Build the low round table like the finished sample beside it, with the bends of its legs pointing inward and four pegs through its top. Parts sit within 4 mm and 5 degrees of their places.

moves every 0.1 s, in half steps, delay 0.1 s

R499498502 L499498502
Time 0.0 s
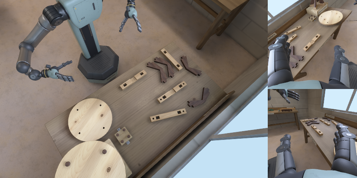C568 R395737381597508521522492403126t500425645i523574647m500574647r477574647e298746436 L502708452496549413406528520126t500576645i523426647m500426647r477426647e536698577

R499496502 L499496502
R499490502e501492498 L499492502e500492500
R499482502e500482500 L499484504e499484502
R499476504e500474500 L500476504e500478500
R500468504e500468500 L500468504e500470500
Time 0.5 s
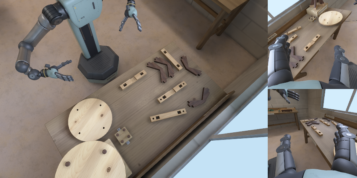C568 R395734380597508521522492403126t500425645i523574647m500574647r477574647e298744435 L502705452496549413406528520126t500576645i523426647m500426647r477426647e536696577

R501460503e501462498 L499460502e501462498
R499454502e501458498 L499454502e501458498
R499448502e501456496 L499448502e501454496
R499450502e501458496 L499448502e501456496
R499456502e501460498 L499456502e501460498
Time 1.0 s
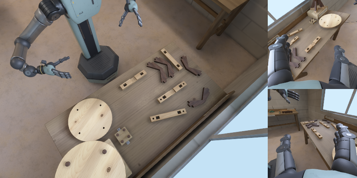C568 R395722381597508521522492403126t500425645i523574647m500574647r477574647e298733435 L502693452496549413406528520126t500576645i523426647m500426647r477426647e536685576

R499460502e500460500 L499462502e500462500
R499456502e501460498 L499458502e501460498
R499458504e501460498 L499458504e501462498
R499458504e500458500 L499458504e500462500
R501456503e500458500 L499456502e500458500
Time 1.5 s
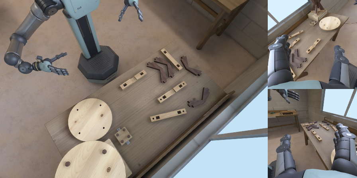C568 R395711380597508521522492403126t500425645i523574647m500574647r477574647e298722435 L502682452496549413406528520126t500576645i523426647m500426647r477426647e536674576

R501458503e501458498 L501458503e500460500
R499458502e501458498 L501458503e500460500
R499458502e500458500 L499458502e500460500
R499458504e500460500 L499460504e500460500
R499460504e500460500 L499462504e500462500
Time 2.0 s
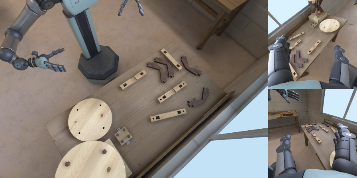C568 R395699380597508521522492403126t500425645i523574647m500574647r477574647e298711435 L502670452496549413406528520126t500576645i523426647m500426647r477426647e536662576

R499458502e501460498 L499458502e501462498
R499458502e501460498 L499458502e501462498
R499460502e501460498 L499460502e500462500
R501456503e501460498 L499458504e500460500
R500458504e501460498 L500458504e500462500
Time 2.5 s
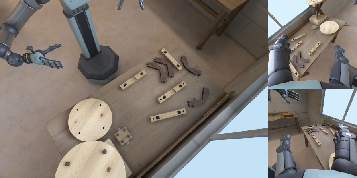C568 R395688380597508521522492403126t500425645i523574647m500574647r477574647e298700435 L502659452496549413406528520126t500576645i523426647m500426647r477426647e536651576

R499458504e500458500 L500458504e500460500
R499456504e500458500 L499456502e501458498
R499460502e501460498 L499462502e500462500
R499462502e501460498 L499462502e500462500
R499458502e501458498 L499458504e500460500
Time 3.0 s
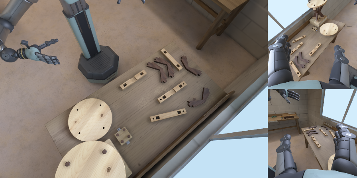C568 R395677380597508521522492403126t500425645i523574647m500574647r477574647e298689435 L502648452496549413406528520126t500576645i523426647m500426647r477426647e536640576

R499458504e500458500 L499458504e500460500
R499456504e501458498 L499458504e501460498
R500454504e501458498 L499456504e501458498
R501458503e501458498 L499458502e500460500
R499460502e501458498 L501458503e500460500
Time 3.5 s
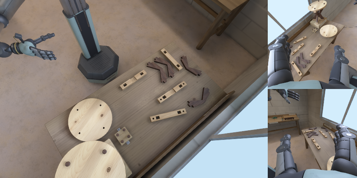C568 R395665381597508521522492403126t500425645i523574647m500574647r477574647e298677435 L502637452496549413406528520126t500576645i523426647m500426647r477426647e536629576

R499462502e500458500 L501462503e500462500
R499466504e499458502 L499466504e499462504
R499474504e499466502 L499474504e499470504
R499482504e500478500 L499482504e500482500
R499490502 Le500492496
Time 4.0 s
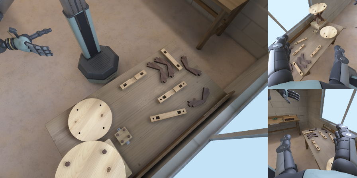C568 R395657381597508521522492403126t500425645i523574647m500574647r477574647e298666436 L502628452496549413406528520126t500576645i523426647m500426647r477426647e536618577

hold
hold
hold
R500496504
hold
B502500500
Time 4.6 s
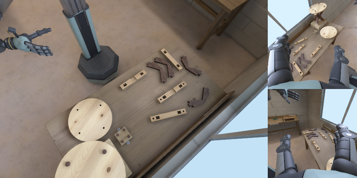C568 R395656380597508521522492403126t500425645i523574647m500574647r477574647e298665436 L502628452496549413406528520126t500576645i523426647m500426647r477426647e536618577

B507500500
B513501500
B520502500
L505500498 B527502500
B532502499
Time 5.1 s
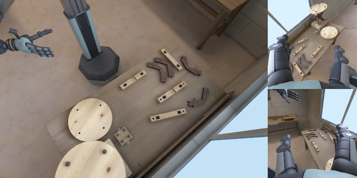C568 R398656377597507521522492403126t500425645i523574647m500574647r477574647e302665432 L505628449496549413406528520126t500576645i523426647m500426647r477426647e539618573

B538503499
B543504500
B547504500
B551504499
B554504499
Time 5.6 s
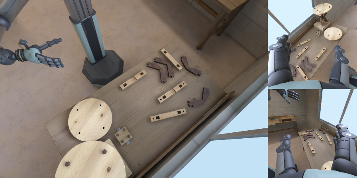C568 R414656361597507521522492403126t500425645i523574647m500574647r477574647e317665416 L520628433496549413406528520126t500576645i523426647m500426647r477426647e555618557

B556504500
B560504500
B560504499
B560504499
B561504499
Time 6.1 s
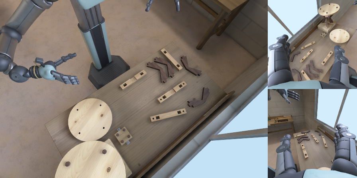C568 R436656338597508521521492403126t500425645i523574647m500574647r477574647e339665394 L543628409496549413406528521126t500576645i523426647m500426647r477426647e577618534

B559504500
B557505500
B555505499
B552504499
B549503500
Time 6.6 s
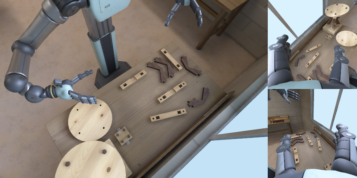C568 R458656315598508521521492403126t500425645i523574647m500574647r477574647e362665371 L565628386495549413406528521126t500576645i523426647m500426647r477426647e600617511

B545503500
B540503499
B535503499
B529502500
B523502500
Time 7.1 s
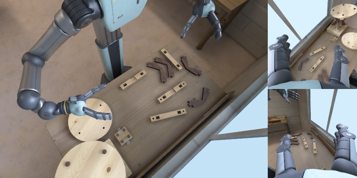C568 R475656298598508521521492403126t500425645i523574647m500574647r477574647e378665354 L582628368495549413406528521126t500576645i523426647m500426647r477426647e617617493

B516501500
B509501500
hold
hold
hold
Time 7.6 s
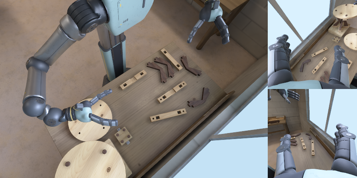C568 R480656292598508521521492403126t500425645i523574647m500574647r477574647e383666349 L587628363495549413406528521126t500576645i523426647m500426647r477426647e622617488

hold
hold
hold
hold
hold
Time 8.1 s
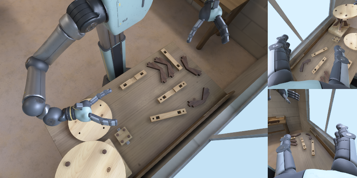C568 R480656293598508521521492403126t500425645i523574647m500574647r477574647e383665349 L587628363495549413406528521126t500576645i523426647m500426647r477426647e622618488

hold
R504516517498498506500t500502500i500498500m500498500r500498500
R513538528495494513500t500505500i500495500m500495500r500495500
R519556541495490519500t500508500i500492500m500492500r500492500
R521568551493488525500t500510500i500490500m500490500r500490500
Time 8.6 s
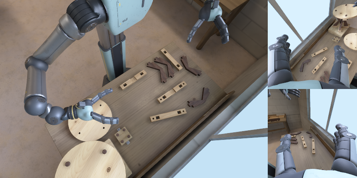C568 R481661296597512522524491403126t500427645i523571647m500571647r477571647e383665349 L587628363495549413406528521126t500576645i523426647m500426647r477426647e622617488

R523578558492488527500t500510500i500490500m500490500r500490500
R520580559492490527500t500508499i500489499m500489499r500489499
R518580558492490527500t500507499i500489499m500489499r500489499
R518580558492490527500t500506500i500489500m500489500r500489500
R516582560492490527500t500506500i500490500m500490500r500490500e494484493
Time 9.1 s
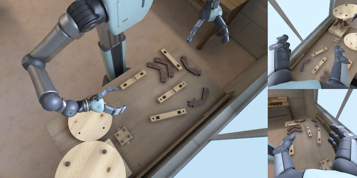C568 R487682311588537531536492407097t500440645i523554646m500554646r477554646e381662350 L587628363495549413406528521126t500576645i523426647m500426647r477426647e622617488

R516582560490490526500t500508500i500489500m500489500r500489500
R516580560491492524500t500509500i500489500m500489500r500489500
R516580560491492524500t500510499i500495500m500495500r500495500
R515580561491492524500t500510499i500495500m500495500r500495500
R515580561491492524500t500510500
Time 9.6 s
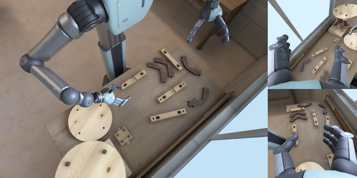C568 R491706327573559534546495411072t500450645i523540647m500540647r477540647e380660348 L587628363495549413406528521126t500576645i523426647m500426647r477426647e622617488

R513582561491494522500t500500501i500498500m500498500r500498500
R513582561490494522500t500510499i500493499m500493499r500493499
R511580562490494520500t500502500i500499500m500499500r500499500
R510580564490494520500t500504499
R511580562490494520500t500501500
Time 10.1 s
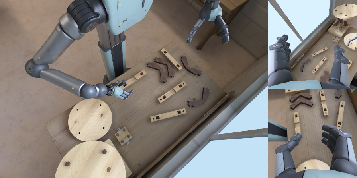C568 R495729343557575533553498415057t500460645i523534646m500534646r477534646e386665344 L587628363495549413406528521126t500576645i523426647m500426647r477426647e622617488

R510580564488494519500
R510580564489496517500t500501500i500501500m500501500r500501500
R510580564489496517500
R507582567489496517500
R506580564490498515500
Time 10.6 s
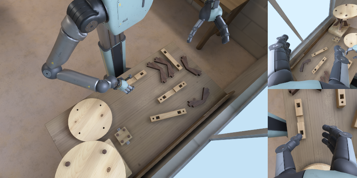C568 R498752361541587528557500418058t500461645i523536646m500536646r477536646e396681351 L587628363495549413406528521126t500576645i523426647m500426647r477426647e622617488

R505584566490498515500
R504580563491498514500
R501572558491498512500
R501562549490498509500
R500544534493498508500
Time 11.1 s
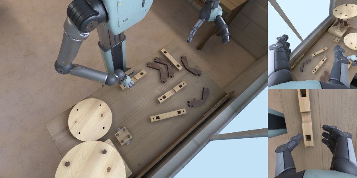C568 R500774378528594521559501420058t500461645i523537646m500537646r477537646e404693364 L587628363495549413406528521126t500576645i523426647m500426647r477426647e622617488

R499524519496500505500
R501510509
hold
hold
hold
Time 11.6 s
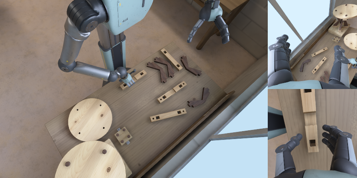C568 R500781383524595518560500420058t500461645i523537646m500537646r477537646e406695369 L588628363495549413406528521126t500576645i523426647m500426647r477426647e622618488

hold
hold
R498498499
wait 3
R494518504500498500500
R493536508
R495544507500498500500
R497544503
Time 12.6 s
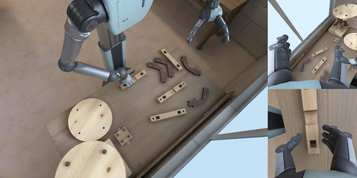C568 R499785384524595518561500420058t500461645i523537646m500537646r477537646e406695369 L587628363495549413406528521126t500576645i523426647m500426647r477426647e622618488

R498536499
R500526500
R500514500
hold
hold
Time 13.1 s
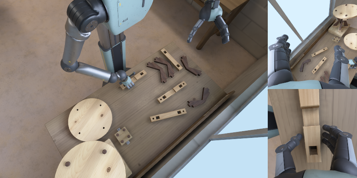C568 R499794384523595519561500421058t500461645i523537646m500537646r477536646e409697369 L588628363495549413406528521126t500576645i523426647m500426647r477426647e622617488

R497500501t500503500i500497500m500497500r500497500
Rt500505500i500495500m500495500r500495500
hold
Rt500505500i500495500m500495500r500495500
Rt500505500i500495500m500495500r500495500
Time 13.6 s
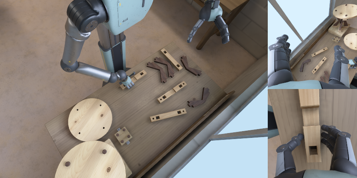C568 R499794384523595518561500421050t500465645i523533646m500533646r477534646e408697369 L588628363495549413406528521126t500576645i523426647m500426647r477426647e622618488

Rt500505500i500495500m500495500
Rt500505500i500495500m500495500r500495500
Rt500505500i500495500m500495500
Rt500499500i500501500m500501500r500496500
Rt500499500i500501500m500501500r500496500
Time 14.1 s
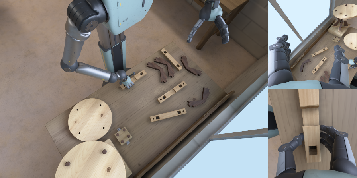C568 R499794384523595518561500421042t500469645i523528647m500528647r477528646e408697369 L588628363495549413406528521126t500576645i523426647m500426647r477426647e622618488

Rr500496500
Rt500506499i500497499m500497499r500498500
Rt500518495i500491498m500491498r500493498
Rt500527490i500486496m500486496r500488496
R497490501t500528489i500484496m500484496r500485496
R497470501t500528489i500484496m500484496r500485496
R500454500t500527490
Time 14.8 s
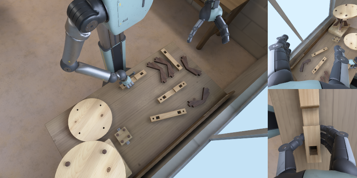C568 R499791384523596518561500421038t500471644i523527647m500527646r477527646e407696369 L588628363495549413406528521126t500576645i523426647m500426647r477426647e622618488

R499446502
R499448502
R497462501
R498478499
hold
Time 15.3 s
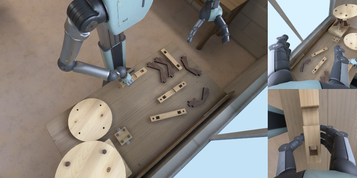C568 R499780384523596518561500421038t500471644i523527647m500527646r477527646e405695369 L587628363495549413406528521126t500576645i523426647m500426647r477426647e622618488

R499498502
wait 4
R499498502
hold
hold
R497498501
hold
R500498500501502498500
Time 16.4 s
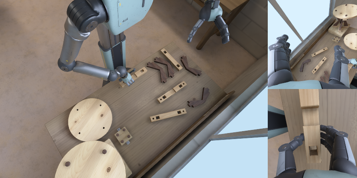C568 R499780384523596518561500421038t500471644i523527647m500527646r477527646e405695370 L587628363495549413406528521126t500576645i523426647m500426647r477426647e622618488

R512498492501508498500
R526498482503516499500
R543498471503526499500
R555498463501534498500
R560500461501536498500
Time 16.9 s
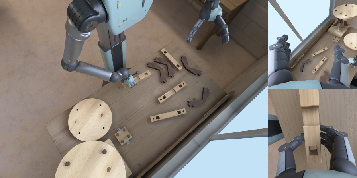C568 R507780379526595516548501412038t500471644i523527647m500527646r477527646e409697371 L587628363495549413406528521126t500576645i523426647m500426647r477426647e622618488

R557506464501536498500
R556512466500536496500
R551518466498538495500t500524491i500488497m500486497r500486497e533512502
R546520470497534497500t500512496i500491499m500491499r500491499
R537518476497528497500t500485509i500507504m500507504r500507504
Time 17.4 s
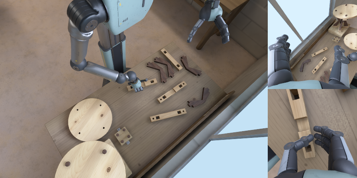C568 R524784368532595504512500401000t500498635i523510642m500511643r477511642e422703375 L588628363495549413406528521126t500576645i523426647m500426647r477426647e622617488

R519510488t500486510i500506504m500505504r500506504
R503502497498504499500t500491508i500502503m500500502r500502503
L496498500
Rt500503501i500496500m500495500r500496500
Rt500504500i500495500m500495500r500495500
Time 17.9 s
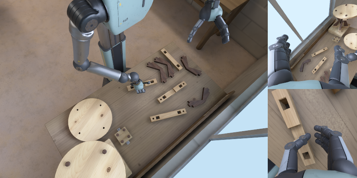C568 R527786366533594501505499400009t500487645i523513647m500513646r477514646e424704375 L588628363495549413406528521126t500576645i523426647m500426647r477426647e622617488

Rt500505500i500495500m500496500
Rt500505500i500495500m500495500r500496500
R497496503500498500500t500495500i500504500m500504500r500503500
R491492507500494500500t500490500i500509500m500509500r500507500
R482488513502492501500t500487500i500513500m500512500r500511500
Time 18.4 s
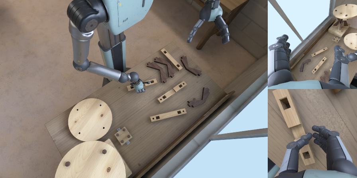C568 R527785367533594501506499400003t500489645i523510646m500510647r477511646e423704375 L588628363495549413406528521126t500576645i523426647m500426647r477426647e622617488

R479486516501490503500t500487500i500513500m500513500r500512500
R478486517499486502500t500487500i500512500m500512500r500512500
R477484521499484502500t500487500i500512500m500512500r500512500
R474486522501486503500t500487500i500512500m500512500r500512500
R477494517501488503500t500488500i500510500m500511500r500510500
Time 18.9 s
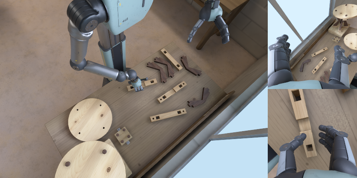C568 R521781371531595505518499402040t500471645i523528647m500528647r477529647e419702376 L588628363495549413406528521126t500576645i523426647m500426647r477426647e622617488

R482498513500490500500t500492500i500507500m500507500
R486500510500492500500
R488500508502494501500
R491500507500496500500
R493500506500498500500
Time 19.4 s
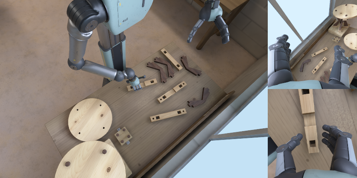C568 R517781374529595508526500403057t500462645i523537647m500536647r477536646e416701376 L588628363495549413406528521126t500576645i523426647m500426647r477426647e622617488

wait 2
R498498499
hold
R497506501500498500500
R496522500501494503500
R496536500501492503500
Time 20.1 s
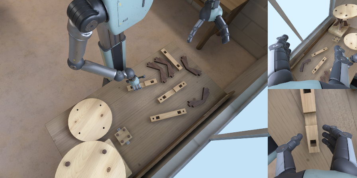C568 R517782375529595508527500404057t500462645i523537647m500537647r477536646e416701376 L588628363495549413406528521126t500576645i523426647m500426647r477426647e622617488

R497544501
R497542501
R498532499e509502488
R497522501
hold
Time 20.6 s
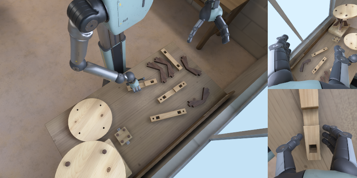C568 R516792375528596510531501405057t500462645i523537647m500537647r477536646e419702374 L588628363495549413406528521126t500576645i523426647m500426647r477426647e622617488

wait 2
Rt500502500i500499500m500499500r500499500
Rt500505500i500495500m500495500r500495500
hold
Rt500505500i500495500m500495500r500495500
Rt500505500i500495500m500495500r500495500
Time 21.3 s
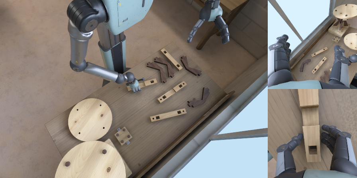C568 R516794375528596510531501405051t500465645i523534647m500533647r477534646e419702373 L588628363495549413406528521126t500576645i523426647m500426647r477426647e622617488

Rt500505500i500495500m500495500r500495500
Rt500506500i500495500m500495500r500495500
Rt500501500i500495500m500495500r500495500
Ri500499500m500499500r500495500
Rt500511497i500496499m500495499r500496499
Rt500523493i500491498m500491498r500492498
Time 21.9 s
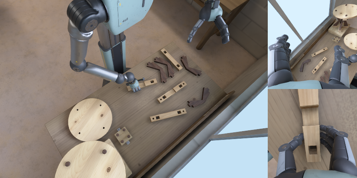C568 R516794375528596510530501405042t500468646i523528647m500528647r477527647e419702373 L588628363495549413406528521126t500576645i523426647m500426647r477426647e622617488

Rt500532488i500485496m500485496r500487496
R498498499t500529488r500486496
R498482499t500529488i500484495m500483495r500484495
R499462502r500484496
R499450502t500528489i500483495
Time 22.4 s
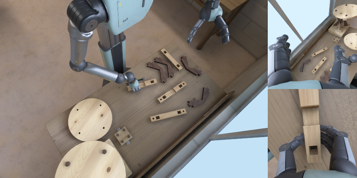C568 R516791375527596510531501405038t500472645i523527647m500527647r477527646e419702373 L588628363495549413406528521126t500576645i523426647m500426647r477426647e622617488

R497444501
R497454501
R500468500
R497484501
R497494501501500498500
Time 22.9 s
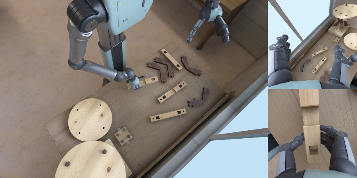C568 R516780375527596510531501405038t500472645i523527647m500527647r477527646e417701376 L588628363495549413406528521126t500576645i523426647m500426647r477426647e622617488

hold
hold
R508500495501508498500
R519504484499516497500
R529510475500522496500
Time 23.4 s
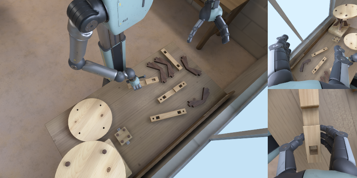C568 R518780374528595509526501404038t500472645i523527647m500527647r477527646e417702376 L587628363495549413406528521126t500576645i523426647m500426647r477426647e622617488

R535516469500528496500e524508492
R538520467498528495500
R533520470498524495500
R523514479499516497500
R511508487499508497500
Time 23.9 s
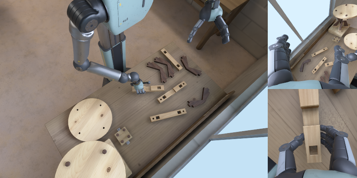C568 R528786366532595501504500400038t500472645i523527647m500527647r477527646e424704375 L588628363495549413406528521126t500576645i523426647m500426647r477426647e622617488

R503502497499504497500
R498498499
hold
hold
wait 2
R497520501
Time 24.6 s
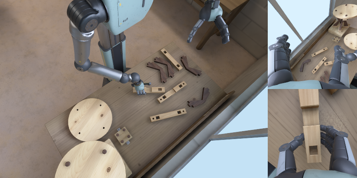C568 R529787365533595499501499400038t500472645i523527647m500527647r477527646e425704375 L588628363495549413406528521126t500576645i523426647m500426647r477426647e622617488

R498542499500500500500
R498534499
R498518499
R497506501
hold
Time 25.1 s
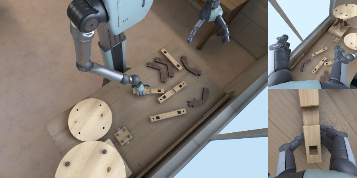C568 R529794364532595499501499400038t500472645i523527647m500527647r477527646e428705375 L588628363495549413406528521126t500576645i523426647m500426647r477426647e622617488

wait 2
Rt500522493i500487496m500487496r500488497
Rt500507498i500496499m500495499r500496499
Rt500499500i500501500m500501500r500501500
hold
Ri500501500m500501500r500501500
R497498501500500500500t500500499i500501500m500501500r500501500
Rt500498500i500503500m500503500r500504500
R498496499t500493500i500507500m500507500r500508500
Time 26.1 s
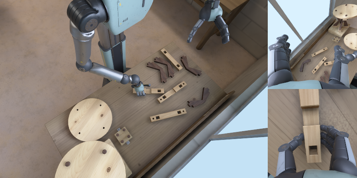C568 R529794365532595499501499400043t500469645i523530647m500529647r477529646e428705375 L588628363495549413406528521126t500576645i523426647m500426647r477426647e622617488

R498480499t500492500
R497462501t500495501i500504500r500504501
R493444502e483496504
R489438502t500499500e481494506
R489448500
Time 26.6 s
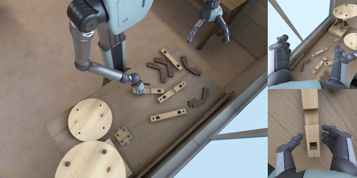C568 R528786365532595499501499400056t500463645i523536647m500536647r477536647e425704375 L588628363495549413406528521126t500576645i523426647m500426647r477426647e622617488

R491468501
R496484500
hold
hold
hold
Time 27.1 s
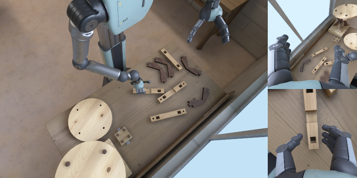C568 R527778365532595499501499400056t500462645i523536647m500536647r477536647e422703377 L588628363495549413406528521126t500576645i523426647m500426647r477426647e622617488

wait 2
L496498500501498503500
L496500500502496507500
L496500499500496511500
L496502499501494513500
L497504501503492516500
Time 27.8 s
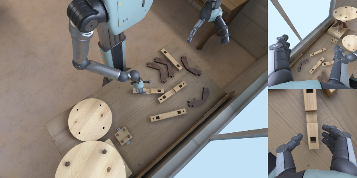C568 R527778365532595499501499400056t500462645i523536647m500536647r477536647e422704377 L588628363495549413404522518126t500576645i523426647m500426647r477426647e622618487

L496504499503490520500
L496504499503490525500
L496504499503488527500
L496506499504486529500
L496508499506484534500e504514491
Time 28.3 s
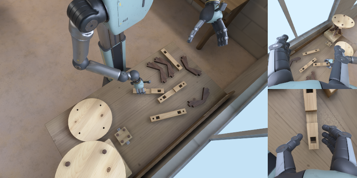C568 R527778365532595499501499400056t500462645i523536647m500536647r477536647e422704377 L588630363492551414400499509126t500576645i523426647m500426647r477426647e622618487

L497508497507482537500
L497508497507482539500
L497508497506480541500
L496510499509478544500
L496510499509476548500
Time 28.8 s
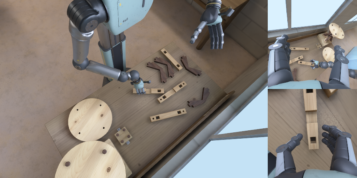C568 R527778365532595499501499400056t500462645i523536647m500536647r477536647e422704377 L588633362487552416408462490126t500576645i523426647m500426647r477426647e623621486

L497510497511474551500e501518492
L497510497512474552500
L497514497514472554500
L497514497515470557500
L497514497516470560500
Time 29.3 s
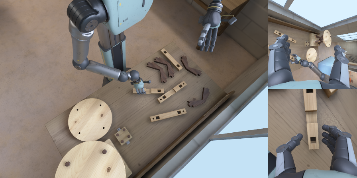C568 R527778365532595499501499400056t500462645i523536647m500536647r477536647e422703377 L588637361481554418443426464126t500576645i523426647m500426647r477426647e623624485

L497512497516470560500e501520492
L497514497518468560500
L496516499520466561500
L496516499521464564500
L499514497521464564500e500518496
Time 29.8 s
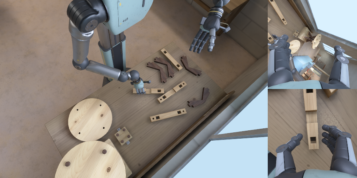C568 R527778365532595499501499400056t500462645i523536647m500536647r477536647e422703377 L588641360473555421506419442126t500576645i523426647m500426647r477426647e623628484

L498516499525464565500e500520496
L498518499526464566500e500520496
R498498499 L499516497526464566500e498520493
L498516499528462568500e498522495
L498516499528462566500
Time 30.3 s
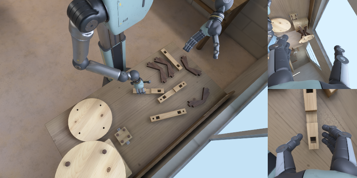C568 R527778365532595499501499400056t500462645i523536647m500536647r477536647e422704377 L588646359465554423568458440126t500576645i523426647m500426647r477426647e623633483

L497518501530462567500
L499516502530464567500
L500518500531464565500
L500518500533464564500e497526492
L499518502533464564500
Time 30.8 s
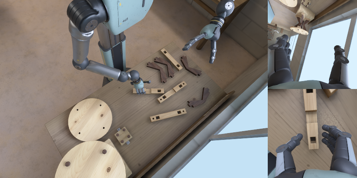C568 R527778365532595499501499400056t500462645i523536647m500536647r477536647e422703377 L589651360458552426591526467126t500576645i523426647m500426647r477426647e622638484

L499518502533464564500
L501518503533466564500
L501516503535468560500
L501516503535468560500
L500518504535468560500
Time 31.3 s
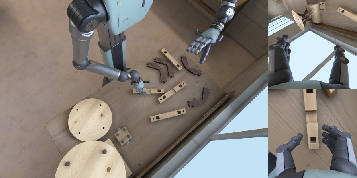C568 R527778365532595499501499400056t500462645i523536647m500536647r477536647e422703377 L590656360451548427561578511126t500576645i523426647m500426647r477426647e620643484

L499518504534470556500
L499516504534470556500
L500514504533472553500
L500514504534474551500
L500514504532476551500
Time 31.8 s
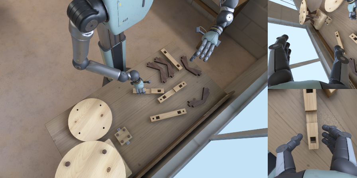C568 R527778365532595499501499400056t500462645i523536647m500536647r477536647e422703377 L591661361446544428506587549126t500576645i523426647m500426647r477426647e619647485

L502516505531476548500
L502514505530476546500
L500512504527478542500
L500514504527480540500
L500512504526482538500
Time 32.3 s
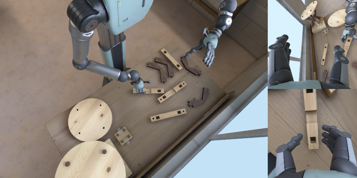C568 R527778365532595499501499400056t500462645i523536647m500536647r477536647e422703377 L592666362443540428458561567126t500576645i523426647m500426647r477426647e617651487

L499510504525484535500
L498510506523486535500
L500508504520486531500
L500508504519488529500
L499508504517490523500
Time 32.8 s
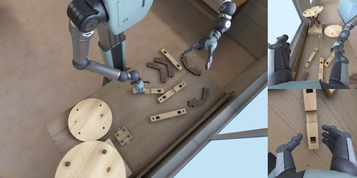C568 R527778365532595499501499400056t500462645i523536647m500536647r477536647e422703377 L593669363441536428433527569126t500576645i523426647m500426647r477426647e615655487

L499506504516490521500
L499506504514490520500
L499504502511492515500
L497502501508494512500
L497502501505496508500
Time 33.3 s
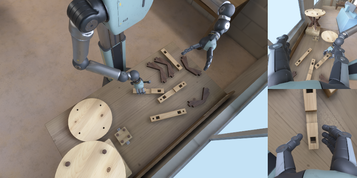C568 R527778365532595499501499400056t500462645i523536647m500536647r477536647e422703377 L594671364440535428425505565126t500576645i523426647m500426647r477426647e614657488

L497502501504498506500
L497498501503500503500
hold
L496498500500500500500
hold
hold
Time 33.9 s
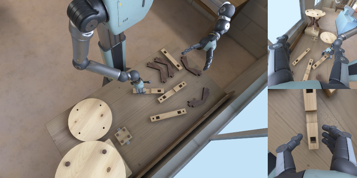C568 R527778365532595499501499400056t500462645i523536647m500536647r477536647e422703377 L594671364439534428424500565126t500576645i523426647m500426647r477426647e614657488

hold
hold
L495498502
L493498502
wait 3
L496514509500506496500t500496500i500504500m500504500r500504500
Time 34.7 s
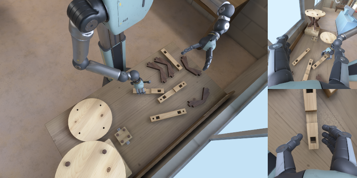C568 R527778365532595499501499400056t500462645i523536647m500536647r477536647e422703377 L593671364439534428424500565126t500576645i523426647m500426647r477426647e614657488

L499534519500512489500t500493500i500507500m500507500r500507500
L499554530499520485500t500490500i500510500m500510500r500510500
L501568537499524480500t500490500i500510500m500510500r500510500
L501576541498528478500t500491500i500510500m500510500r500510500
L501576541498528478500t500492500i500510500m500510500r500510500
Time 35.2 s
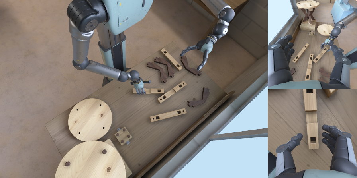C568 R527778365532595499501499400056t500462645i523536647m500536647r477536647e422703377 L594685371434542438435510576108t500564645i523438647m500438647r477438647e615656487

L501576543498528478500t500494500i500511500m500511500r500511500
L500574545500528478500t500494500i500511500m500511500r500511500
L502576546500530477500t500493500i500511500m500511500r500511500e514484480
L504574546500530477500t500492499i500511500m500511500r500511500e516478480
L506572547500528478500t500491499i500511500m500511500r500511500e513478482
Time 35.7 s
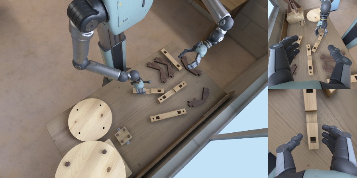C568 R527778365532595499501499400056t500462645i523536647m500536647r477536647e422704377 L595707384429555456462522590083t500555646i523454647m500454647r477454647e617653484

L503572548500528478500t500491500i500511500m500511500r500511500e512486479
L504572546500528478500t500490500i500505500m500505500r500505500e510488478
L504572546500530478500t500490500i500504500m500504500r500504500e509494476
L506568545500530478500t500490500e506496479
L506568547502530477500t500500499e505498481
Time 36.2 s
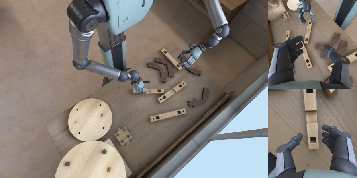C568 R527778365532595499501499400056t500462645i523536647m500536647r477536647e422703377 L597728397432569475493528596059t500542645i523465647m500465647r477465647e620649479

L508566548502528477500t500494499i500505499m500505499r500505499e505500482
L508566546501528479500t500499500i500501500m500501500r500501500
L508566546501530479500t500495500
L506562545501530481500t500494500i500501500m500501500r500501500
L509560544503530482500t500497500i500499500m500499500r500499500
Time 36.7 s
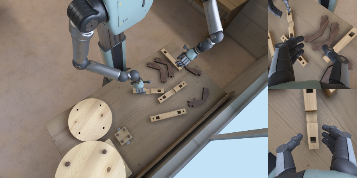C568 R527778365532595499501499400056t500462645i523536647m500536647r477536647e422704377 L601747410443582493524525594052t500537645i523468647m500468647r477468647e620650475

L510560542503530480500
L512558543503530480500
L510556540503530482500
L511554538503530482500
L511552538503532482500
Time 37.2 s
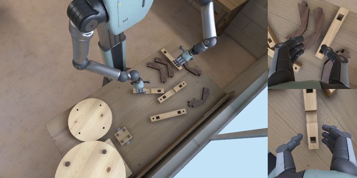C568 R527778365532595499501499400056t500462645i523536647m500536647r477536647e422704377 L605764422458590510553516583050t500535645i523467647m500467647r477467647e619654471

L514550537503532482500
L513546533503530482500
L511542532504528484500
L509536527503524486500
L506524517502516490500
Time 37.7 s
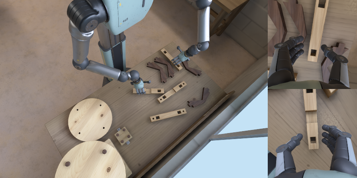C568 R527778365532595499501499400056t500462645i523536647m500536647r477536647e422704377 L609778432477595522576504565050t500535645i523467647m500467647r477467647e618659468

L502514511502510494500
L500506504
hold
hold
hold
L499512497498498499500
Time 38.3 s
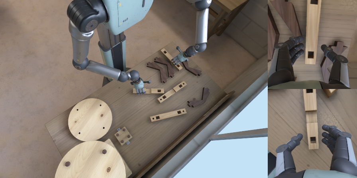C568 R527778365532595499501499400056t500462645i523536647m500536647r477536647e422704377 L610781434482595525580500559050t500535645i523467647m500467647r477467647e617660467

L500530494496498499500
L498542493
L499542497
L497536501
L498526499
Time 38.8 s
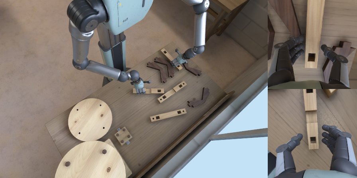C568 R527778365532595499501499400056t500462645i523536647m500536647r477536647e422704377 L610790433482596523580501560050t500535645i523467647m500467647r477467647e614665464

L498512499
hold
hold
Lt500497500i500504500m500504500r500503500
Lt500495500i500505500m500505500r500505500
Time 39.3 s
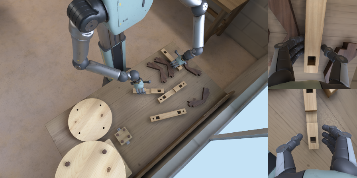C568 R527778365532595499501499400056t500462645i523536647m500536647r477536647e422704377 L610793433482596523580501560050t500535645i523467647m500467647r477467646e613668462

Li500505500m500505500
Lt500495500i500505500m500505500r500505500
Lt500495500i500505500m500505500r500505500
Lt500501500i500501500m500501500r500505500
Lt500499500i500501500m500501500r500501500
Lt500488497i500506498m500506498r500505499
Lt500476493i500512497m500512497r500510498
Lt500470488i500516495m500516495r500514496
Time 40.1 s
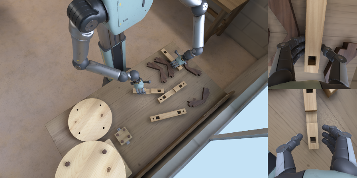C568 R527778365532595499501499400056t500462645i523536647m500536647r477536647e422704377 L610793432482596523580501560041t500531645i523473647m500473647r477472647e613667462

L497488501r500515496
L497470501i500517495m500517495r500516496
L498454499t500472489
L499442502
L498446499
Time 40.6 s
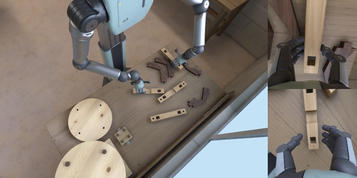C568 R527778365532595499501499400056t500462645i523536647m500536647r477536647e422704377 L610788433482596523580501560038t500528644i523473647m500473647r477473646e615664465

L498462499
L498478499
hold
hold
L497496501
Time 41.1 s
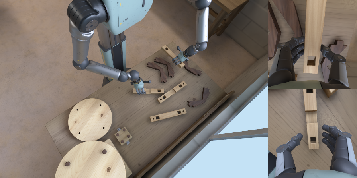C568 R527778365532595499501499400056t500462645i523536647m500536647r477536647e422704377 L611780433482596522580501560038t500528644i523473647m500473647r477473646e617660469

hold
R498498499
R506492489498496495500e502498484
R516480474496490488500e500494460
R526466459494484483500e499490435
R530456449493478478500e500482416
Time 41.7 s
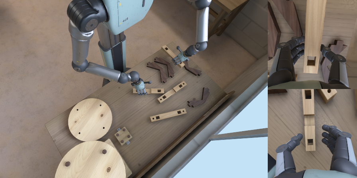C568 R530775361538593499506496400056t500462645i523536647m500536647r477536647e422703373 L611780433482596523580501560038t500528644i523473647m500473647r477473646e617660469

R528446444493474478500e497472401
R517438444497470480500e495458389
R500436449500468483500e491446388
R480438452504468491500e490436391
R460440453507470498500e489428400
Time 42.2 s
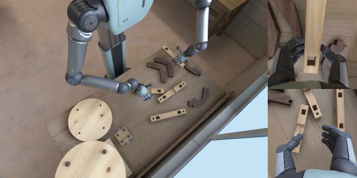C568 R535760346553585508531489406056t500462645i523536647m500536647r477536647e420693346 L611780433482596523580501560038t500528644i523473647m500473647r477473646e617660469

R448446457509474505500e488426414
R443450459508480507500e486430429
R446460469507486509500e488442448
R455470477507492509500e492456465
R473482487506496507500e499474480
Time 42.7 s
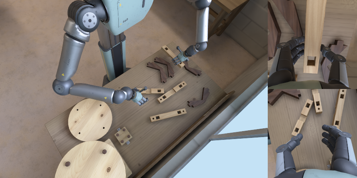C568 R521747336545586523549498413056t500462645i523536647m500536647r477536647e415675325 L610780433482596523580501560038t500528644i523473647m500473647r477473646e617660469

R489492496
hold
hold
L489498494501492503500
L482500485501482503500
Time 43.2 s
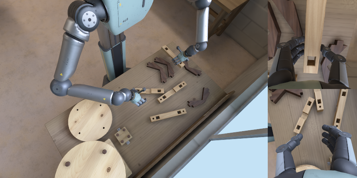C568 R519746335543587525550501413056t500462645i523536647m500536647r477536647e415671322 L610780432482596523579501561038t500528644i523473647m500473647r477473646e617660469

R497500501 L474500477499474502500
L468500471499468502500
L465500469501464503500
L463500469499462502500
L464500471499462502500
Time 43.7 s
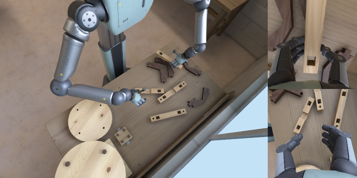C568 R519746335543587525550501413056t500462645i523536647m500536647r477536647e415671322 L603780425474595516559502581038t500528644i523473647m500473647r477473646e616663468

L464498471499462502500
L465498469499462502500
L463498473497464501500
L461496472497464501500
L463496473497464501500
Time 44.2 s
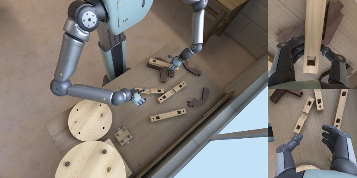C568 R519746335543587525550501413056t500462645i523536647m500536647r477536647e415671322 L593781417469595505527504596038t500528644i523473647m500473647r477473646e614666470

L463498473497462501500
L463496473497462501500
L461496472499464502500e495506507
L463496473497464501500
L463494473497462501500
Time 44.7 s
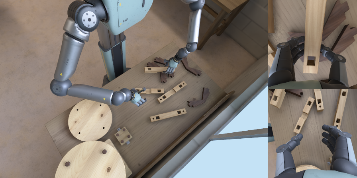C568 R519746335543587525550501413056t500462645i523536647m500536647r477536647e415671322 L583780408469595492491505599038t500528644i523473647m500473647r477473646e611668474

L462494475497462501500
L461496474497464501500
L461496474497464501500
L462496475497464501500
L462496475497462501500
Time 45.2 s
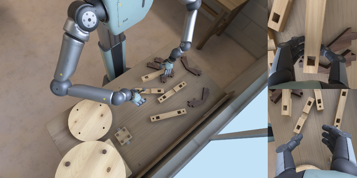C568 R519746335543587525550501413056t500462645i523536647m500536647r477536647e415671322 L573780401474594480457507590038t500528644i523473647m500473647r477473646e608672477

L462496475497462501500
L464496476497464503500
L464496476497464503500
L464496478499464502500
L462496475499464502500
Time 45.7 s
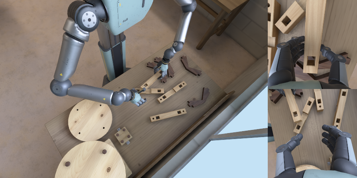C568 R519746335543587525550501413056t500462645i523536647m500536647r477536647e415671322 L563780394481594471428507569038t500528644i523473647m500473647r477473646e603678479

L462498475499462502500e478526491
L462498475499462502500e476526491
L464498476499464502500e471528491
L467500475499464502500e468530488
L465500474501464503500
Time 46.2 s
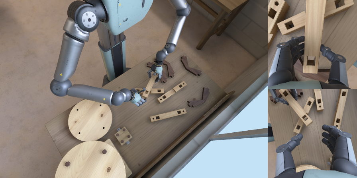C568 R519746335543587525550501413056t500462645i523536647m500536647r477536647e415671322 L553780386491594466408505539038t500528644i523473647m500473647r477473646e595686477

L465500474501464503500
L467502475501464503500
L470502478501466503500
L475500482501472503500
L481500488501480503500
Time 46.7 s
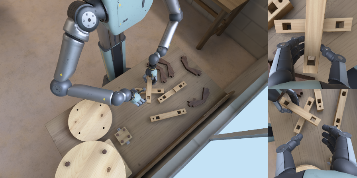C568 R519746335543587525550501413056t500462645i523536647m500536647r477536647e415671322 L545781379500594467400502507038t500528644i523473647m500473647r477473646e585695473

L490498492500488500500
L494498498
hold
L499498502
hold
hold
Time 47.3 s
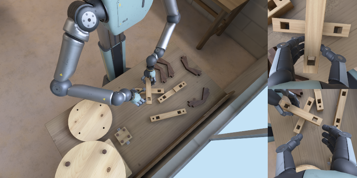C568 R519746335543587525550501413056t500462645i523536647m500536647r477536647e415671322 L543781377502595468400502499038t500528644i523473647m500473647r477473646e581697471

hold
L501498503
L503498503
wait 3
L503506499496498499500
L506512496494498498500e511494489
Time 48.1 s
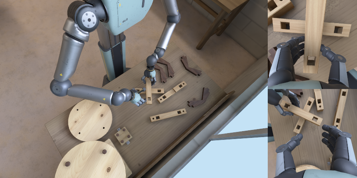C568 R519746335543587525550501413056t500462645i523536647m500536647r477536647e415671322 L543781377502595467400502499038t500528644i523473647m500473647r477473646e581697471

L506514496
L503512499
L499516504498500499500
L499518502
L499522502
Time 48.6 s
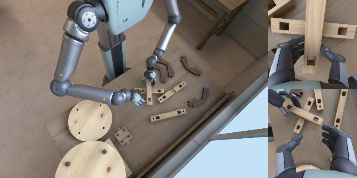C568 R519746335543587525550501413056t500462645i523536647m500536647r477536647e415671322 L544786376503594465400503498038t500528644i523473647m500473647r477473646e582697469

L499524502
L499526502
L499524502
L501514503
L499504504
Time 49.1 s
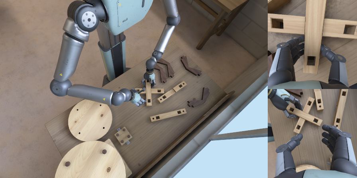C568 R519746335543587525550501413056t500462645i523536647m500536647r477536647e415671322 L544793376503594465400503498038t500528644i523473647m500473647r477473646e580698468

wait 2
Lt500479494i500513497m500513497r500512497
L499498502t500493498i500505499m500505499r500504499
Lt500501500i500499500m500499500r500499500
hold
Li500499500m500499500r500499500
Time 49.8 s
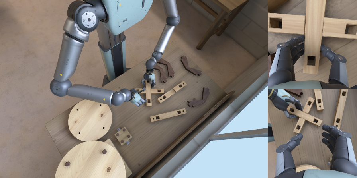C568 R519746335543587525550501413056t500462645i523536647m500536647r477536647e415671322 L544793376503594465400503499041t500530645i523471647m500472647r477472646e580698467

L499498502500500500500t500500499i500499500m500499500r500499500
Lt500502500i500497500m500497500r500497500
L499496502t500507500i500493500m500493500r500493500
L501480503t500508500
L501462503t500505500e514492508
L501446509e518488515
L501436513e515488523
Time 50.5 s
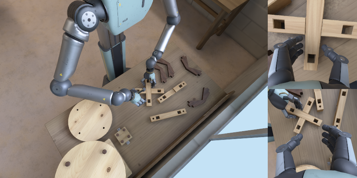C568 R519746335543587525550501413056t500462645i523536647m500536647r477536647e415671322 L544789376503594465400503498055t500537645i523464647m500465647r477465646e581697469

L500448511e510492519
L499468508
L500484504
L499494502
hold
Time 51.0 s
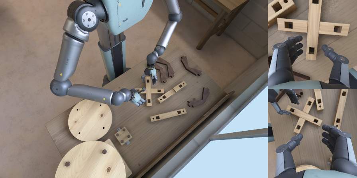C568 R519746335543587525550501413056t500462645i523536647m500536647r477536647e415671322 L544778379503594465400503499055t500537645i523464647m500464647r477464646e583695473

hold
L510498508500508500500t500502501i500499500m500498500r500498501
L521494517503516499500t500504501i500497500m500497500r500496501
L531492525503524497500t500504500m500497500r500497500
L538490529504532495500
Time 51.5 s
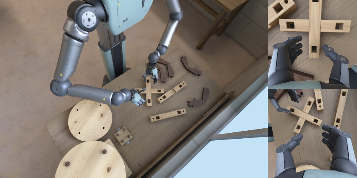C568 R519746335543587525550501413056t500462645i523536647m500536647r477536647e415671322 L547777381501594466400504507059t500539645i523462647m500462647r477462647e585694474

L541490528503536497500e540470509
L544490532503536497500e540468507
L543492533506534496500e538468508
L541492533504534495500
L540492530503536497500
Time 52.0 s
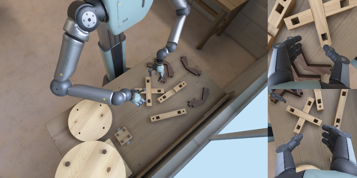C568 R519746335543587525550501413056t500462645i523536647m500536647r477536647e415671322 L559775389495595471408507539063t500541645i523461647m500461647r477461647e595686478

L540494530503536497500
L542494529501536496500
L542496531501536496500
L542498531501536496500
L539498532501536496500
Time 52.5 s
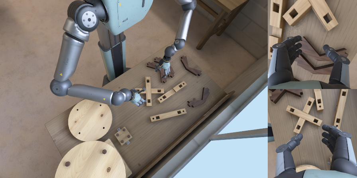C568 R519746335543587525550501413056t500462645i523536647m500536647r477536647e415671322 L570773397489596475427509568063t500541645i523461647m500461647r477461647e603677481

L538498529501536496500
L538498529502536494500
L540500530502536494500
L537500531501536496500
L538500529500534496500
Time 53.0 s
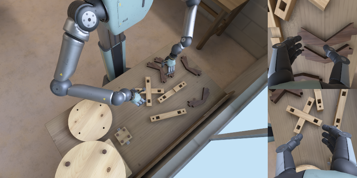C568 R519746335543587525550501413056t500462645i523536647m500536647r477536647e415671322 L581773405486597481455511589063t500541645i523461647m500461647r477461647e607670484

L540500530500536496500
L538502529501536496500
L539504528500534496500
L538504529500536494500
L538504529500536494500
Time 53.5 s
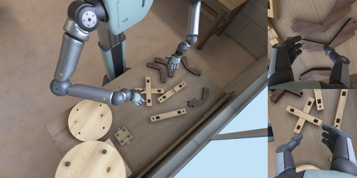C568 R519746335543587525550501413056t500462645i523536647m500536647r477536647e415671322 L592774413485598486488512599063t500541645i523461647m500461647r477461647e610665486

L537502527500534496500e511482498
L538504529500536496500
L537504527500536494500
L534506528500534494500
L539506528500534494500
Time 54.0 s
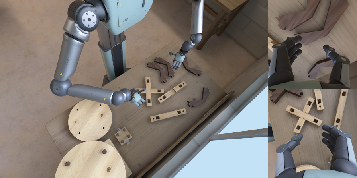C568 R519746335543587525550501413056t500462645i523536647m500536647r477536647e415671322 L603775420486599491523512597063t500541645i523461647m500461647r477461647e613660486

L537506527500536494500
L534506528500536496500
L537506527500534496500
L538506525500534494500
L537506527500536494500
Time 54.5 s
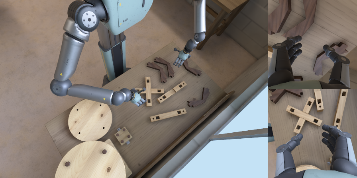C568 R519746335543587525550501413056t500462645i523536647m500536647r477536647e415671322 L614778427489599495554510583063t500541645i523461647m500461647r477461647e614658487

L537508527500536494500
L538508525500536494500
L538508525500534494500
L538508525500534494500
L535508526500536494500
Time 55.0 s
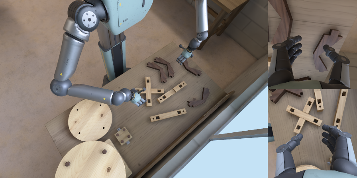C568 R519746335543587525550501413056t500462645i523536647m500536647r477536647e415671322 L624780434494600499580506560063t500541645i523461647m500461647r477461647e615656487

L535508526500536494500
L535506522500532494500
L530506518500526496500
L520504514500518496500
L510502508501512498500
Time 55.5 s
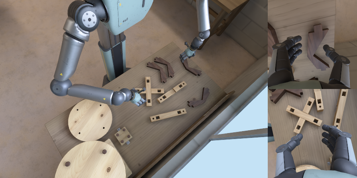C568 R519746335543587525550501413056t500462645i523536647m500536647r477536647e415671322 L634783440499600500594501534063t500541645i523461647m500461647r477461647e615655487

L503500503501506498500
hold
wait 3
L497498501
hold
hold
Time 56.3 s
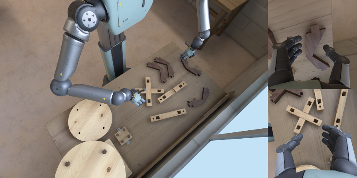C568 R519746335543587525550501413056t500462645i523536647m500536647r477536647e415671322 L635783441500600500595500531063t500541645i523461647m500461647r477461647e615655487

L500512496498500499500
L501528492496498499500
L500540494
L501544498
L497538501
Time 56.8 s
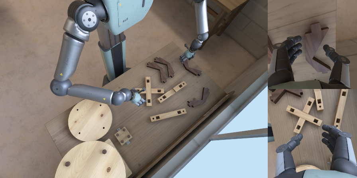C568 R519746335543587525550501413056t500462645i523536647m500536647r477536647e415671322 L636790440500600499595500532063t500541645i523461647m500461647r477461647e614659484

L497524501
L497512501
hold
Li500499500
hold
Lt500498500i500502500m500502500r500502500
Lt500495500i500505500m500505500r500505500
hold
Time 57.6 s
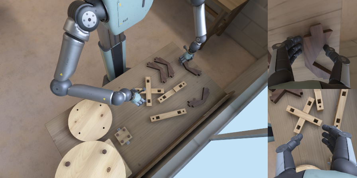C568 R519746335543587525550501413056t500462645i523536647m500536647r477536647e415671322 L635795440500600499595500532062t500541645i523461647m500461647r477461647e613663481

Lt500495500i500505500m500505500r500505500
Lt500495500i500505500m500505500r500505500
Lt500495500i500505500m500505500r500505500
Lt500495500i500505500m500505500r500505500
Lt500501500i500505500m500505500r500505500
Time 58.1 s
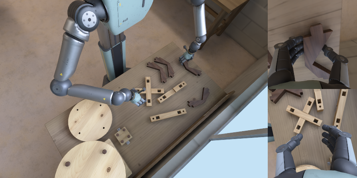C568 R519746335543587525550501413056t500462645i523536647m500536647r477536647e415671322 L635795440500600499595500532050t500535645i523467647m500468647r477468647e613663481

Lt500499500i500501500m500501500r500501500
Lt500488498i500505499m500505499r500505499
Lt500476494i500510498m500510498r500509498
Lt500469489i500515496m500515496r500514496
L500496500t500471490i500516496m500516496r500515496
L500480500t500471490i500518496m500517496r500516496
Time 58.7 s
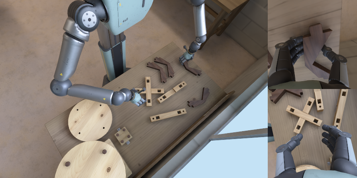C568 R519746335543587525550501413056t500462645i523536647m500536647r477536647e415671322 L635795440500600499595500532044t500532645i523469647m500470647r477471647e613663481

L498460499e512470513
L497446501
L497442501
L497456501
L497472501
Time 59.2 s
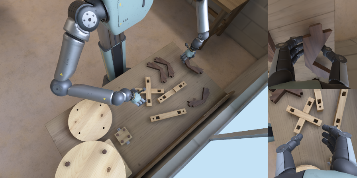C568 R519746335543587525550501413056t500462645i523536647m500536647r477536647e415671322 L636785440501600499595500532044t500532645i523469647m500470647r477471647e615656486

L498484499
hold
hold
R497498501 L488492493498496506500
L476486484496490511500
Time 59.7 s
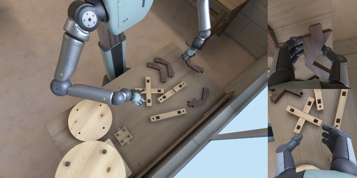C568 R519746335543587525550501413056t500462645i523536647m500536647r477536647e415671322 L635781440500600499595500532044t500532645i523469647m500470647r477471647e616654488

L464482478494482517500
L452478473491478522500
L449476470491476522500
L449474470491476524500
L447472469491476524500
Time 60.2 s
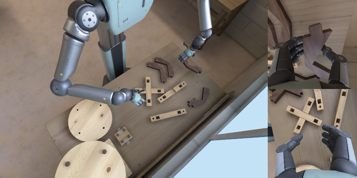C568 R519746335543587525550501413056t500462645i523536647m500536647r477536647e415671322 L625777433484598492587518546044t500532645i523469647m500470647r477471647e616653488

L447472471491476524500
L446472467491476524500
L446472469491474524500
L446470469491474524500
L447470469491476524500
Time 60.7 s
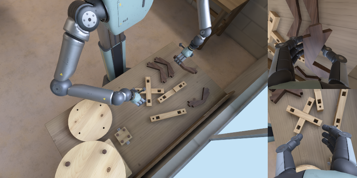C568 R519746335543587525550501413056t500462645i523536647m500536647r477536647e415671322 L610769424465591478567541562044t500532645i523469647m500470647r477471647e615653491

L446470469491476524500
L446470469491476524500
L446470469491476524500
L446468469489474524500
L445468471491474524500
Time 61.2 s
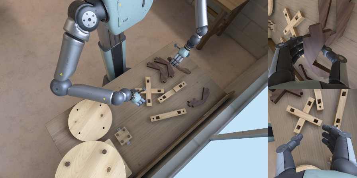C568 R519746335543587525550501413056t500462645i523536647m500536647r477536647e415671322 L596761415451578461539559571044t500532645i523469647m500470647r477471647e613653495

L445470471491476522500e495498513
L443470470491476524500
L445470471491474524500
L445470471491474524500
L445472471491474522500
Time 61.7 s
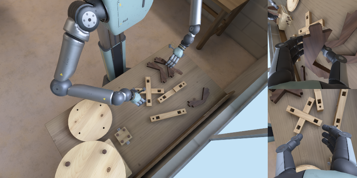C568 R519746335543587525550501413056t500462645i523536647m500536647r477536647e415671322 L580753406446562443506570571044t500532645i523469647m500470647r477471647e610653500

L445474471491474524500
L445474471491474524500
L447474471491476522500
L443476470491474522500
L447478471491474522500
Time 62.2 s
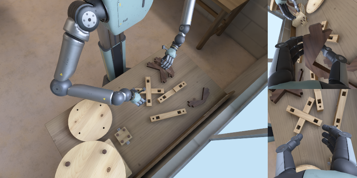C568 R519746335543587525550501413056t500462645i523536647m500536647r477536647e415671322 L566746397449545426473573563044t500532645i523469647m500470647r477471646e606657504

L446478473491476524500
L446480473489476524500
L447482471491474524500
L447484471491474522500
L448486474491476522500
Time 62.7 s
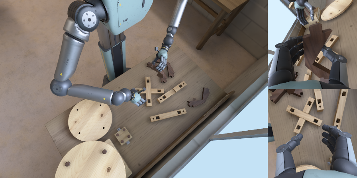C568 R519746335543587525550501413056t500462645i523536647m500536647r477536647e415671322 L551740389461527412443567547044t500532645i523469647m500470647r477471646e597668506

L447488476491476524500e450552496
L450490475491474522500
L450492475491474522500
L452496475491476522500
L450498475491474524500
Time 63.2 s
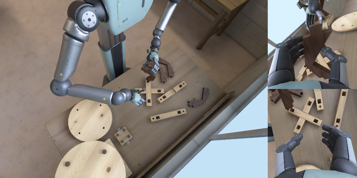C568 R519746335543587525550501413056t500462645i523536647m500536647r477536647e415671322 L538737381478513403420555525044t500532645i523469647m500470647r477471646e582682506

L452500475493474525500
L457500479494478521500
L464500482493482519500
L475500488495486513500
L486500492497492507500
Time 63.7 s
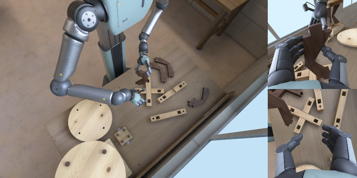C568 R519746335543587525550501413056t500462645i523536647m500536647r477536647e415671322 L527737374498503400407537503044t500532645i523469647m500470647r477471646e560694503

L494500498499496504500
L497498501
hold
hold
hold
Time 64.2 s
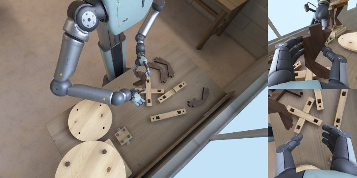C568 R519746335543587525550501413056t500462645i523536647m500536647r477536647e415671322 L525738373502502400406533499044t500532645i523469647m500470647r477471646e555696502

hold
L501500503
hold
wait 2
L503504480498500499500
L506510457496502499500
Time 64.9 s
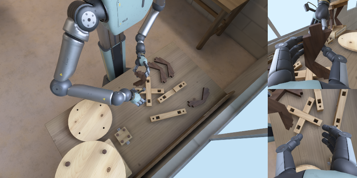C568 R519746335543587525550501413056t500462645i523536647m500536647r477536647e415671322 L525738373502502400406533499044t500532645i523469647m500470647r477471646e555696502

L505510459496502499500
L503512475498500499500e500512472
L500510489
L501506498498500499500
L499508502
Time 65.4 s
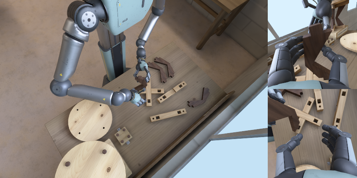C568 R519746334543587525550501413056t500462645i523536647m500536647r477536647e415671322 L526741365501500400406534499044t500532645i523469647m500470647r477471646e554700494

L499512502
L499516502
L501516503
L501510503
hold
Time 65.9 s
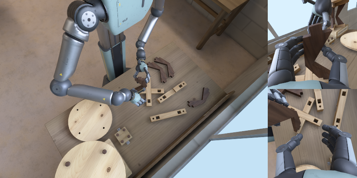C568 R519746335543587525550501413056t500462645i523536647m500536647r477536647e415671322 L526745364501499400406534498044t500532645i523469647m500470647r477471646e553701493

hold
hold
L499506502
L499514502
L499516502
L499512502
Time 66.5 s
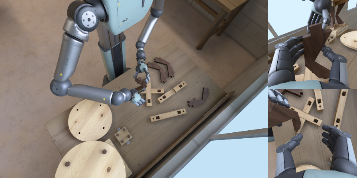C568 R519746335543587525550501413056t500462645i523536647m500536647r477536647e415671322 L526747364501499400406534498044t500532645i523469647m500470647r477471646e552701492

L499506502
L499502502502498501500
hold
L499502504500500500500
hold
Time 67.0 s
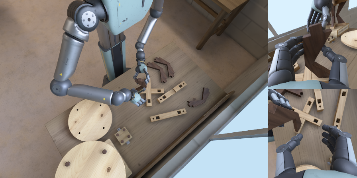C568 R519746335543587525550501413056t500462645i523536647m500536647r477536647e415671322 L526749364502500400406534498044t500531645i523469647m500470647r477471646e551701491

hold
L499500502t500478493i500514497m500513497r500512497
Lt500492498i500505499m500505499r500504499
Lt500501500i500499500m500499500r500499500
hold
Li500499500m500499500r500499500
Lt500501500
L501498503t500503500i500497500m500497500r500497500
L500498506t500506500i500495500m500494500r500493500
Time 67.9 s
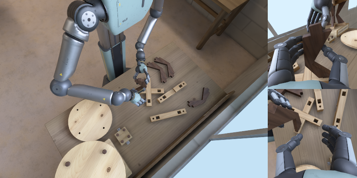C568 R519746335543587525550501413056t500462645i523536647m500536647r477536647e415671322 L526749364502499400406534498049t500534645i523466647m500467647r477469647e551702491

L497498520m500495500r500494500
L495500536t500503500i500498500m500497500
L491500546r500499500
L485500552i500501500
L469498554
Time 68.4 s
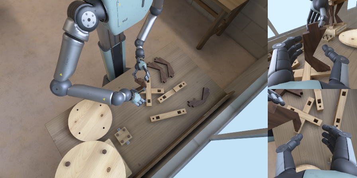C568 R519746335543587525550501413056t500462645i523536647m500536647r477536647e415671322 L524749372502499400406534498058t500538645i523462647m500463647r477463647e551700496

L455498556
L460498543
L476498525e493496506
L489500513
hold
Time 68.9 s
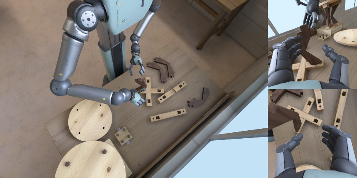C568 R518746335543587525550501413056t500462645i523536647m500536647r477536647e415671322 L516749383502499400406534498058t500538645i523463647m500463647r477463647e547697502

hold
hold
hold
hold
L508502512504504495500t500503500i500498500m500498500r500498500
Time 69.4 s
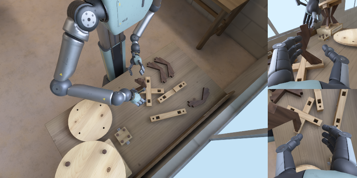C568 R519746335543587525550501413056t500462645i523536647m500536647r477536647e415671322 L516749383502499400406534498058t500538645i523463647m500463647r477463647e547697502

L518506520510510491500
L529510530514516486500r500498500
L537514538518520481500
L540514541519522479500
L538514540519522479500
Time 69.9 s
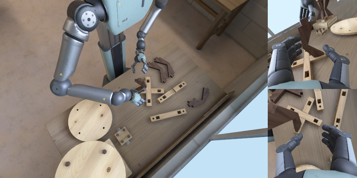C568 R519746335543587525550501413056t500462645i523536647m500536647r477536647e415671322 L522752389490512401412545514062t500541645i523461647m500461647r477461647e560692506

L536514539520522480500
L535514537520522480500
L535516537519522479500
L535516537518522481500
L535516537520522482500
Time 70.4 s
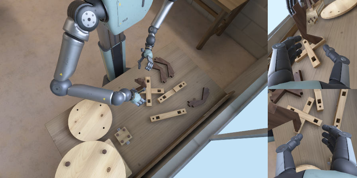C568 R519746335543587525550501413056t500462645i523536647m500536647r477536647e415671322 L532757400475534409428556541062t500541645i523461647m500461647r477461647e580680510

L535516537520522480500
L535514537520522480500
L536516535520524480500
L534516534518524481500
L534516534519524479500
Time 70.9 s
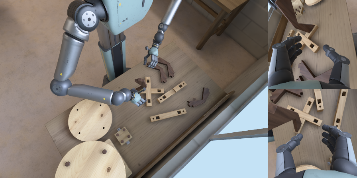C568 R519746335543587525550501413056t500462645i523536647m500536647r477536647e415671322 L542762410465556424450557565062t500541645i523461647m500461647r477461647e593668510

L534516534520522480500
L534516534520522480500
L535516532520522480500
L533518532520524480500
L532518534520524480500
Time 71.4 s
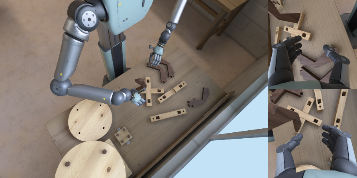C568 R519746335543587525550501413056t500462645i523536647m500536647r477536647e415671322 L552767419464575445476550583062t500541645i523461647m500461647r477461647e601660508

L532518534520522482500
L532518534520522480500e517492483
L533518532520524480500
L533518532520524480500
L533520532520522480500
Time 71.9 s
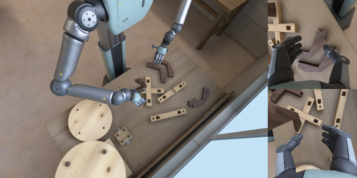C568 R519746335543587525550501413056t500462645i523536647m500536647r477536647e415671322 L561773428470590467504535594062t500541645i523461647m500461647r477461647e605658505

L533520532520522480500
L531520531520522482500
L531520531520524480500
L531520531519524479500
L531518527518522481500
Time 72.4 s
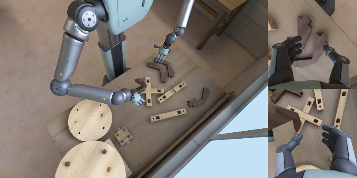C568 R519746335543587525550501413056t500462645i523536647m500536647r477536647e415671322 L571779437483598491529514595062t500541645i523461647m500461647r477461647e606660500

L525516524516516485500
L517512517511512489500
L508506512507508494500
hold
hold
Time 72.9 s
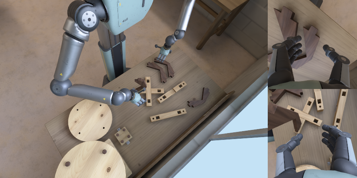C568 R519746335543587525550501413056t500462645i523536647m500536647r477536647e415671322 L577782442493600503541500591062t500541645i523461647m500461647r477461647e606664496

hold
hold
hold
L498500499
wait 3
L501516496499498497500
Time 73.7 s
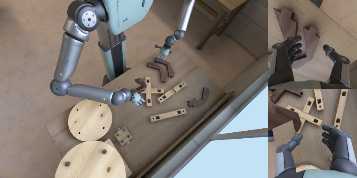C568 R519746335543587525550501413056t500462645i523536647m500536647r477536647e415671322 L577782442493600503541500591062t500541645i523461647m500461647r477461647e606664496

L503534493
L501544496
L500544500
L497536501
L497526501
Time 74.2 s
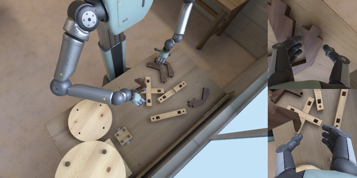C568 R519746335543587525550501413056t500462645i523536647m500536647r477536647e415671322 L577793441494600502540500592062t500541645i523461647m500461647r477461647e604670493

L499512502
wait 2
Lt500498500i500502500m500502500r500502500
Lt500495500i500505500m500505500r500505500
hold
Lt500495500i500505500m500505500r500505500
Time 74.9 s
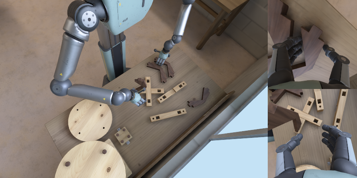C568 R519746335543587525550501413056t500462645i523536647m500536647r477536647e415671322 L577795441494600502540500592059t500540645i523463647m500463647r477462646e603671492

Lt500495500i500505500m500505500r500505500
Lt500495500i500501500m500505500r500505500
Lt500501500m500505499r500505500
Lt500501500m500501499r500505500
Lr500505500
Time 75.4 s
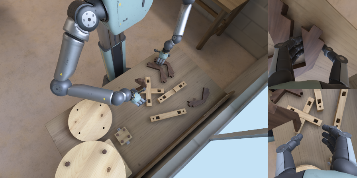C568 R519746335543587525550501413056t500462645i523536647m500536647r477536647e415671322 L577795441494600502540500592049t500535645i523466647m500469647r477468646e603671492

Lr500505500
Lr500505500
Lt500495499i500503499m500502500r500502500
Lt500483496i500509498m500507499r500507498
L499502502500498500500t500473493i500514497m500513498r500512497
L499498502t500471491i500516497m500515497r500515496
L499478502t500471491i500517497m500516497r500516496
L498456499i500517496m500516496
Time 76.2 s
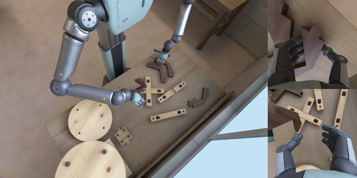C568 R519746335543587525550501413056t500462645i523536647m500536647r477536647e415671322 L577795441494600502540501592045t500533644i523468646m500470646r477472646e603671493

L501442498
L503434493499496502500
L506434472497488507500
L510440452496478516500e522478487
L514446441495472519500
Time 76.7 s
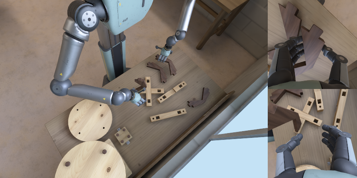C568 R519746335543587525550500413056t500462645i523536647m500536647r477536647e415671322 L578780438491600501536502593045t500533644i523468646m500470646r477473646e607664495

L515448437495472519500
L515450439497472520500
L513450437497470520500
L512450440495472519500
L512450440495472519500
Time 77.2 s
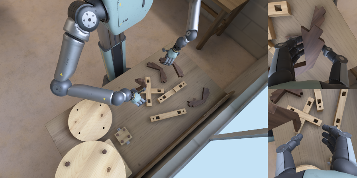C568 R519746335543587525550501413056t500462645i523536647m500536647r477536647e415671322 L581765421473596492508510599045t500533644i523468646m500470646r477473646e611661491

L515450437495470519500
L513450438495472518500
L512450440495472518500
L512450440495472519500
L512450440495472519500
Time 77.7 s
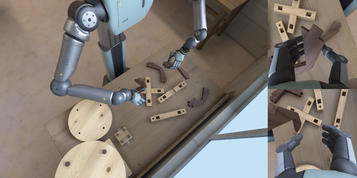C568 R519746335543587525550501413056t500462645i523536647m500536647r477536647e415671322 L585750402458588478476513596045t500533644i523468646m500470646r477473646e613660486

L513450438495472518500
L513450438495472519500
L512450440493472519500
L513450438493470519500
L511450438495470519500
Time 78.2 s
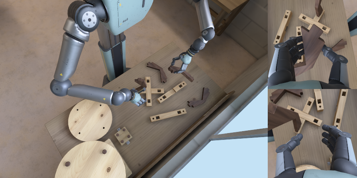C568 R519746335543587525550501413056t500462645i523536647m500536647r477536647e415671322 L589738386451579463451511587045t500533644i523468646m500470646r477473646e614660483

L510450440495470518500
L512450440495472518500e503502486
L510454446495474518500
L508462456496478516500
L504474472496486509500
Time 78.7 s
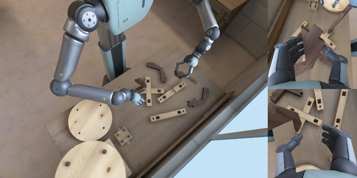C568 R519746335543587525550501413056t500462645i523536647m500536647r477536647e415671322 L592724369450568446429503570045t500533644i523468646m500470646r477473646e614662480

L502482484499492504500
L498492493499496502500
hold
hold
hold
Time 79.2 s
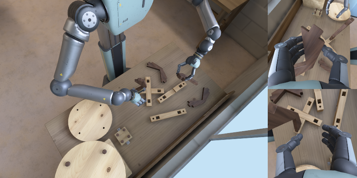C568 R519746335543587525550501413056t500462645i523536647m500536647r477536647e415671322 L593721364450564442424499564045t500533644i523468646m500470646r477473646e614663479

B500500497
B500500488
B500500475
B500501462
B501501451
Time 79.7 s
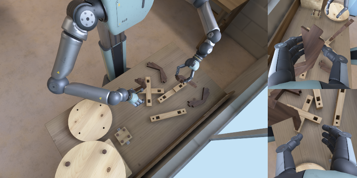C568 R514746333544587523545501411056t500462645i523536647m500536647r477536647e410671325 L589721359447564444427499568045t500533644i523468646m500470646r477473646e615663474

B501501441
B501501435
B500501429
B501501427
L499496504 B501501425
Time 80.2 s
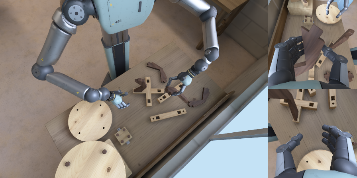C568 R488746329549587511522501402056t500462645i523536647m500536647r477536647e388671344 L568721335435564459446499584045t500533644i523468646m500470646r477473646e621663443

B501501428
B500501432
B500501439
B500501448
B501500458
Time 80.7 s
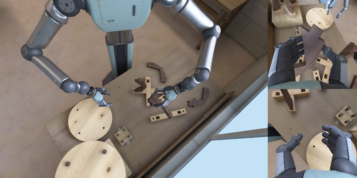C568 R461746331550587499496501400056t500462645i523536647m500536647r477536647e368671373 L540721317427564477469499595045t500533644i523468646m500470646r477473646e619663406

B501500471
B500500484
hold
hold
hold
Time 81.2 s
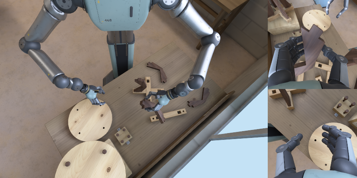C568 R454746333550587495489501401056t500462645i523536647m500536647r477536647e362671384 L531721313425564482476499597045t500533644i523468646m500470646r477473646e615663393

hold
hold
hold
R499502502 L499500502
R499512502e501516498 L501512503e499516497
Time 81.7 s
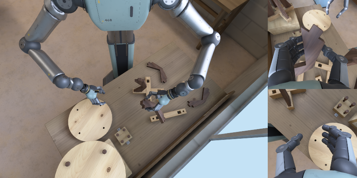C568 R454746333550587495489501401056t500462645i523536647m500536647r477536647e362671384 L531721313425564482476499597045t500533644i523468646m500470646r477473646e615663393

R500530504e501534498 L500530504e499534497
R499542502e503544499 L499542504e499544497
R499550502e504546500 L499548502e497544497
R499550502e504546500 L499550502e495546496
R499540502e503542499 L499540502e497542497
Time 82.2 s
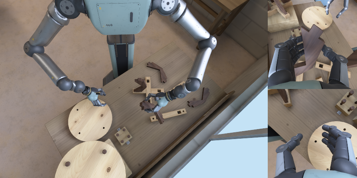C568 R454757333550587495489501401056t500462645i523536647m500536647r477536647e363680384 L531732313425564482476499597045t500533644i523468646m500470646r477473646e615672393

R499536502e501540498 L501534503i500516497m500517495r500516495e499540497
R499534502e501538496 L501532503e499538497
R499526502e500534496 L499524502e501534496
Re500522496 L499510502e501520496
R499500502
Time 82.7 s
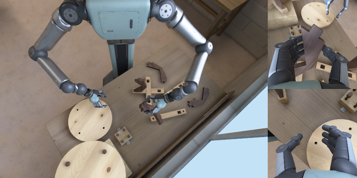C568 R454766333550587495489501401056t500462645i523536647m500536647r477536647e363691384 L531741313425564482476499597045t500533644i523468646m500471646r477473646e615682393

hold
hold
hold
L510496514502500505500
L521494529506498513500
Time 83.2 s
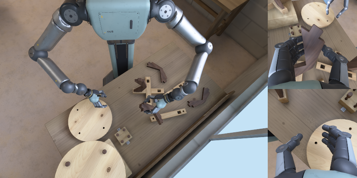C568 R454766333550587495489501401056t500462645i523536647m500536647r477536647e362691384 L531740313425564482476499597045t500533644i523468646m500471646r477473646e615683393

L532492544509496523500
L539492555513496528500
L541492556514498531500
L538494553514500531500
L535494550516500532500
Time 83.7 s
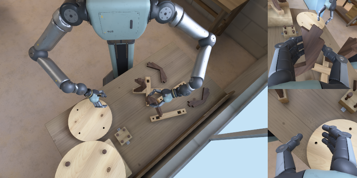C568 R454765333550587495489500401056t500462645i523536647m500536647r477536647e362691384 L541738326412546487477483596045t500533644i523468647m500471646r477473646e621679405

L532494546514500531500
L529496543514502531500
L527498540514504531500
L524498537516504532500
L521500534516504532500
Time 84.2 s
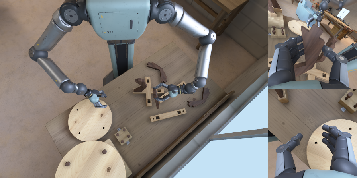C568 R454766333550587495489501401056t500462645i523536647m500536647r477536647e362691384 L549737338402519493486464592045t500533644i523468647m500471646r477473646e622679410

L517500528513504528500
L516500525510504523500
L510498519507504515500
L506498513505502510500
hold
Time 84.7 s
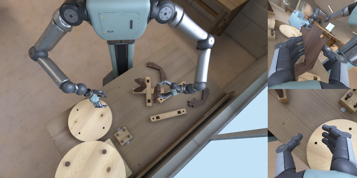C568 R454766333550587495489501401056t500462645i523536647m500536647r477536647e362691384 L554737344400497497498452588045t500533644i523468647m500471646r477473646e620682404

hold
hold
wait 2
L497498503
L496498505
hold
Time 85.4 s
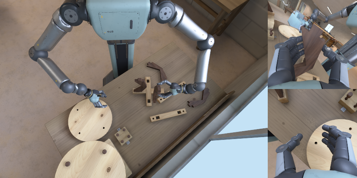C568 R454766333550587495489501401056t500462645i523536647m500536647r477536647e362691384 L554737345400497497499452588045t500533644i523468647m500471646r477473646e620682404

hold
hold
L475498497499500502500
L456500492499498504500
L460504493499498504500
L475508497499498502500
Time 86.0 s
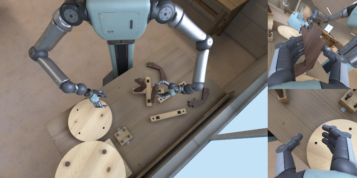C568 R454766333550587495489501401056t500462645i523536647m500536647r477536647e362691384 L549738344400496497499452588045t500533644i523468647m500471646r477473646e618685406

L487508499
L493508502
L497510501
L499512502
L499514502
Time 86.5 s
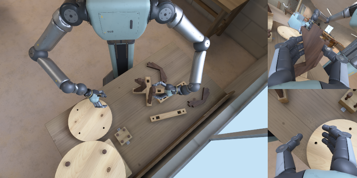C568 R454766333550587495489501401056t500462645i523536647m500536647r477536647e362691384 L546740343400495496499453588045t500533644i523468647m500471646r477473646e616688405

L499516504
L499510504
hold
hold
hold
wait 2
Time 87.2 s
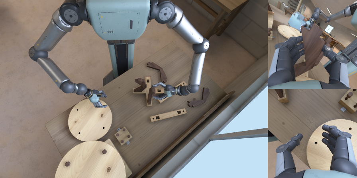C568 R454766333550587495489501401056t500462645i523536647m500536647r477536647e362691384 L546744343400495496499453588045t500533644i523468647m500471646r477473646e615689403

L500498500
hold
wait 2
L499504504
L497512503
L497516503
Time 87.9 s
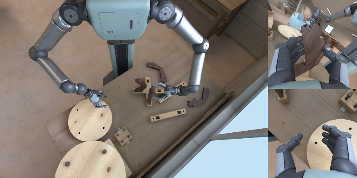C568 R454766333550587495489501401056t500462645i523536647m500536647r477536647e362691384 L546745343400495496499453588045t500533644i523468647m500471646r477473646e614689402

L497512501
L497506501
hold
hold
Lt500479495i500512498m500513497r500512497
L499498502t500493499i500504499m500504499r500504499
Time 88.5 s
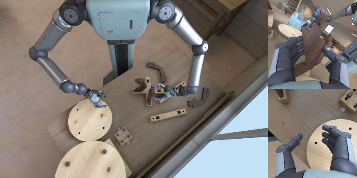C568 R454766333550587495489501401056t500462645i523536647m500536647r477536647e362691384 L545747343400495496499453588045t500534645i523468647m500471646r477473646e614690400

Lt500501500i500499500m500499500r500499500
hold
Li500499500m500499500r500499500
Lt500500499i500499500m500499500r500499500
Lt500502500i500497500m500497500r500497500
L501498503t500504500i500496500m500496500r500496500
L516498502t500504500
L534500500t500502500i500499500m500497500r500496500
L545504494t500500501r500495500
L548504486t500499500m500498500
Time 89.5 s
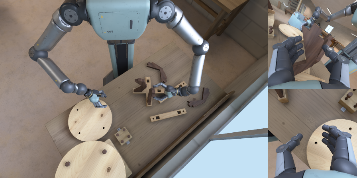C568 R454766333550587495489501401056t500462645i523536647m500536647r477536647e362691384 L549747343400495496499453588056t500539644i523463647m500465646r477467646e614688398

L552502470
L552502460
L539500466
L522498481
L510498495
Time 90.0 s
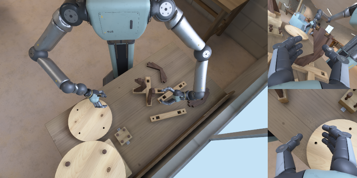C568 R454766333550587495489501401056t500462645i523536647m500536647r477536647e362691384 L563748335400494496499453588057t500538645i523463647m500463646r477463646e611682384

hold
hold
hold
hold
hold
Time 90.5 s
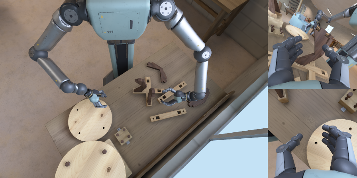C568 R454766333550587495489501401056t500462645i523536647m500536647r477536647e362691384 L564748334400494496499453588057t500538645i523463647m500463646r477463646e611682383

hold
L499500502499500497500t500501500
L507502505499500491500t500503500i500497500m500497500r500497500
L514504508497500484500
L522506510497498473500i500498500
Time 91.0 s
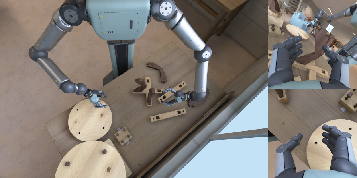C568 R454766333550587495489501401056t500462645i523536647m500536647r477536647e362691384 L565749334400497496498453588058t500539645i523463647m500463646r477463646e612681383

L528508511498498467500
L534510513496500464500
L534512511496500464500
L541514511497500463500
L543514510497500463500
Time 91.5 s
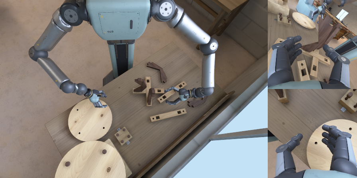C568 R454766333550587495489501401056t500462645i523536647m500536647r477536647e362691384 L573752336404526494483458589062t500541645i523461647m500461646r477461646e619675393

L546516509497502463500
L548518508498502461500
L552518505500502461500
L557520507500502461500
L560522506499504463500e508474501
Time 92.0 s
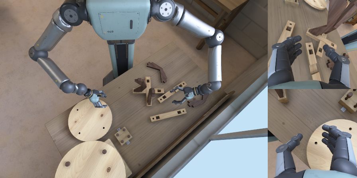C568 R454766333550587495489501401056t500462645i523536647m500536647r477536647e362691384 L587758338419559494470468590062t500541645i523461647m500461646r477461646e625667400

L561522504501504464500
L563524503501504464500
L565526503502504462500
L570526501500506461500
L570528501501506464500
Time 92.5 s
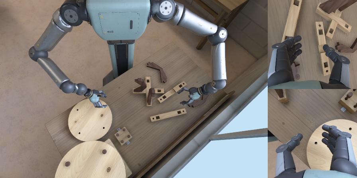C568 R454766333550587495489501401056t500462645i523536647m500536647r477536647e362692384 L605766338444583497464480591062t500541645i523461647m500461646r477461646e626662400

L575530499502506462500
L576532497500506461500
L579532496499508463500
L579534496501508464500
L572532495500506466500
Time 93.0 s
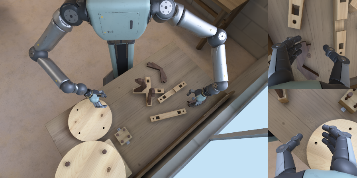C568 R454766333550587495489500401056t500462645i523536647m500536647r477536647e362692384 L627776338476597499465492593062t500541645i523461647m500461646r477461646e625663396

L562528496499504470500
L546520498500504478500
L526510499501502487500
L511502500498500493500
L502498501499500497500
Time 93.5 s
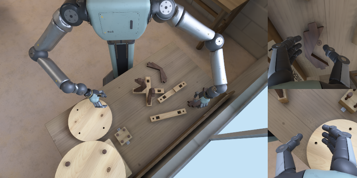C568 R454766333550587495489501401056t500462645i523536647m500536647r477536647e362692384 L643783336499600500467499595062t500541645i523461647m500461646r477461646e622667392

hold
hold
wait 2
L494512498498500499500
L493528495498498499500
L495538496498498499500
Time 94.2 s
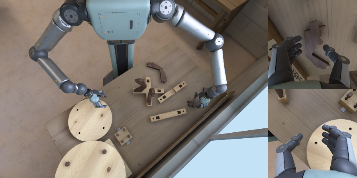C568 R454766333550587495489501401056t500462645i523536647m500536647r477536647e362692384 L643784336500600500467500594062t500541645i523461647m500461646r477461646e622667392

L498542499
L497536501
L497526503
L499512502
hold
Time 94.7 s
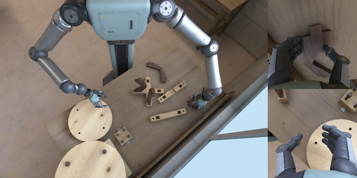C568 R454766333550587495489501401056t500462645i523536647m500536647r477536647e362692384 L643795335500600499466501594062t500541645i523461646m500461646r477461646e617675387

Li500499500
hold
Lt500498500i500502500m500502500r500502500
Lt500495500i500505500m500505500r500505500
hold
Lt500495500i500505500m500505500r500505500
Lt500495500i500505500m500505500r500505500
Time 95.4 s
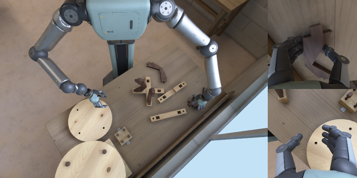C568 R454766333550587495489501401056t500462645i523536647m500536647r477536647e362692384 L643795335500600499466501594056t500538645i523464646m500464646r477464646e617675387

Lt500495500i500505500m500505500r500505500
Lt500495500i500505500m500504500r500505500
Lt500501500i500505500m500499500r500505500
Lt500499500i500500501m500500501r500499500
Lt500488497i500505499m500506499r500504499
Lt500476494i500510498m500512498r500510498
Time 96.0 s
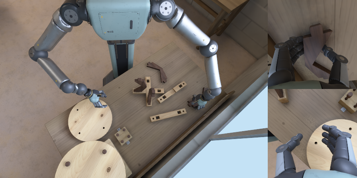C568 R454766333550587495489501401056t500462645i523536647m500536647r477536647e362692384 L643795335500600499466501594049t500535645i523468647m500468647r477469646e617675387

Lt500470490i500515496m500515496r500515496
L497496503i500516496m500515496
L497480503t500472490i500517496m500517496r500516496e506482500
L499460502
L500444500
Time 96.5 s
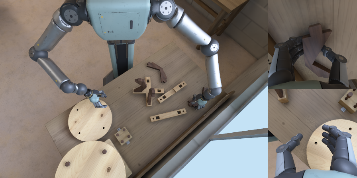C568 R454765333550587495489501401056t500462645i523536647m500536647r477536647e362691384 L643792335500600499467501594044t500531644i523468646m500469646r477471646e618673388

L499442502
L499454502500500500500
L498470499
L497484501
hold
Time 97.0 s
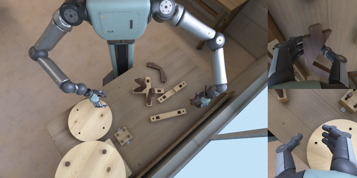C568 R454766333550587495489501401056t500462645i523536647m500536647r477536647e362691384 L643781335500600498467501594044t500531644i523468646m500469646r477471646e623665393

L499496502
hold
L496494500
L486486503500502506500
L474476505499506515500
L461464507498508523500
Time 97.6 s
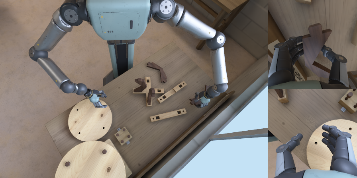C568 R454766333550587495489501401056t500462645i523536647m500536647r477536647e362691384 L641780335496600498468500595044t500531644i523468646m500469646r477471646e623664393

L450456507498510529500
L444450507496512533500
L443450508496512533500
L443452510496512533500
L442454512496512533500
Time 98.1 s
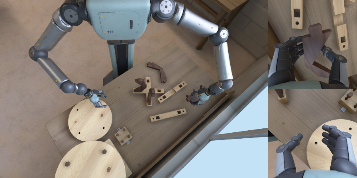C568 R454766333550587495489501401056t500462645i523536647m500536647r477536647e362691384 L627768337468595497479496598044t500531644i523468646m500469646r477471646e626660398

L441456514496510533500
L440458518496510533500
L438458522496512533500
L436458523495512535500
L434462526494510534500
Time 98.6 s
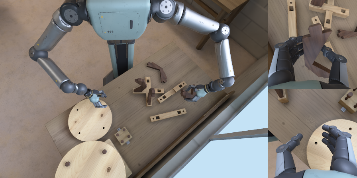C568 R454766333550587495489501401056t500462645i523536647m500536647r477536647e362691384 L610756341440580498491496600044t500531644i523468646m500469646r477471646e627658401

L433464530494510534500
L433464535492510533500
L433468536492508533500
L431470540490508532500
L430472544490508532500
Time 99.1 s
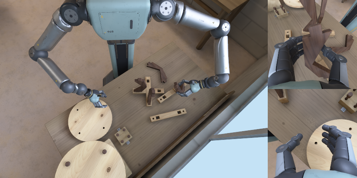C568 R454766333550587495489501401056t500462645i523536647m500536647r477536647e362691384 L592747350418557499501502600044t500531644i523468646m500469646r477471646e629657407

L430476550488506532500
L429478552485504533500
L429480557485504533500
L427484562484504530500
L428488565482504530500
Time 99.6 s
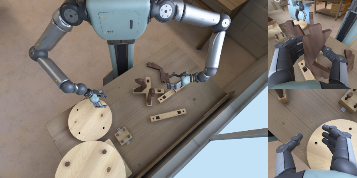C568 R454766333550587495489501401056t500462645i523536647m500536647r477536647e363691384 L570740365404527499504518598044t500531644i523468646m500469646r477471646e630655418

L430488567482502530500
L435490563483502528500
L448492553485502522500
L462496537490500515500
L476496523495500509500
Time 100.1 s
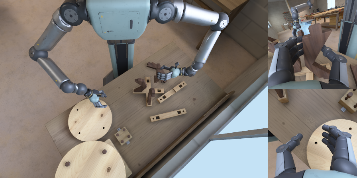C568 R454766333550587495489501401056t500462645i523536647m500536647r477536647e363691384 L555738380400505499501532595044t500531644i523468646m500469646r477471646e630657421

L489496511497500503500
hold
hold
hold
L475502497499500502500
L455506496499500504500
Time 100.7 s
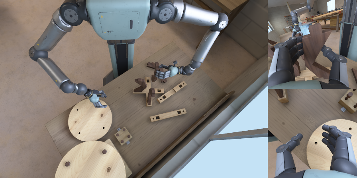C568 R454766333550587495489501401056t500462645i523536647m500536647r477536647e363691384 L553738381400503499500534594044t500531644i523468646m500469646r477471646e630658421

L456510496
L473510498
L487508501
L493508502
L497510501
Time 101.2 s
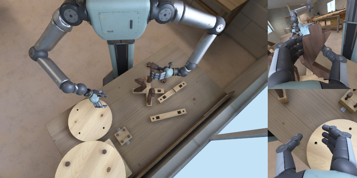C568 R454766333550587495489501401056t500462645i523536647m500536647r477536647e363691384 L545740380400501499499534594044t500531644i523468646m500469646r477471646e629663420

L497512501499500502500
L499516502
L499516504
L499510502
hold
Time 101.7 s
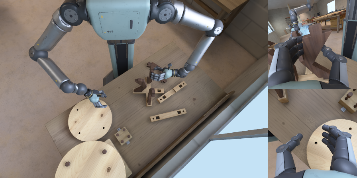C568 R454766333550587495489501401056t500462645i523536647m500536647r477536647e363691384 L545744380400500499499534594044t500531644i523468646m500469646r477471646e628667418

hold
hold
L497504501498500499500
L497510503
L497514503
L499512502
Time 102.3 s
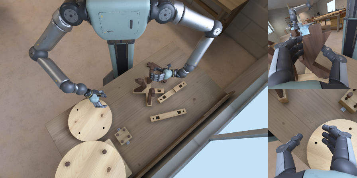C568 R454766333550587495489501401056t500462645i523536647m500536647r477536647e363691384 L545746380400500499499535594044t500531644i523468646m500469646r477471646e627668418

L499506502
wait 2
Lt500478494i500513498m500512498r500512498
L499498502t500492498i500504499m500504499r500504499
Lt500501500i500499500m500499500r500499500
hold
Lt500501500
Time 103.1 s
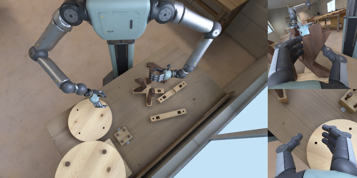C568 R454766333550587495489501401056t500462645i523536647m500536647r477536647e363691384 L545748380400500499499535594047t500533645i523467646m500468647r477469646e627670418

Li500499500m500499500r500499500
Lt500502500i500497500m500497500r500497500
L501498503t500505500i500495500m500495500r500494500
L516498504t500506500m500496500r500495500
L534500506t500504500i500498500
L545502511i500501500
L549500518i500501500
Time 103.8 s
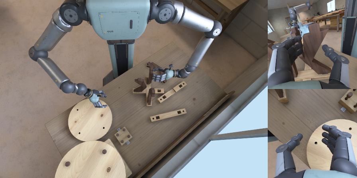C568 R454766333550587495489501401056t500462645i523536647m500536647r477536647e363691384 L550748381400500499499535594058t500539645i523462646m500463647r477464646e627669418

L552498533
L551498545
L540498541
L524498526
L510498512
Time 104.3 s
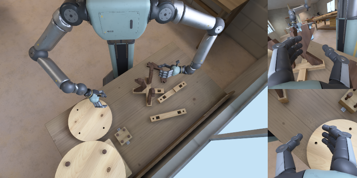C568 R454766333550587495489500401056t500462645i523536647m500536647r477536647e363691384 L563748390400500499499535594058t500539645i523463646m500463647r477463646e628664419

hold
hold
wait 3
L497500501
hold
hold
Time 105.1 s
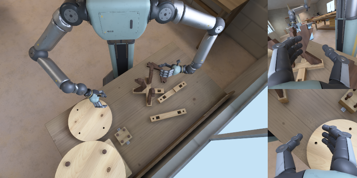C568 R454766333550587495489501401056t500462645i523536647m500536647r477536647e363691384 L563748390400500499499535594058t500539645i523463646m500463647r477463646e629664419

hold
R499494502 L499494504
R499482502e501484498 L499482504e500480500
R497466501e500468500 L497468501e500466500
R497454501e501460498 L498454499e501456503
R499452502e501458498 L499450502e502452505
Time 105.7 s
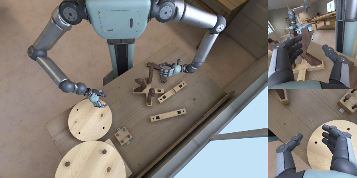C568 R454762333550587495489500401056t500462645i523536647m500536647r477536647e362688384 L563744390400500499499535594058t500539645i523463646m500463647r477463646e629660419

R499456502e501458498 L499454502e501456503
R499460502e501460498 L499460502e500460500
R497460501e501462498 L497462501e500462500
R497462501e502464501 L499462502e500462500
R499470502e504466501 L499468502e498468499
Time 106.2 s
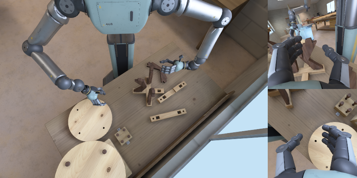C568 R454750333550587495489500401056t500462645i523536647m500536647r477536647e362677384 L563732390400500499499535594058t500539645i523463646m500463647r477463646e629648420

R499482502e504474501 L499482502e497482497
hold
hold
L497498501
hold
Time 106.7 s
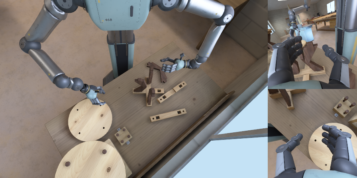C568 R454746333550587495489501401056t500462645i523536647m500536647r477536647e363671384 L564728390400500499499535594058t500539645i523463646m500463647r477463646e629644419

Li500499500m500499500r500499500
L496508509500498494500t500502500i500498500m500497500r500497500
L497520520499496485500
L494536532498496478500m500498500
L493550540498494471500
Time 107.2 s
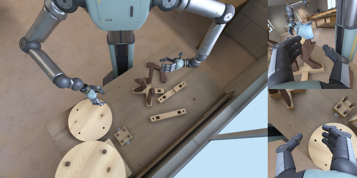C568 R454746333550587495489501401056t500462645i523536647m500536647r477536647e362671384 L563732393400508497500536593061t500540645i523461646m500461646r477461646e629643421

L492556544500494466500
L492556544499494463500
L492554544499496463500
L493552542501498464500
L493552542501500464500
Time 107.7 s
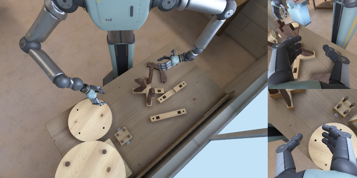C568 R454746333550587495489501401056t500462645i523536647m500536647r477536647e362671384 L561748404408539492507535593062t500540645i523461646m500461646r477461646e630639425

L491548540501502464500
L493544536501502464500
L493542536501504464500
L492540533501504464500
L492538531502504462500
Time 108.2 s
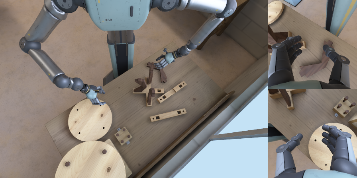C568 R454746333550587495489501401056t500462645i523536647m500536647r477536647e363671384 L560762414426567494520530593062t500540645i523461646m500461646r477461646e630638426

L493536529500504461500
L495534526501504464500
L495532526501504464500
L493530525501506464500
L493526523501506464500
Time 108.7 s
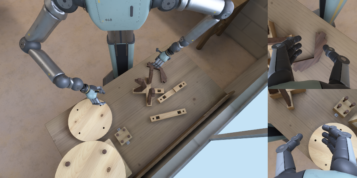C568 R454746333550587495489501401056t500462645i523536647m500536647r477536647e363671384 L559773421453588497532520593062t500540645i523461646m500461646r477461646e629642427

L497524520501504464500
L497524518502502462500
L496522516501502464500e482548495
L496518516502504467500
L498516512501504468500
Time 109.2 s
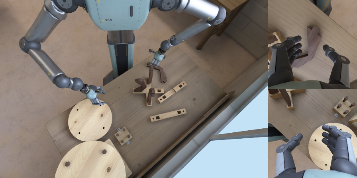C568 R454745333550587495489500401056t500462645i523536647m500536647r477536647e363671384 L558780426485599499539507592062t500540645i523461646m500461646r477461646e626653428

L498514512500502477500
L499508508499500485500
L500502504
L499500504501500498500
hold
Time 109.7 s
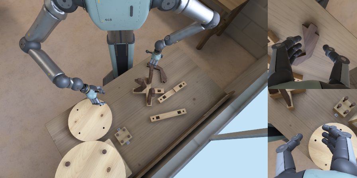C568 R454746333550587495489501401056t500462645i523536647m500536647r477536647e363671384 L558783428500600500540500591062t500540645i523461646m500461646r477461646e622661428

L500500500
hold
L502514494498500499500
L505532487497500501500
L503544486497500501500
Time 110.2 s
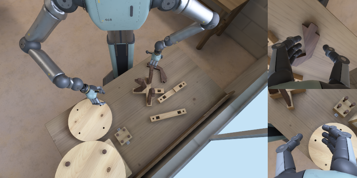C568 R454746333550587495489501401056t500462645i523536647m500536647r477536647e363671384 L559785427500600499541501591062t500540645i523461646m500461646r477461646e621662428

L500546496
L499540502
L499528502
L499516502
L499506502
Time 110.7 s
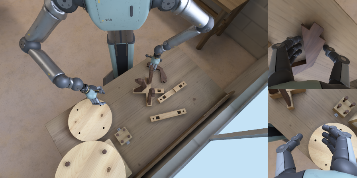C568 R454746333550587495489501401056t500462645i523536647m500536647r477536647e363671384 L559795425500600499540501591062t500540645i523461646m500461646r477461646e617669427

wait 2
Lt500497500i500502500m500502500r500502500
Lt500495500i500505500m500505500r500505500
hold
Lt500495500i500505500m500505500r500505500
Lt500495500i500505500m500505500r500505500
Lt500495500i500505500m500505500r500505500
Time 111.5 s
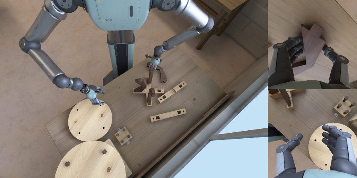C568 R454746333550587495489501401056t500462645i523536647m500536647r477536647e363671384 L559796425500600498540501591054t500536645i523465646m500465646r477465646e617669427

Lt500501500i500505500m500505500r500505500
Li500499500m500505500r500505500
Lm500505500r500505500
Li500499500m500500501r500505500
Lm500499500r500501500
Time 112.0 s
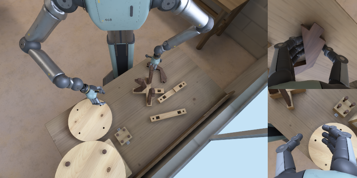C568 R454746333550587495489501401056t500462645i523536647m500536647r477536647e363671384 L559796425500600498540501591048t500536645i523466647m500470647r477473646e617669427

Lt500491498i500505499m500504499r500503499
Lt500480496i500510499m500510498r500508498
Lt500471491i500515497m500516496r500514496
L499494502t500472491i500514497r500515496
L501476503t500472491i500516497m500517496r500516496
L500458500
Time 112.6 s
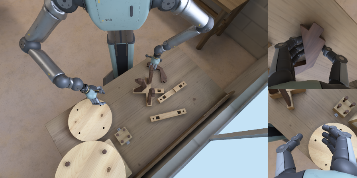C568 R454746333550587495489501401056t500462645i523536647m500536647r477536647e363671384 L559795426500600499540501591043t500532644i523468646m500471646r477474646e617669428

L500448500
L499446502i500516496r500516495
L499460502
L498476499
L500488500
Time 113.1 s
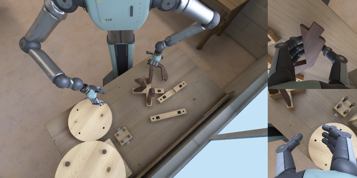C568 R454746333550587495489501401056t500462645i523536647m500536647r477536647e363671384 L559783426500600499541501591043t500532644i523469646m500471646r477474647e622661428

hold
hold
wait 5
L500498500495498507500
L501496498492496516500
L501496496489494524500
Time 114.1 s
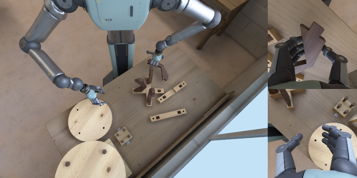C568 R454746333550587495489501401056t500462645i523536647m500536647r477536647e363671384 L559782425496600497539505592043t500532644i523469646m500471646r477474647e623659428

L500494496489492530500
L498490493487490534500
L499490491487490534500
L502488490487490534500
L502486488487488534500
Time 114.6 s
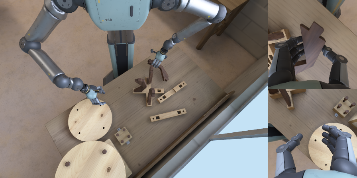C568 R454746333550587495489501401056t500462645i523536647m500536647r477536647e363671384 L558780422468594485528524593043t500532644i523469646m500471646r477474647e626651430

L502486488490488532500
L501484485490486532500
L504480484490486532500
L504478484492486533500
L503478480492484533500
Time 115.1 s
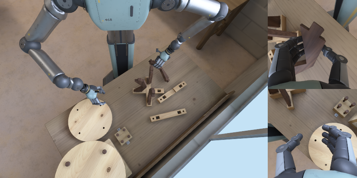C568 R454746333550587495489501401056t500462645i523536647m500536647r477536647e363671384 L559775418443577472506538592043t500532644i523469646m500471646r477474647e627649431

L503476480492482533500
L503474480494482532500
L504474478494482532500
L505472476494482532500
L505470476494480532500
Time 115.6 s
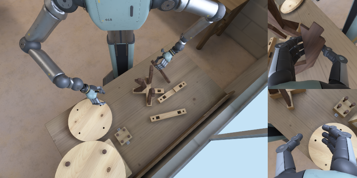C568 R454746333550587495489501401056t500462645i523536647m500536647r477536647e363671384 L560768411428554457479541589043t500533644i523469646m500471646r477474647e625652433

L505470476495480530500e488526510
L505470474496480528500
L504470472497478531500
L504470474499476532500
L504468474498478529500
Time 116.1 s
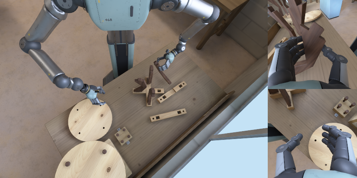C568 R454746333550587495489501401056t500462645i523536647m500536647r477536647e363671384 L562759404424531442451532581043t500533644i523469646m500471646r477474646e622659437

L504468472498476529500
L505470470499476530500
L502470471502476529500
L501470470502474529500
L501472470500474528500e472518539
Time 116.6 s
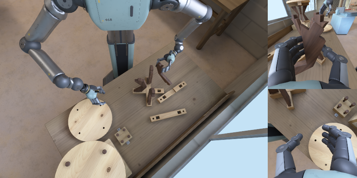C568 R454746333550587495489501401056t500462645i523536647m500536647r477536647e363671384 L564750394435509425426512566043t500533644i523469646m500471646r477474646e615666447

L500472472501474526500e472512545
L499474474503474527500e475508542
L498476471505474527500e476508540
L498478471505474526500e478504536
L497478473506472524500e479508528
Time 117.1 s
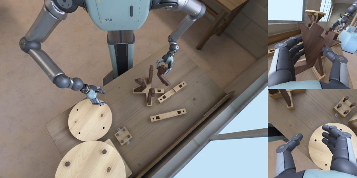C568 R454746333550587495489501401056t500462645i523536647m500536647r477536647e363672384 L564743387451499413413492548043t500532644i523469646m500471646r477474646e609668456

L495482473506472524500
L493484474506472524500
L490486475509472523500
L490488477509472523500
L491492477509472521500
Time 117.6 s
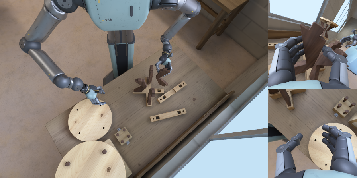C568 R454746333550587495489501401056t500462645i523536647m500536647r477536647e363671384 L563739379477497403408468523043t500532644i523469646m500471646r477474646e604671462

L489494479510474519500
L489494483509476516500
L493496489507484511500
L496496494503490508500
L499498497
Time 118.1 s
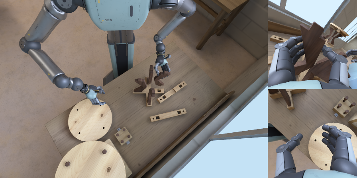C568 R454746333550587495489501401056t500462645i523536647m500536647r477536647e363671384 L561738374497503400411454501043t500532644i523469646m500471646r477474646e598674466

hold
hold
L499498502
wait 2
L500500477498498499500
L503504454496498500500
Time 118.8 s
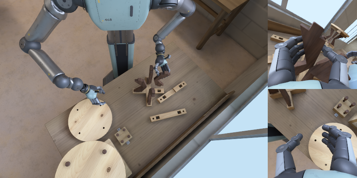C568 R454746333550587495489501401056t500462645i523536647m500536647r477536647e363671384 L561738373499503400412453500043t500532644i523469646m500471646r477474646e598674467

L501508458
L500510477498500499500
L500508489498500499500
L500506496
L500508500
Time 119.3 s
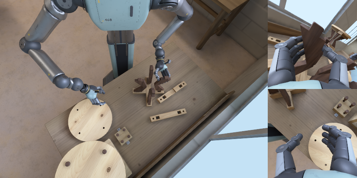C568 R454746333550587495489501401056t500462645i523536647m500536647r477536647e363671384 L562741364499500400412453501043t500532644i523469646m500471646r477474646e595679463

L499512502
L499516502
L499516502e490512492
L499510502
hold
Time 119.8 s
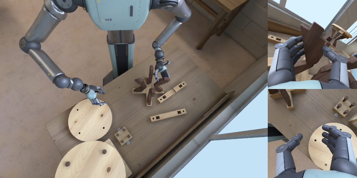C568 R454745333550587495489501401056t500462645i523536647m500536647r477536647e363671384 L562745364499500400412453501043t500532644i523469646m500471646r477474646e593681462

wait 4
L501498503
hold
hold
hold
L499506502499502502500
L502516501497504503500
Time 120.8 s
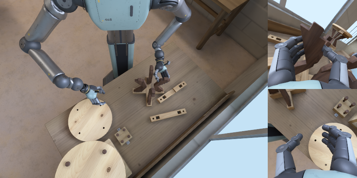C568 R454746333550587495489501401056t500462645i523536647m500536647r477536647e363671384 L562745364499500400412453500043t500532644i523469646m500471646r477474646e593681462

L502518501
L499514502
hold
hold
L499500502
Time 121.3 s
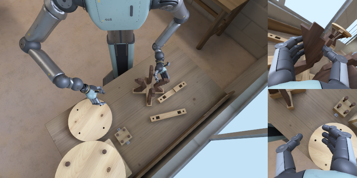C568 R454746333550587495489501401056t500462645i523536647m500536647r477536647e363671384 L562748364498499400412452503043t500533644i523469646m500471646r477474646e590684461

hold
Lt500479495i500512498m500513497r500513497
Lt500493499i500504499m500504499r500504499
L499498502t500501500i500499500m500499500r500499500
hold
Li500499500m500499500r500499500
Lt500500499i500499500m500499500
Lt500502500i500497500m500497500r500497500
Lt500505500i500495500m500493500r500492500
L500498504t500505500m500494500r500490500
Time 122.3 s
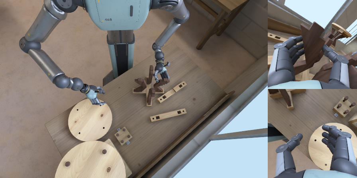C568 R454746333550587495489501401056t500462645i523536647m500536647r477536647e363671384 L562748364498499400412452503050t500536644i523466646m500468647r477470647e590684461

L503500520t500503500i500498500r500494500
L505500536t500501500
L510500547
L517502551e492484533
L533500555e494480534
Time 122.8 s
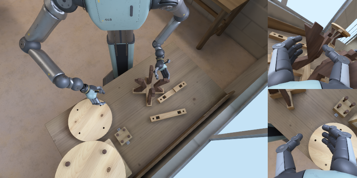C568 R454746333550587495489501401056t500462645i523536647m500536647r477536647e363671384 L563749372497499400412452503058t500539644i523463646m500463647r477463647e590682465

L544500553e496476533
L540500541e494480528
L526500527e492488521
L510500512
L502500505
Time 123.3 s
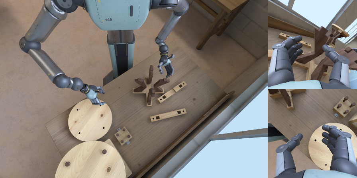C568 R454746333550587495489501401056t500462645i523536647m500536647r477536647e363671384 L572749382497499400412452503058t500539644i523463646m500463647r477463647e588677473

hold
hold
L504502500504506495500
L511504500511512489500
L518508498515516484500
L520510497518520481500
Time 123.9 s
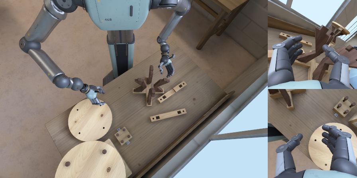C568 R454746333550587495489501401056t500462645i523536647m500536647r477536647e363671384 L573750382493503400410456505058t500539644i523463646m500463647r477463647e592674472

L523512496520522480500
L521512495521524478500
L521512495519524477500
L523512496521524478500
L521512495520522480500
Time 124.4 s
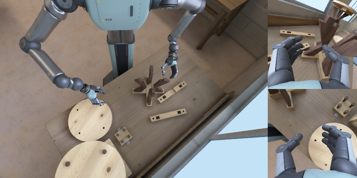C568 R454746333550587495489501401056t500462645i523536647m500536647r477536647e363671384 L579753380476524406406472517058t500539644i523463646m500463647r477463647e610662462

L521514495520522480500
L522514493521524478500
L524514494519524477500
L524516494519524479500
L523516491520524480500
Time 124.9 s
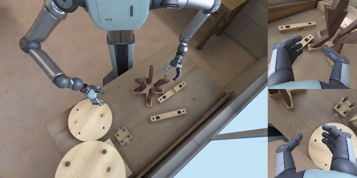C568 R454746333550587495489501401056t500462645i523536647m500536647r477536647e363671384 L585758378464547419407487534058t500539644i523463646m500463647r477463647e623650448

L524516492521524478500
L525518490521524478500
L523520491521522478500
L525522490519524477500
L525524490520524480500
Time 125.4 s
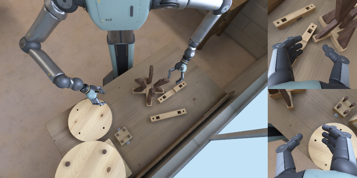C568 R454746333550587495489501401056t500462645i523536647m500536647r477536647e363671384 L591764376460569439415496552058t500539644i523463646m500463647r477463647e628640436

L526524488520524480500
L527526487519524477500
L528528487519524477500
L528532487521524478500
L528534487520524480500
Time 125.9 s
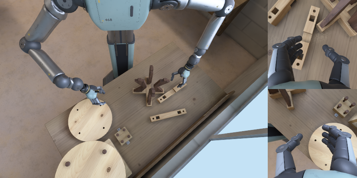C568 R454746333550587495489501401056t500462645i523536647m500536647r477536647e363671384 L599772372465585462428502570058t500539644i523463646m500463647r477463647e629640431

L526530488518522481500
L523526490517520483500
L515518493513516488500
L507510498507510492500
L502504501
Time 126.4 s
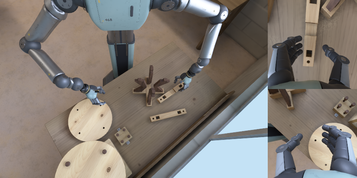C568 R454746333550587495489501401056t500462645i523536647m500536647r477536647e363671384 L606780369474595482443500582058t500539644i523463646m500463647r477463647e626651427

hold
hold
hold
L498512495500498500500
L498528489497496501500
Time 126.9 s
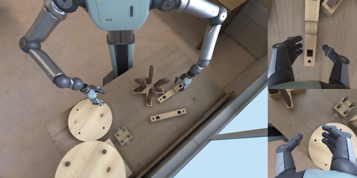C568 R454746333550587495489501401056t500462645i523536647m500536647r477536647e362671384 L607781369476596483444500583058t500539644i523463646m500463647r477463647e626652427

L497542492
L498544499
L499536502
L499526502
L497512501
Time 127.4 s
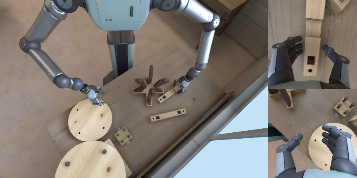C568 R454745333550587495489501401056t500462645i523536647m500536647r477536647e362671384 L607792368475595482443500582058t500539644i523463646m500463647r477463647e621662426

L497502501
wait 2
Lt500497500i500503500m500503500r500503500
Lt500495500i500505500m500505500r500505500
hold
Lt500495500i500505500m500505500
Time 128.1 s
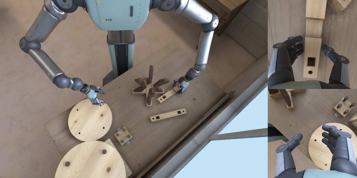C568 R454746333550587495489501401056t500462645i523536647m500536647r477536647e363671384 L607793367476595482443501582054t500537644i523465646m500465647r477464646e621663426

Lt500496500i500505500m500505500r500505500
Lt500496500i500505500m500505500
Lt500496500i500505500m500505500r500505500
Lt500496500i500505500m500505500
Lt500501500i500501500m500501500r500505500
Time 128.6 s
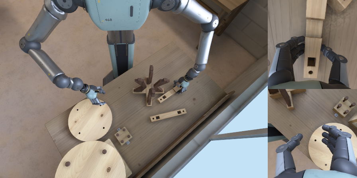C568 R454746333550587495489501401056t500462645i523536647m500536647r477536647e363671384 L607793367476595482443501582042t500532645i523472647m500472647r477468646e621663425

Li500499500
Lr500505500
hold
Lr500505500
hold
Lr500505500
hold
Lt500494499i500503499m500503499r500502499
Lt500483496i500509498m500509498r500508498
Lt500473491i500514496m500514496r500513496
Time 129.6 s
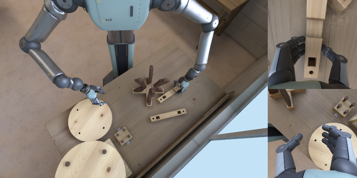C568 R454746333550587495489501401056t500462645i523536647m500536647r477536647e363671384 L607793367476595482443501582041t500532644i523473646m500473646r477473646e621663425

Lt500473490i500514496m500515496r500515496
L499490504t500473490i500515496m500516496r500516496
L499470502
L500452500r500516496
L502444501m500516495
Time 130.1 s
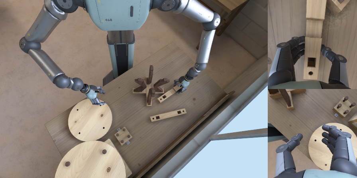C568 R454746333550587495489501401056t500462645i523536647m500536647r477536647e362671384 L607789367476595482443501582038t500530644i523474646m500474646r477474646e622661426

L500446500
L497460501
L497476501
hold
hold
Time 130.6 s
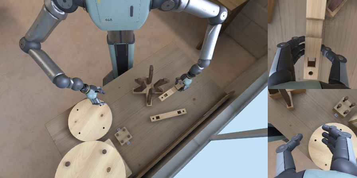C568 R454746333550587495489501401056t500462645i523536647m500536647r477536647e362671384 L607779367476595482443501582038t500530644i523474646m500474646r477474646e626651427

hold
L499476491498500506500
L498452478496502511500
L498432465494504517500
L495416456492504521500
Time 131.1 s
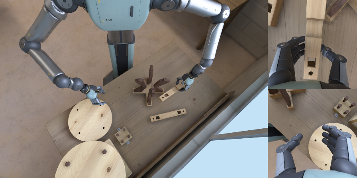C568 R454745333550587495489501401056t500462645i523536647m500536647r477536647e362671384 L607773364470594481444499583038t500530644i523474646m500474646r477474646e627648426

L492408452492506521500
L487406455492508521500
L478406455494512517500
L471406457498518512500
L460408465500522506500
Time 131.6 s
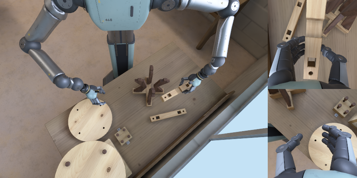C568 R454745333550587495489501401056t500462645i523536647m500536647r477536647e363671384 L603748351453586479452495588038t500530644i523474646m500474646r477474646e630635423

L449408470499524502500
L434418483501528498500
L422426496500532494500
L413444514500530489500
L408458529499528487500
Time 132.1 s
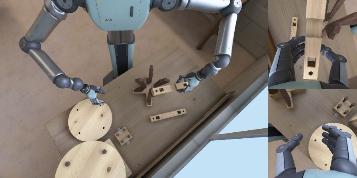C568 R454746333550587495489501401056t500462645i523536647m500536647r477536647e362671384 L586727346452587492476496597038t500530644i523474646m500474646r477474646e631633420

L408476544497526486500
L410490551495522485500
L416496554496520488500
L431498547497516490500
L450500537498510495500
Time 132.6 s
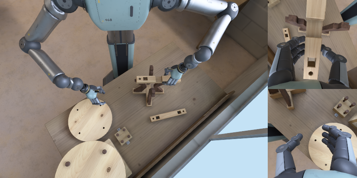C568 R454746333550587495489501401056t500462645i523536647m500536647r477536647e362671384 L562723359464593499497500600038t500530644i523474646m500474646r477474646e630638418

L468498522499506497500
L486498510
hold
L501498503500500500500
hold
hold
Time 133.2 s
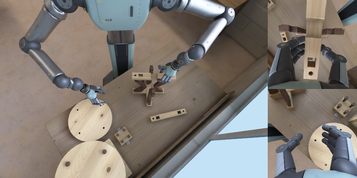C568 R454746333550587495489501401056t500462645i523536647m500536647r477536647e362671384 L557724363467594499501501600038t500530644i523474646m500474646r477474646e629644416

L496504500499498502500
L494512498497496503500
L496514499
L498512499
L497514501
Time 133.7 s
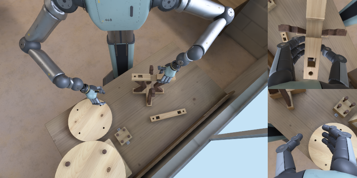C568 R454746333550587495489501401056t500462645i523536647m500536647r477536647e362671384 L556726362466594497499502600038t500530644i523474646m500474646r477474646e628645417

L499518502
L499524502
L499526502
L499516504
Li500516495
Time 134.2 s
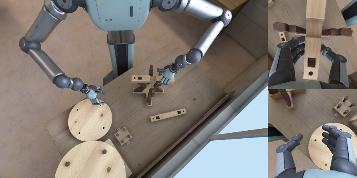C568 R454746333550587495489501401056t500462645i523536647m500536647r477536647e362671384 L556732362466594497499502600038t500530644i523474646m500474646r477474646e627648417

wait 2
L499500502500500500500t500480494i500512497m500513497r500512498
L499498502t500493498i500504499m500504499r500504499
Lt500501500i500499500m500499500r500499500
hold
Li500499500m500499500r500499500
Lt500501500i500499500m500499500
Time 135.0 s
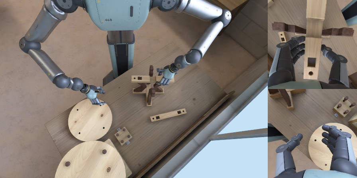C568 R454746333550587495489501401056t500462645i523536647m500536647r477536647e362671384 L556733362466594497499503600042t500532644i523472646m500472647r477472646e627648417

Lt500502500i500497500m500497500r500497500
L499496502t500507500i500492500m500491500r500492500
L499482502t500507500m500493500r500492500
L499466502t500504501i500495500
L504448501r500498500
L514440497
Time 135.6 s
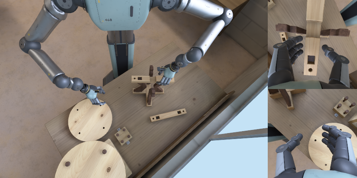C568 R454746333550587495489501401056t500462645i523536647m500536647r477536647e362671384 L556726362466594497499503600056t500538645i523465646m500465647r477464646e628644417

L529456475499496502500
L541478447497494503500
L550504431497492503500
L551524427497492503500
L555538433499492504500
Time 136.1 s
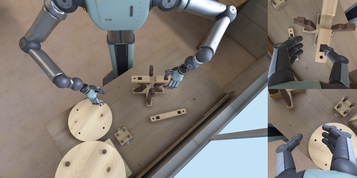C568 R454746333550587495489501401056t500462645i523536647m500536647r477536647e362671384 L566721350465593494494504600056t500538645i523465646m500465647r477464646e629641416

L558546443500490500500
L557556457501490496500
L557562468502490494500
L559566475503490493500
L559568480505488493500
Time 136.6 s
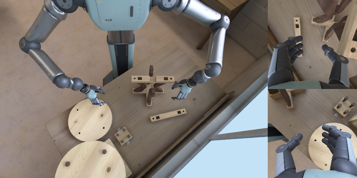C568 R454745333550587495489500401056t500462645i523536647m500536647r477536647e362671384 L582736336466594492485503599056t500538645i523464646m500465647r477464646e625652411

L551560483505490493500
L542550486503492493500
L528532489502494494500
L517518496
L506506500
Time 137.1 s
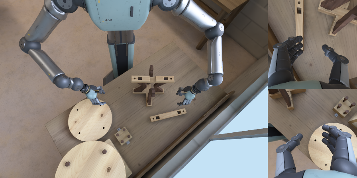C568 R454746333550587495489501401056t500462645i523536647m500536647r477536647e362671384 L594750331471595494478500597056t500538645i523464646m500465647r477464646e621659406

hold
L499498502
hold
R499500502
R499508502e503512499 L497508501e501504496
R499524502e503526499 L497522501e501520496
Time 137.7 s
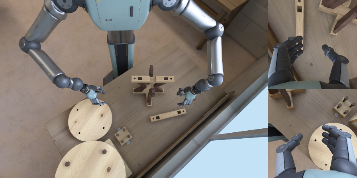C568 R454746333550587495489501401056t500462645i523536647m500536647r477536647e362671384 L595751331471595493478500597056t500538645i523464646m500465647r477464646e621660405

R499538502e503538499 L499538504e499538497
R499548502e503544499 L499548504e495546496
R499546502e502544501 L499546502e497546497
R497540501e501542498 L499538502e499542497
R497540501e501542498 L499540502e499544497
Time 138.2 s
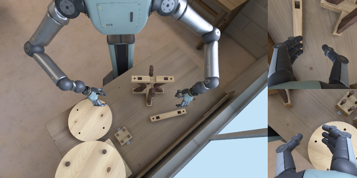C568 R454756333550587495489501401056t500462645i523536647m500536647r477536647e363681384 L595762331471595493478500597056t500538645i523464646m500465647r477464646e621669405

R497540503e501542498 L499538502e499544497
R499534502e501540498 L499532502e501540498
R499516502e500528496 L499516502e503526499
hold
hold
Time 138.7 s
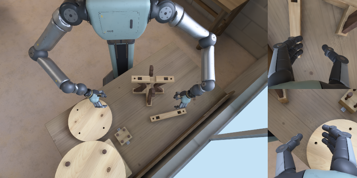C568 R454766333550587495489501401056t500462645i523536647m500536647r477536647e362691384 L595771331471595493478500597056t500538645i523464646m500465647r477464646e621679405

hold
R499502502
hold
L498504493t500501500i500499500m500498500r500499500
L499512480499498502500
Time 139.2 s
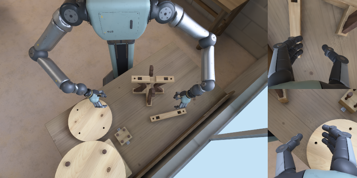C568 R454766333550587495489501401056t500462645i523536647m500536647r477536647e362691384 L595771331471595493478500597056t500538645i523464646m500465647r477464646e621679405

L499522463m500499500
L502530449499498502500i500499500
L502532443
L502528449501500498500
L502520462500502496500
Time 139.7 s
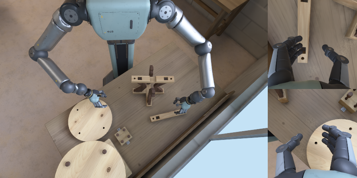C568 R454766333550587495489501401056t500462645i523536647m500536647r477536647e362692384 L595778320469595493476500597057t500538645i523464646m500463647r477464646e614685394

L500512477
L502504490
L499500497501500498500
hold
hold
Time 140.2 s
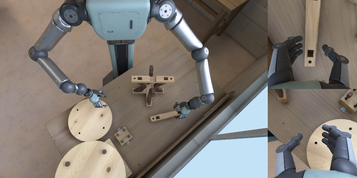C568 R454766333550587495489500401056t500462645i523536647m500536647r477536647e362691384 L596781314471595493477500597057t500538645i523463646m500463647r477464646e610687386

hold
L500512500497498501500
L501528496496496500500
L501538498
L498542499
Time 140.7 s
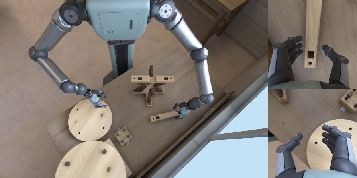C568 R454766333550587495489501401056t500462645i523536647m500536647r477536647e362691384 L596785313471595492475501597057t500538645i523463646m500463647r477464646e609688386

L497536501
L497526501
L501512503
hold
L499500504r500499501
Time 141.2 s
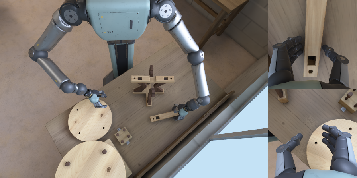C568 R454766333550587495489501401056t500462645i523536647m500536647r477536647e362691384 L596793312471595491475501597057t500538645i523463646m500463647r477464646e605691383

Lr500499501
Lt500498500i500502500m500502500r500501501
Lt500495500i500505500m500505500r500505501
Lr500505500
Lt500495500i500505500m500505500r500505500
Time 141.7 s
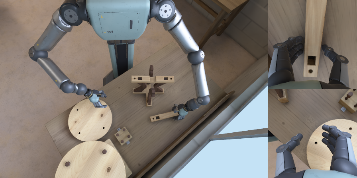C568 R454766333550587495489501401056t500462645i523536647m500536647r477536647e362692384 L596793312471595491475502597053t500536645i523466646m500466647r477465647e605691384

Lt500495500i500505500m500505500r500505500
Lt500495500i500505500m500505500r500505500
Lt500495500i500505500m500505500r500505500
Lt500499500i500505500m500505500r500505500
Li500499500m500501500r500505500
Li500499500r500505500
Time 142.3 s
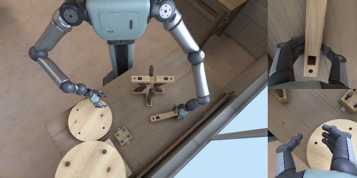C568 R454766333550587495489501401056t500462645i523536647m500536647r477536647e362692384 L596793312471595491475502597042t500532645i523472647m500472647r477469647e605691384

Lr500505500
Lr500505500
Lr500505500
Lr500505500
Lr500505500
Lr500505500
Lt500494498i500503499m500503499r500503499
L498502506t500482495i500509498m500509498r500508498
Lt500473490i500514496m500515496r500514496
Lt500471489i500515496m500516496r500516496
L499498504i500516496m500517495r500517496
L499478504
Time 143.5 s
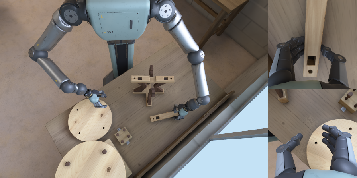C568 R454766333550587495489501401056t500462645i523536647m500536647r477536647e362691384 L596793312471595491475502597038t500529644i523473646m500473647r477472646e605691384

L499454504
L497434501499500502500t500475491i500514496m500515496r500515496
L494422498499498504500t500481494i500511497m500512497r500511497
L483414489494490511500t500478493i500512497m500514497r500513497
L469406480490482515500t500475491i500514496m500515496r500515496
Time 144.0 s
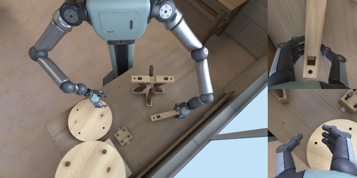C568 R454766333550587495489501401056t500462645i523536647m500536647r477536647e362691384 L595781312471595490475502597038t500529644i523473647m500473647r477473646e610687388

L462402475488480519500t500472489i500516495m500517495r500516496
L461406474488480521500
L459404472487478523500
L462404471487478523500
L460404470486478525500
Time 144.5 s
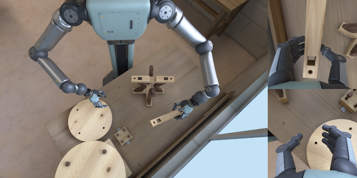C568 R454766333550587495489501401056t500462645i523536647m500536647r477536647e362691384 L586755305459587474456506590038t500529644i523473647m500473647r477473646e617683396

L460404470488480525500
L461404468489480524500
L463410469489480524500e504496506
L465414469490480522500
L469422473490482520500
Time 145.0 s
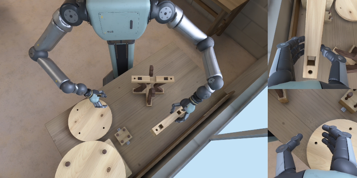C568 R454766333550587495489501401056t500462645i523536647m500536647r477536647e362692384 L575729296448573456439503579038t500529644i523473646m500473647r477473646e619682400

L477446483494488515500
L486468491496494509500
L493482495
hold
hold
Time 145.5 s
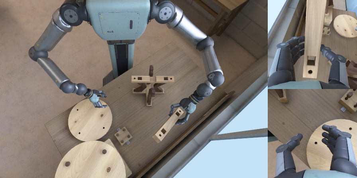C568 R454766333550587495489501401056t500462645i523536647m500536647r477536647e362692384 L570716291445565448431499572038t500529644i523473646m500473647r477473646e618682400

R499498502
R499490502e503492499 L499488504497498501500e498494499
R499474502e503476499 L499472504e498478499
R499458502e501462498 L499456504499500502500e499462497
R499448504e500456496 L499446504e500454494
R497448501e500456496 L499446502e500456494
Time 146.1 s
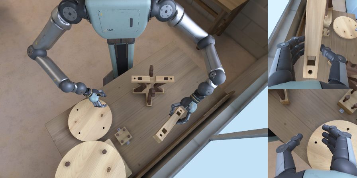C568 R454761333550587495489501401056t500462645i523536647m500536647r477536647e362687384 L570711291445565447431499572038t500529644i523473646m500473647r477473646e618678401

R497456501e501460496 L499454502e500460496
R499462502e503464499 L499462502e499464497
R499462502e503464499 L499460502e499464497
R499466502e503464499 L499464504e496464499
R499478502e504470500 L499474504e496470499
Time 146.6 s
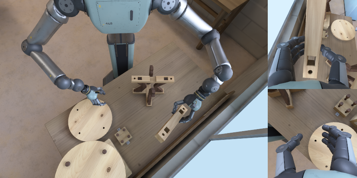C568 R454748333550587495489501401056t500462645i523536647m500536647r477536647e362675384 L570699291445565448431499572038t500529644i523473646m500473647r477473646e619666401

Re504488500
hold
hold
hold
hold
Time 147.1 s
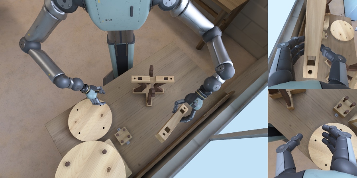C568 R454746333550587495489501401056t500462645i523536647m500536647r477536647e363671384 L570696291445565447431499572038t500529644i523473646m500473647r477473646e618662401

L499496504 B500498502
B499492508
B497482517
R495498502 B496472526
B495463535
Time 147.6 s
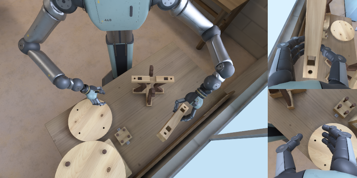C568 R454746332549587496491501400056t500462645i523536647m500536647r477536647e360671382 L571697293446564446429499570038t500529644i523473646m500473647r477473646e616662405

B494455542
Lt500473490 B493447550
B493443554
B493438559
B493436561
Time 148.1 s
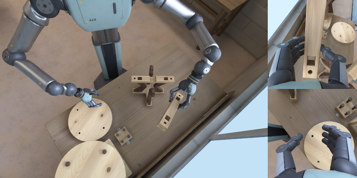C568 R445746329550587505508500400056t500462645i523536647m500536647r477536647e345671362 L567696311456565438418499557038t500529644i523473646m500473647r477473646e593662428

B493434563
B493433564
B493437561
B493439558
B493441556
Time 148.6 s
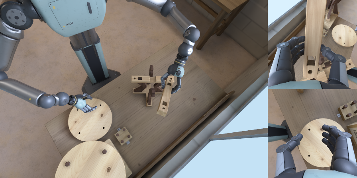C568 R435746322547587516532500405056t500462645i523536647m500536647r477536647e331671330 L557696332472565429407499536038t500529644i523473646m500473647r477473646e556662453

B494448550
B495456543
B495464535
B496473526
B497482517
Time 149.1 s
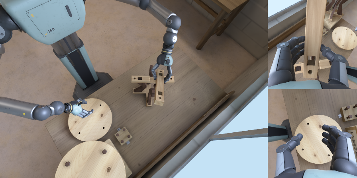C568 R428746315544586525549501413056t500462645i523536647m500536647r477536647e325671304 L547696347486565425402499518038t500529644i523473646m500473647r477473646e524662466

B499491508
hold
hold
hold
hold
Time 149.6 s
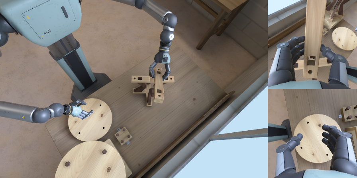C568 R428746314543587526551501414056t500462645i523536647m500536647r477536647e324671299 L546696350488565425401499515038t500529644i523473646m500473647r477473646e518662467

hold
hold
hold
hold
hold
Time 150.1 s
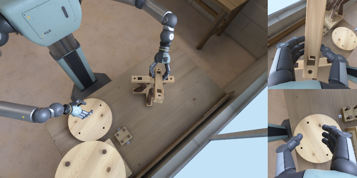C568 R428746314543587526551501414056t500462645i523536647m500536647r477536647e324671299 L546696350488565425401499515038t500529644i523473646m500473647r477473646e518662467

L498506512504498500500
L495514524513496499500
L492524533520496497500
L493530540525494497500
L492538548529492496500
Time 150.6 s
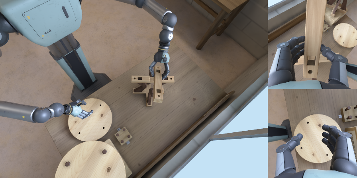C568 R428746314543587526551501414056t500462645i523536647m500536647r477536647e324671299 L545700354490571431401499513038t500529644i523473646m500473647r477473646e518661468

L492542555532490495500e511476504
L491548558532490495500e510474508
L492548561529490496500e506480507
L489546556525492497500e506478507
L493536547521492495500e507480505
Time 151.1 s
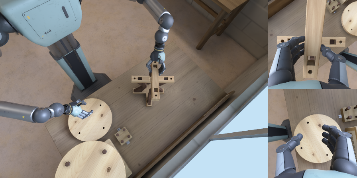C568 R428746314543587526551501414056t500462645i523536647m500536647r477536647e324671299 L544715371499590456400500503038t500529644i523473646m500473647r477473646e520654471

L495524535514494497500e504490501
L495512519507498498500
L496504509
L497498503
hold
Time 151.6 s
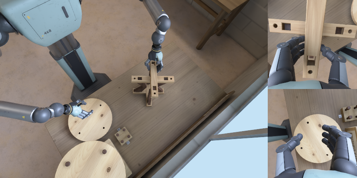C568 R428746314543587526551501414056t500462645i523536647m500536647r477536647e324671299 L543720377502594465400502500038t500529644i523473646m500473647r477473646e521652472

Lt500473491i500517495
hold
hold
L498502499499498497500
L496508499499496497500
L496512499
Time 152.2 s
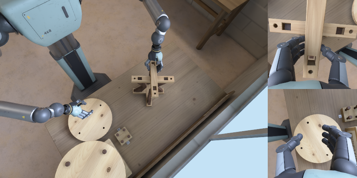C568 R428746314543587526551501414056t500462645i523536647m500536647r477536647e324671299 L543721377503594465400503499038t500529645i523474646m500474647r477473646e521652472

L498514499
L497516501
L497516503
L497520501
L497524501499500497500
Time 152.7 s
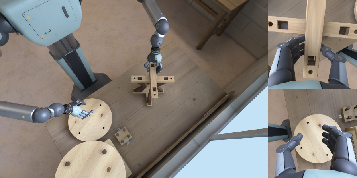C568 R428746314543587526551501414056t500462645i523536647m500536647r477536647e324671299 L543726377504594465400503498038t500529645i523474646m500474647r477474646e520654472

L497526501
L496524500
L496514500
hold
L497500503
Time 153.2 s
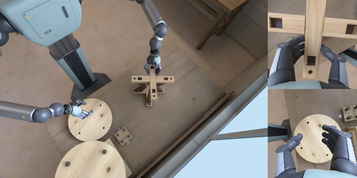C568 R428746314543587526551501414056t500462645i523536647m500536647r477536647e324671299 L543732377505594465400504498038t500529645i523474646m500474647r477473646e519657472

hold
L497500501500500500500t500479494i500512496m500513497r500511498
Lt500493498i500504499m500504499r500504499
L497498501t500501500i500499500m500499500r500499500
hold
Lt500501500m500499500
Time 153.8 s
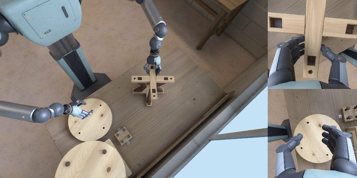C568 R428746314543587526551501414056t500462645i523536647m500536647r477536647e324671299 L543732377504594465400504498041t500531645i523472647m500472647r477472646e519657472

Li500499500r500499500
Lt500503500i500497500m500497500r500497500
Lt500507500i500492500m500493500r500493500
L497494501t500507500m500493500r500493500
L497480501t500504500i500495500
L499462502
L498444506
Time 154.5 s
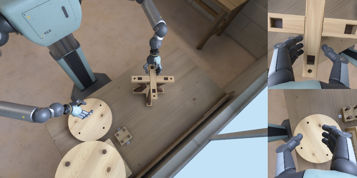C568 R428746314543587526551501414056t500462645i523536647m500536647r477536647e324671299 L543731377505594465400504498055t500537645i523464647m500465647r477465646e519656472

L498436512
L498446512
L496464509
L499482504
hold
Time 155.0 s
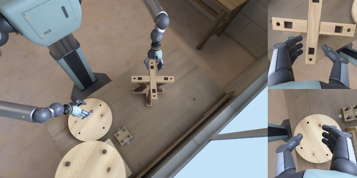C568 R428746314543587526551501414056t500462645i523536647m500536647r477536647e324671299 L543717379505594465400504498055t500537645i523464647m500464647r477464646e521650474

hold
hold
R489504494495496496500t500502500i500498500m500498500r500498500 L479496492497506497500t500498500i500502500m500502500r500502500
R482510487491490490500t500505500i500495500m500495500r500494500 L462494481493512491500t500495500i500505500m500505500r500505500
R472518479487484484500t500509500i500495500m500495500 L447492471488520487500m500505500
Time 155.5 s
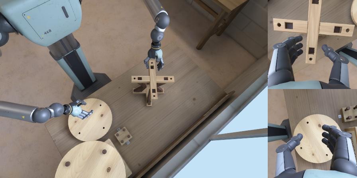C568 R427746313543587525552499415056t500462645i523535647m500536647r477536647e323671299 L542717378505593464400505500055t500537645i523464647m500464647r477464646e520650475

R466522472481482482500t500505500i500495500m500495500r500494500 L436490465485526484500t500495500i500505500m500505500r500505500
R463524467480480480500t500505500i500494500m500495500r500494500 L429492462484528481500t500495500i500505500m500505500r500505500
R463522467480478480500t500504500m500495500 L429496462484528481500t500495500i500505500m500505500
R464520465478480479500t500506499i500497499m500497499r500496499 L432500464485528484500t500499500i500501500m500501500r500500501
R463518462479480477500t500501500i500498500m500498500r500499500 L434504466485530484500t500494499i500503499m500504499r500503500
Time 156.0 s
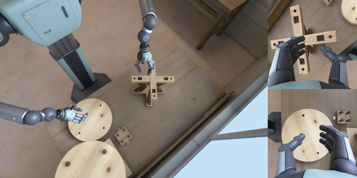C568 R419752305553582521564477427041t500470645i523528647m500529647r477527647e312665302 L525715369509587451405522520041t500531645i523471647m500472647r477471646e518652478

R463518462479480477500t500503499i500498499m500498499r500498499 L437508470485530484500t500499500i500502500m500502500r500501500
R463518462478480479500t500500501i500499500m500499500r500500499 L438512472485530484500t500497500m500502500
R463518462478480479500r500501500 L440516473487530484500t500493498i500504499m500504499r500504499
R465518463478480479500i500501500r500501500 L443516474487530484500t500500501i500501500m500499500r500501500
R464522465478480479500 L443522474485532484500t500501500m500499500r500501500e482526502
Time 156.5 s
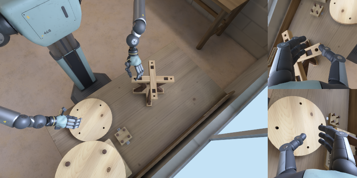C568 R410757295566573516569450447036t500472645i523526646m500526646r477526646e304659305 L508718359506578438418540542034t500526644i523474646m500475646r477473646e514658479

R466522466477482481500t500500499 L447526476487530484500t500503501i500498501
R466526466477482481500 L449530476487530484500
R466528466477480481500 L447534476487532484500
R465530468477482481500 L450536479487532484500
R465534469475482482500 L452540480487532484500
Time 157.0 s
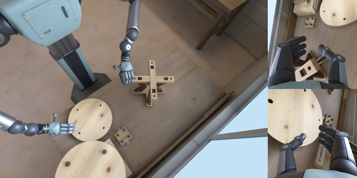C568 R400764285576563515564428473036t500472645i523526646m500526646r477526646e304661306 L493725352498569428441557557035t500527645i523474647m500474646r477474646e508667479

R465538474475480482500 L453544478487532484500
R469540475477480483500 L455548477485532484500
R472538477478484485500 L457552477486532486500
R475534480481486488500 L459556478486532486500
R482524487486490492500 L460560476487530484500
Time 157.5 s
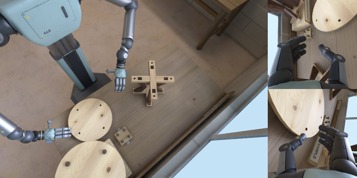C568 R392774277584552517553415501036t500472644i523526646m500526646r477526646e311670307 L481738345485561422469571563035t500527645i523474647m500474646r477474646e502678475

R491510495493494495500 L464562478487530484500
R496504500 L464568476485532484500
R500500500498500499500 L465574474485530484500
R499498502 L468578473485530484500
L469580473487530482500
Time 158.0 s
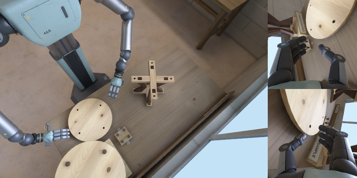C568 R389778274585550518549413510036t500472644i523526646m500526646r477526646e316673306 L470757337471554421499582557035t500527645i523474647m500474646r477474646e496688464

L471576474487526484500
L477566476488522487500
L485548484493516489500
L492528493497510492500
L497512501
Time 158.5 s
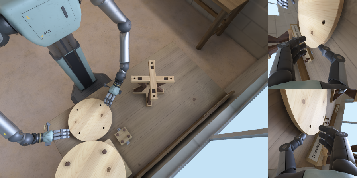C568 R389778274585550518549413510036t500472644i523526646m500526646r477526646e316673306 L463776330460550423522587545035t500527645i523474647m500474646r477474646e491695447

hold
hold
hold
hold
R501498503 L502498501
hold
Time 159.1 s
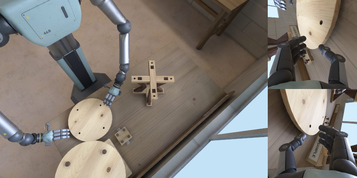C568 R389778274585550518549413510036t500472644i523526646m500526646r477526646e316673306 L463778330459550424524586544035t500527645i523474647m500474646r477474646e491695446

hold
L501498503
hold
R500502504 L501502503
R501522509 L500520500
R504544512 L498540495
R505556515 L498550493499498502500
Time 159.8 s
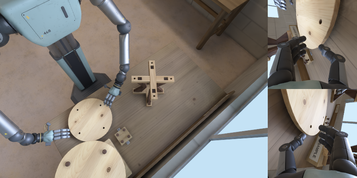C568 R389780275585550518549413510036t500472644i523526646m500526646r477526646e317675306 L463780329459550424524586544035t500527645i523474647m500474646r477474646e490696445

R505552515499500502500 L498548493
R509530516 L491530495
R513510516 L486510492
R513500516 L483500494
R514500514 L484500492
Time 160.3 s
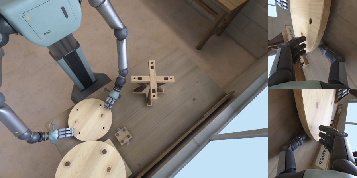C568 R391791278585550518549413510036t500472644i523526646m500526646r477526646e327683309 L461790327459550423523587544035t500527645i523474647m500474646r477474646e485699436

R508498507
L498498499
hold
Rt500501500
R499498504t500501501 L501498503498500499500
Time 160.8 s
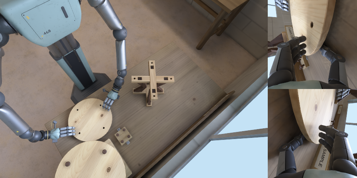C568 R393791280585550518549414510037t500472644i523526646m500526646r477526646e326683309 L459790325460550423523587544036t500528645i523474647m500474646r477474646e484699435

hold
R500498504 L499498502
hold
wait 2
Rt500505499i500497500m500497500r500497500 Lt500496500i500504500m500503500r500503500
Rt500502499i500496500m500496500r500496500 Lt500495500i500506500m500504500r500504500
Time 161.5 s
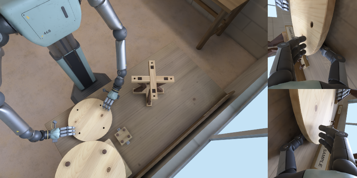C568 R393791280585550518549414510036t500472645i523526646m500526646r477526646e326683309 L459790325460549423523587544036t500528645i523474647m500474646r477474646e484699435

Ri500496500m500496500r500496500 Lt500499500m500504500r500504500
R500496504i500496500m500496500r500496500 Li500506499m500504500r500504500
Ri500496500m500496500r500496500 Li500506499m500504500r500504500
Rt500501500i500496500m500496500r500496500 Li500505500m500504501r500504501
Ri500496500m500496500r500496500 Li500504500m500504500r500504500
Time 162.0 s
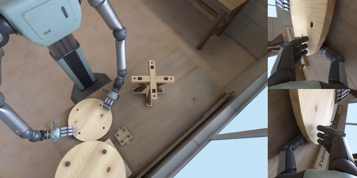C568 R393791280585550518549414510030t500473645i523521646m500521646r477521646e326683309 L459790325460549423523587544030t500527645i523482646m500480646r477479646e484699435

Rt500501500i500496500m500496500r500496500 Li500504500m500505500r500505500
Ri500496500m500496500r500496500 Li500505500m500506500r500506500
Ri500496500m500496500r500496500 Lm500505500r500505500
Ri500496500m500496500r500496500 Li500505500m500505500r500505500
Ri500496500m500496500r500496500 Li500499500m500506500r500506500
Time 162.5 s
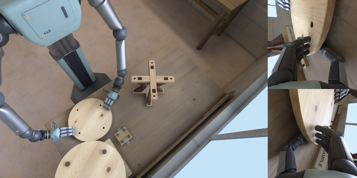C568 R393791280585550518549413510025t500472645i523515646m500515646r477515646e326683309 L459790325460549423523587544023t500527645i523487647m500486647r477486647e484699435

Ri500496500m500496500r500496500 Lt500494499i500502499m500503499r500503499
Ri500496500m500495500r500496500 Lt500483495i500508497m500507497r500507497
Ri500501500m500499500r500501500 Lt500473489i500513494m500512494r500512494
Rt500512497i500496498m500496498r500496498 Lt500471487i500515494m500515493r500515493
Rt500523492i500491496m500491496r500491496 Lt500471487i500515494m500515493r500515493
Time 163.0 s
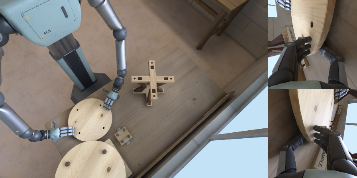C568 R393791280585550518549413510022t500472645i523512647m500512647r477512647e326683309 L459790325460549423523587543018t500525645i523489646m500489647r477489647e484699435

Rt500530487i500486494m500486493r500486494
R502486501500498500500t500528488m500486493 L501488503
R504468500i500486494m500485493r500486494 L503470503
R508452497m500486494 L506452502503498499500e526488527
R508440497499498504500m500487495r500489495 L507444503501498498500i500516493r500512495e529484530
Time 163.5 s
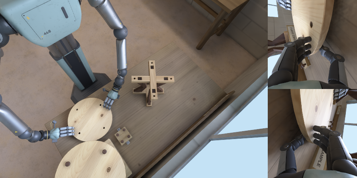C568 R394787280585549519548413510017t500475645i523511646m500509645r477508645e324681309 L460786325459549423522587543017t500525645i523489646m500490646r477491645e485699437

R512434496 L509436505501498498500
R516434497497496503500 L514434508501498498500
R522432500 L520434510501498496500
R527430502497496503500t500528487m500488495r500490496 L525430512501496496500
R533426504497496503500 L528428515501496498500
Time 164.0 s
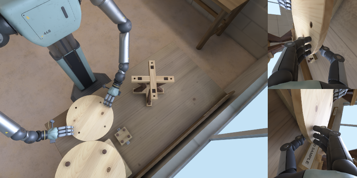C568 R399770279584549521548413511017t500475645i523511646m500509645r477508645e313670306 L463769326462548421520587544017t500525645i523489646m500490646r477491645e492695447

R536428505497496503500 L532430518501496498500r500510495
R541426505499494504500e491460479 L535428520501496496500
R540428507499494504500e495462479 L535428520503496497500
R540426507497496503500e494466483 L536428518503496497500
R538428506497496503500e495470485 L533430519501496496500
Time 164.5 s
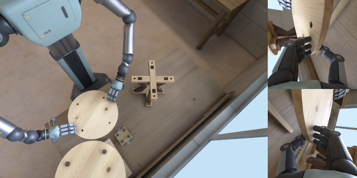C568 R410751281583549525548413513017t500475645i523511646m500509645r477508645e309660302 L472750330465549420518587545017t500525645i523489646m500490646r477492645e500687458

R540426507497494503500e500472483 L535428520501496496500m500513495r500509497
R540424507e499474485 L535428520501496496500
R541424505497496501500e504478484 L535428520501496496500
R541426505499494502500i500485494r500492497 L533428521503496497500
R541424505497494503500 L535426520503496497500
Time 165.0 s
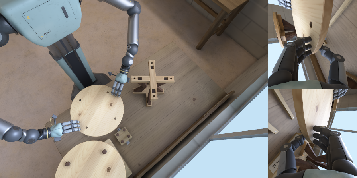C568 R421732282582549529547413515017t500475645i523511646m500509645r477507645e307653298 L481731335469548418516587546017t500525645i523489646m500490646r477492645e507677467

R540426507497496503500 L535428520501496496500
R538426506497496503500 L533430519501496496500
R536430505497496503500 L532434518503496497500
R531442503497496501500 L526446516503496497500
R521460501 L517462513
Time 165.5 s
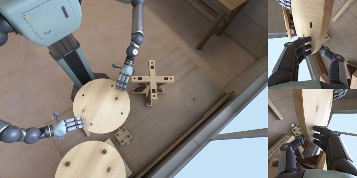C568 R433714284581549532546413517017t500475645i523511646m500509645r477507645e310650295 L490713339472548417514587546017t500525645i523489646m500490646r477492646e513666473

R509476499497498503500 L510478508
R501486498
R498492499
hold
hold
B501502504
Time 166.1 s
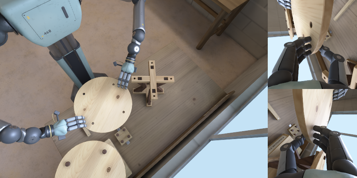C568 R435710284580549533546413517017t500475645i523511646m500509645r477507645e311649294 L492709339473548417514587546017t500525645i523489646m500490646r477492646e514662475

B502509515
R500496500 B504518530
B506527545
L512500513 B507534558
B507539565
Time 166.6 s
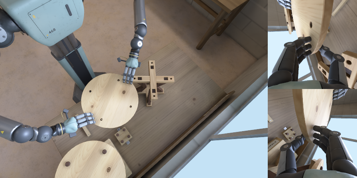C568 R451711291578549540544413521017t500475645i523511646m500509645r477507645e328650291 L503709351480549415510587548017t500525645i523489646m500490646r477492646e515662489

B508541569
Li500517492r500507497 B508540567
L493496502503500497500 B507537563
B505532554
B504524542
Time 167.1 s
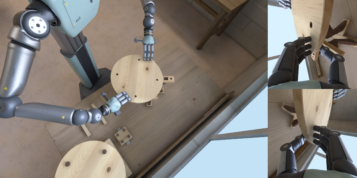C568 R499710324565549558538413532017t500475645i523511646m500509645r477507645e379649292 L535709395502548412497588548017t500525645i523489646m500490646r477492646e511662530

B503515527
B502506511
hold
hold
hold
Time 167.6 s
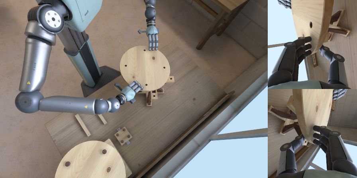C568 R513710337560549563535413535017t500475645i523511646m500509645r477507645e396649295 L542709411510548413493588548017t500525645i523489646m500490646r477492646e507663543

hold
hold
hold
L498496506
hold
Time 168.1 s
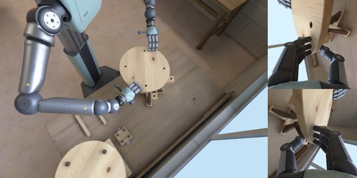C568 R513710337560549563535413535017t500475645i523511646m500509645r477507645e396650295 L542709410510548413493588548017t500525645i523489646m500490646r477492646e506662543

hold
R509504493500500500500t500529487i500484493m500489496r500493497 L512502492500500500500
R527512485 L530510483
R542520475500500500500 L543516476503502497500
R550522470497502501500 L552518470506504496500
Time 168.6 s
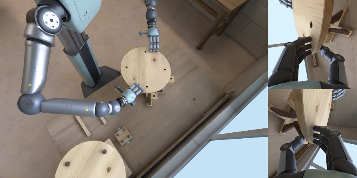C568 R515712335560548564534412534016t500475645i523511646m500509646r477507645e399652295 L545711408510547412493588547017t500525645i523489646m500491646r477492646e507665540

R546524470 L550518470508502497500
R538518474 L542514475
R525510484498500499500 L525508484505502498500r500506498
R514504492 L514502492
L503498499
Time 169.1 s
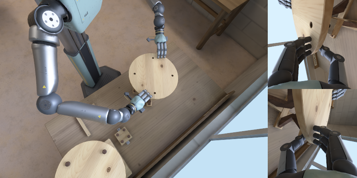C568 R528719327561547564534412532016t500475645i523510646m500509646r477507645e411659297 L558716400509549413495587549017t500525645i523489646m500491646r477492645e513671529

hold
R497494503495500502500 L497496503
hold
hold
R497506501495500496500 L495508502500500494500
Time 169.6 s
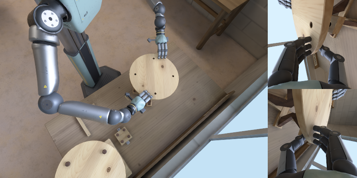C568 R528719327561547563534412533017t500475645i523510646m500509646r477507645e413659298 L559716400509549413495587549017t500525645i523489646m500491646r477492646e514672528

R497516501492498493500 L494518504500500489500
R497524503490498492500 L490524505500500489500
R499520502492500493500 L493520506500500489500
R497520503494500498500 L493522506
R497514501494500500500 L497514503503500497500
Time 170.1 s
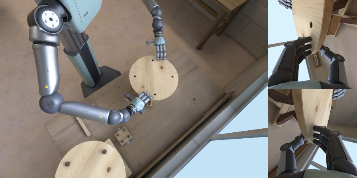C568 R529724327564545563528411535017t500475645i523510646m500509646r477507645e412662299 L558722400513546412500589546017t500525645i523489646m500491646r477492646e511674529

R497506501 L497506501
hold
Rr500494498
hold
L497496503
R497500503 L497502503
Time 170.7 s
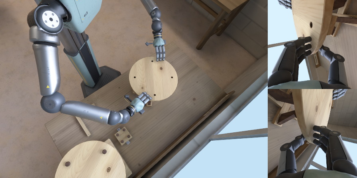C568 R529727326564545562527411536017t500475645i523511646m500509646r477508645e413662299 L558724400513545412501589546017t500525645i523489646m500491646r477492646e510675528

R497506503 L496508505503500499500
hold
hold
hold
R499500502498500499500t500522491i500488495m500492497r500495498 L497500501501502498500t500477491i500513494m500509496r500504499
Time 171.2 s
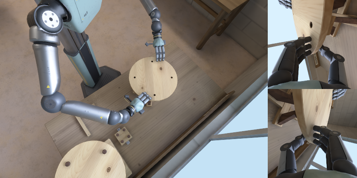C568 R528728327564545562527411536017t500475645i523511646m500509646r477508645e413663300 L558726401514545412500589545017t500525645i523489646m500490646r477492646e509676528

R499498502t500508498i500496499m500497499r500498500 L497498501t500492498i500505499m500503499r500501500
Rt500499500i500501500m500501500r500501500 Lt500501500i500499500m500499500r500499500
hold
Rt500499500i500501500m500501500r500501500 Lt500500499i500499500m500499500r500499500
Ri500501500m500501500r500502500 Lt500500499i500499500m500499500r500498500
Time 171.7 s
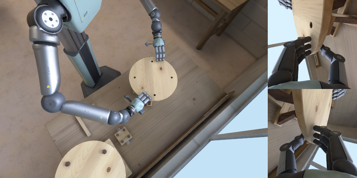C568 R529728327564544562527411536020t500473645i523512646m500510646r477509645e413663300 L558725401513545411501589545021t500528645i523488646m500489646r477491646e509676528

Rt500497500i500503500m500503500r500504500 Lt500502500i500497500m500497500r500496500
R496498499t500494499i500510500m500511500r500509500 L500498504t500506500i500490500m500490500r500491500
R492498486t500491500i500517501m500517501r500516501 L504500517t500511500i500483500m500484500r500484501
R487498472t500492500m500516501r500517501 L509498531t500509500m500484500r500483501
R482486463t500495500i500509500 L516486542t500505500i500491500
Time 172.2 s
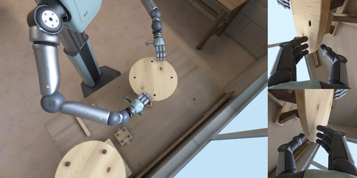C568 R528728324564545562527411537038t500467645i523524647m500523646r477520646e413663299 L559726403513545412501589546039t500534645i523476646m500478646r477479646e509675529

R479472454t500499500r500507500 L519474550t500501500
R480460452t500501500 L519464552t500498500
R481458459t500502500 L516460547t500497500
R486466469t500503500 L513468533t500496500
R490480481t500503500 L507480520
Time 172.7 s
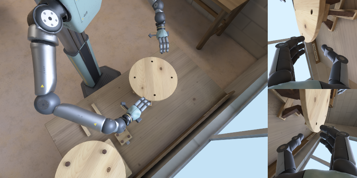C568 R523720312564545562527411537047t500465645i523530646m500529647r477530646e410657296 L564718415513545412502589546048t500535645i523470646m500470646r477470647e509667537

R495490492t500503500 L503490510t500497500
L499496504500498500500
L497498501
L497498501500500500500
hold
Ri500501500m500501500
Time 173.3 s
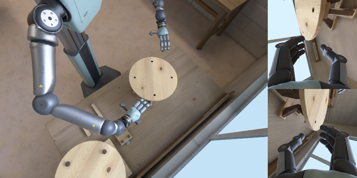C568 R522718310564545562527411537044t500468645i523530646m500529647r477530646e410655296 L564716417514545412501589546045t500532645i523470646m500470646r477470647e509665539

Rt500494502i500511502m500507502r500511502
Rt500480504i500534502m500521503r500534502
Rt500465502i500553494m500534502r500553494
Rt500466499i500559481m500535498r500559481
Rt500473496i500539483m500525496r500536485
Rr500519488
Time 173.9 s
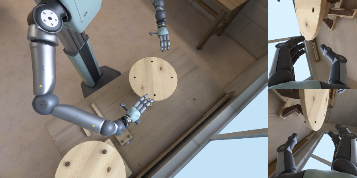C568 R522718310564545562527411537104t500440649i523581643m500561650r477581643e410655296 L564716417514545412501589546045t500532645i523470646m500470646r477470647e509665539

Rt500491497i500508493r500509493
hold
R497498501500502500500t500500499m500498500
R496500500503506503500t500505500m500495500
R493504497505512508500t500508500m500491500
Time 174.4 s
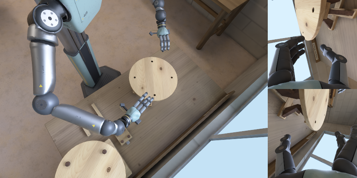C568 R522718310565545562527411536126t500426645i523602630m500573647r477603629e409655296 L564716417514545412501589546045t500532645i523470646m500470646r477470647e509665539

R487508495508520512500t500510500m500490500
R485508494510528512500t500510500m500490500
R483508494511530515500t500509500m500490500
R482508491511530515500t500507500m500489500
R483510489512530513500t500506500m500489500
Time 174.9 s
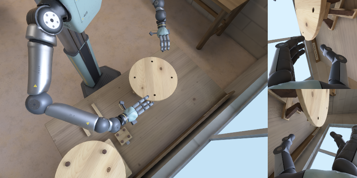C568 R520721309571548552544413522102t500439645i523602629m500558647r477603629e401656297 L564716417514545412501589546045t500532645i523470646m500470646r477470647e509665539

R482510491514530514500t500506500m500489500e470492501
R480510490514530514500t500507499m500489500
R480510490513530511500t500508499m500488500
R479512488513530511500t500508500m500488500
R479512488513530511500t500509500m500488500
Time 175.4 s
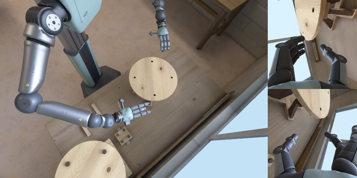C568 R515724305577553537558419496076t500448645i523602629m500541647r477603629e392654297 L564716417514545412501589546045t500532645i523470646m500470646r477470647e509665539

R480512486515532510500t500509500m500489500
R480516486515532510500t500509500m500495500
R480516484515530510500t500509500m500495500
R480516484515530510500t500510500
R481516482515530510500t500511500
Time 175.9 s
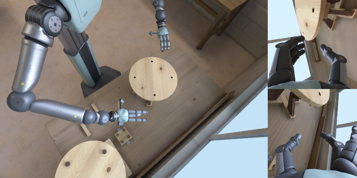C568 R509729300579558520561429464050t500461645i523602629m500528647r477603629e385652298 L564716417514545412501589546045t500532645i523470646m500470646r477470647e509665539

R480518484515530510500t500501499m500498499
R481522482515530510500t500507499i500499501m500488497r500498501
R484522481516530508500t500502500i500500501m500499500r500499500
R484524481518530509500t500505500m500502501r500501499
R483526478517530511500t500504500
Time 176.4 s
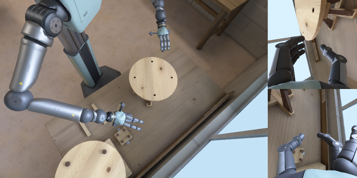C568 R505734295578562508554441440034t500469645i523602629m500520645r477601630e383653299 L564716417514545412501589546045t500532645i523470646m500470646r477470647e509665539

R485528477517530511500
R487530478518530509500
R488534476518530509500m500501500
R488534476517528511500
R490536475519528512500
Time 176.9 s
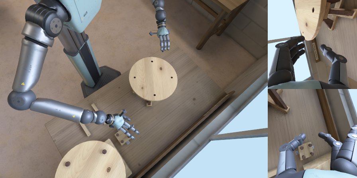C568 R501743288572569498538458418036t500472645i523602629m500525647r477603629e383657301 L564716417514545412501589546045t500532645i523470646m500470646r477470647e509665539

R491538473519528512500
R493544474517528511500
R495546473517528511500e531530508
R496548471519528512500
R497548469518528513500
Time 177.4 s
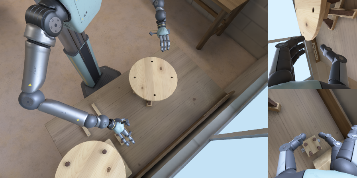C568 R499756280563578493517477404036t500472645i523602630m500526647r477603629e389665304 L564716417514545412501589546045t500532645i523470646m500470646r477470647e509665539

R499556470518528513500
R501556470518528513500
R502550473517524513500
R500542477513520511500
R499530485510516508500
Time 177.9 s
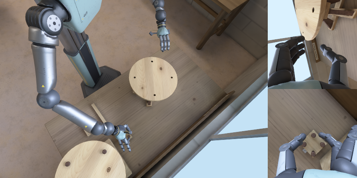C568 R499771271551586493494495400036t500472645i523602630m500526647r477603629e403674307 L564716417514545412501589546045t500532645i523470646m500470646r477470647e509665539

R498520489505510504500
R499500497500500500500
hold
R498500499
hold
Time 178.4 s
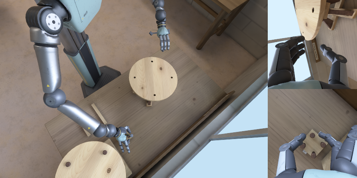C568 R499774270548588493488499401036t500472645i523602630m500526647r477603629e407676308 L564716417514545412501589546045t500532645i523470646m500470646r477470647e509665539

hold
R496512500502500501500
R496526500501502503500
R496532500503502503500
R496530500503502503500
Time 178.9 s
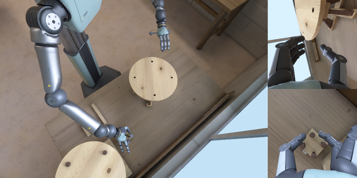C568 R499777270547588493488499401036t500472645i523602630m500526647r477603629e409677309 L564716417514545412501589546045t500532645i523470646m500470646r477470647e509665539

R497530503
R497530503
R499526504
R500518500
hold
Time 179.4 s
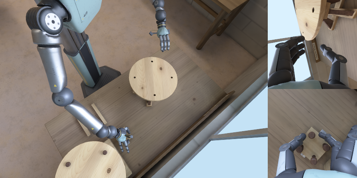C568 R499786270545589494487500401036t500472645i523602630m500526647r477603629e416680312 L564716417514545412501589546045t500532645i523470646m500470646r477470647e509665539

R497500501
hold
hold
hold
hold
R500498500
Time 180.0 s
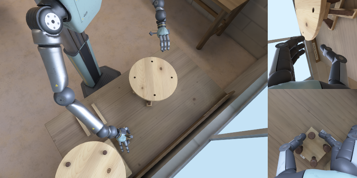C568 R499787270545589494487500401036t500472645i523602630m500526647r477603629e417680312 L564716417514545412501589546045t500532645i523470646m500470646r477470647e509665539

hold
hold
hold
R499496504t500503500m500496500
R499496504500502500500t500505500m500494500
R499498504
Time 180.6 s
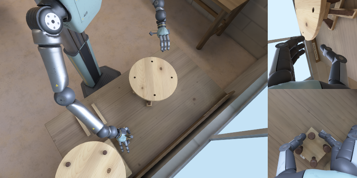C568 R499787270545589494487500401035t500473645i523602630m500525647r477603629e417680312 L564716417514545412501589546045t500532645i523470646m500470646r477470647e509665539

R499498504498500499500t500505500m500494500
Rt500505500m500494500
Rt500505500m500494500
R498498499t500505500m500494500
Rt500501500m500497499
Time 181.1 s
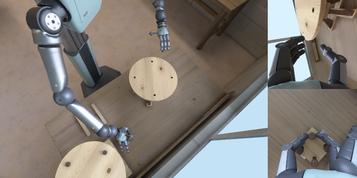C568 R499787270545589493486500401020t500479645i523602630m500517647r477603629e416680312 L564716417514545412501589546045t500532645i523470646m500470646r477470647e509665539

Rt500504498i500499501m500491496r500497503
R499496502t500508497i500495504m500486494r500494505
R499478502t500509497i500492506m500485494r500494505
R497458501t500510496r500494505
R497446501t500510497i500494505r500494505
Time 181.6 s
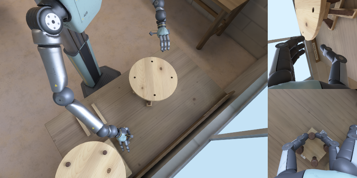C568 R499785270545589493486499401017t500480645i523597634m500515646r477598633e415680312 L565716417514545412501589546045t500532645i523470646m500470646r477470647e509665539

R500442504501498498500i500493504r500494505
R515436516501494496500i500493504r500493505
R529430530501490496500i500493504e487476482
R539422538500486494500i500493504
R544418542501486492500i500493504r500498501
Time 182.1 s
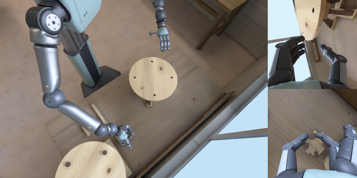C568 R502769273547588495490500400017t500481645i523587640m500515646r477590640e407675307 L564716417514545412501589546045t500532645i523470646m500470646r477470647e509665539

R541420543503486493500i500493504r500498501
R544416542502484494500i500495503r500497502
R544418542502482494500r500496502
R546416541502482494500
R544420542501484496500
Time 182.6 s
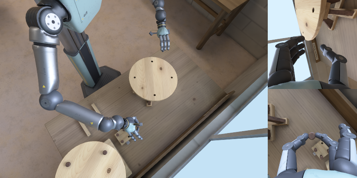C568 R515747285553585504505501400017t500481645i523579645m500515646r477586642e407670304 L564716417514545412501589546045t500532645i523470646m500470646r477470647e509665539

R546418543503482497500i500501499r500498501
R546420547503480497500r500497501e547480490
R547422550503480497500
R548426553503480499500i500499500r500497501
R551432558503480499500r500497501
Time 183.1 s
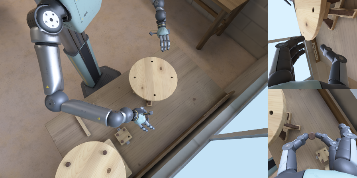C568 R528725297554583515522503403017t500481645i523579645m500515646r477581644e417665301 L564716417514545412501589546045t500532645i523470646m500470646r477470647e509665539

R553440563502480501500
R553450569499480502500
R556458577499480502500e578472508
R555468581499482504500e577466510
R554476583497484503500e577466516
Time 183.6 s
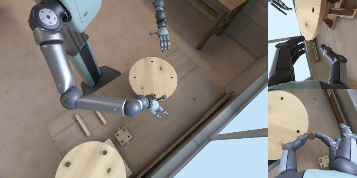C568 R544710315550583525540504409017t500481645i523578645m500515646r477578645e436660303 L564716417514545412501589546045t500532645i523470646m500470646r477470647e509665539

R554486584497484503500e576476527
R553492586497486503500e578486538
R552498588497488503500e577492546
R551504590495490502500e575490550
R550508589494490504500
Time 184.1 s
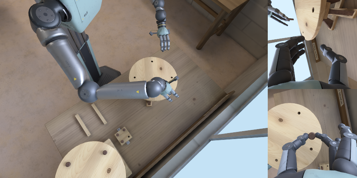C568 R559707338543586529553503415017t500481645i523578645m500515646r477578645e456655310 L565716417514545412501589546045t500532645i523470646m500470646r477470647e509665539

R543508578494490504500
R535506567495492502500
R525504548
R512502526498498499500
R501500509
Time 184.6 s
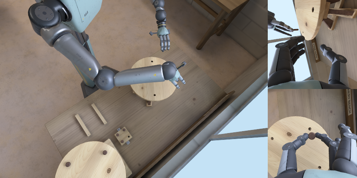C568 R571709358538588528559501419017t500481645i523578645m500515646r477578645e472652323 L565716417514545412501589546045t500532645i523470646m500470646r477470647e509665539

hold
hold
R497498501
hold
R502502507
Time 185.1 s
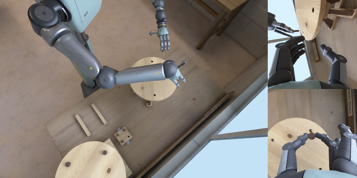C568 R571710360538588528560500420017t500481645i523578645m500515646r477578645e473652325 L565716417514545412501589546045t500532645i523470646m500470646r477470647e509665539

R504508512
R507510515499500502500
R505510515
R503508510
R499510502
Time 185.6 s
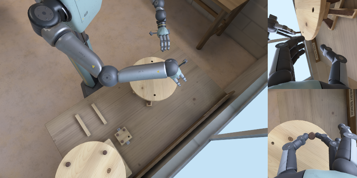C568 R573712363537589528560501420017t500481645i523578645m500515646r477578645e475652328 L565716417514545412501589546045t500532645i523470646m500470646r477470647e509665539

R498510499
R496510500
R496510500
R496510499
R496506499
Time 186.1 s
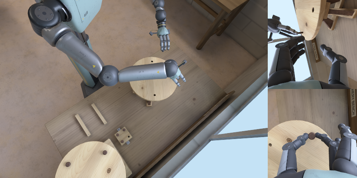C568 R574715364537589528560500420017t500481645i523578645m500515646r477578645e475653329 L565716417514545412501589546045t500532645i523470646m500470646r477470647e509665539

hold
hold
hold
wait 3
R494498498
hold
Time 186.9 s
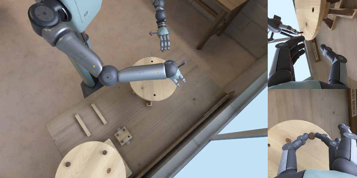C568 R574716363537589528560500420017t500481645i523578645m500515646r477578645e475654329 L565716417514545412501589546045t500532645i523470646m500470646r477470647e509665539

hold
hold
R498506499
R498514499498500499500
R497516501
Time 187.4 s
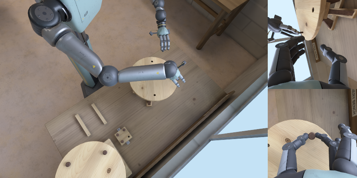C568 R574718363537589528560500420017t500481645i523578645m500515646r477578645e475654329 L565716417514545412501589546045t500532645i523470646m500470646r477470647e509665539

R498510499
R496506499
hold
hold
hold
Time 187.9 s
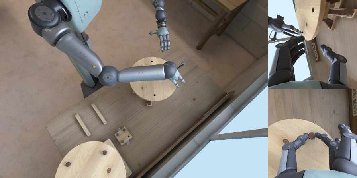C568 R574720363537589527560500420017t500481645i523578645m500515646r477578645e475655329 L565716417514545412501589546045t500532645i523470646m500470646r477470647e509665539

Rt500505498m500493498
Rt500501500m500499500
Rt500499500m500501500
Rt500499500
Rt500499500m500500499
Rt500498500m500501500
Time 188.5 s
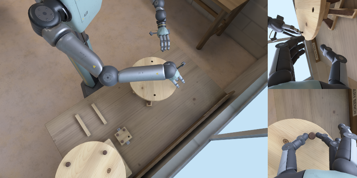C568 R574720363537589527560500420020t500479645i523578645m500517647r477578645e475655329 L565716417514545412501589546045t500532645i523470646m500470646r477470647e509665539

Rt500495500i500502499m500505500r500502499
Rt500491500i500512494m500509500r500512494
Rt500494500i500517491r500517491
Rt500497500i500516490r500516490
Ri500512492r500512492
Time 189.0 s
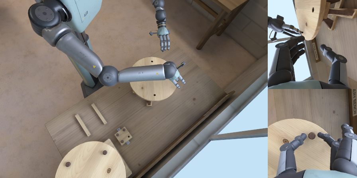C568 R574720363537589527560500420034t500473645i523588640m500524647r477588640e475655329 L565716417514545412501589546045t500532645i523470646m500470646r477470647e509665539

Ri500505496r500507494
R496484500r500508493
R494460500i500504497
R486456510i500504496r500504496
R472478530i500504496r500504496
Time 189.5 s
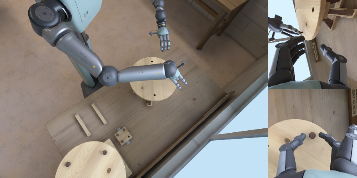C568 R573716363537589527559500420037t500472645i523598633m500526647r477600632e475654328 L565716417514545412501589546045t500532645i523470646m500470646r477470647e509665539

R470506534
R485522518r500502498
R495528502
R498524499
R498524499
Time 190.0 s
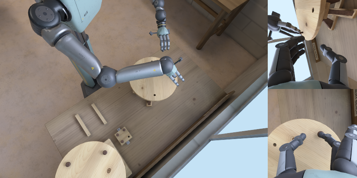C568 R569717369537589527560499420036t500472645i523598633m500525646r477599633e472658328 L565716417514545412501589546045t500532645i523470646m500470646r477470647e509665539

R496528499r500503498
R496530499m500504502
R498532499r500504496
R498524499m500505502r500503497
R494520500m500506503
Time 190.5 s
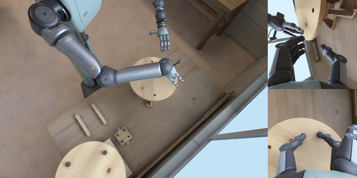C568 R570722369538588527559499420033t500472645i523598633m500522644r477600631e472660329 L564716417514545412501589546045t500532645i523470646m500470646r477470647e509665539

Rm500507504
Rm500508504
R496520500m500509505
R496508500503498503500 L499488497
R494486500m500510505 L501470498
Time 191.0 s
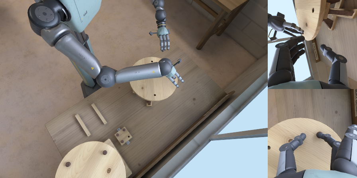C568 R570721369539588526559498420033t500472645i523598633m500523645r477602629e472660329 L564716417514545412501589546045t500532645i523470646m500470646r477470647e509665539

R487464495m500510504e501480485 L500448500
R474444490504498500500m500505501 L500428500
R444452479505496498500m500497498 L496422500
R413478465508494497500m500494498 L492428499
R397498457510492495500m500495498 L493446497
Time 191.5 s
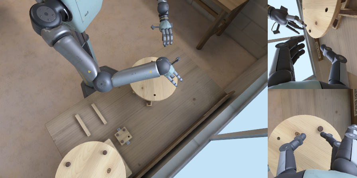C568 R562712366538587530561500421040t500472645i523598633m500530648r477602629e468658322 L565700417514545412501589546045t500532645i523470646m500470646r477470647e511659542

R396506454510490495500e398510429 L497464497
R397508455510490495500e397498433 L500482500
R400506453508490497500e397498446
R401508452506490496500e397496455
R405504451504490495500
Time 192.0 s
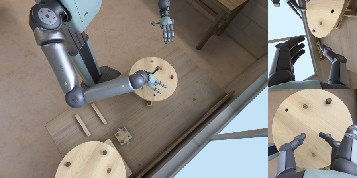C568 R534714354539583540568503427037t500472645i523598633m500526647r477602629e439661305 L565693417514545412501589546045t500532645i523470646m500470646r477470647e512656543

R404508449501490496500
R405512447499490497500
R405520447498490499500
R408528448496490500500
R412538450494490500500
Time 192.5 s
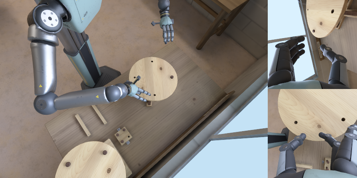C568 R508718340537582543574501433037t500472645i523598633m500526647r477602629e411656296 L564693417513545412501589546045t500532645i523470646m500470646r477470647e512656543

R415548455496490500500
R422558462495490502500
R427572468494492504500
R435576475494494504500
R443572481496494505500
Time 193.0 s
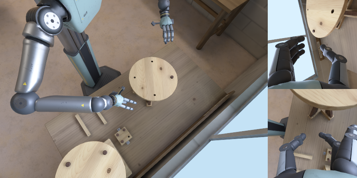C568 R486734329532585542580500440037t500472645i523598633m500526647r477602629e393648295 L564693417514545412501589546045t500532645i523470646m500470646r477470647e512656543

R456558486496494505500
R473536492
R482518497
L497498501
hold
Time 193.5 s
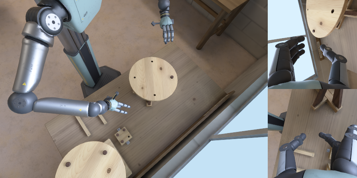C568 R477745326529586541582500443037t500472645i523598633m500526647r477602629e390649296 L565693417514545412501589546045t500532645i523470646m500470646r477470647e512656543

R500498500
hold
B500498497
B501493488
R497500501 B501485475
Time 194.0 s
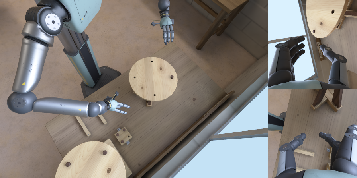C568 R477745325529587541581500442037t500472645i523598633m500526647r477602629e390649295 L564693415513545412501589546045t500532645i523470646m500470646r477470647e512656542

B502476463
B502469452
B502463441
B502459435
B502456429
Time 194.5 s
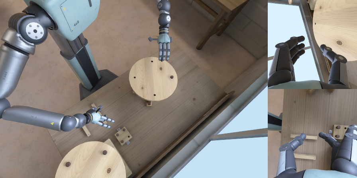C568 R450745302536587535570500429037t500472645i523598633m500526647r477602629e363649289 L552694375497545411509589545045t500532645i523470646m500470646r477470647e522656514

B502455427
B501454426
B501456428
B502458432
B502462438
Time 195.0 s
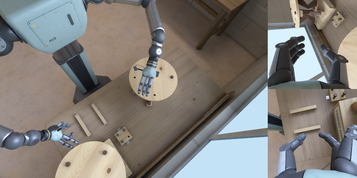C568 R400745276544586524548500412037t500472645i523598633m500526647r477602629e313649288 L518693319473545415522589541045t500532645i523470646m500470646r477470647e528656461

B502468448
B501475458
B501481469
B501490483
hold
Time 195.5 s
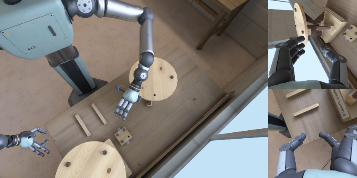C568 R368745268548586517533500405037t500472645i523598633m500526647r477602629e281649295 L491693290459546421528589537045t500532645i523470646m500470646r477470647e524656425

hold
hold
hold
hold
hold
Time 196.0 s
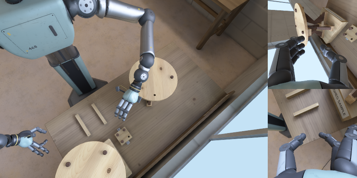C568 R368745268547587516532500405037t500472645i523598633m500526647r477602629e279649295 L492694290459545421528589536045t500532645i523470646m500470646r477470647e523656423

Lt500504502i500492502m500496502r500492501
Lt500517504i500470502m500483504r500474503
Lt500530503i500449495m500468503r500452497
Lt500535499i500441483m500463498r500444486
Lt500529496i500462486m500472496r500454480
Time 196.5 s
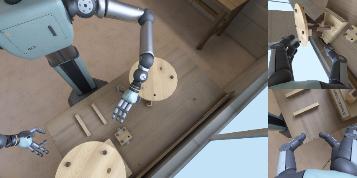C568 R368745268547586516532500405037t500472645i523598633m500526647r477602629e279649295 L491693290459545421528589536087t500551649i523432647m500447651r477435649e523656423

Lt500519496i500478487
Li500489492r500487491
Li500493494
Lt500501499m500501500r500498498
L497506501503496503500t500496500m500504500
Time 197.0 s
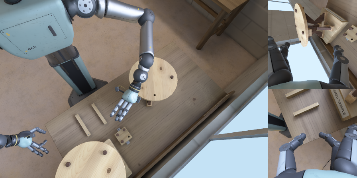C568 R368745268548586516532500405037t500472645i523598633m500526647r477602629e279649295 L491693290459545421528589536126t500575645i523399631m500426647r477398629e523656423

L494514500506490507500t500493500m500508500
L490522498510484512500t500490500m500510500
L486528497515478516500t500490499m500510499
L486532497517476517500t500491499m500510499
L487534495516476519500t500493500m500510500
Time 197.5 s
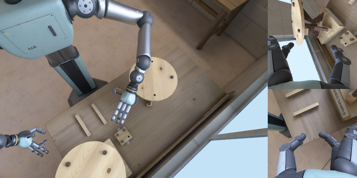C568 R368745268547586516532500405037t500472645i523598633m500526647r477602629e279649295 L489699289465549420513587548106t500563645i523401632m500439647r477402633e522659422

L489534494516474519500t500494500m500510500
L489538494517474517500t500494500m500511500
L491538495515474516500t500493499m500512500
L493538495514474518500t500492499m500512500
L494540493516474519500t500492499m500512500
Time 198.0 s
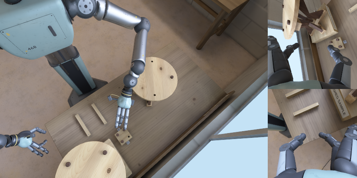C568 R368745268547586516532500405037t500472645i523598633m500526647r477602629e279649295 L487710287475556421484578560081t500554645i523401632m500456646r477402633e518667419

L494540493517474517500t500492500m500512500
L492542493517474517500t500491500m500512500
L494544493515474516500t500491500m500505500
L492544493515474516500t500491500m500505500
L492544493515474516500t500490500m500504500
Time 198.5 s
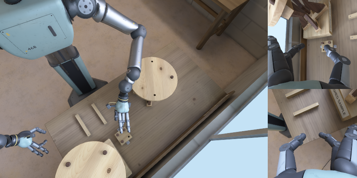C568 R368745268547586516532500405037t500472645i523598633m500526647r477602629e279649295 L486723284484564425456563564055t500543645i523401632m500470647r477402633e514675414

L493546491515474516500t500489500
L493550491516474519500t500489500
L493550489516474519500t500495499i500497498m500510498r500496497
L495550490515474516500t500499500i500497497m500501500r500495496
L493552491515474516500t500498500i500497497m500498500e476522467
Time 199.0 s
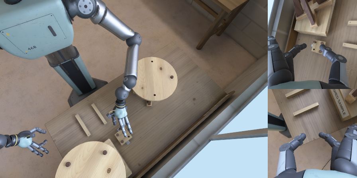C568 R368745268548586516532500405037t500472645i523598633m500526647r477602629e279649295 L484737281489573432431544558035t500531645i523400631m500478646r477401632e507683406

L491556490515474516500t500497501
L493556489515472516500t500497500
L493556489515472516500
R501498503 L492560486515472516500
L492560486513474516500
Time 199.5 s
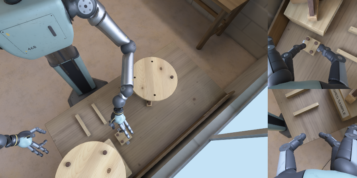C568 R368745268548586516532500405037t500472645i523598633m500526647r477602629e279649295 L482753277493581442412523542037t500528645i523397629m500474646r477398630e498690397

L492562488513474516500
L492564488516474515500
L492560488514476514500e468508456
L493552489510478512500e473504460
L496538494507482509500e477504470
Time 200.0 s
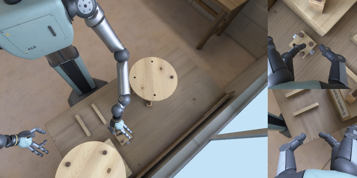C568 R368745268548586516532500405037t500472645i523598633m500526647r477602629e279649295 L480771274493587451402504522037t500528645i523397629m500474646r477398630e488694386

L497522497504490506500
L499510502501496503500
L501502503
hold
hold
L510514502
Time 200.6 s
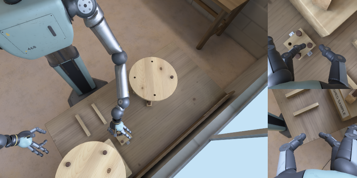C568 R368745268548586516532500405037t500472645i523598633m500526647r477602629e279649295 L479776272493588453401500515037t500528645i523397629m500474646r477398630e485695382

L518528498501498498500
L513532499
L504530501
L501526503
L499518502
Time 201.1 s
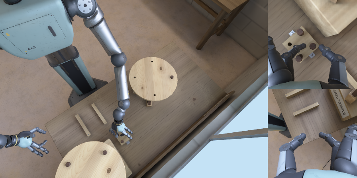C568 R368745268548586516532500405037t500472645i523598633m500526647r477602629e279649295 L482783272494588454401500514037t500528645i523397629m500474646r477398630e483695379

L499508502
hold
hold
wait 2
L501498503497502501500t500499500m500501500
Lt500495500m500504500
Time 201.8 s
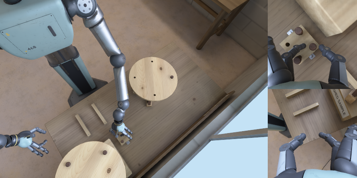C568 R368745268548586516532500405037t500472645i523598633m500526647r477602629e279649295 L481786272494588454401501514037t500528645i523397629m500474646r477398630e482695378

hold
Lm500504500
L499498502499498502500t500496500m500504500
Lt500496500m500504500
Lt500496500m500504500
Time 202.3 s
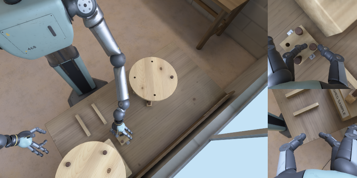C568 R368745268548586516532500405037t500472645i523598633m500526647r477602629e279649295 L481786272493588453401500514027t500523645i523397629m500479646r477398630e482695379

L501498503t500496500m500504500
Lt500496500m500504500
L501496503t500496500m500504500
L501478503t500498499i500501501m500504498r500499499
L501458503t500495498i500505504m500510496r500502502
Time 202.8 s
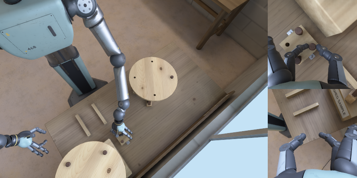C568 R368745268548586516532500405037t500472645i523598633m500526647r477602629e279649295 L481785272493588453401499514019t500519645i523397629m500482647r477398630e482695379

L501446503t500492496i500506505m500514494r500506505
L503442508499502497500i500506505r500508506e521494517
L521440523491506495500t500491497i500506505m500513495r500508506e536494541
L538436540485508494500i500506505r500507505
L551430551481510493500i500507505r500507504
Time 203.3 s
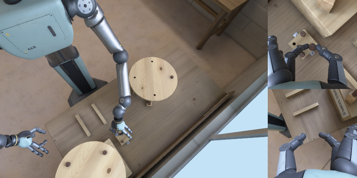C568 R368745268548586517532500405037t500472645i523598633m500526647r477602629e279649295 L483771274494587450401502516017t500518644i523404635m500484646r477406636e488695386

L554426555479512492500i500507504r500507504
L552426554483512494500i500506504r500506504
L550422553488510493500i500506504r500507504
L549422551489508494500i500506504r500505503e547458563
L547422552493506495500i500503502r500502501
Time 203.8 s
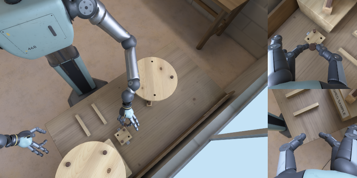C568 R368745268548586516532500405037t500472645i523598633m500526647r477602629e279649295 L497751287495578438404513524017t500518644i523413641m500484646r477416643e500689409

L548420553495506496500r500501500
L548424553497506497500i500499499
L552428556501504498500
L553428557503504499500r500503501
L555432557504506500500i500501500
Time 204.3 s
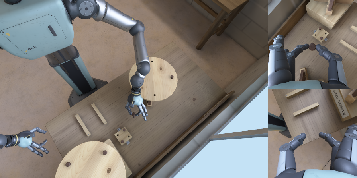C568 R368745268548586516532500405037t500472645i523598633m500526647r477602629e279649295 L511729302495576435406518529017t500518644i523416643m500484646r477419644e512674424

L556436560508506501500i500503501
L563442565509504504500
L565452565513504505500i500504502
L572466570517506506500
L574478571520506510500
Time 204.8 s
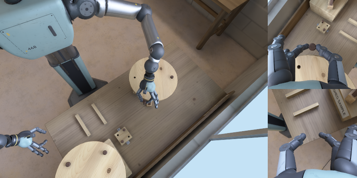C568 R368745268548586516532500405037t500472645i523598633m500526647r477602629e279649295 L527713319491581442407514534017t500518644i523419644m500484646r477422645e521655433

L568486564520504510500
L557490554516504508500e516466487
L538494540511504504500e513472488
L522496526507502503500e508484490
L508498512
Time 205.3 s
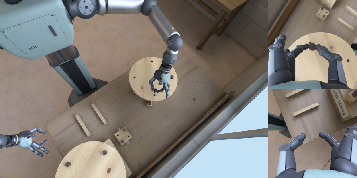C568 R368745268547586516532500405037t500472645i523598633m500526647r477602629e279649295 L544710334482588455408501540017t500518644i523422645m500484646r477422645e525643433

hold
hold
hold
hold
L497498503
L495498502
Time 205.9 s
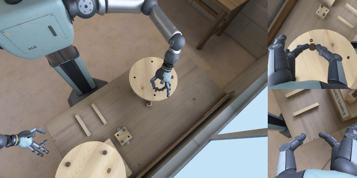C568 R368745268547586516532500405037t500472645i523598633m500526647r477602629e279649295 L545710336481588457408500540017t500518644i523422645m500484646r477422645e526643432

hold
hold
hold
L496500494
L495500485e503510480
L495500479e505508476
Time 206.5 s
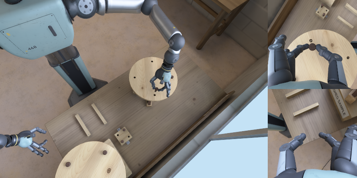C568 R368745268547586516532500405037t500472645i523598633m500526647r477602629e279649295 L545710335481588457408500540017t500518644i523422645m500484646r477422645e526643432

L495502479e503508480
L496506488e504504484
L497508497e503500493
L497508501e501498496
L497510503e501498496
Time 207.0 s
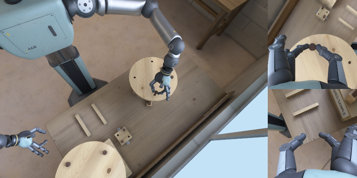C568 R368745268547586516532500405037t500472645i523598633m500526647r477602629e279649295 L544711330481588457408500540017t500518644i523422645m500484646r477422645e527644428

L499510502e501500496
L499512502
L499506502
hold
hold
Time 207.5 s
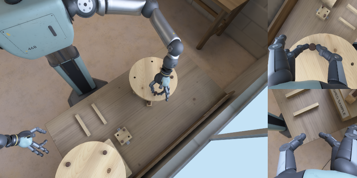C568 R368745268547586516532500405037t500472645i523598633m500526647r477602629e279649295 L544714330481588457408500540017t500518644i523422645m500484646r477422645e527644428

hold
L497508501
L497518501499500502500
L497518501
L499512504
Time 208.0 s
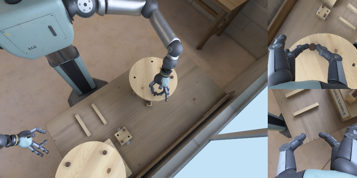C568 R368745268547586516532500405037t500472645i523598633m500526647r477602629e279649295 L544716330481588456408500540017t500518644i523422645m500484646r477422645e526644428

hold
L497500503
hold
hold
Lt500494498i500501500m500510497
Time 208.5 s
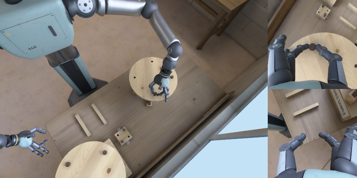C568 R368745268547586516532500405037t500472645i523598633m500526647r477602629e279649295 L544718331481588456408499540017t500518644i523422645m500484646r477422645e526645428

Lt500498499i500501500m500503499
Lt500501500i500499500m500499500
Li500499500
Lt500501500
Lt500501500m500499500
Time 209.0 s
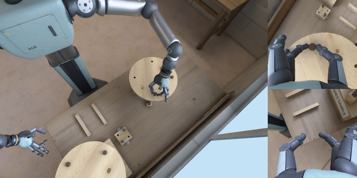C568 R368745268547586516532500405037t500472645i523598633m500526647r477602629e279649295 L544718331480588456408499540020t500519644i523421645m500482646r477422645e526645428

Lt500503500m500497500
Lt500508500i500492496m500493500r500492496
Lt500507500i500487492r500484491
Li500483489r500483490
Li500485489r500485490
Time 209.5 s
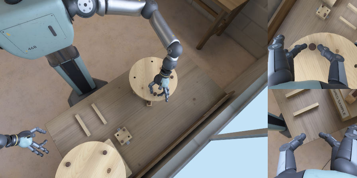C568 R368745268547586516532500405037t500472645i523598633m500526647r477602629e279649295 L544718331480588456408499540031t500525645i523415642m500476646r477415641e526645428

Li500489492r500490492
L499494502i500493494r500494495
L499474502i500496497r500496497
L495456502
L474466512i500499499
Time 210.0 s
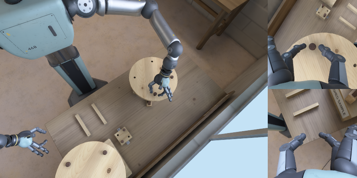C568 R368745268547586516532500405037t500472645i523598633m500526647r477602629e279649295 L544716330480588456408499540035t500527645i523399630m500475646r477398630e526644428

L458488520
L468512518r500499499
L489526507i500497497
L500528500
L500526500500500500500i500496496m500499501
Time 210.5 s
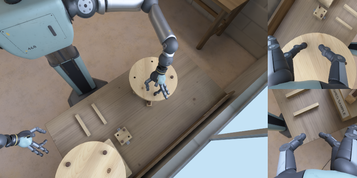C568 R368745268548586516532500405037t500472645i523598633m500526647r477602629e279649295 L538715333481588456408500540034t500527645i523401632m500475646r477399630e526641433

L497526501i500496496m500497502
L495526502
L495528502m500495502
L495528502m500495503
L494524504m500494503
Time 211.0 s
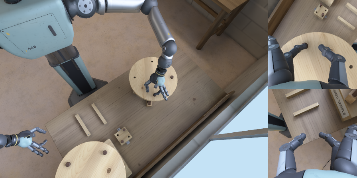C568 R368745268548586516532500405037t500472645i523598633m500526647r477602629e279649295 L538719332482588455408501540032t500527645i523400632m500477645r477399630e526643432

Lm500492504
Lm500491505
Lm500491505
L496518505m500490505
L494500504m500489505
L493480502m500488505
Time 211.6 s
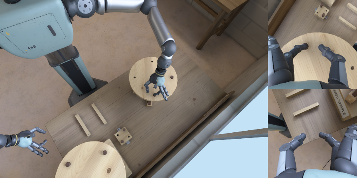C568 R368745268548586516532500405037t500472645i523598633m500526647r477602629e280649295 L538719332483587455408502540032t500527645i523400632m500478645r477399630e526643433

L489466485m500489504
L479464471499498502500m500499500
L463494450497494501500m500506498
L452528435498494499500m500507497
L449548427498494499500m500505498
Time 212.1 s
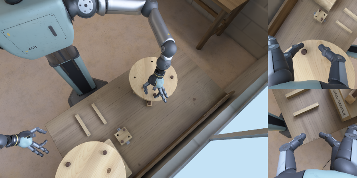C568 R368745268547586516532500405037t500472645i523598633m500526647r477602629e279649295 L533714326482587455407500538041t500527645i523400632m500469649r477399630e526646428

L447554424498494499500
L448556429496492499500
L449556431496492499500
L448560435496492499500
L449562436494490498500
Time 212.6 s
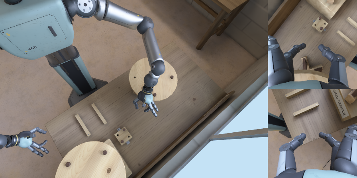C568 R368745268547586516532500405037t500472645i523598633m500526647r477602629e279649295 L520729305485587452405501532036t500527645i523400632m500473647r477399630e521663413

L451564438494490498500
L452566439494492500500e466546455
L451568438494492500500e462544454
L454566440492492499500e458544454
L452568439491492501500e454542453
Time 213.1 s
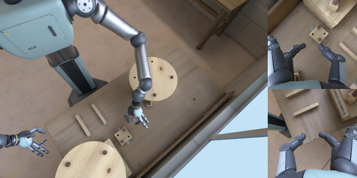C568 R368745268547586516532500405037t500472645i523598633m500526647r477602629e279649295 L506748287489584447403502524036t500527645i523400632m500473647r477399630e512677400

L454568440493492502500
L456566441493494502500
L457568439490494503500
L462562443490494503500
L466552453492496503500
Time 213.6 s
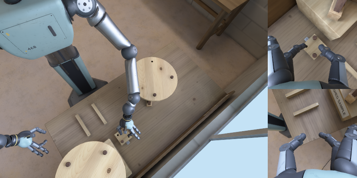C568 R368745268547586516532500405037t500472645i523598633m500526647r477602629e279649295 L494767269491580441402501517036t500527645i523400632m500473647r477399630e498687385

L478534468495496502500
L487520482
L494508493
hold
hold
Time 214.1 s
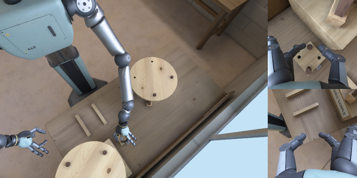C568 R368745268548586516532500405037t500472645i523598633m500526647r477602629e279649295 L488776261491578438401500515036t500527645i523400632m500473647r477399630e490690376

hold
hold
L503498503
hold
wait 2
L509512499497500501500
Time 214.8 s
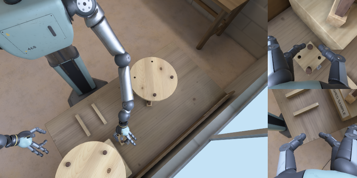C568 R368745268548586516532500405037t500472645i523598633m500526647r477602629e279649295 L488776261491578438401500515036t500527645i523400632m500473647r477399630e490690376

L516526497
L511532500
L504532500498498499500
L499526502
L500518504
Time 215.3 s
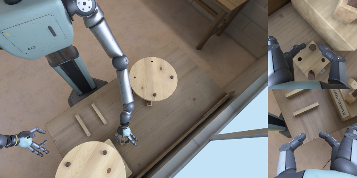C568 R368745268548586516532500405037t500472645i523598633m500526647r477602629e279649295 L491784260491577437401500514036t500527645i523400632m500473647r477399630e486690371

L500508504
hold
hold
hold
L499496502500502500500t500497500i500497497m500504500
Lt500496500m500505500
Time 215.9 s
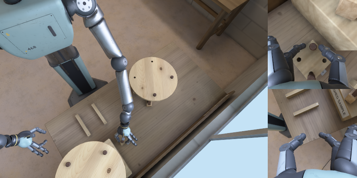C568 R368745268548586516532500405037t500472645i523598633m500526647r477602629e279649295 L490786260491577437401500514036t500527645i523400632m500474647r477399630e485690370

L501498503t500496500m500505500
Lt500496501i500497497m500505500
Lt500496501m500505500
Lt500496500m500505500
Lt500494500m500505500
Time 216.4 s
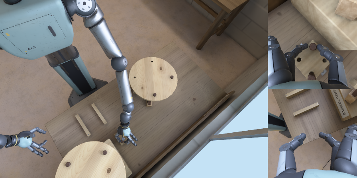C568 R368745268548586516532500405037t500472645i523598633m500526647r477602629e279649295 L491786260491577437401500515023t500522645i523401632m500481647r477399630e485689369

Lt500494500m500505500
Lt500498499m500503499
L499494502t500496498i500498498m500509496r500501500
L501478503t500493497i500501501m500515494r500504503
L500458504t500491497i500504503m500515494r500506505e526496523
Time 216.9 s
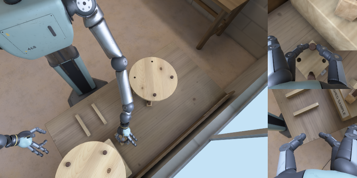C568 R368745268548586517532500405037t500472645i523598633m500526647r477602629e279649295 L490785260491577437401500515018t500519645i523402633m500484647r477401632e485689369

L500448504t500490496i500506504r500506504e531494525
L501442509i500506504r500504503
L507434526502506501500i500507504r500503502
L513426544501510503500i500507504
L517420558499512502500i500507504
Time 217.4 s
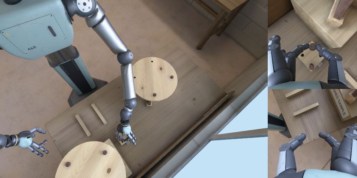C568 R368745268548586517532500405037t500472645i523598633m500526647r477602629e279649295 L492767265488578438402500518016t500519645i523412640m500484646r477412641e497688383

L516418564500514500500i500507504r500499499
L516414564500516500500i500507504e553464557
L517416562499516502500e552458550
L518416560499514502500e547458550
L515416561501514503500
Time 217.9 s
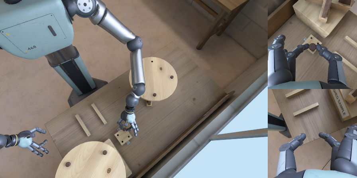C568 R368745268548586516532500405037t500472645i523598633m500526647r477602629e279649295 L495746280481577440405500530016t500519645i523420644m500484646r477415643e508681397

L515416561502516501500
L516416564500516500500
L516414564499514502500
L515414563501514503500
L515412561501514503500
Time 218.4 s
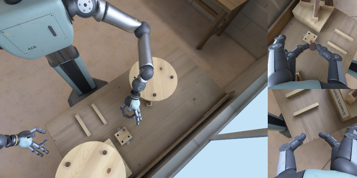C568 R368745268548586516532500405037t500472645i523598633m500526647r477602629e279649295 L499723297474578443409501542016t500519645i523421645m500484646r477416643e519668411

L516414560499512502500
L514422554500510500500
L511432549502510501500
L508452535
L505472521499504502500
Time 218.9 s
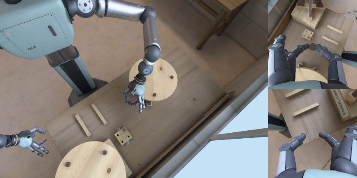C568 R368745268548586516532500405037t500472645i523598633m500526647r477602629e279649295 L503702312468578446414500551016t500519645i523421645m500484646r477416643e525652423

L501488509
hold
hold
L499498502
B500501501
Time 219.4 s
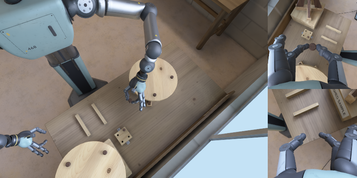C568 R368745268547586516532500405037t500472645i523598633m500526647r477602629e279649295 L503700313467578447415500552016t500519645i523421645m500484646r477416643e526649426

B498506509
B494514523
B490524539
B487532552
B484538562
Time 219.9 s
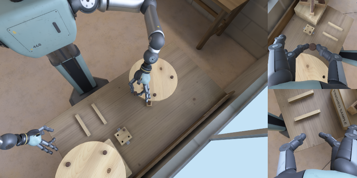C568 R387746274546586522542500409037t500472645i523598633m500526647r477602629e297649292 L517700334473578444410500543016t500519645i523421645m500484646r477416643e527648450

B483541566
B482541567
B483538564
B486532554
B489526544
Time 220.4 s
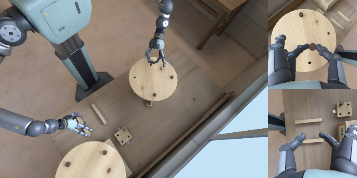C568 R427745297539587531561500421037t500472645i523598633m500526647r477602629e330649292 L540700384486578438402500522016t500519645i523421645m500484646r477416643e524649492

B493516528
B497507513
hold
hold
hold
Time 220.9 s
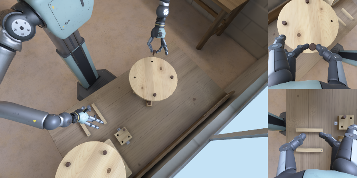C568 R437746304537586534567500426037t500472645i523598633m500526647r477602629e345649294 L543700399491578438401500515016t500519645i523421645m500484646r477416643e520649511

hold
L498498510500500500500
hold
hold
hold
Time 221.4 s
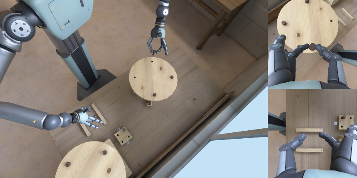C568 R437745305537587534567500426037t500472645i523598633m500526647r477602629e345649294 L543700400491578438401500514016t500519645i523421645m500484646r477416643e520649511

hold
L499514504
L501530509
L501536509
L502536507
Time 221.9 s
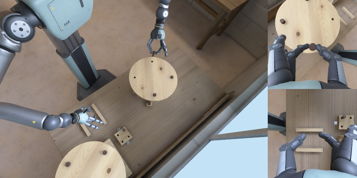C568 R437745304537586534567500426037t500472645i523598633m500526647r477602629e345649294 L544704400491578438401500515016t500519645i523421645m500484646r477416643e519649512

L499528504
L497516501
hold
hold
L499498502
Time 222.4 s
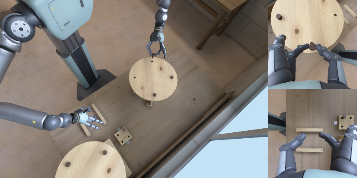C568 R437745304537586534567500426037t500472645i523598633m500526647r477602629e345649294 L544710401491578438401500515016t500519645i523421645m500484646r477416643e518652512

hold
L498498499
L498500493498500499500
L497500484
L497500480
L497500480
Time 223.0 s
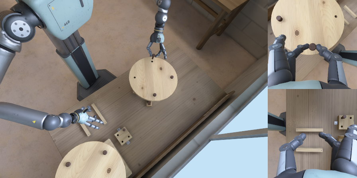C568 R437745304537586534567500426037t500472645i523598633m500526647r477602629e345649294 L544710398491577437401500515016t500519645i523421645m500484646r477416643e518653511

L498504489
L497508497
L497510501
L499510504
L499512504
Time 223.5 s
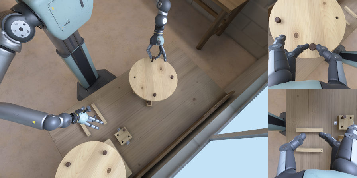C568 R437745304537586534567500426037t500472645i523598633m500526647r477602629e345649294 L544712396491577437401500515016t500519645i523421645m500484646r477416643e519656508

L497512501
L497506501
hold
L499498502
hold
L499500502
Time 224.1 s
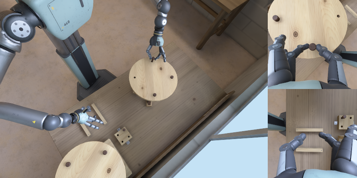C568 R437745304537586534567500426037t500472645i523598633m500526647r477602629e345649294 L544714396491578437401500514016t500519645i523421645m500484646r477416643e519657508

L497508501
L496516500
L496516500
L497512501
hold
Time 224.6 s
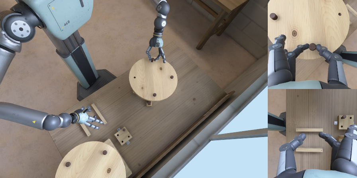C568 R437745304537586534567500426037t500472645i523598633m500526647r477602629e345649294 L544717396491577437401500514016t500519645i523421645m500484646r477416643e518658508

hold
hold
hold
hold
L496498500
hold
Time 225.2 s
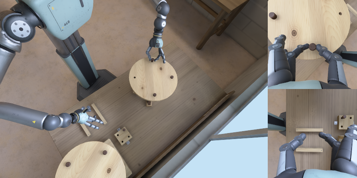C568 R437745304537586534567500426037t500472645i523598633m500526647r477602629e345649294 L544718396491578437401500514016t500519645i523421645m500484646r477416643e518658507

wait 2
Lt500495499i500501500m500508498r500498499
Lt500501500i500499500m500501500r500499500
Li500499500m500499500
hold
Lt500501500i500501500m500499500r500501500
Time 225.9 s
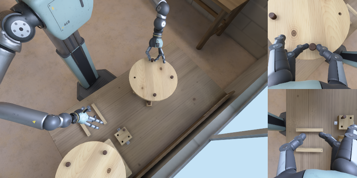C568 R437745304537586534567500426037t500472645i523598633m500526647r477602629e345649294 L543718396491578437401500514020t500520645i523420645m500483647r477415643e518658507

Li500499499m500499500r500499500
Lt500505500i500495497m500494500r500497498
Lt500508500i500486492m500492500r500489493
Lt500506500i500485491r500489492
Li500487491r500487490
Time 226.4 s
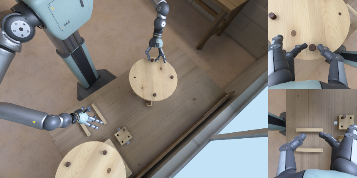C568 R437745304537586534567500426037t500472645i523598633m500526647r477602629e345649294 L543718395491578437401500514031t500525645i523412640m500476647r477409639e518658507

Li500490492
Li500493494r500492493
L499486502i500495496r500493494
L499462502r500496496
L485458505r500496496
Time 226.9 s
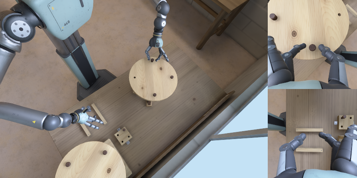C568 R437745304537586534567500426037t500472645i523598633m500526647r477602629e345649294 L543714395491577437401500514035t500527645i523398630m500474647r477399631e519657508

L462478511r500498498
L456504513
L476522508
L495530502i500500499
L500526500
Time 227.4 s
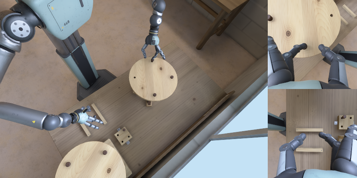C568 R437745304537586534567500426037t500472645i523598633m500526647r477602629e345649294 L537715397491577437401500514034t500527645i523398630m500475646r477397629e516656511

L497524501i500499499
L495530502502500501500
L495534502m500495502
L496534500m500495503
L496528500m500495503
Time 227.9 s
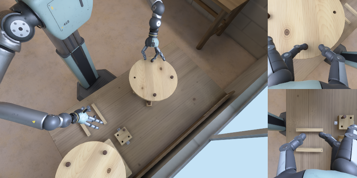C568 R437745304537586534567500426037t500472645i523598633m500526647r477602629e345649294 L537719397492577437401502514033t500527645i523397629m500477645r477397629e516657511

Lm500494504
Lm500493504
Lm500492504
L494520504m500491504
hold
Lm500490505
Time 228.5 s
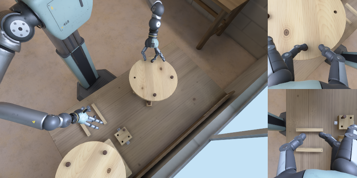C568 R437745304537586534567500426037t500472645i523598633m500526647r477602629e345649294 L537720396493577436401503514032t500527645i523397629m500477645r477397629e515658511

Lm500490505
Lm500489505
hold
Lm500490504
Lm500490503
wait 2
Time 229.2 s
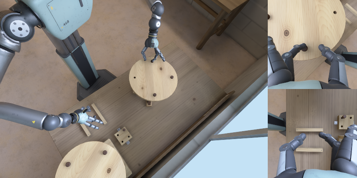C568 R437745304537586534567500426037t500472645i523598633m500526647r477602629e345649294 L537719396493576436401503514036t500527645i523397629m500474647r477397629e515658511

hold
Lm500495502
L497516507m500496502
R506504500498506499500 L497502507m500497501
R514508497499514497500 L497484507m500498501
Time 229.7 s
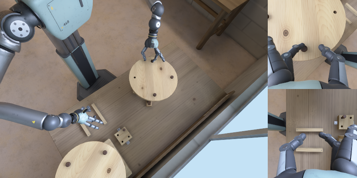C568 R437745304538586533566500425037t500472645i523598633m500526647r477602629e345649294 L537720396493577436401503515040t500527645i523397629m500469648r477397629e515658511

R523514496500524496500 L500464506m500501500
R528520494498530493500 L500448504m500503499
R529522492497532492500 L497458503m500505498
R528522489497534492500 L497474501m500505498
R530522490497536490500 L500486500
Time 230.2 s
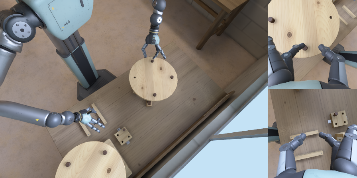C568 R445751302549585521546496411037t500472645i523598633m500526647r477602629e344652296 L537711397491578438401501514038t500527645i523397629m500471648r477397629e517655511

R531522491497534492500
R531520492497534492500 L499498502
R531520492498534493500
R528518494498534493500
R531518492497536492500
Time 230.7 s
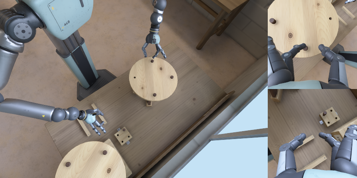C568 R454757298558581502514492401037t500472645i523598633m500526647r477602629e345660300 L537710397491578438401500514036t500527645i523397629m500474647r477397629e518654511

R528518494497534492500
R529516492498534493500
R529518492498534493500
R529516492498534493500e523544524
R531516492498536493500e527544525
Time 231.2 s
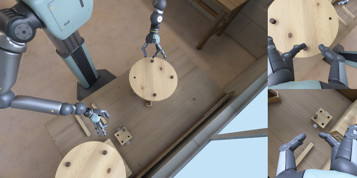C568 R462762295560577481481491402037t500472645i523598633m500526647r477602629e348672307 L537710397491578438401500514036t500527645i523397629m500474647r477397629e518654511

R531514491500534496500
R531518492500534496500
R532516489500536494500
R530516488502534494500
R531514486501534496500
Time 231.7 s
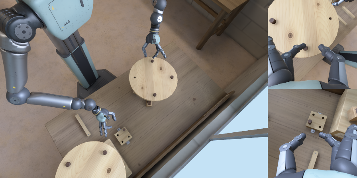C568 R471767292554575462449493414037t500472645i523598633m500526647r477602629e356685315 L537710397491578438401500514036t500527645i523397629m500474647r477397629e518654511

R533514487501534496500
R535516487501536496500
R534516485503536497500e567530526
R534516483503534497500
R537514482504534500500
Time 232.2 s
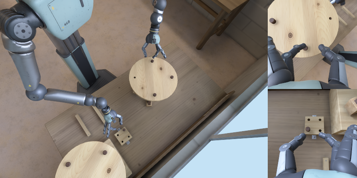C568 R481771287541575448424497435037t500472645i523598633m500526647r477602629e371695323 L537710397491578438401500514036t500527645i523397629m500474647r477397629e518654511

R537514482506534500500
R532514482504530500500
R529512485504528500500
R519508490504520500500
R511504493503512499500
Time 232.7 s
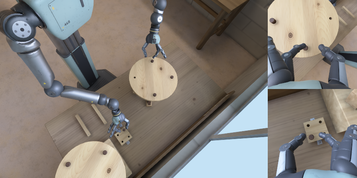C568 R490775282525577442408500460037t500472645i523598633m500526647r477602629e391699330 L537710397491578438401500514036t500527645i523397629m500474647r477397629e518654511

hold
hold
R498498499
hold
hold
hold
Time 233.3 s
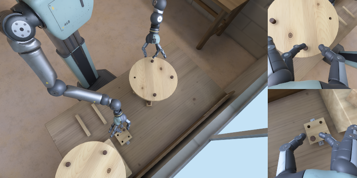C568 R491776282523578442407500463037t500472645i523598633m500526647r477602629e395699331 L537710397491578438401500514036t500527645i523397629m500474647r477397629e517654511

L496498499
R498500499
L496498499
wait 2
R497508503
R495518507499500502500
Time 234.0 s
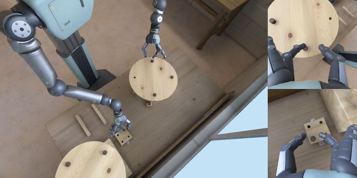C568 R491776282523578442407500463037t500472645i523598633m500526647r477602629e396699331 L537710397491578438401500515036t500527645i523397629m500474647r477397629e518654511

R495522509501500503500
R493522506
R493528506
R497530503
R498524499
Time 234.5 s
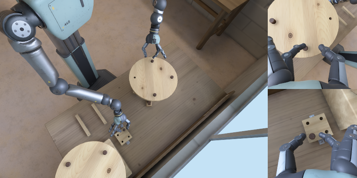C568 R490783283522578442407499463037t500472645i523598633m500526647r477602629e398699334 L537710397491578438401500514036t500527645i523397629m500474647r477397629e518654511

R498518499
R497510501
hold
hold
R496498499500502500500t500502500m500498500
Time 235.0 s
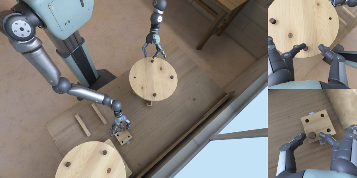C568 R491787284523578442407499463037t500472645i523598633m500526647r477602629e401700336 L537710397491578437401500514036t500527645i523397629m500474647r477397629e518654511

R496498499503504499500t500506500m500495500
R496498499503502499500m500495500
R498498499500498500500t500505500m500495500
Rt500505500m500495500
Rt500505500m500495500
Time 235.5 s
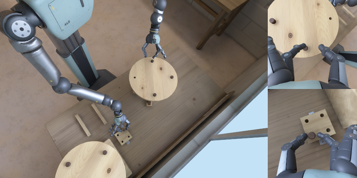C568 R490787283522579443407500464026t500478645i523598633m500521647r477602629e401700336 L537710397491578438401500514036t500527645i523397629m500474647r477397629e518654511

Rt500505500m500495500
Rt500505500m500495500
Rt500502499m500496499
R496496499t500505497i500502498m500490496r500496503
R496480500t500509496i500498501m500485493r500494505
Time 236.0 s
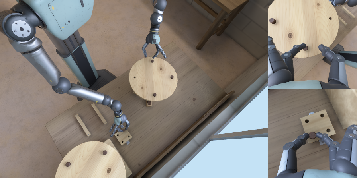C568 R490787283522579442407500463019t500481645i523598633m500518647r477602629e401700336 L537710397491578437401500514036t500527645i523397629m500474647r477397629e518654511

R497460501i500495504r500494505
R497448501t500510497i500495504m500486495r500494505
R499444504500498500500i500497502r500494505
R493450519496488499500i500498501r500493505
R490456539493478495500i500498501r500493504
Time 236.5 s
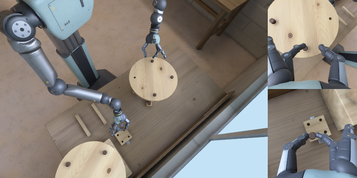C568 R490774285525578443408500460017t500482645i523590639m500516646r477592637e392700332 L537710397491578437401500515036t500527645i523397629m500474647r477397629e518654511

R486460553492470493500i500496502r500493504
R485458556492466493500i500495503r500493504
R486456554492466493500i500495503r500493504
R486452553491466495500i500495503r500493504e444482472
R490448550493466495500e447478469
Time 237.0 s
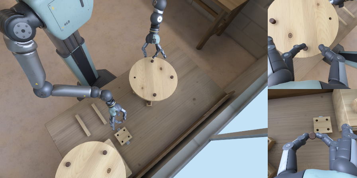C568 R487763299544572447423501436017t500482645i523585642m500516646r477583643e377699329 L537710397491578437401500515036t500527645i523397629m500474647r477397629e518654511

R491446546493466495500e450476473
R492442544493466495500e455474472
R493440542495464496500
R493440540497464497500
R496436539494464498500
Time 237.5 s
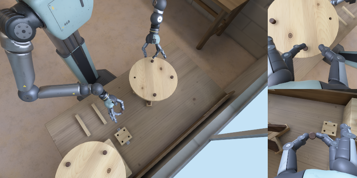C568 R486748312563568461448499415017t500482645i523582644m500516646r477579645e364692321 L537710396491578437401500515036t500527645i523397629m500474647r477397629e518654511

R500436540496466499500e477468465
R502436539496466499500e484466462
R503438537496464499500
R507438539497464501500
R509442540499464502500
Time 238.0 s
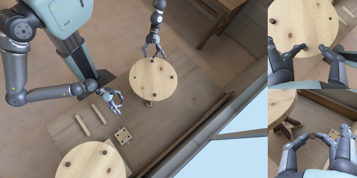C568 R487730323573565481479495402017t500482645i523582644m500516646r477579645e357683312 L537710396491578438401500514036t500527645i523397629m500474647r477397629e518655511

R511442538497464501500
R513448539499466504500
R516452542498466506500
R520456544500464506500e563482470
R523462547499464508500e572484474
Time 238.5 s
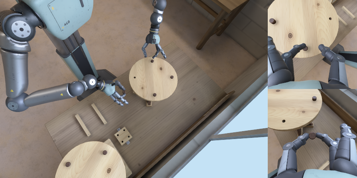C568 R491716334574567504512493401017t500482645i523582644m500516646r477579645e364677304 L537710396491578438401500514036t500527645i523397629m500474647r477397629e518655511

R526468549499464508500e581490484
R530476552500466511500e587494490
R534484556502466511500e598494496
R538492557501466513500
R535496554499470513500
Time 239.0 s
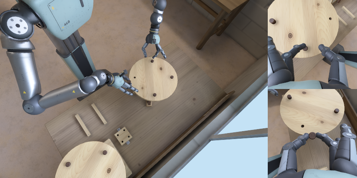C568 R500710349562574527544496410017t500482645i523582644m500516646r477579645e386674300 L537710396491578438401500514036t500527645i523397629m500474647r477397629e518654511

R531498548500474511500
R520500533502482507500
R509498521501490503500
hold
R497498501
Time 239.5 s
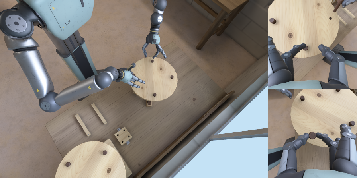C568 R506710359551577538560500420017t500482645i523582644m500516646r477579645e405673302 L537710397491578437401500515036t500527645i523397629m500474647r477397629e518654511

R498500499500500500500
hold
hold
R502502507
R503506514499500502500
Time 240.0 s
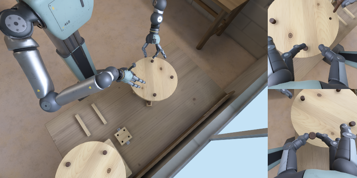C568 R507710359551578538560500420017t500482645i523582644m500516646r477579645e405673302 L537710397491578438401500514036t500527645i523397629m500474647r477397629e518654511

R506508517
R507508515
R503508508
R500510504
R497510501
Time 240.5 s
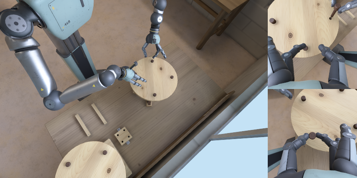C568 R509713363550578537560500420017t500482645i523582644m500516646r477579645e409674305 L537710397491578437401500514036t500527645i523397629m500474647r477397629e518654511

R496510500
R496512499
R498512499
R498506499
hold
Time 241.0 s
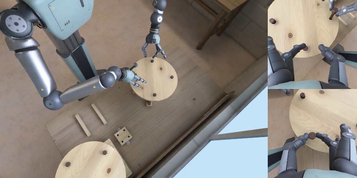C568 R509716363550578537560500420017t500482645i523582644m500516646r477579645e408676306 L537710397491578437401500515036t500527645i523397629m500474647r477397629e518654511

hold
R496508500
R496516500
R496516500
R496510500
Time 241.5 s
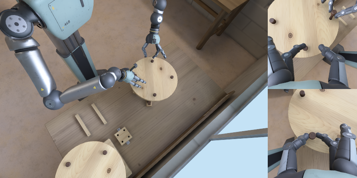C568 R508719363550578537560500420017t500482645i523582644m500516646r477579645e407677306 L537710397491578438401500514036t500527645i523397629m500474647r477397629e518654511

R498504499
hold
hold
R496498500
Rt500507497m500489496
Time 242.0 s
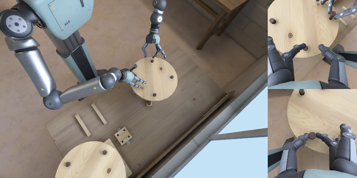C568 R509720363550578537560500420017t500482645i523582644m500516646r477579645e406677306 L537710397491578437401500515036t500527645i523397629m500474647r477397629e518654511

Rt500502499m500496499
Rt500499500m500501500
hold
Rt500499500m500501500
Rt500499500
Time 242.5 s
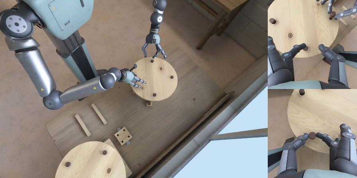C568 R508720363550578537560500420020t500481645i523582644m500518647r477579645e406677306 L537710397491578437401500515036t500527645i523397629m500474647r477397629e518654511

Rt500497500m500502500
Rt500493500i500507496m500506500r500508496
Rt500493500i500512493m500507500r500514492
Ri500512492r500514492
Ri500509493r500512492
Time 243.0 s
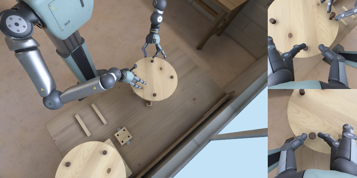C568 R508720363550578537560500420032t500474645i523590639m500524647r477588640e406677306 L537710397491578438401500514036t500527645i523397629m500474647r477397629e518654511

Ri500508494r500509493
R498494499i500508493
R496474499r500504497
R492454503r500504496
R480464520i500504496
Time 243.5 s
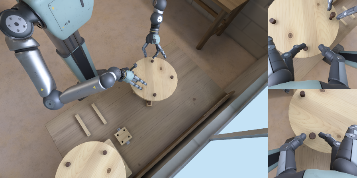C568 R508716363550578537560500420036t500473645i523599633m500526647r477599633e407677306 L537710397491578438401500515036t500527645i523397629m500474647r477397629e518654511

R471490536i500504496r500503497
R477514526
R489528511r500502499
R497528501
R499524497i500504496
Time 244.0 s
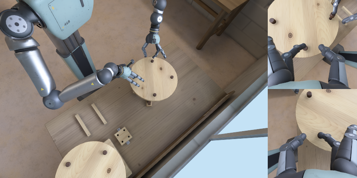C568 R504717368550578537560500420035t500473645i523598633m500525646r477603629e406678307 L537710397491578437401500514036t500527645i523397629m500474647r477397629e518654511

R496526499
R498528499m500503501
R498530499m500504502
R497528501i500504496m500505502
R497522501m500506503
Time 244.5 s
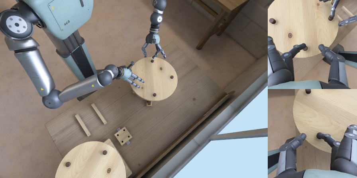C568 R505721368551578537560499420032t500473645i523598633m500523645r477603629e404680308 L537710397491578438401500515036t500527645i523397629m500474647r477397629e518654511

hold
Rm500508504
Ri500504496m500509504
R494516500m500510505 L499496502
R494498500e509490493 L501488513
R496476500m500511505 L502478529
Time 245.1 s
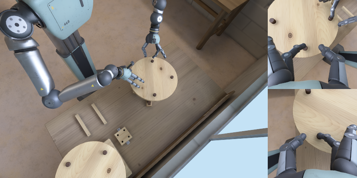C568 R505721368551577537560499420033t500473645i523597634m500523645r477603629e403680308 L537709397491578437401500514036t500527645i523397629m500474647r477397629e518654511

R494452498i500504497m500509503 L504466546
R486434492m500499499 L506458558
R465434478m500494498 L502458556
R449438466i500504496m500494498e474454456 L499462549
R447448460e463446450 L499474532
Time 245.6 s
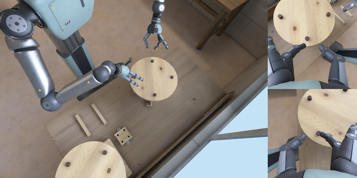C568 R500708365550578537560500420038t500473645i523600632m500529648r477603629e405674303 L539700410491578438401501515036t500527645i523397629m500474647r477397629e515637522

R452456463i500504497m500498499e462444454 L500484517
R465470474i500503498e470454465 L501494509
R480482486i500503497e483470478 L500498504
R489492494e491486490 L499500504500498500500
Ri500502498
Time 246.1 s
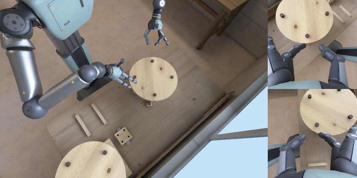C568 R491699358550578537560500420036t500473645i523601631m500526647r477603629e396662293 L539697414491578438401500515036t500527645i523397629m500474647r477397629e513625525

hold
hold
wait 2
R497498501
hold
hold
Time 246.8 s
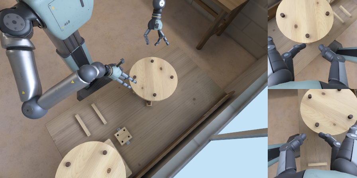C568 R491699358550578537560500420036t500473645i523601631m500526647r477603629e396661292 L539697414491578438401500514036t500527645i523397629m500474647r477397629e513625525

hold
hold
hold
hold
hold
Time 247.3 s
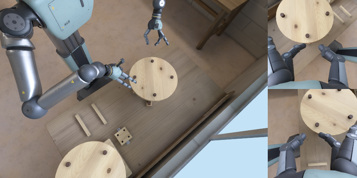C568 R491699358550578537560500420036t500473645i523601631m500526647r477603629e396661292 L539697414491578438401500514036t500527645i523397629m500474647r477397629e513625525

hold
hold
hold
hold
hold
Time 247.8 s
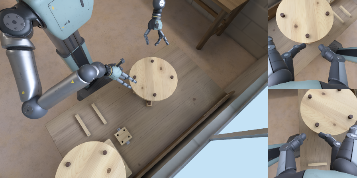C568 R491699358550578537560500420036t500473645i523601631m500526647r477603629e396661292 L539697414491578438401500514036t500527645i523397629m500474647r477397629e513625525

done
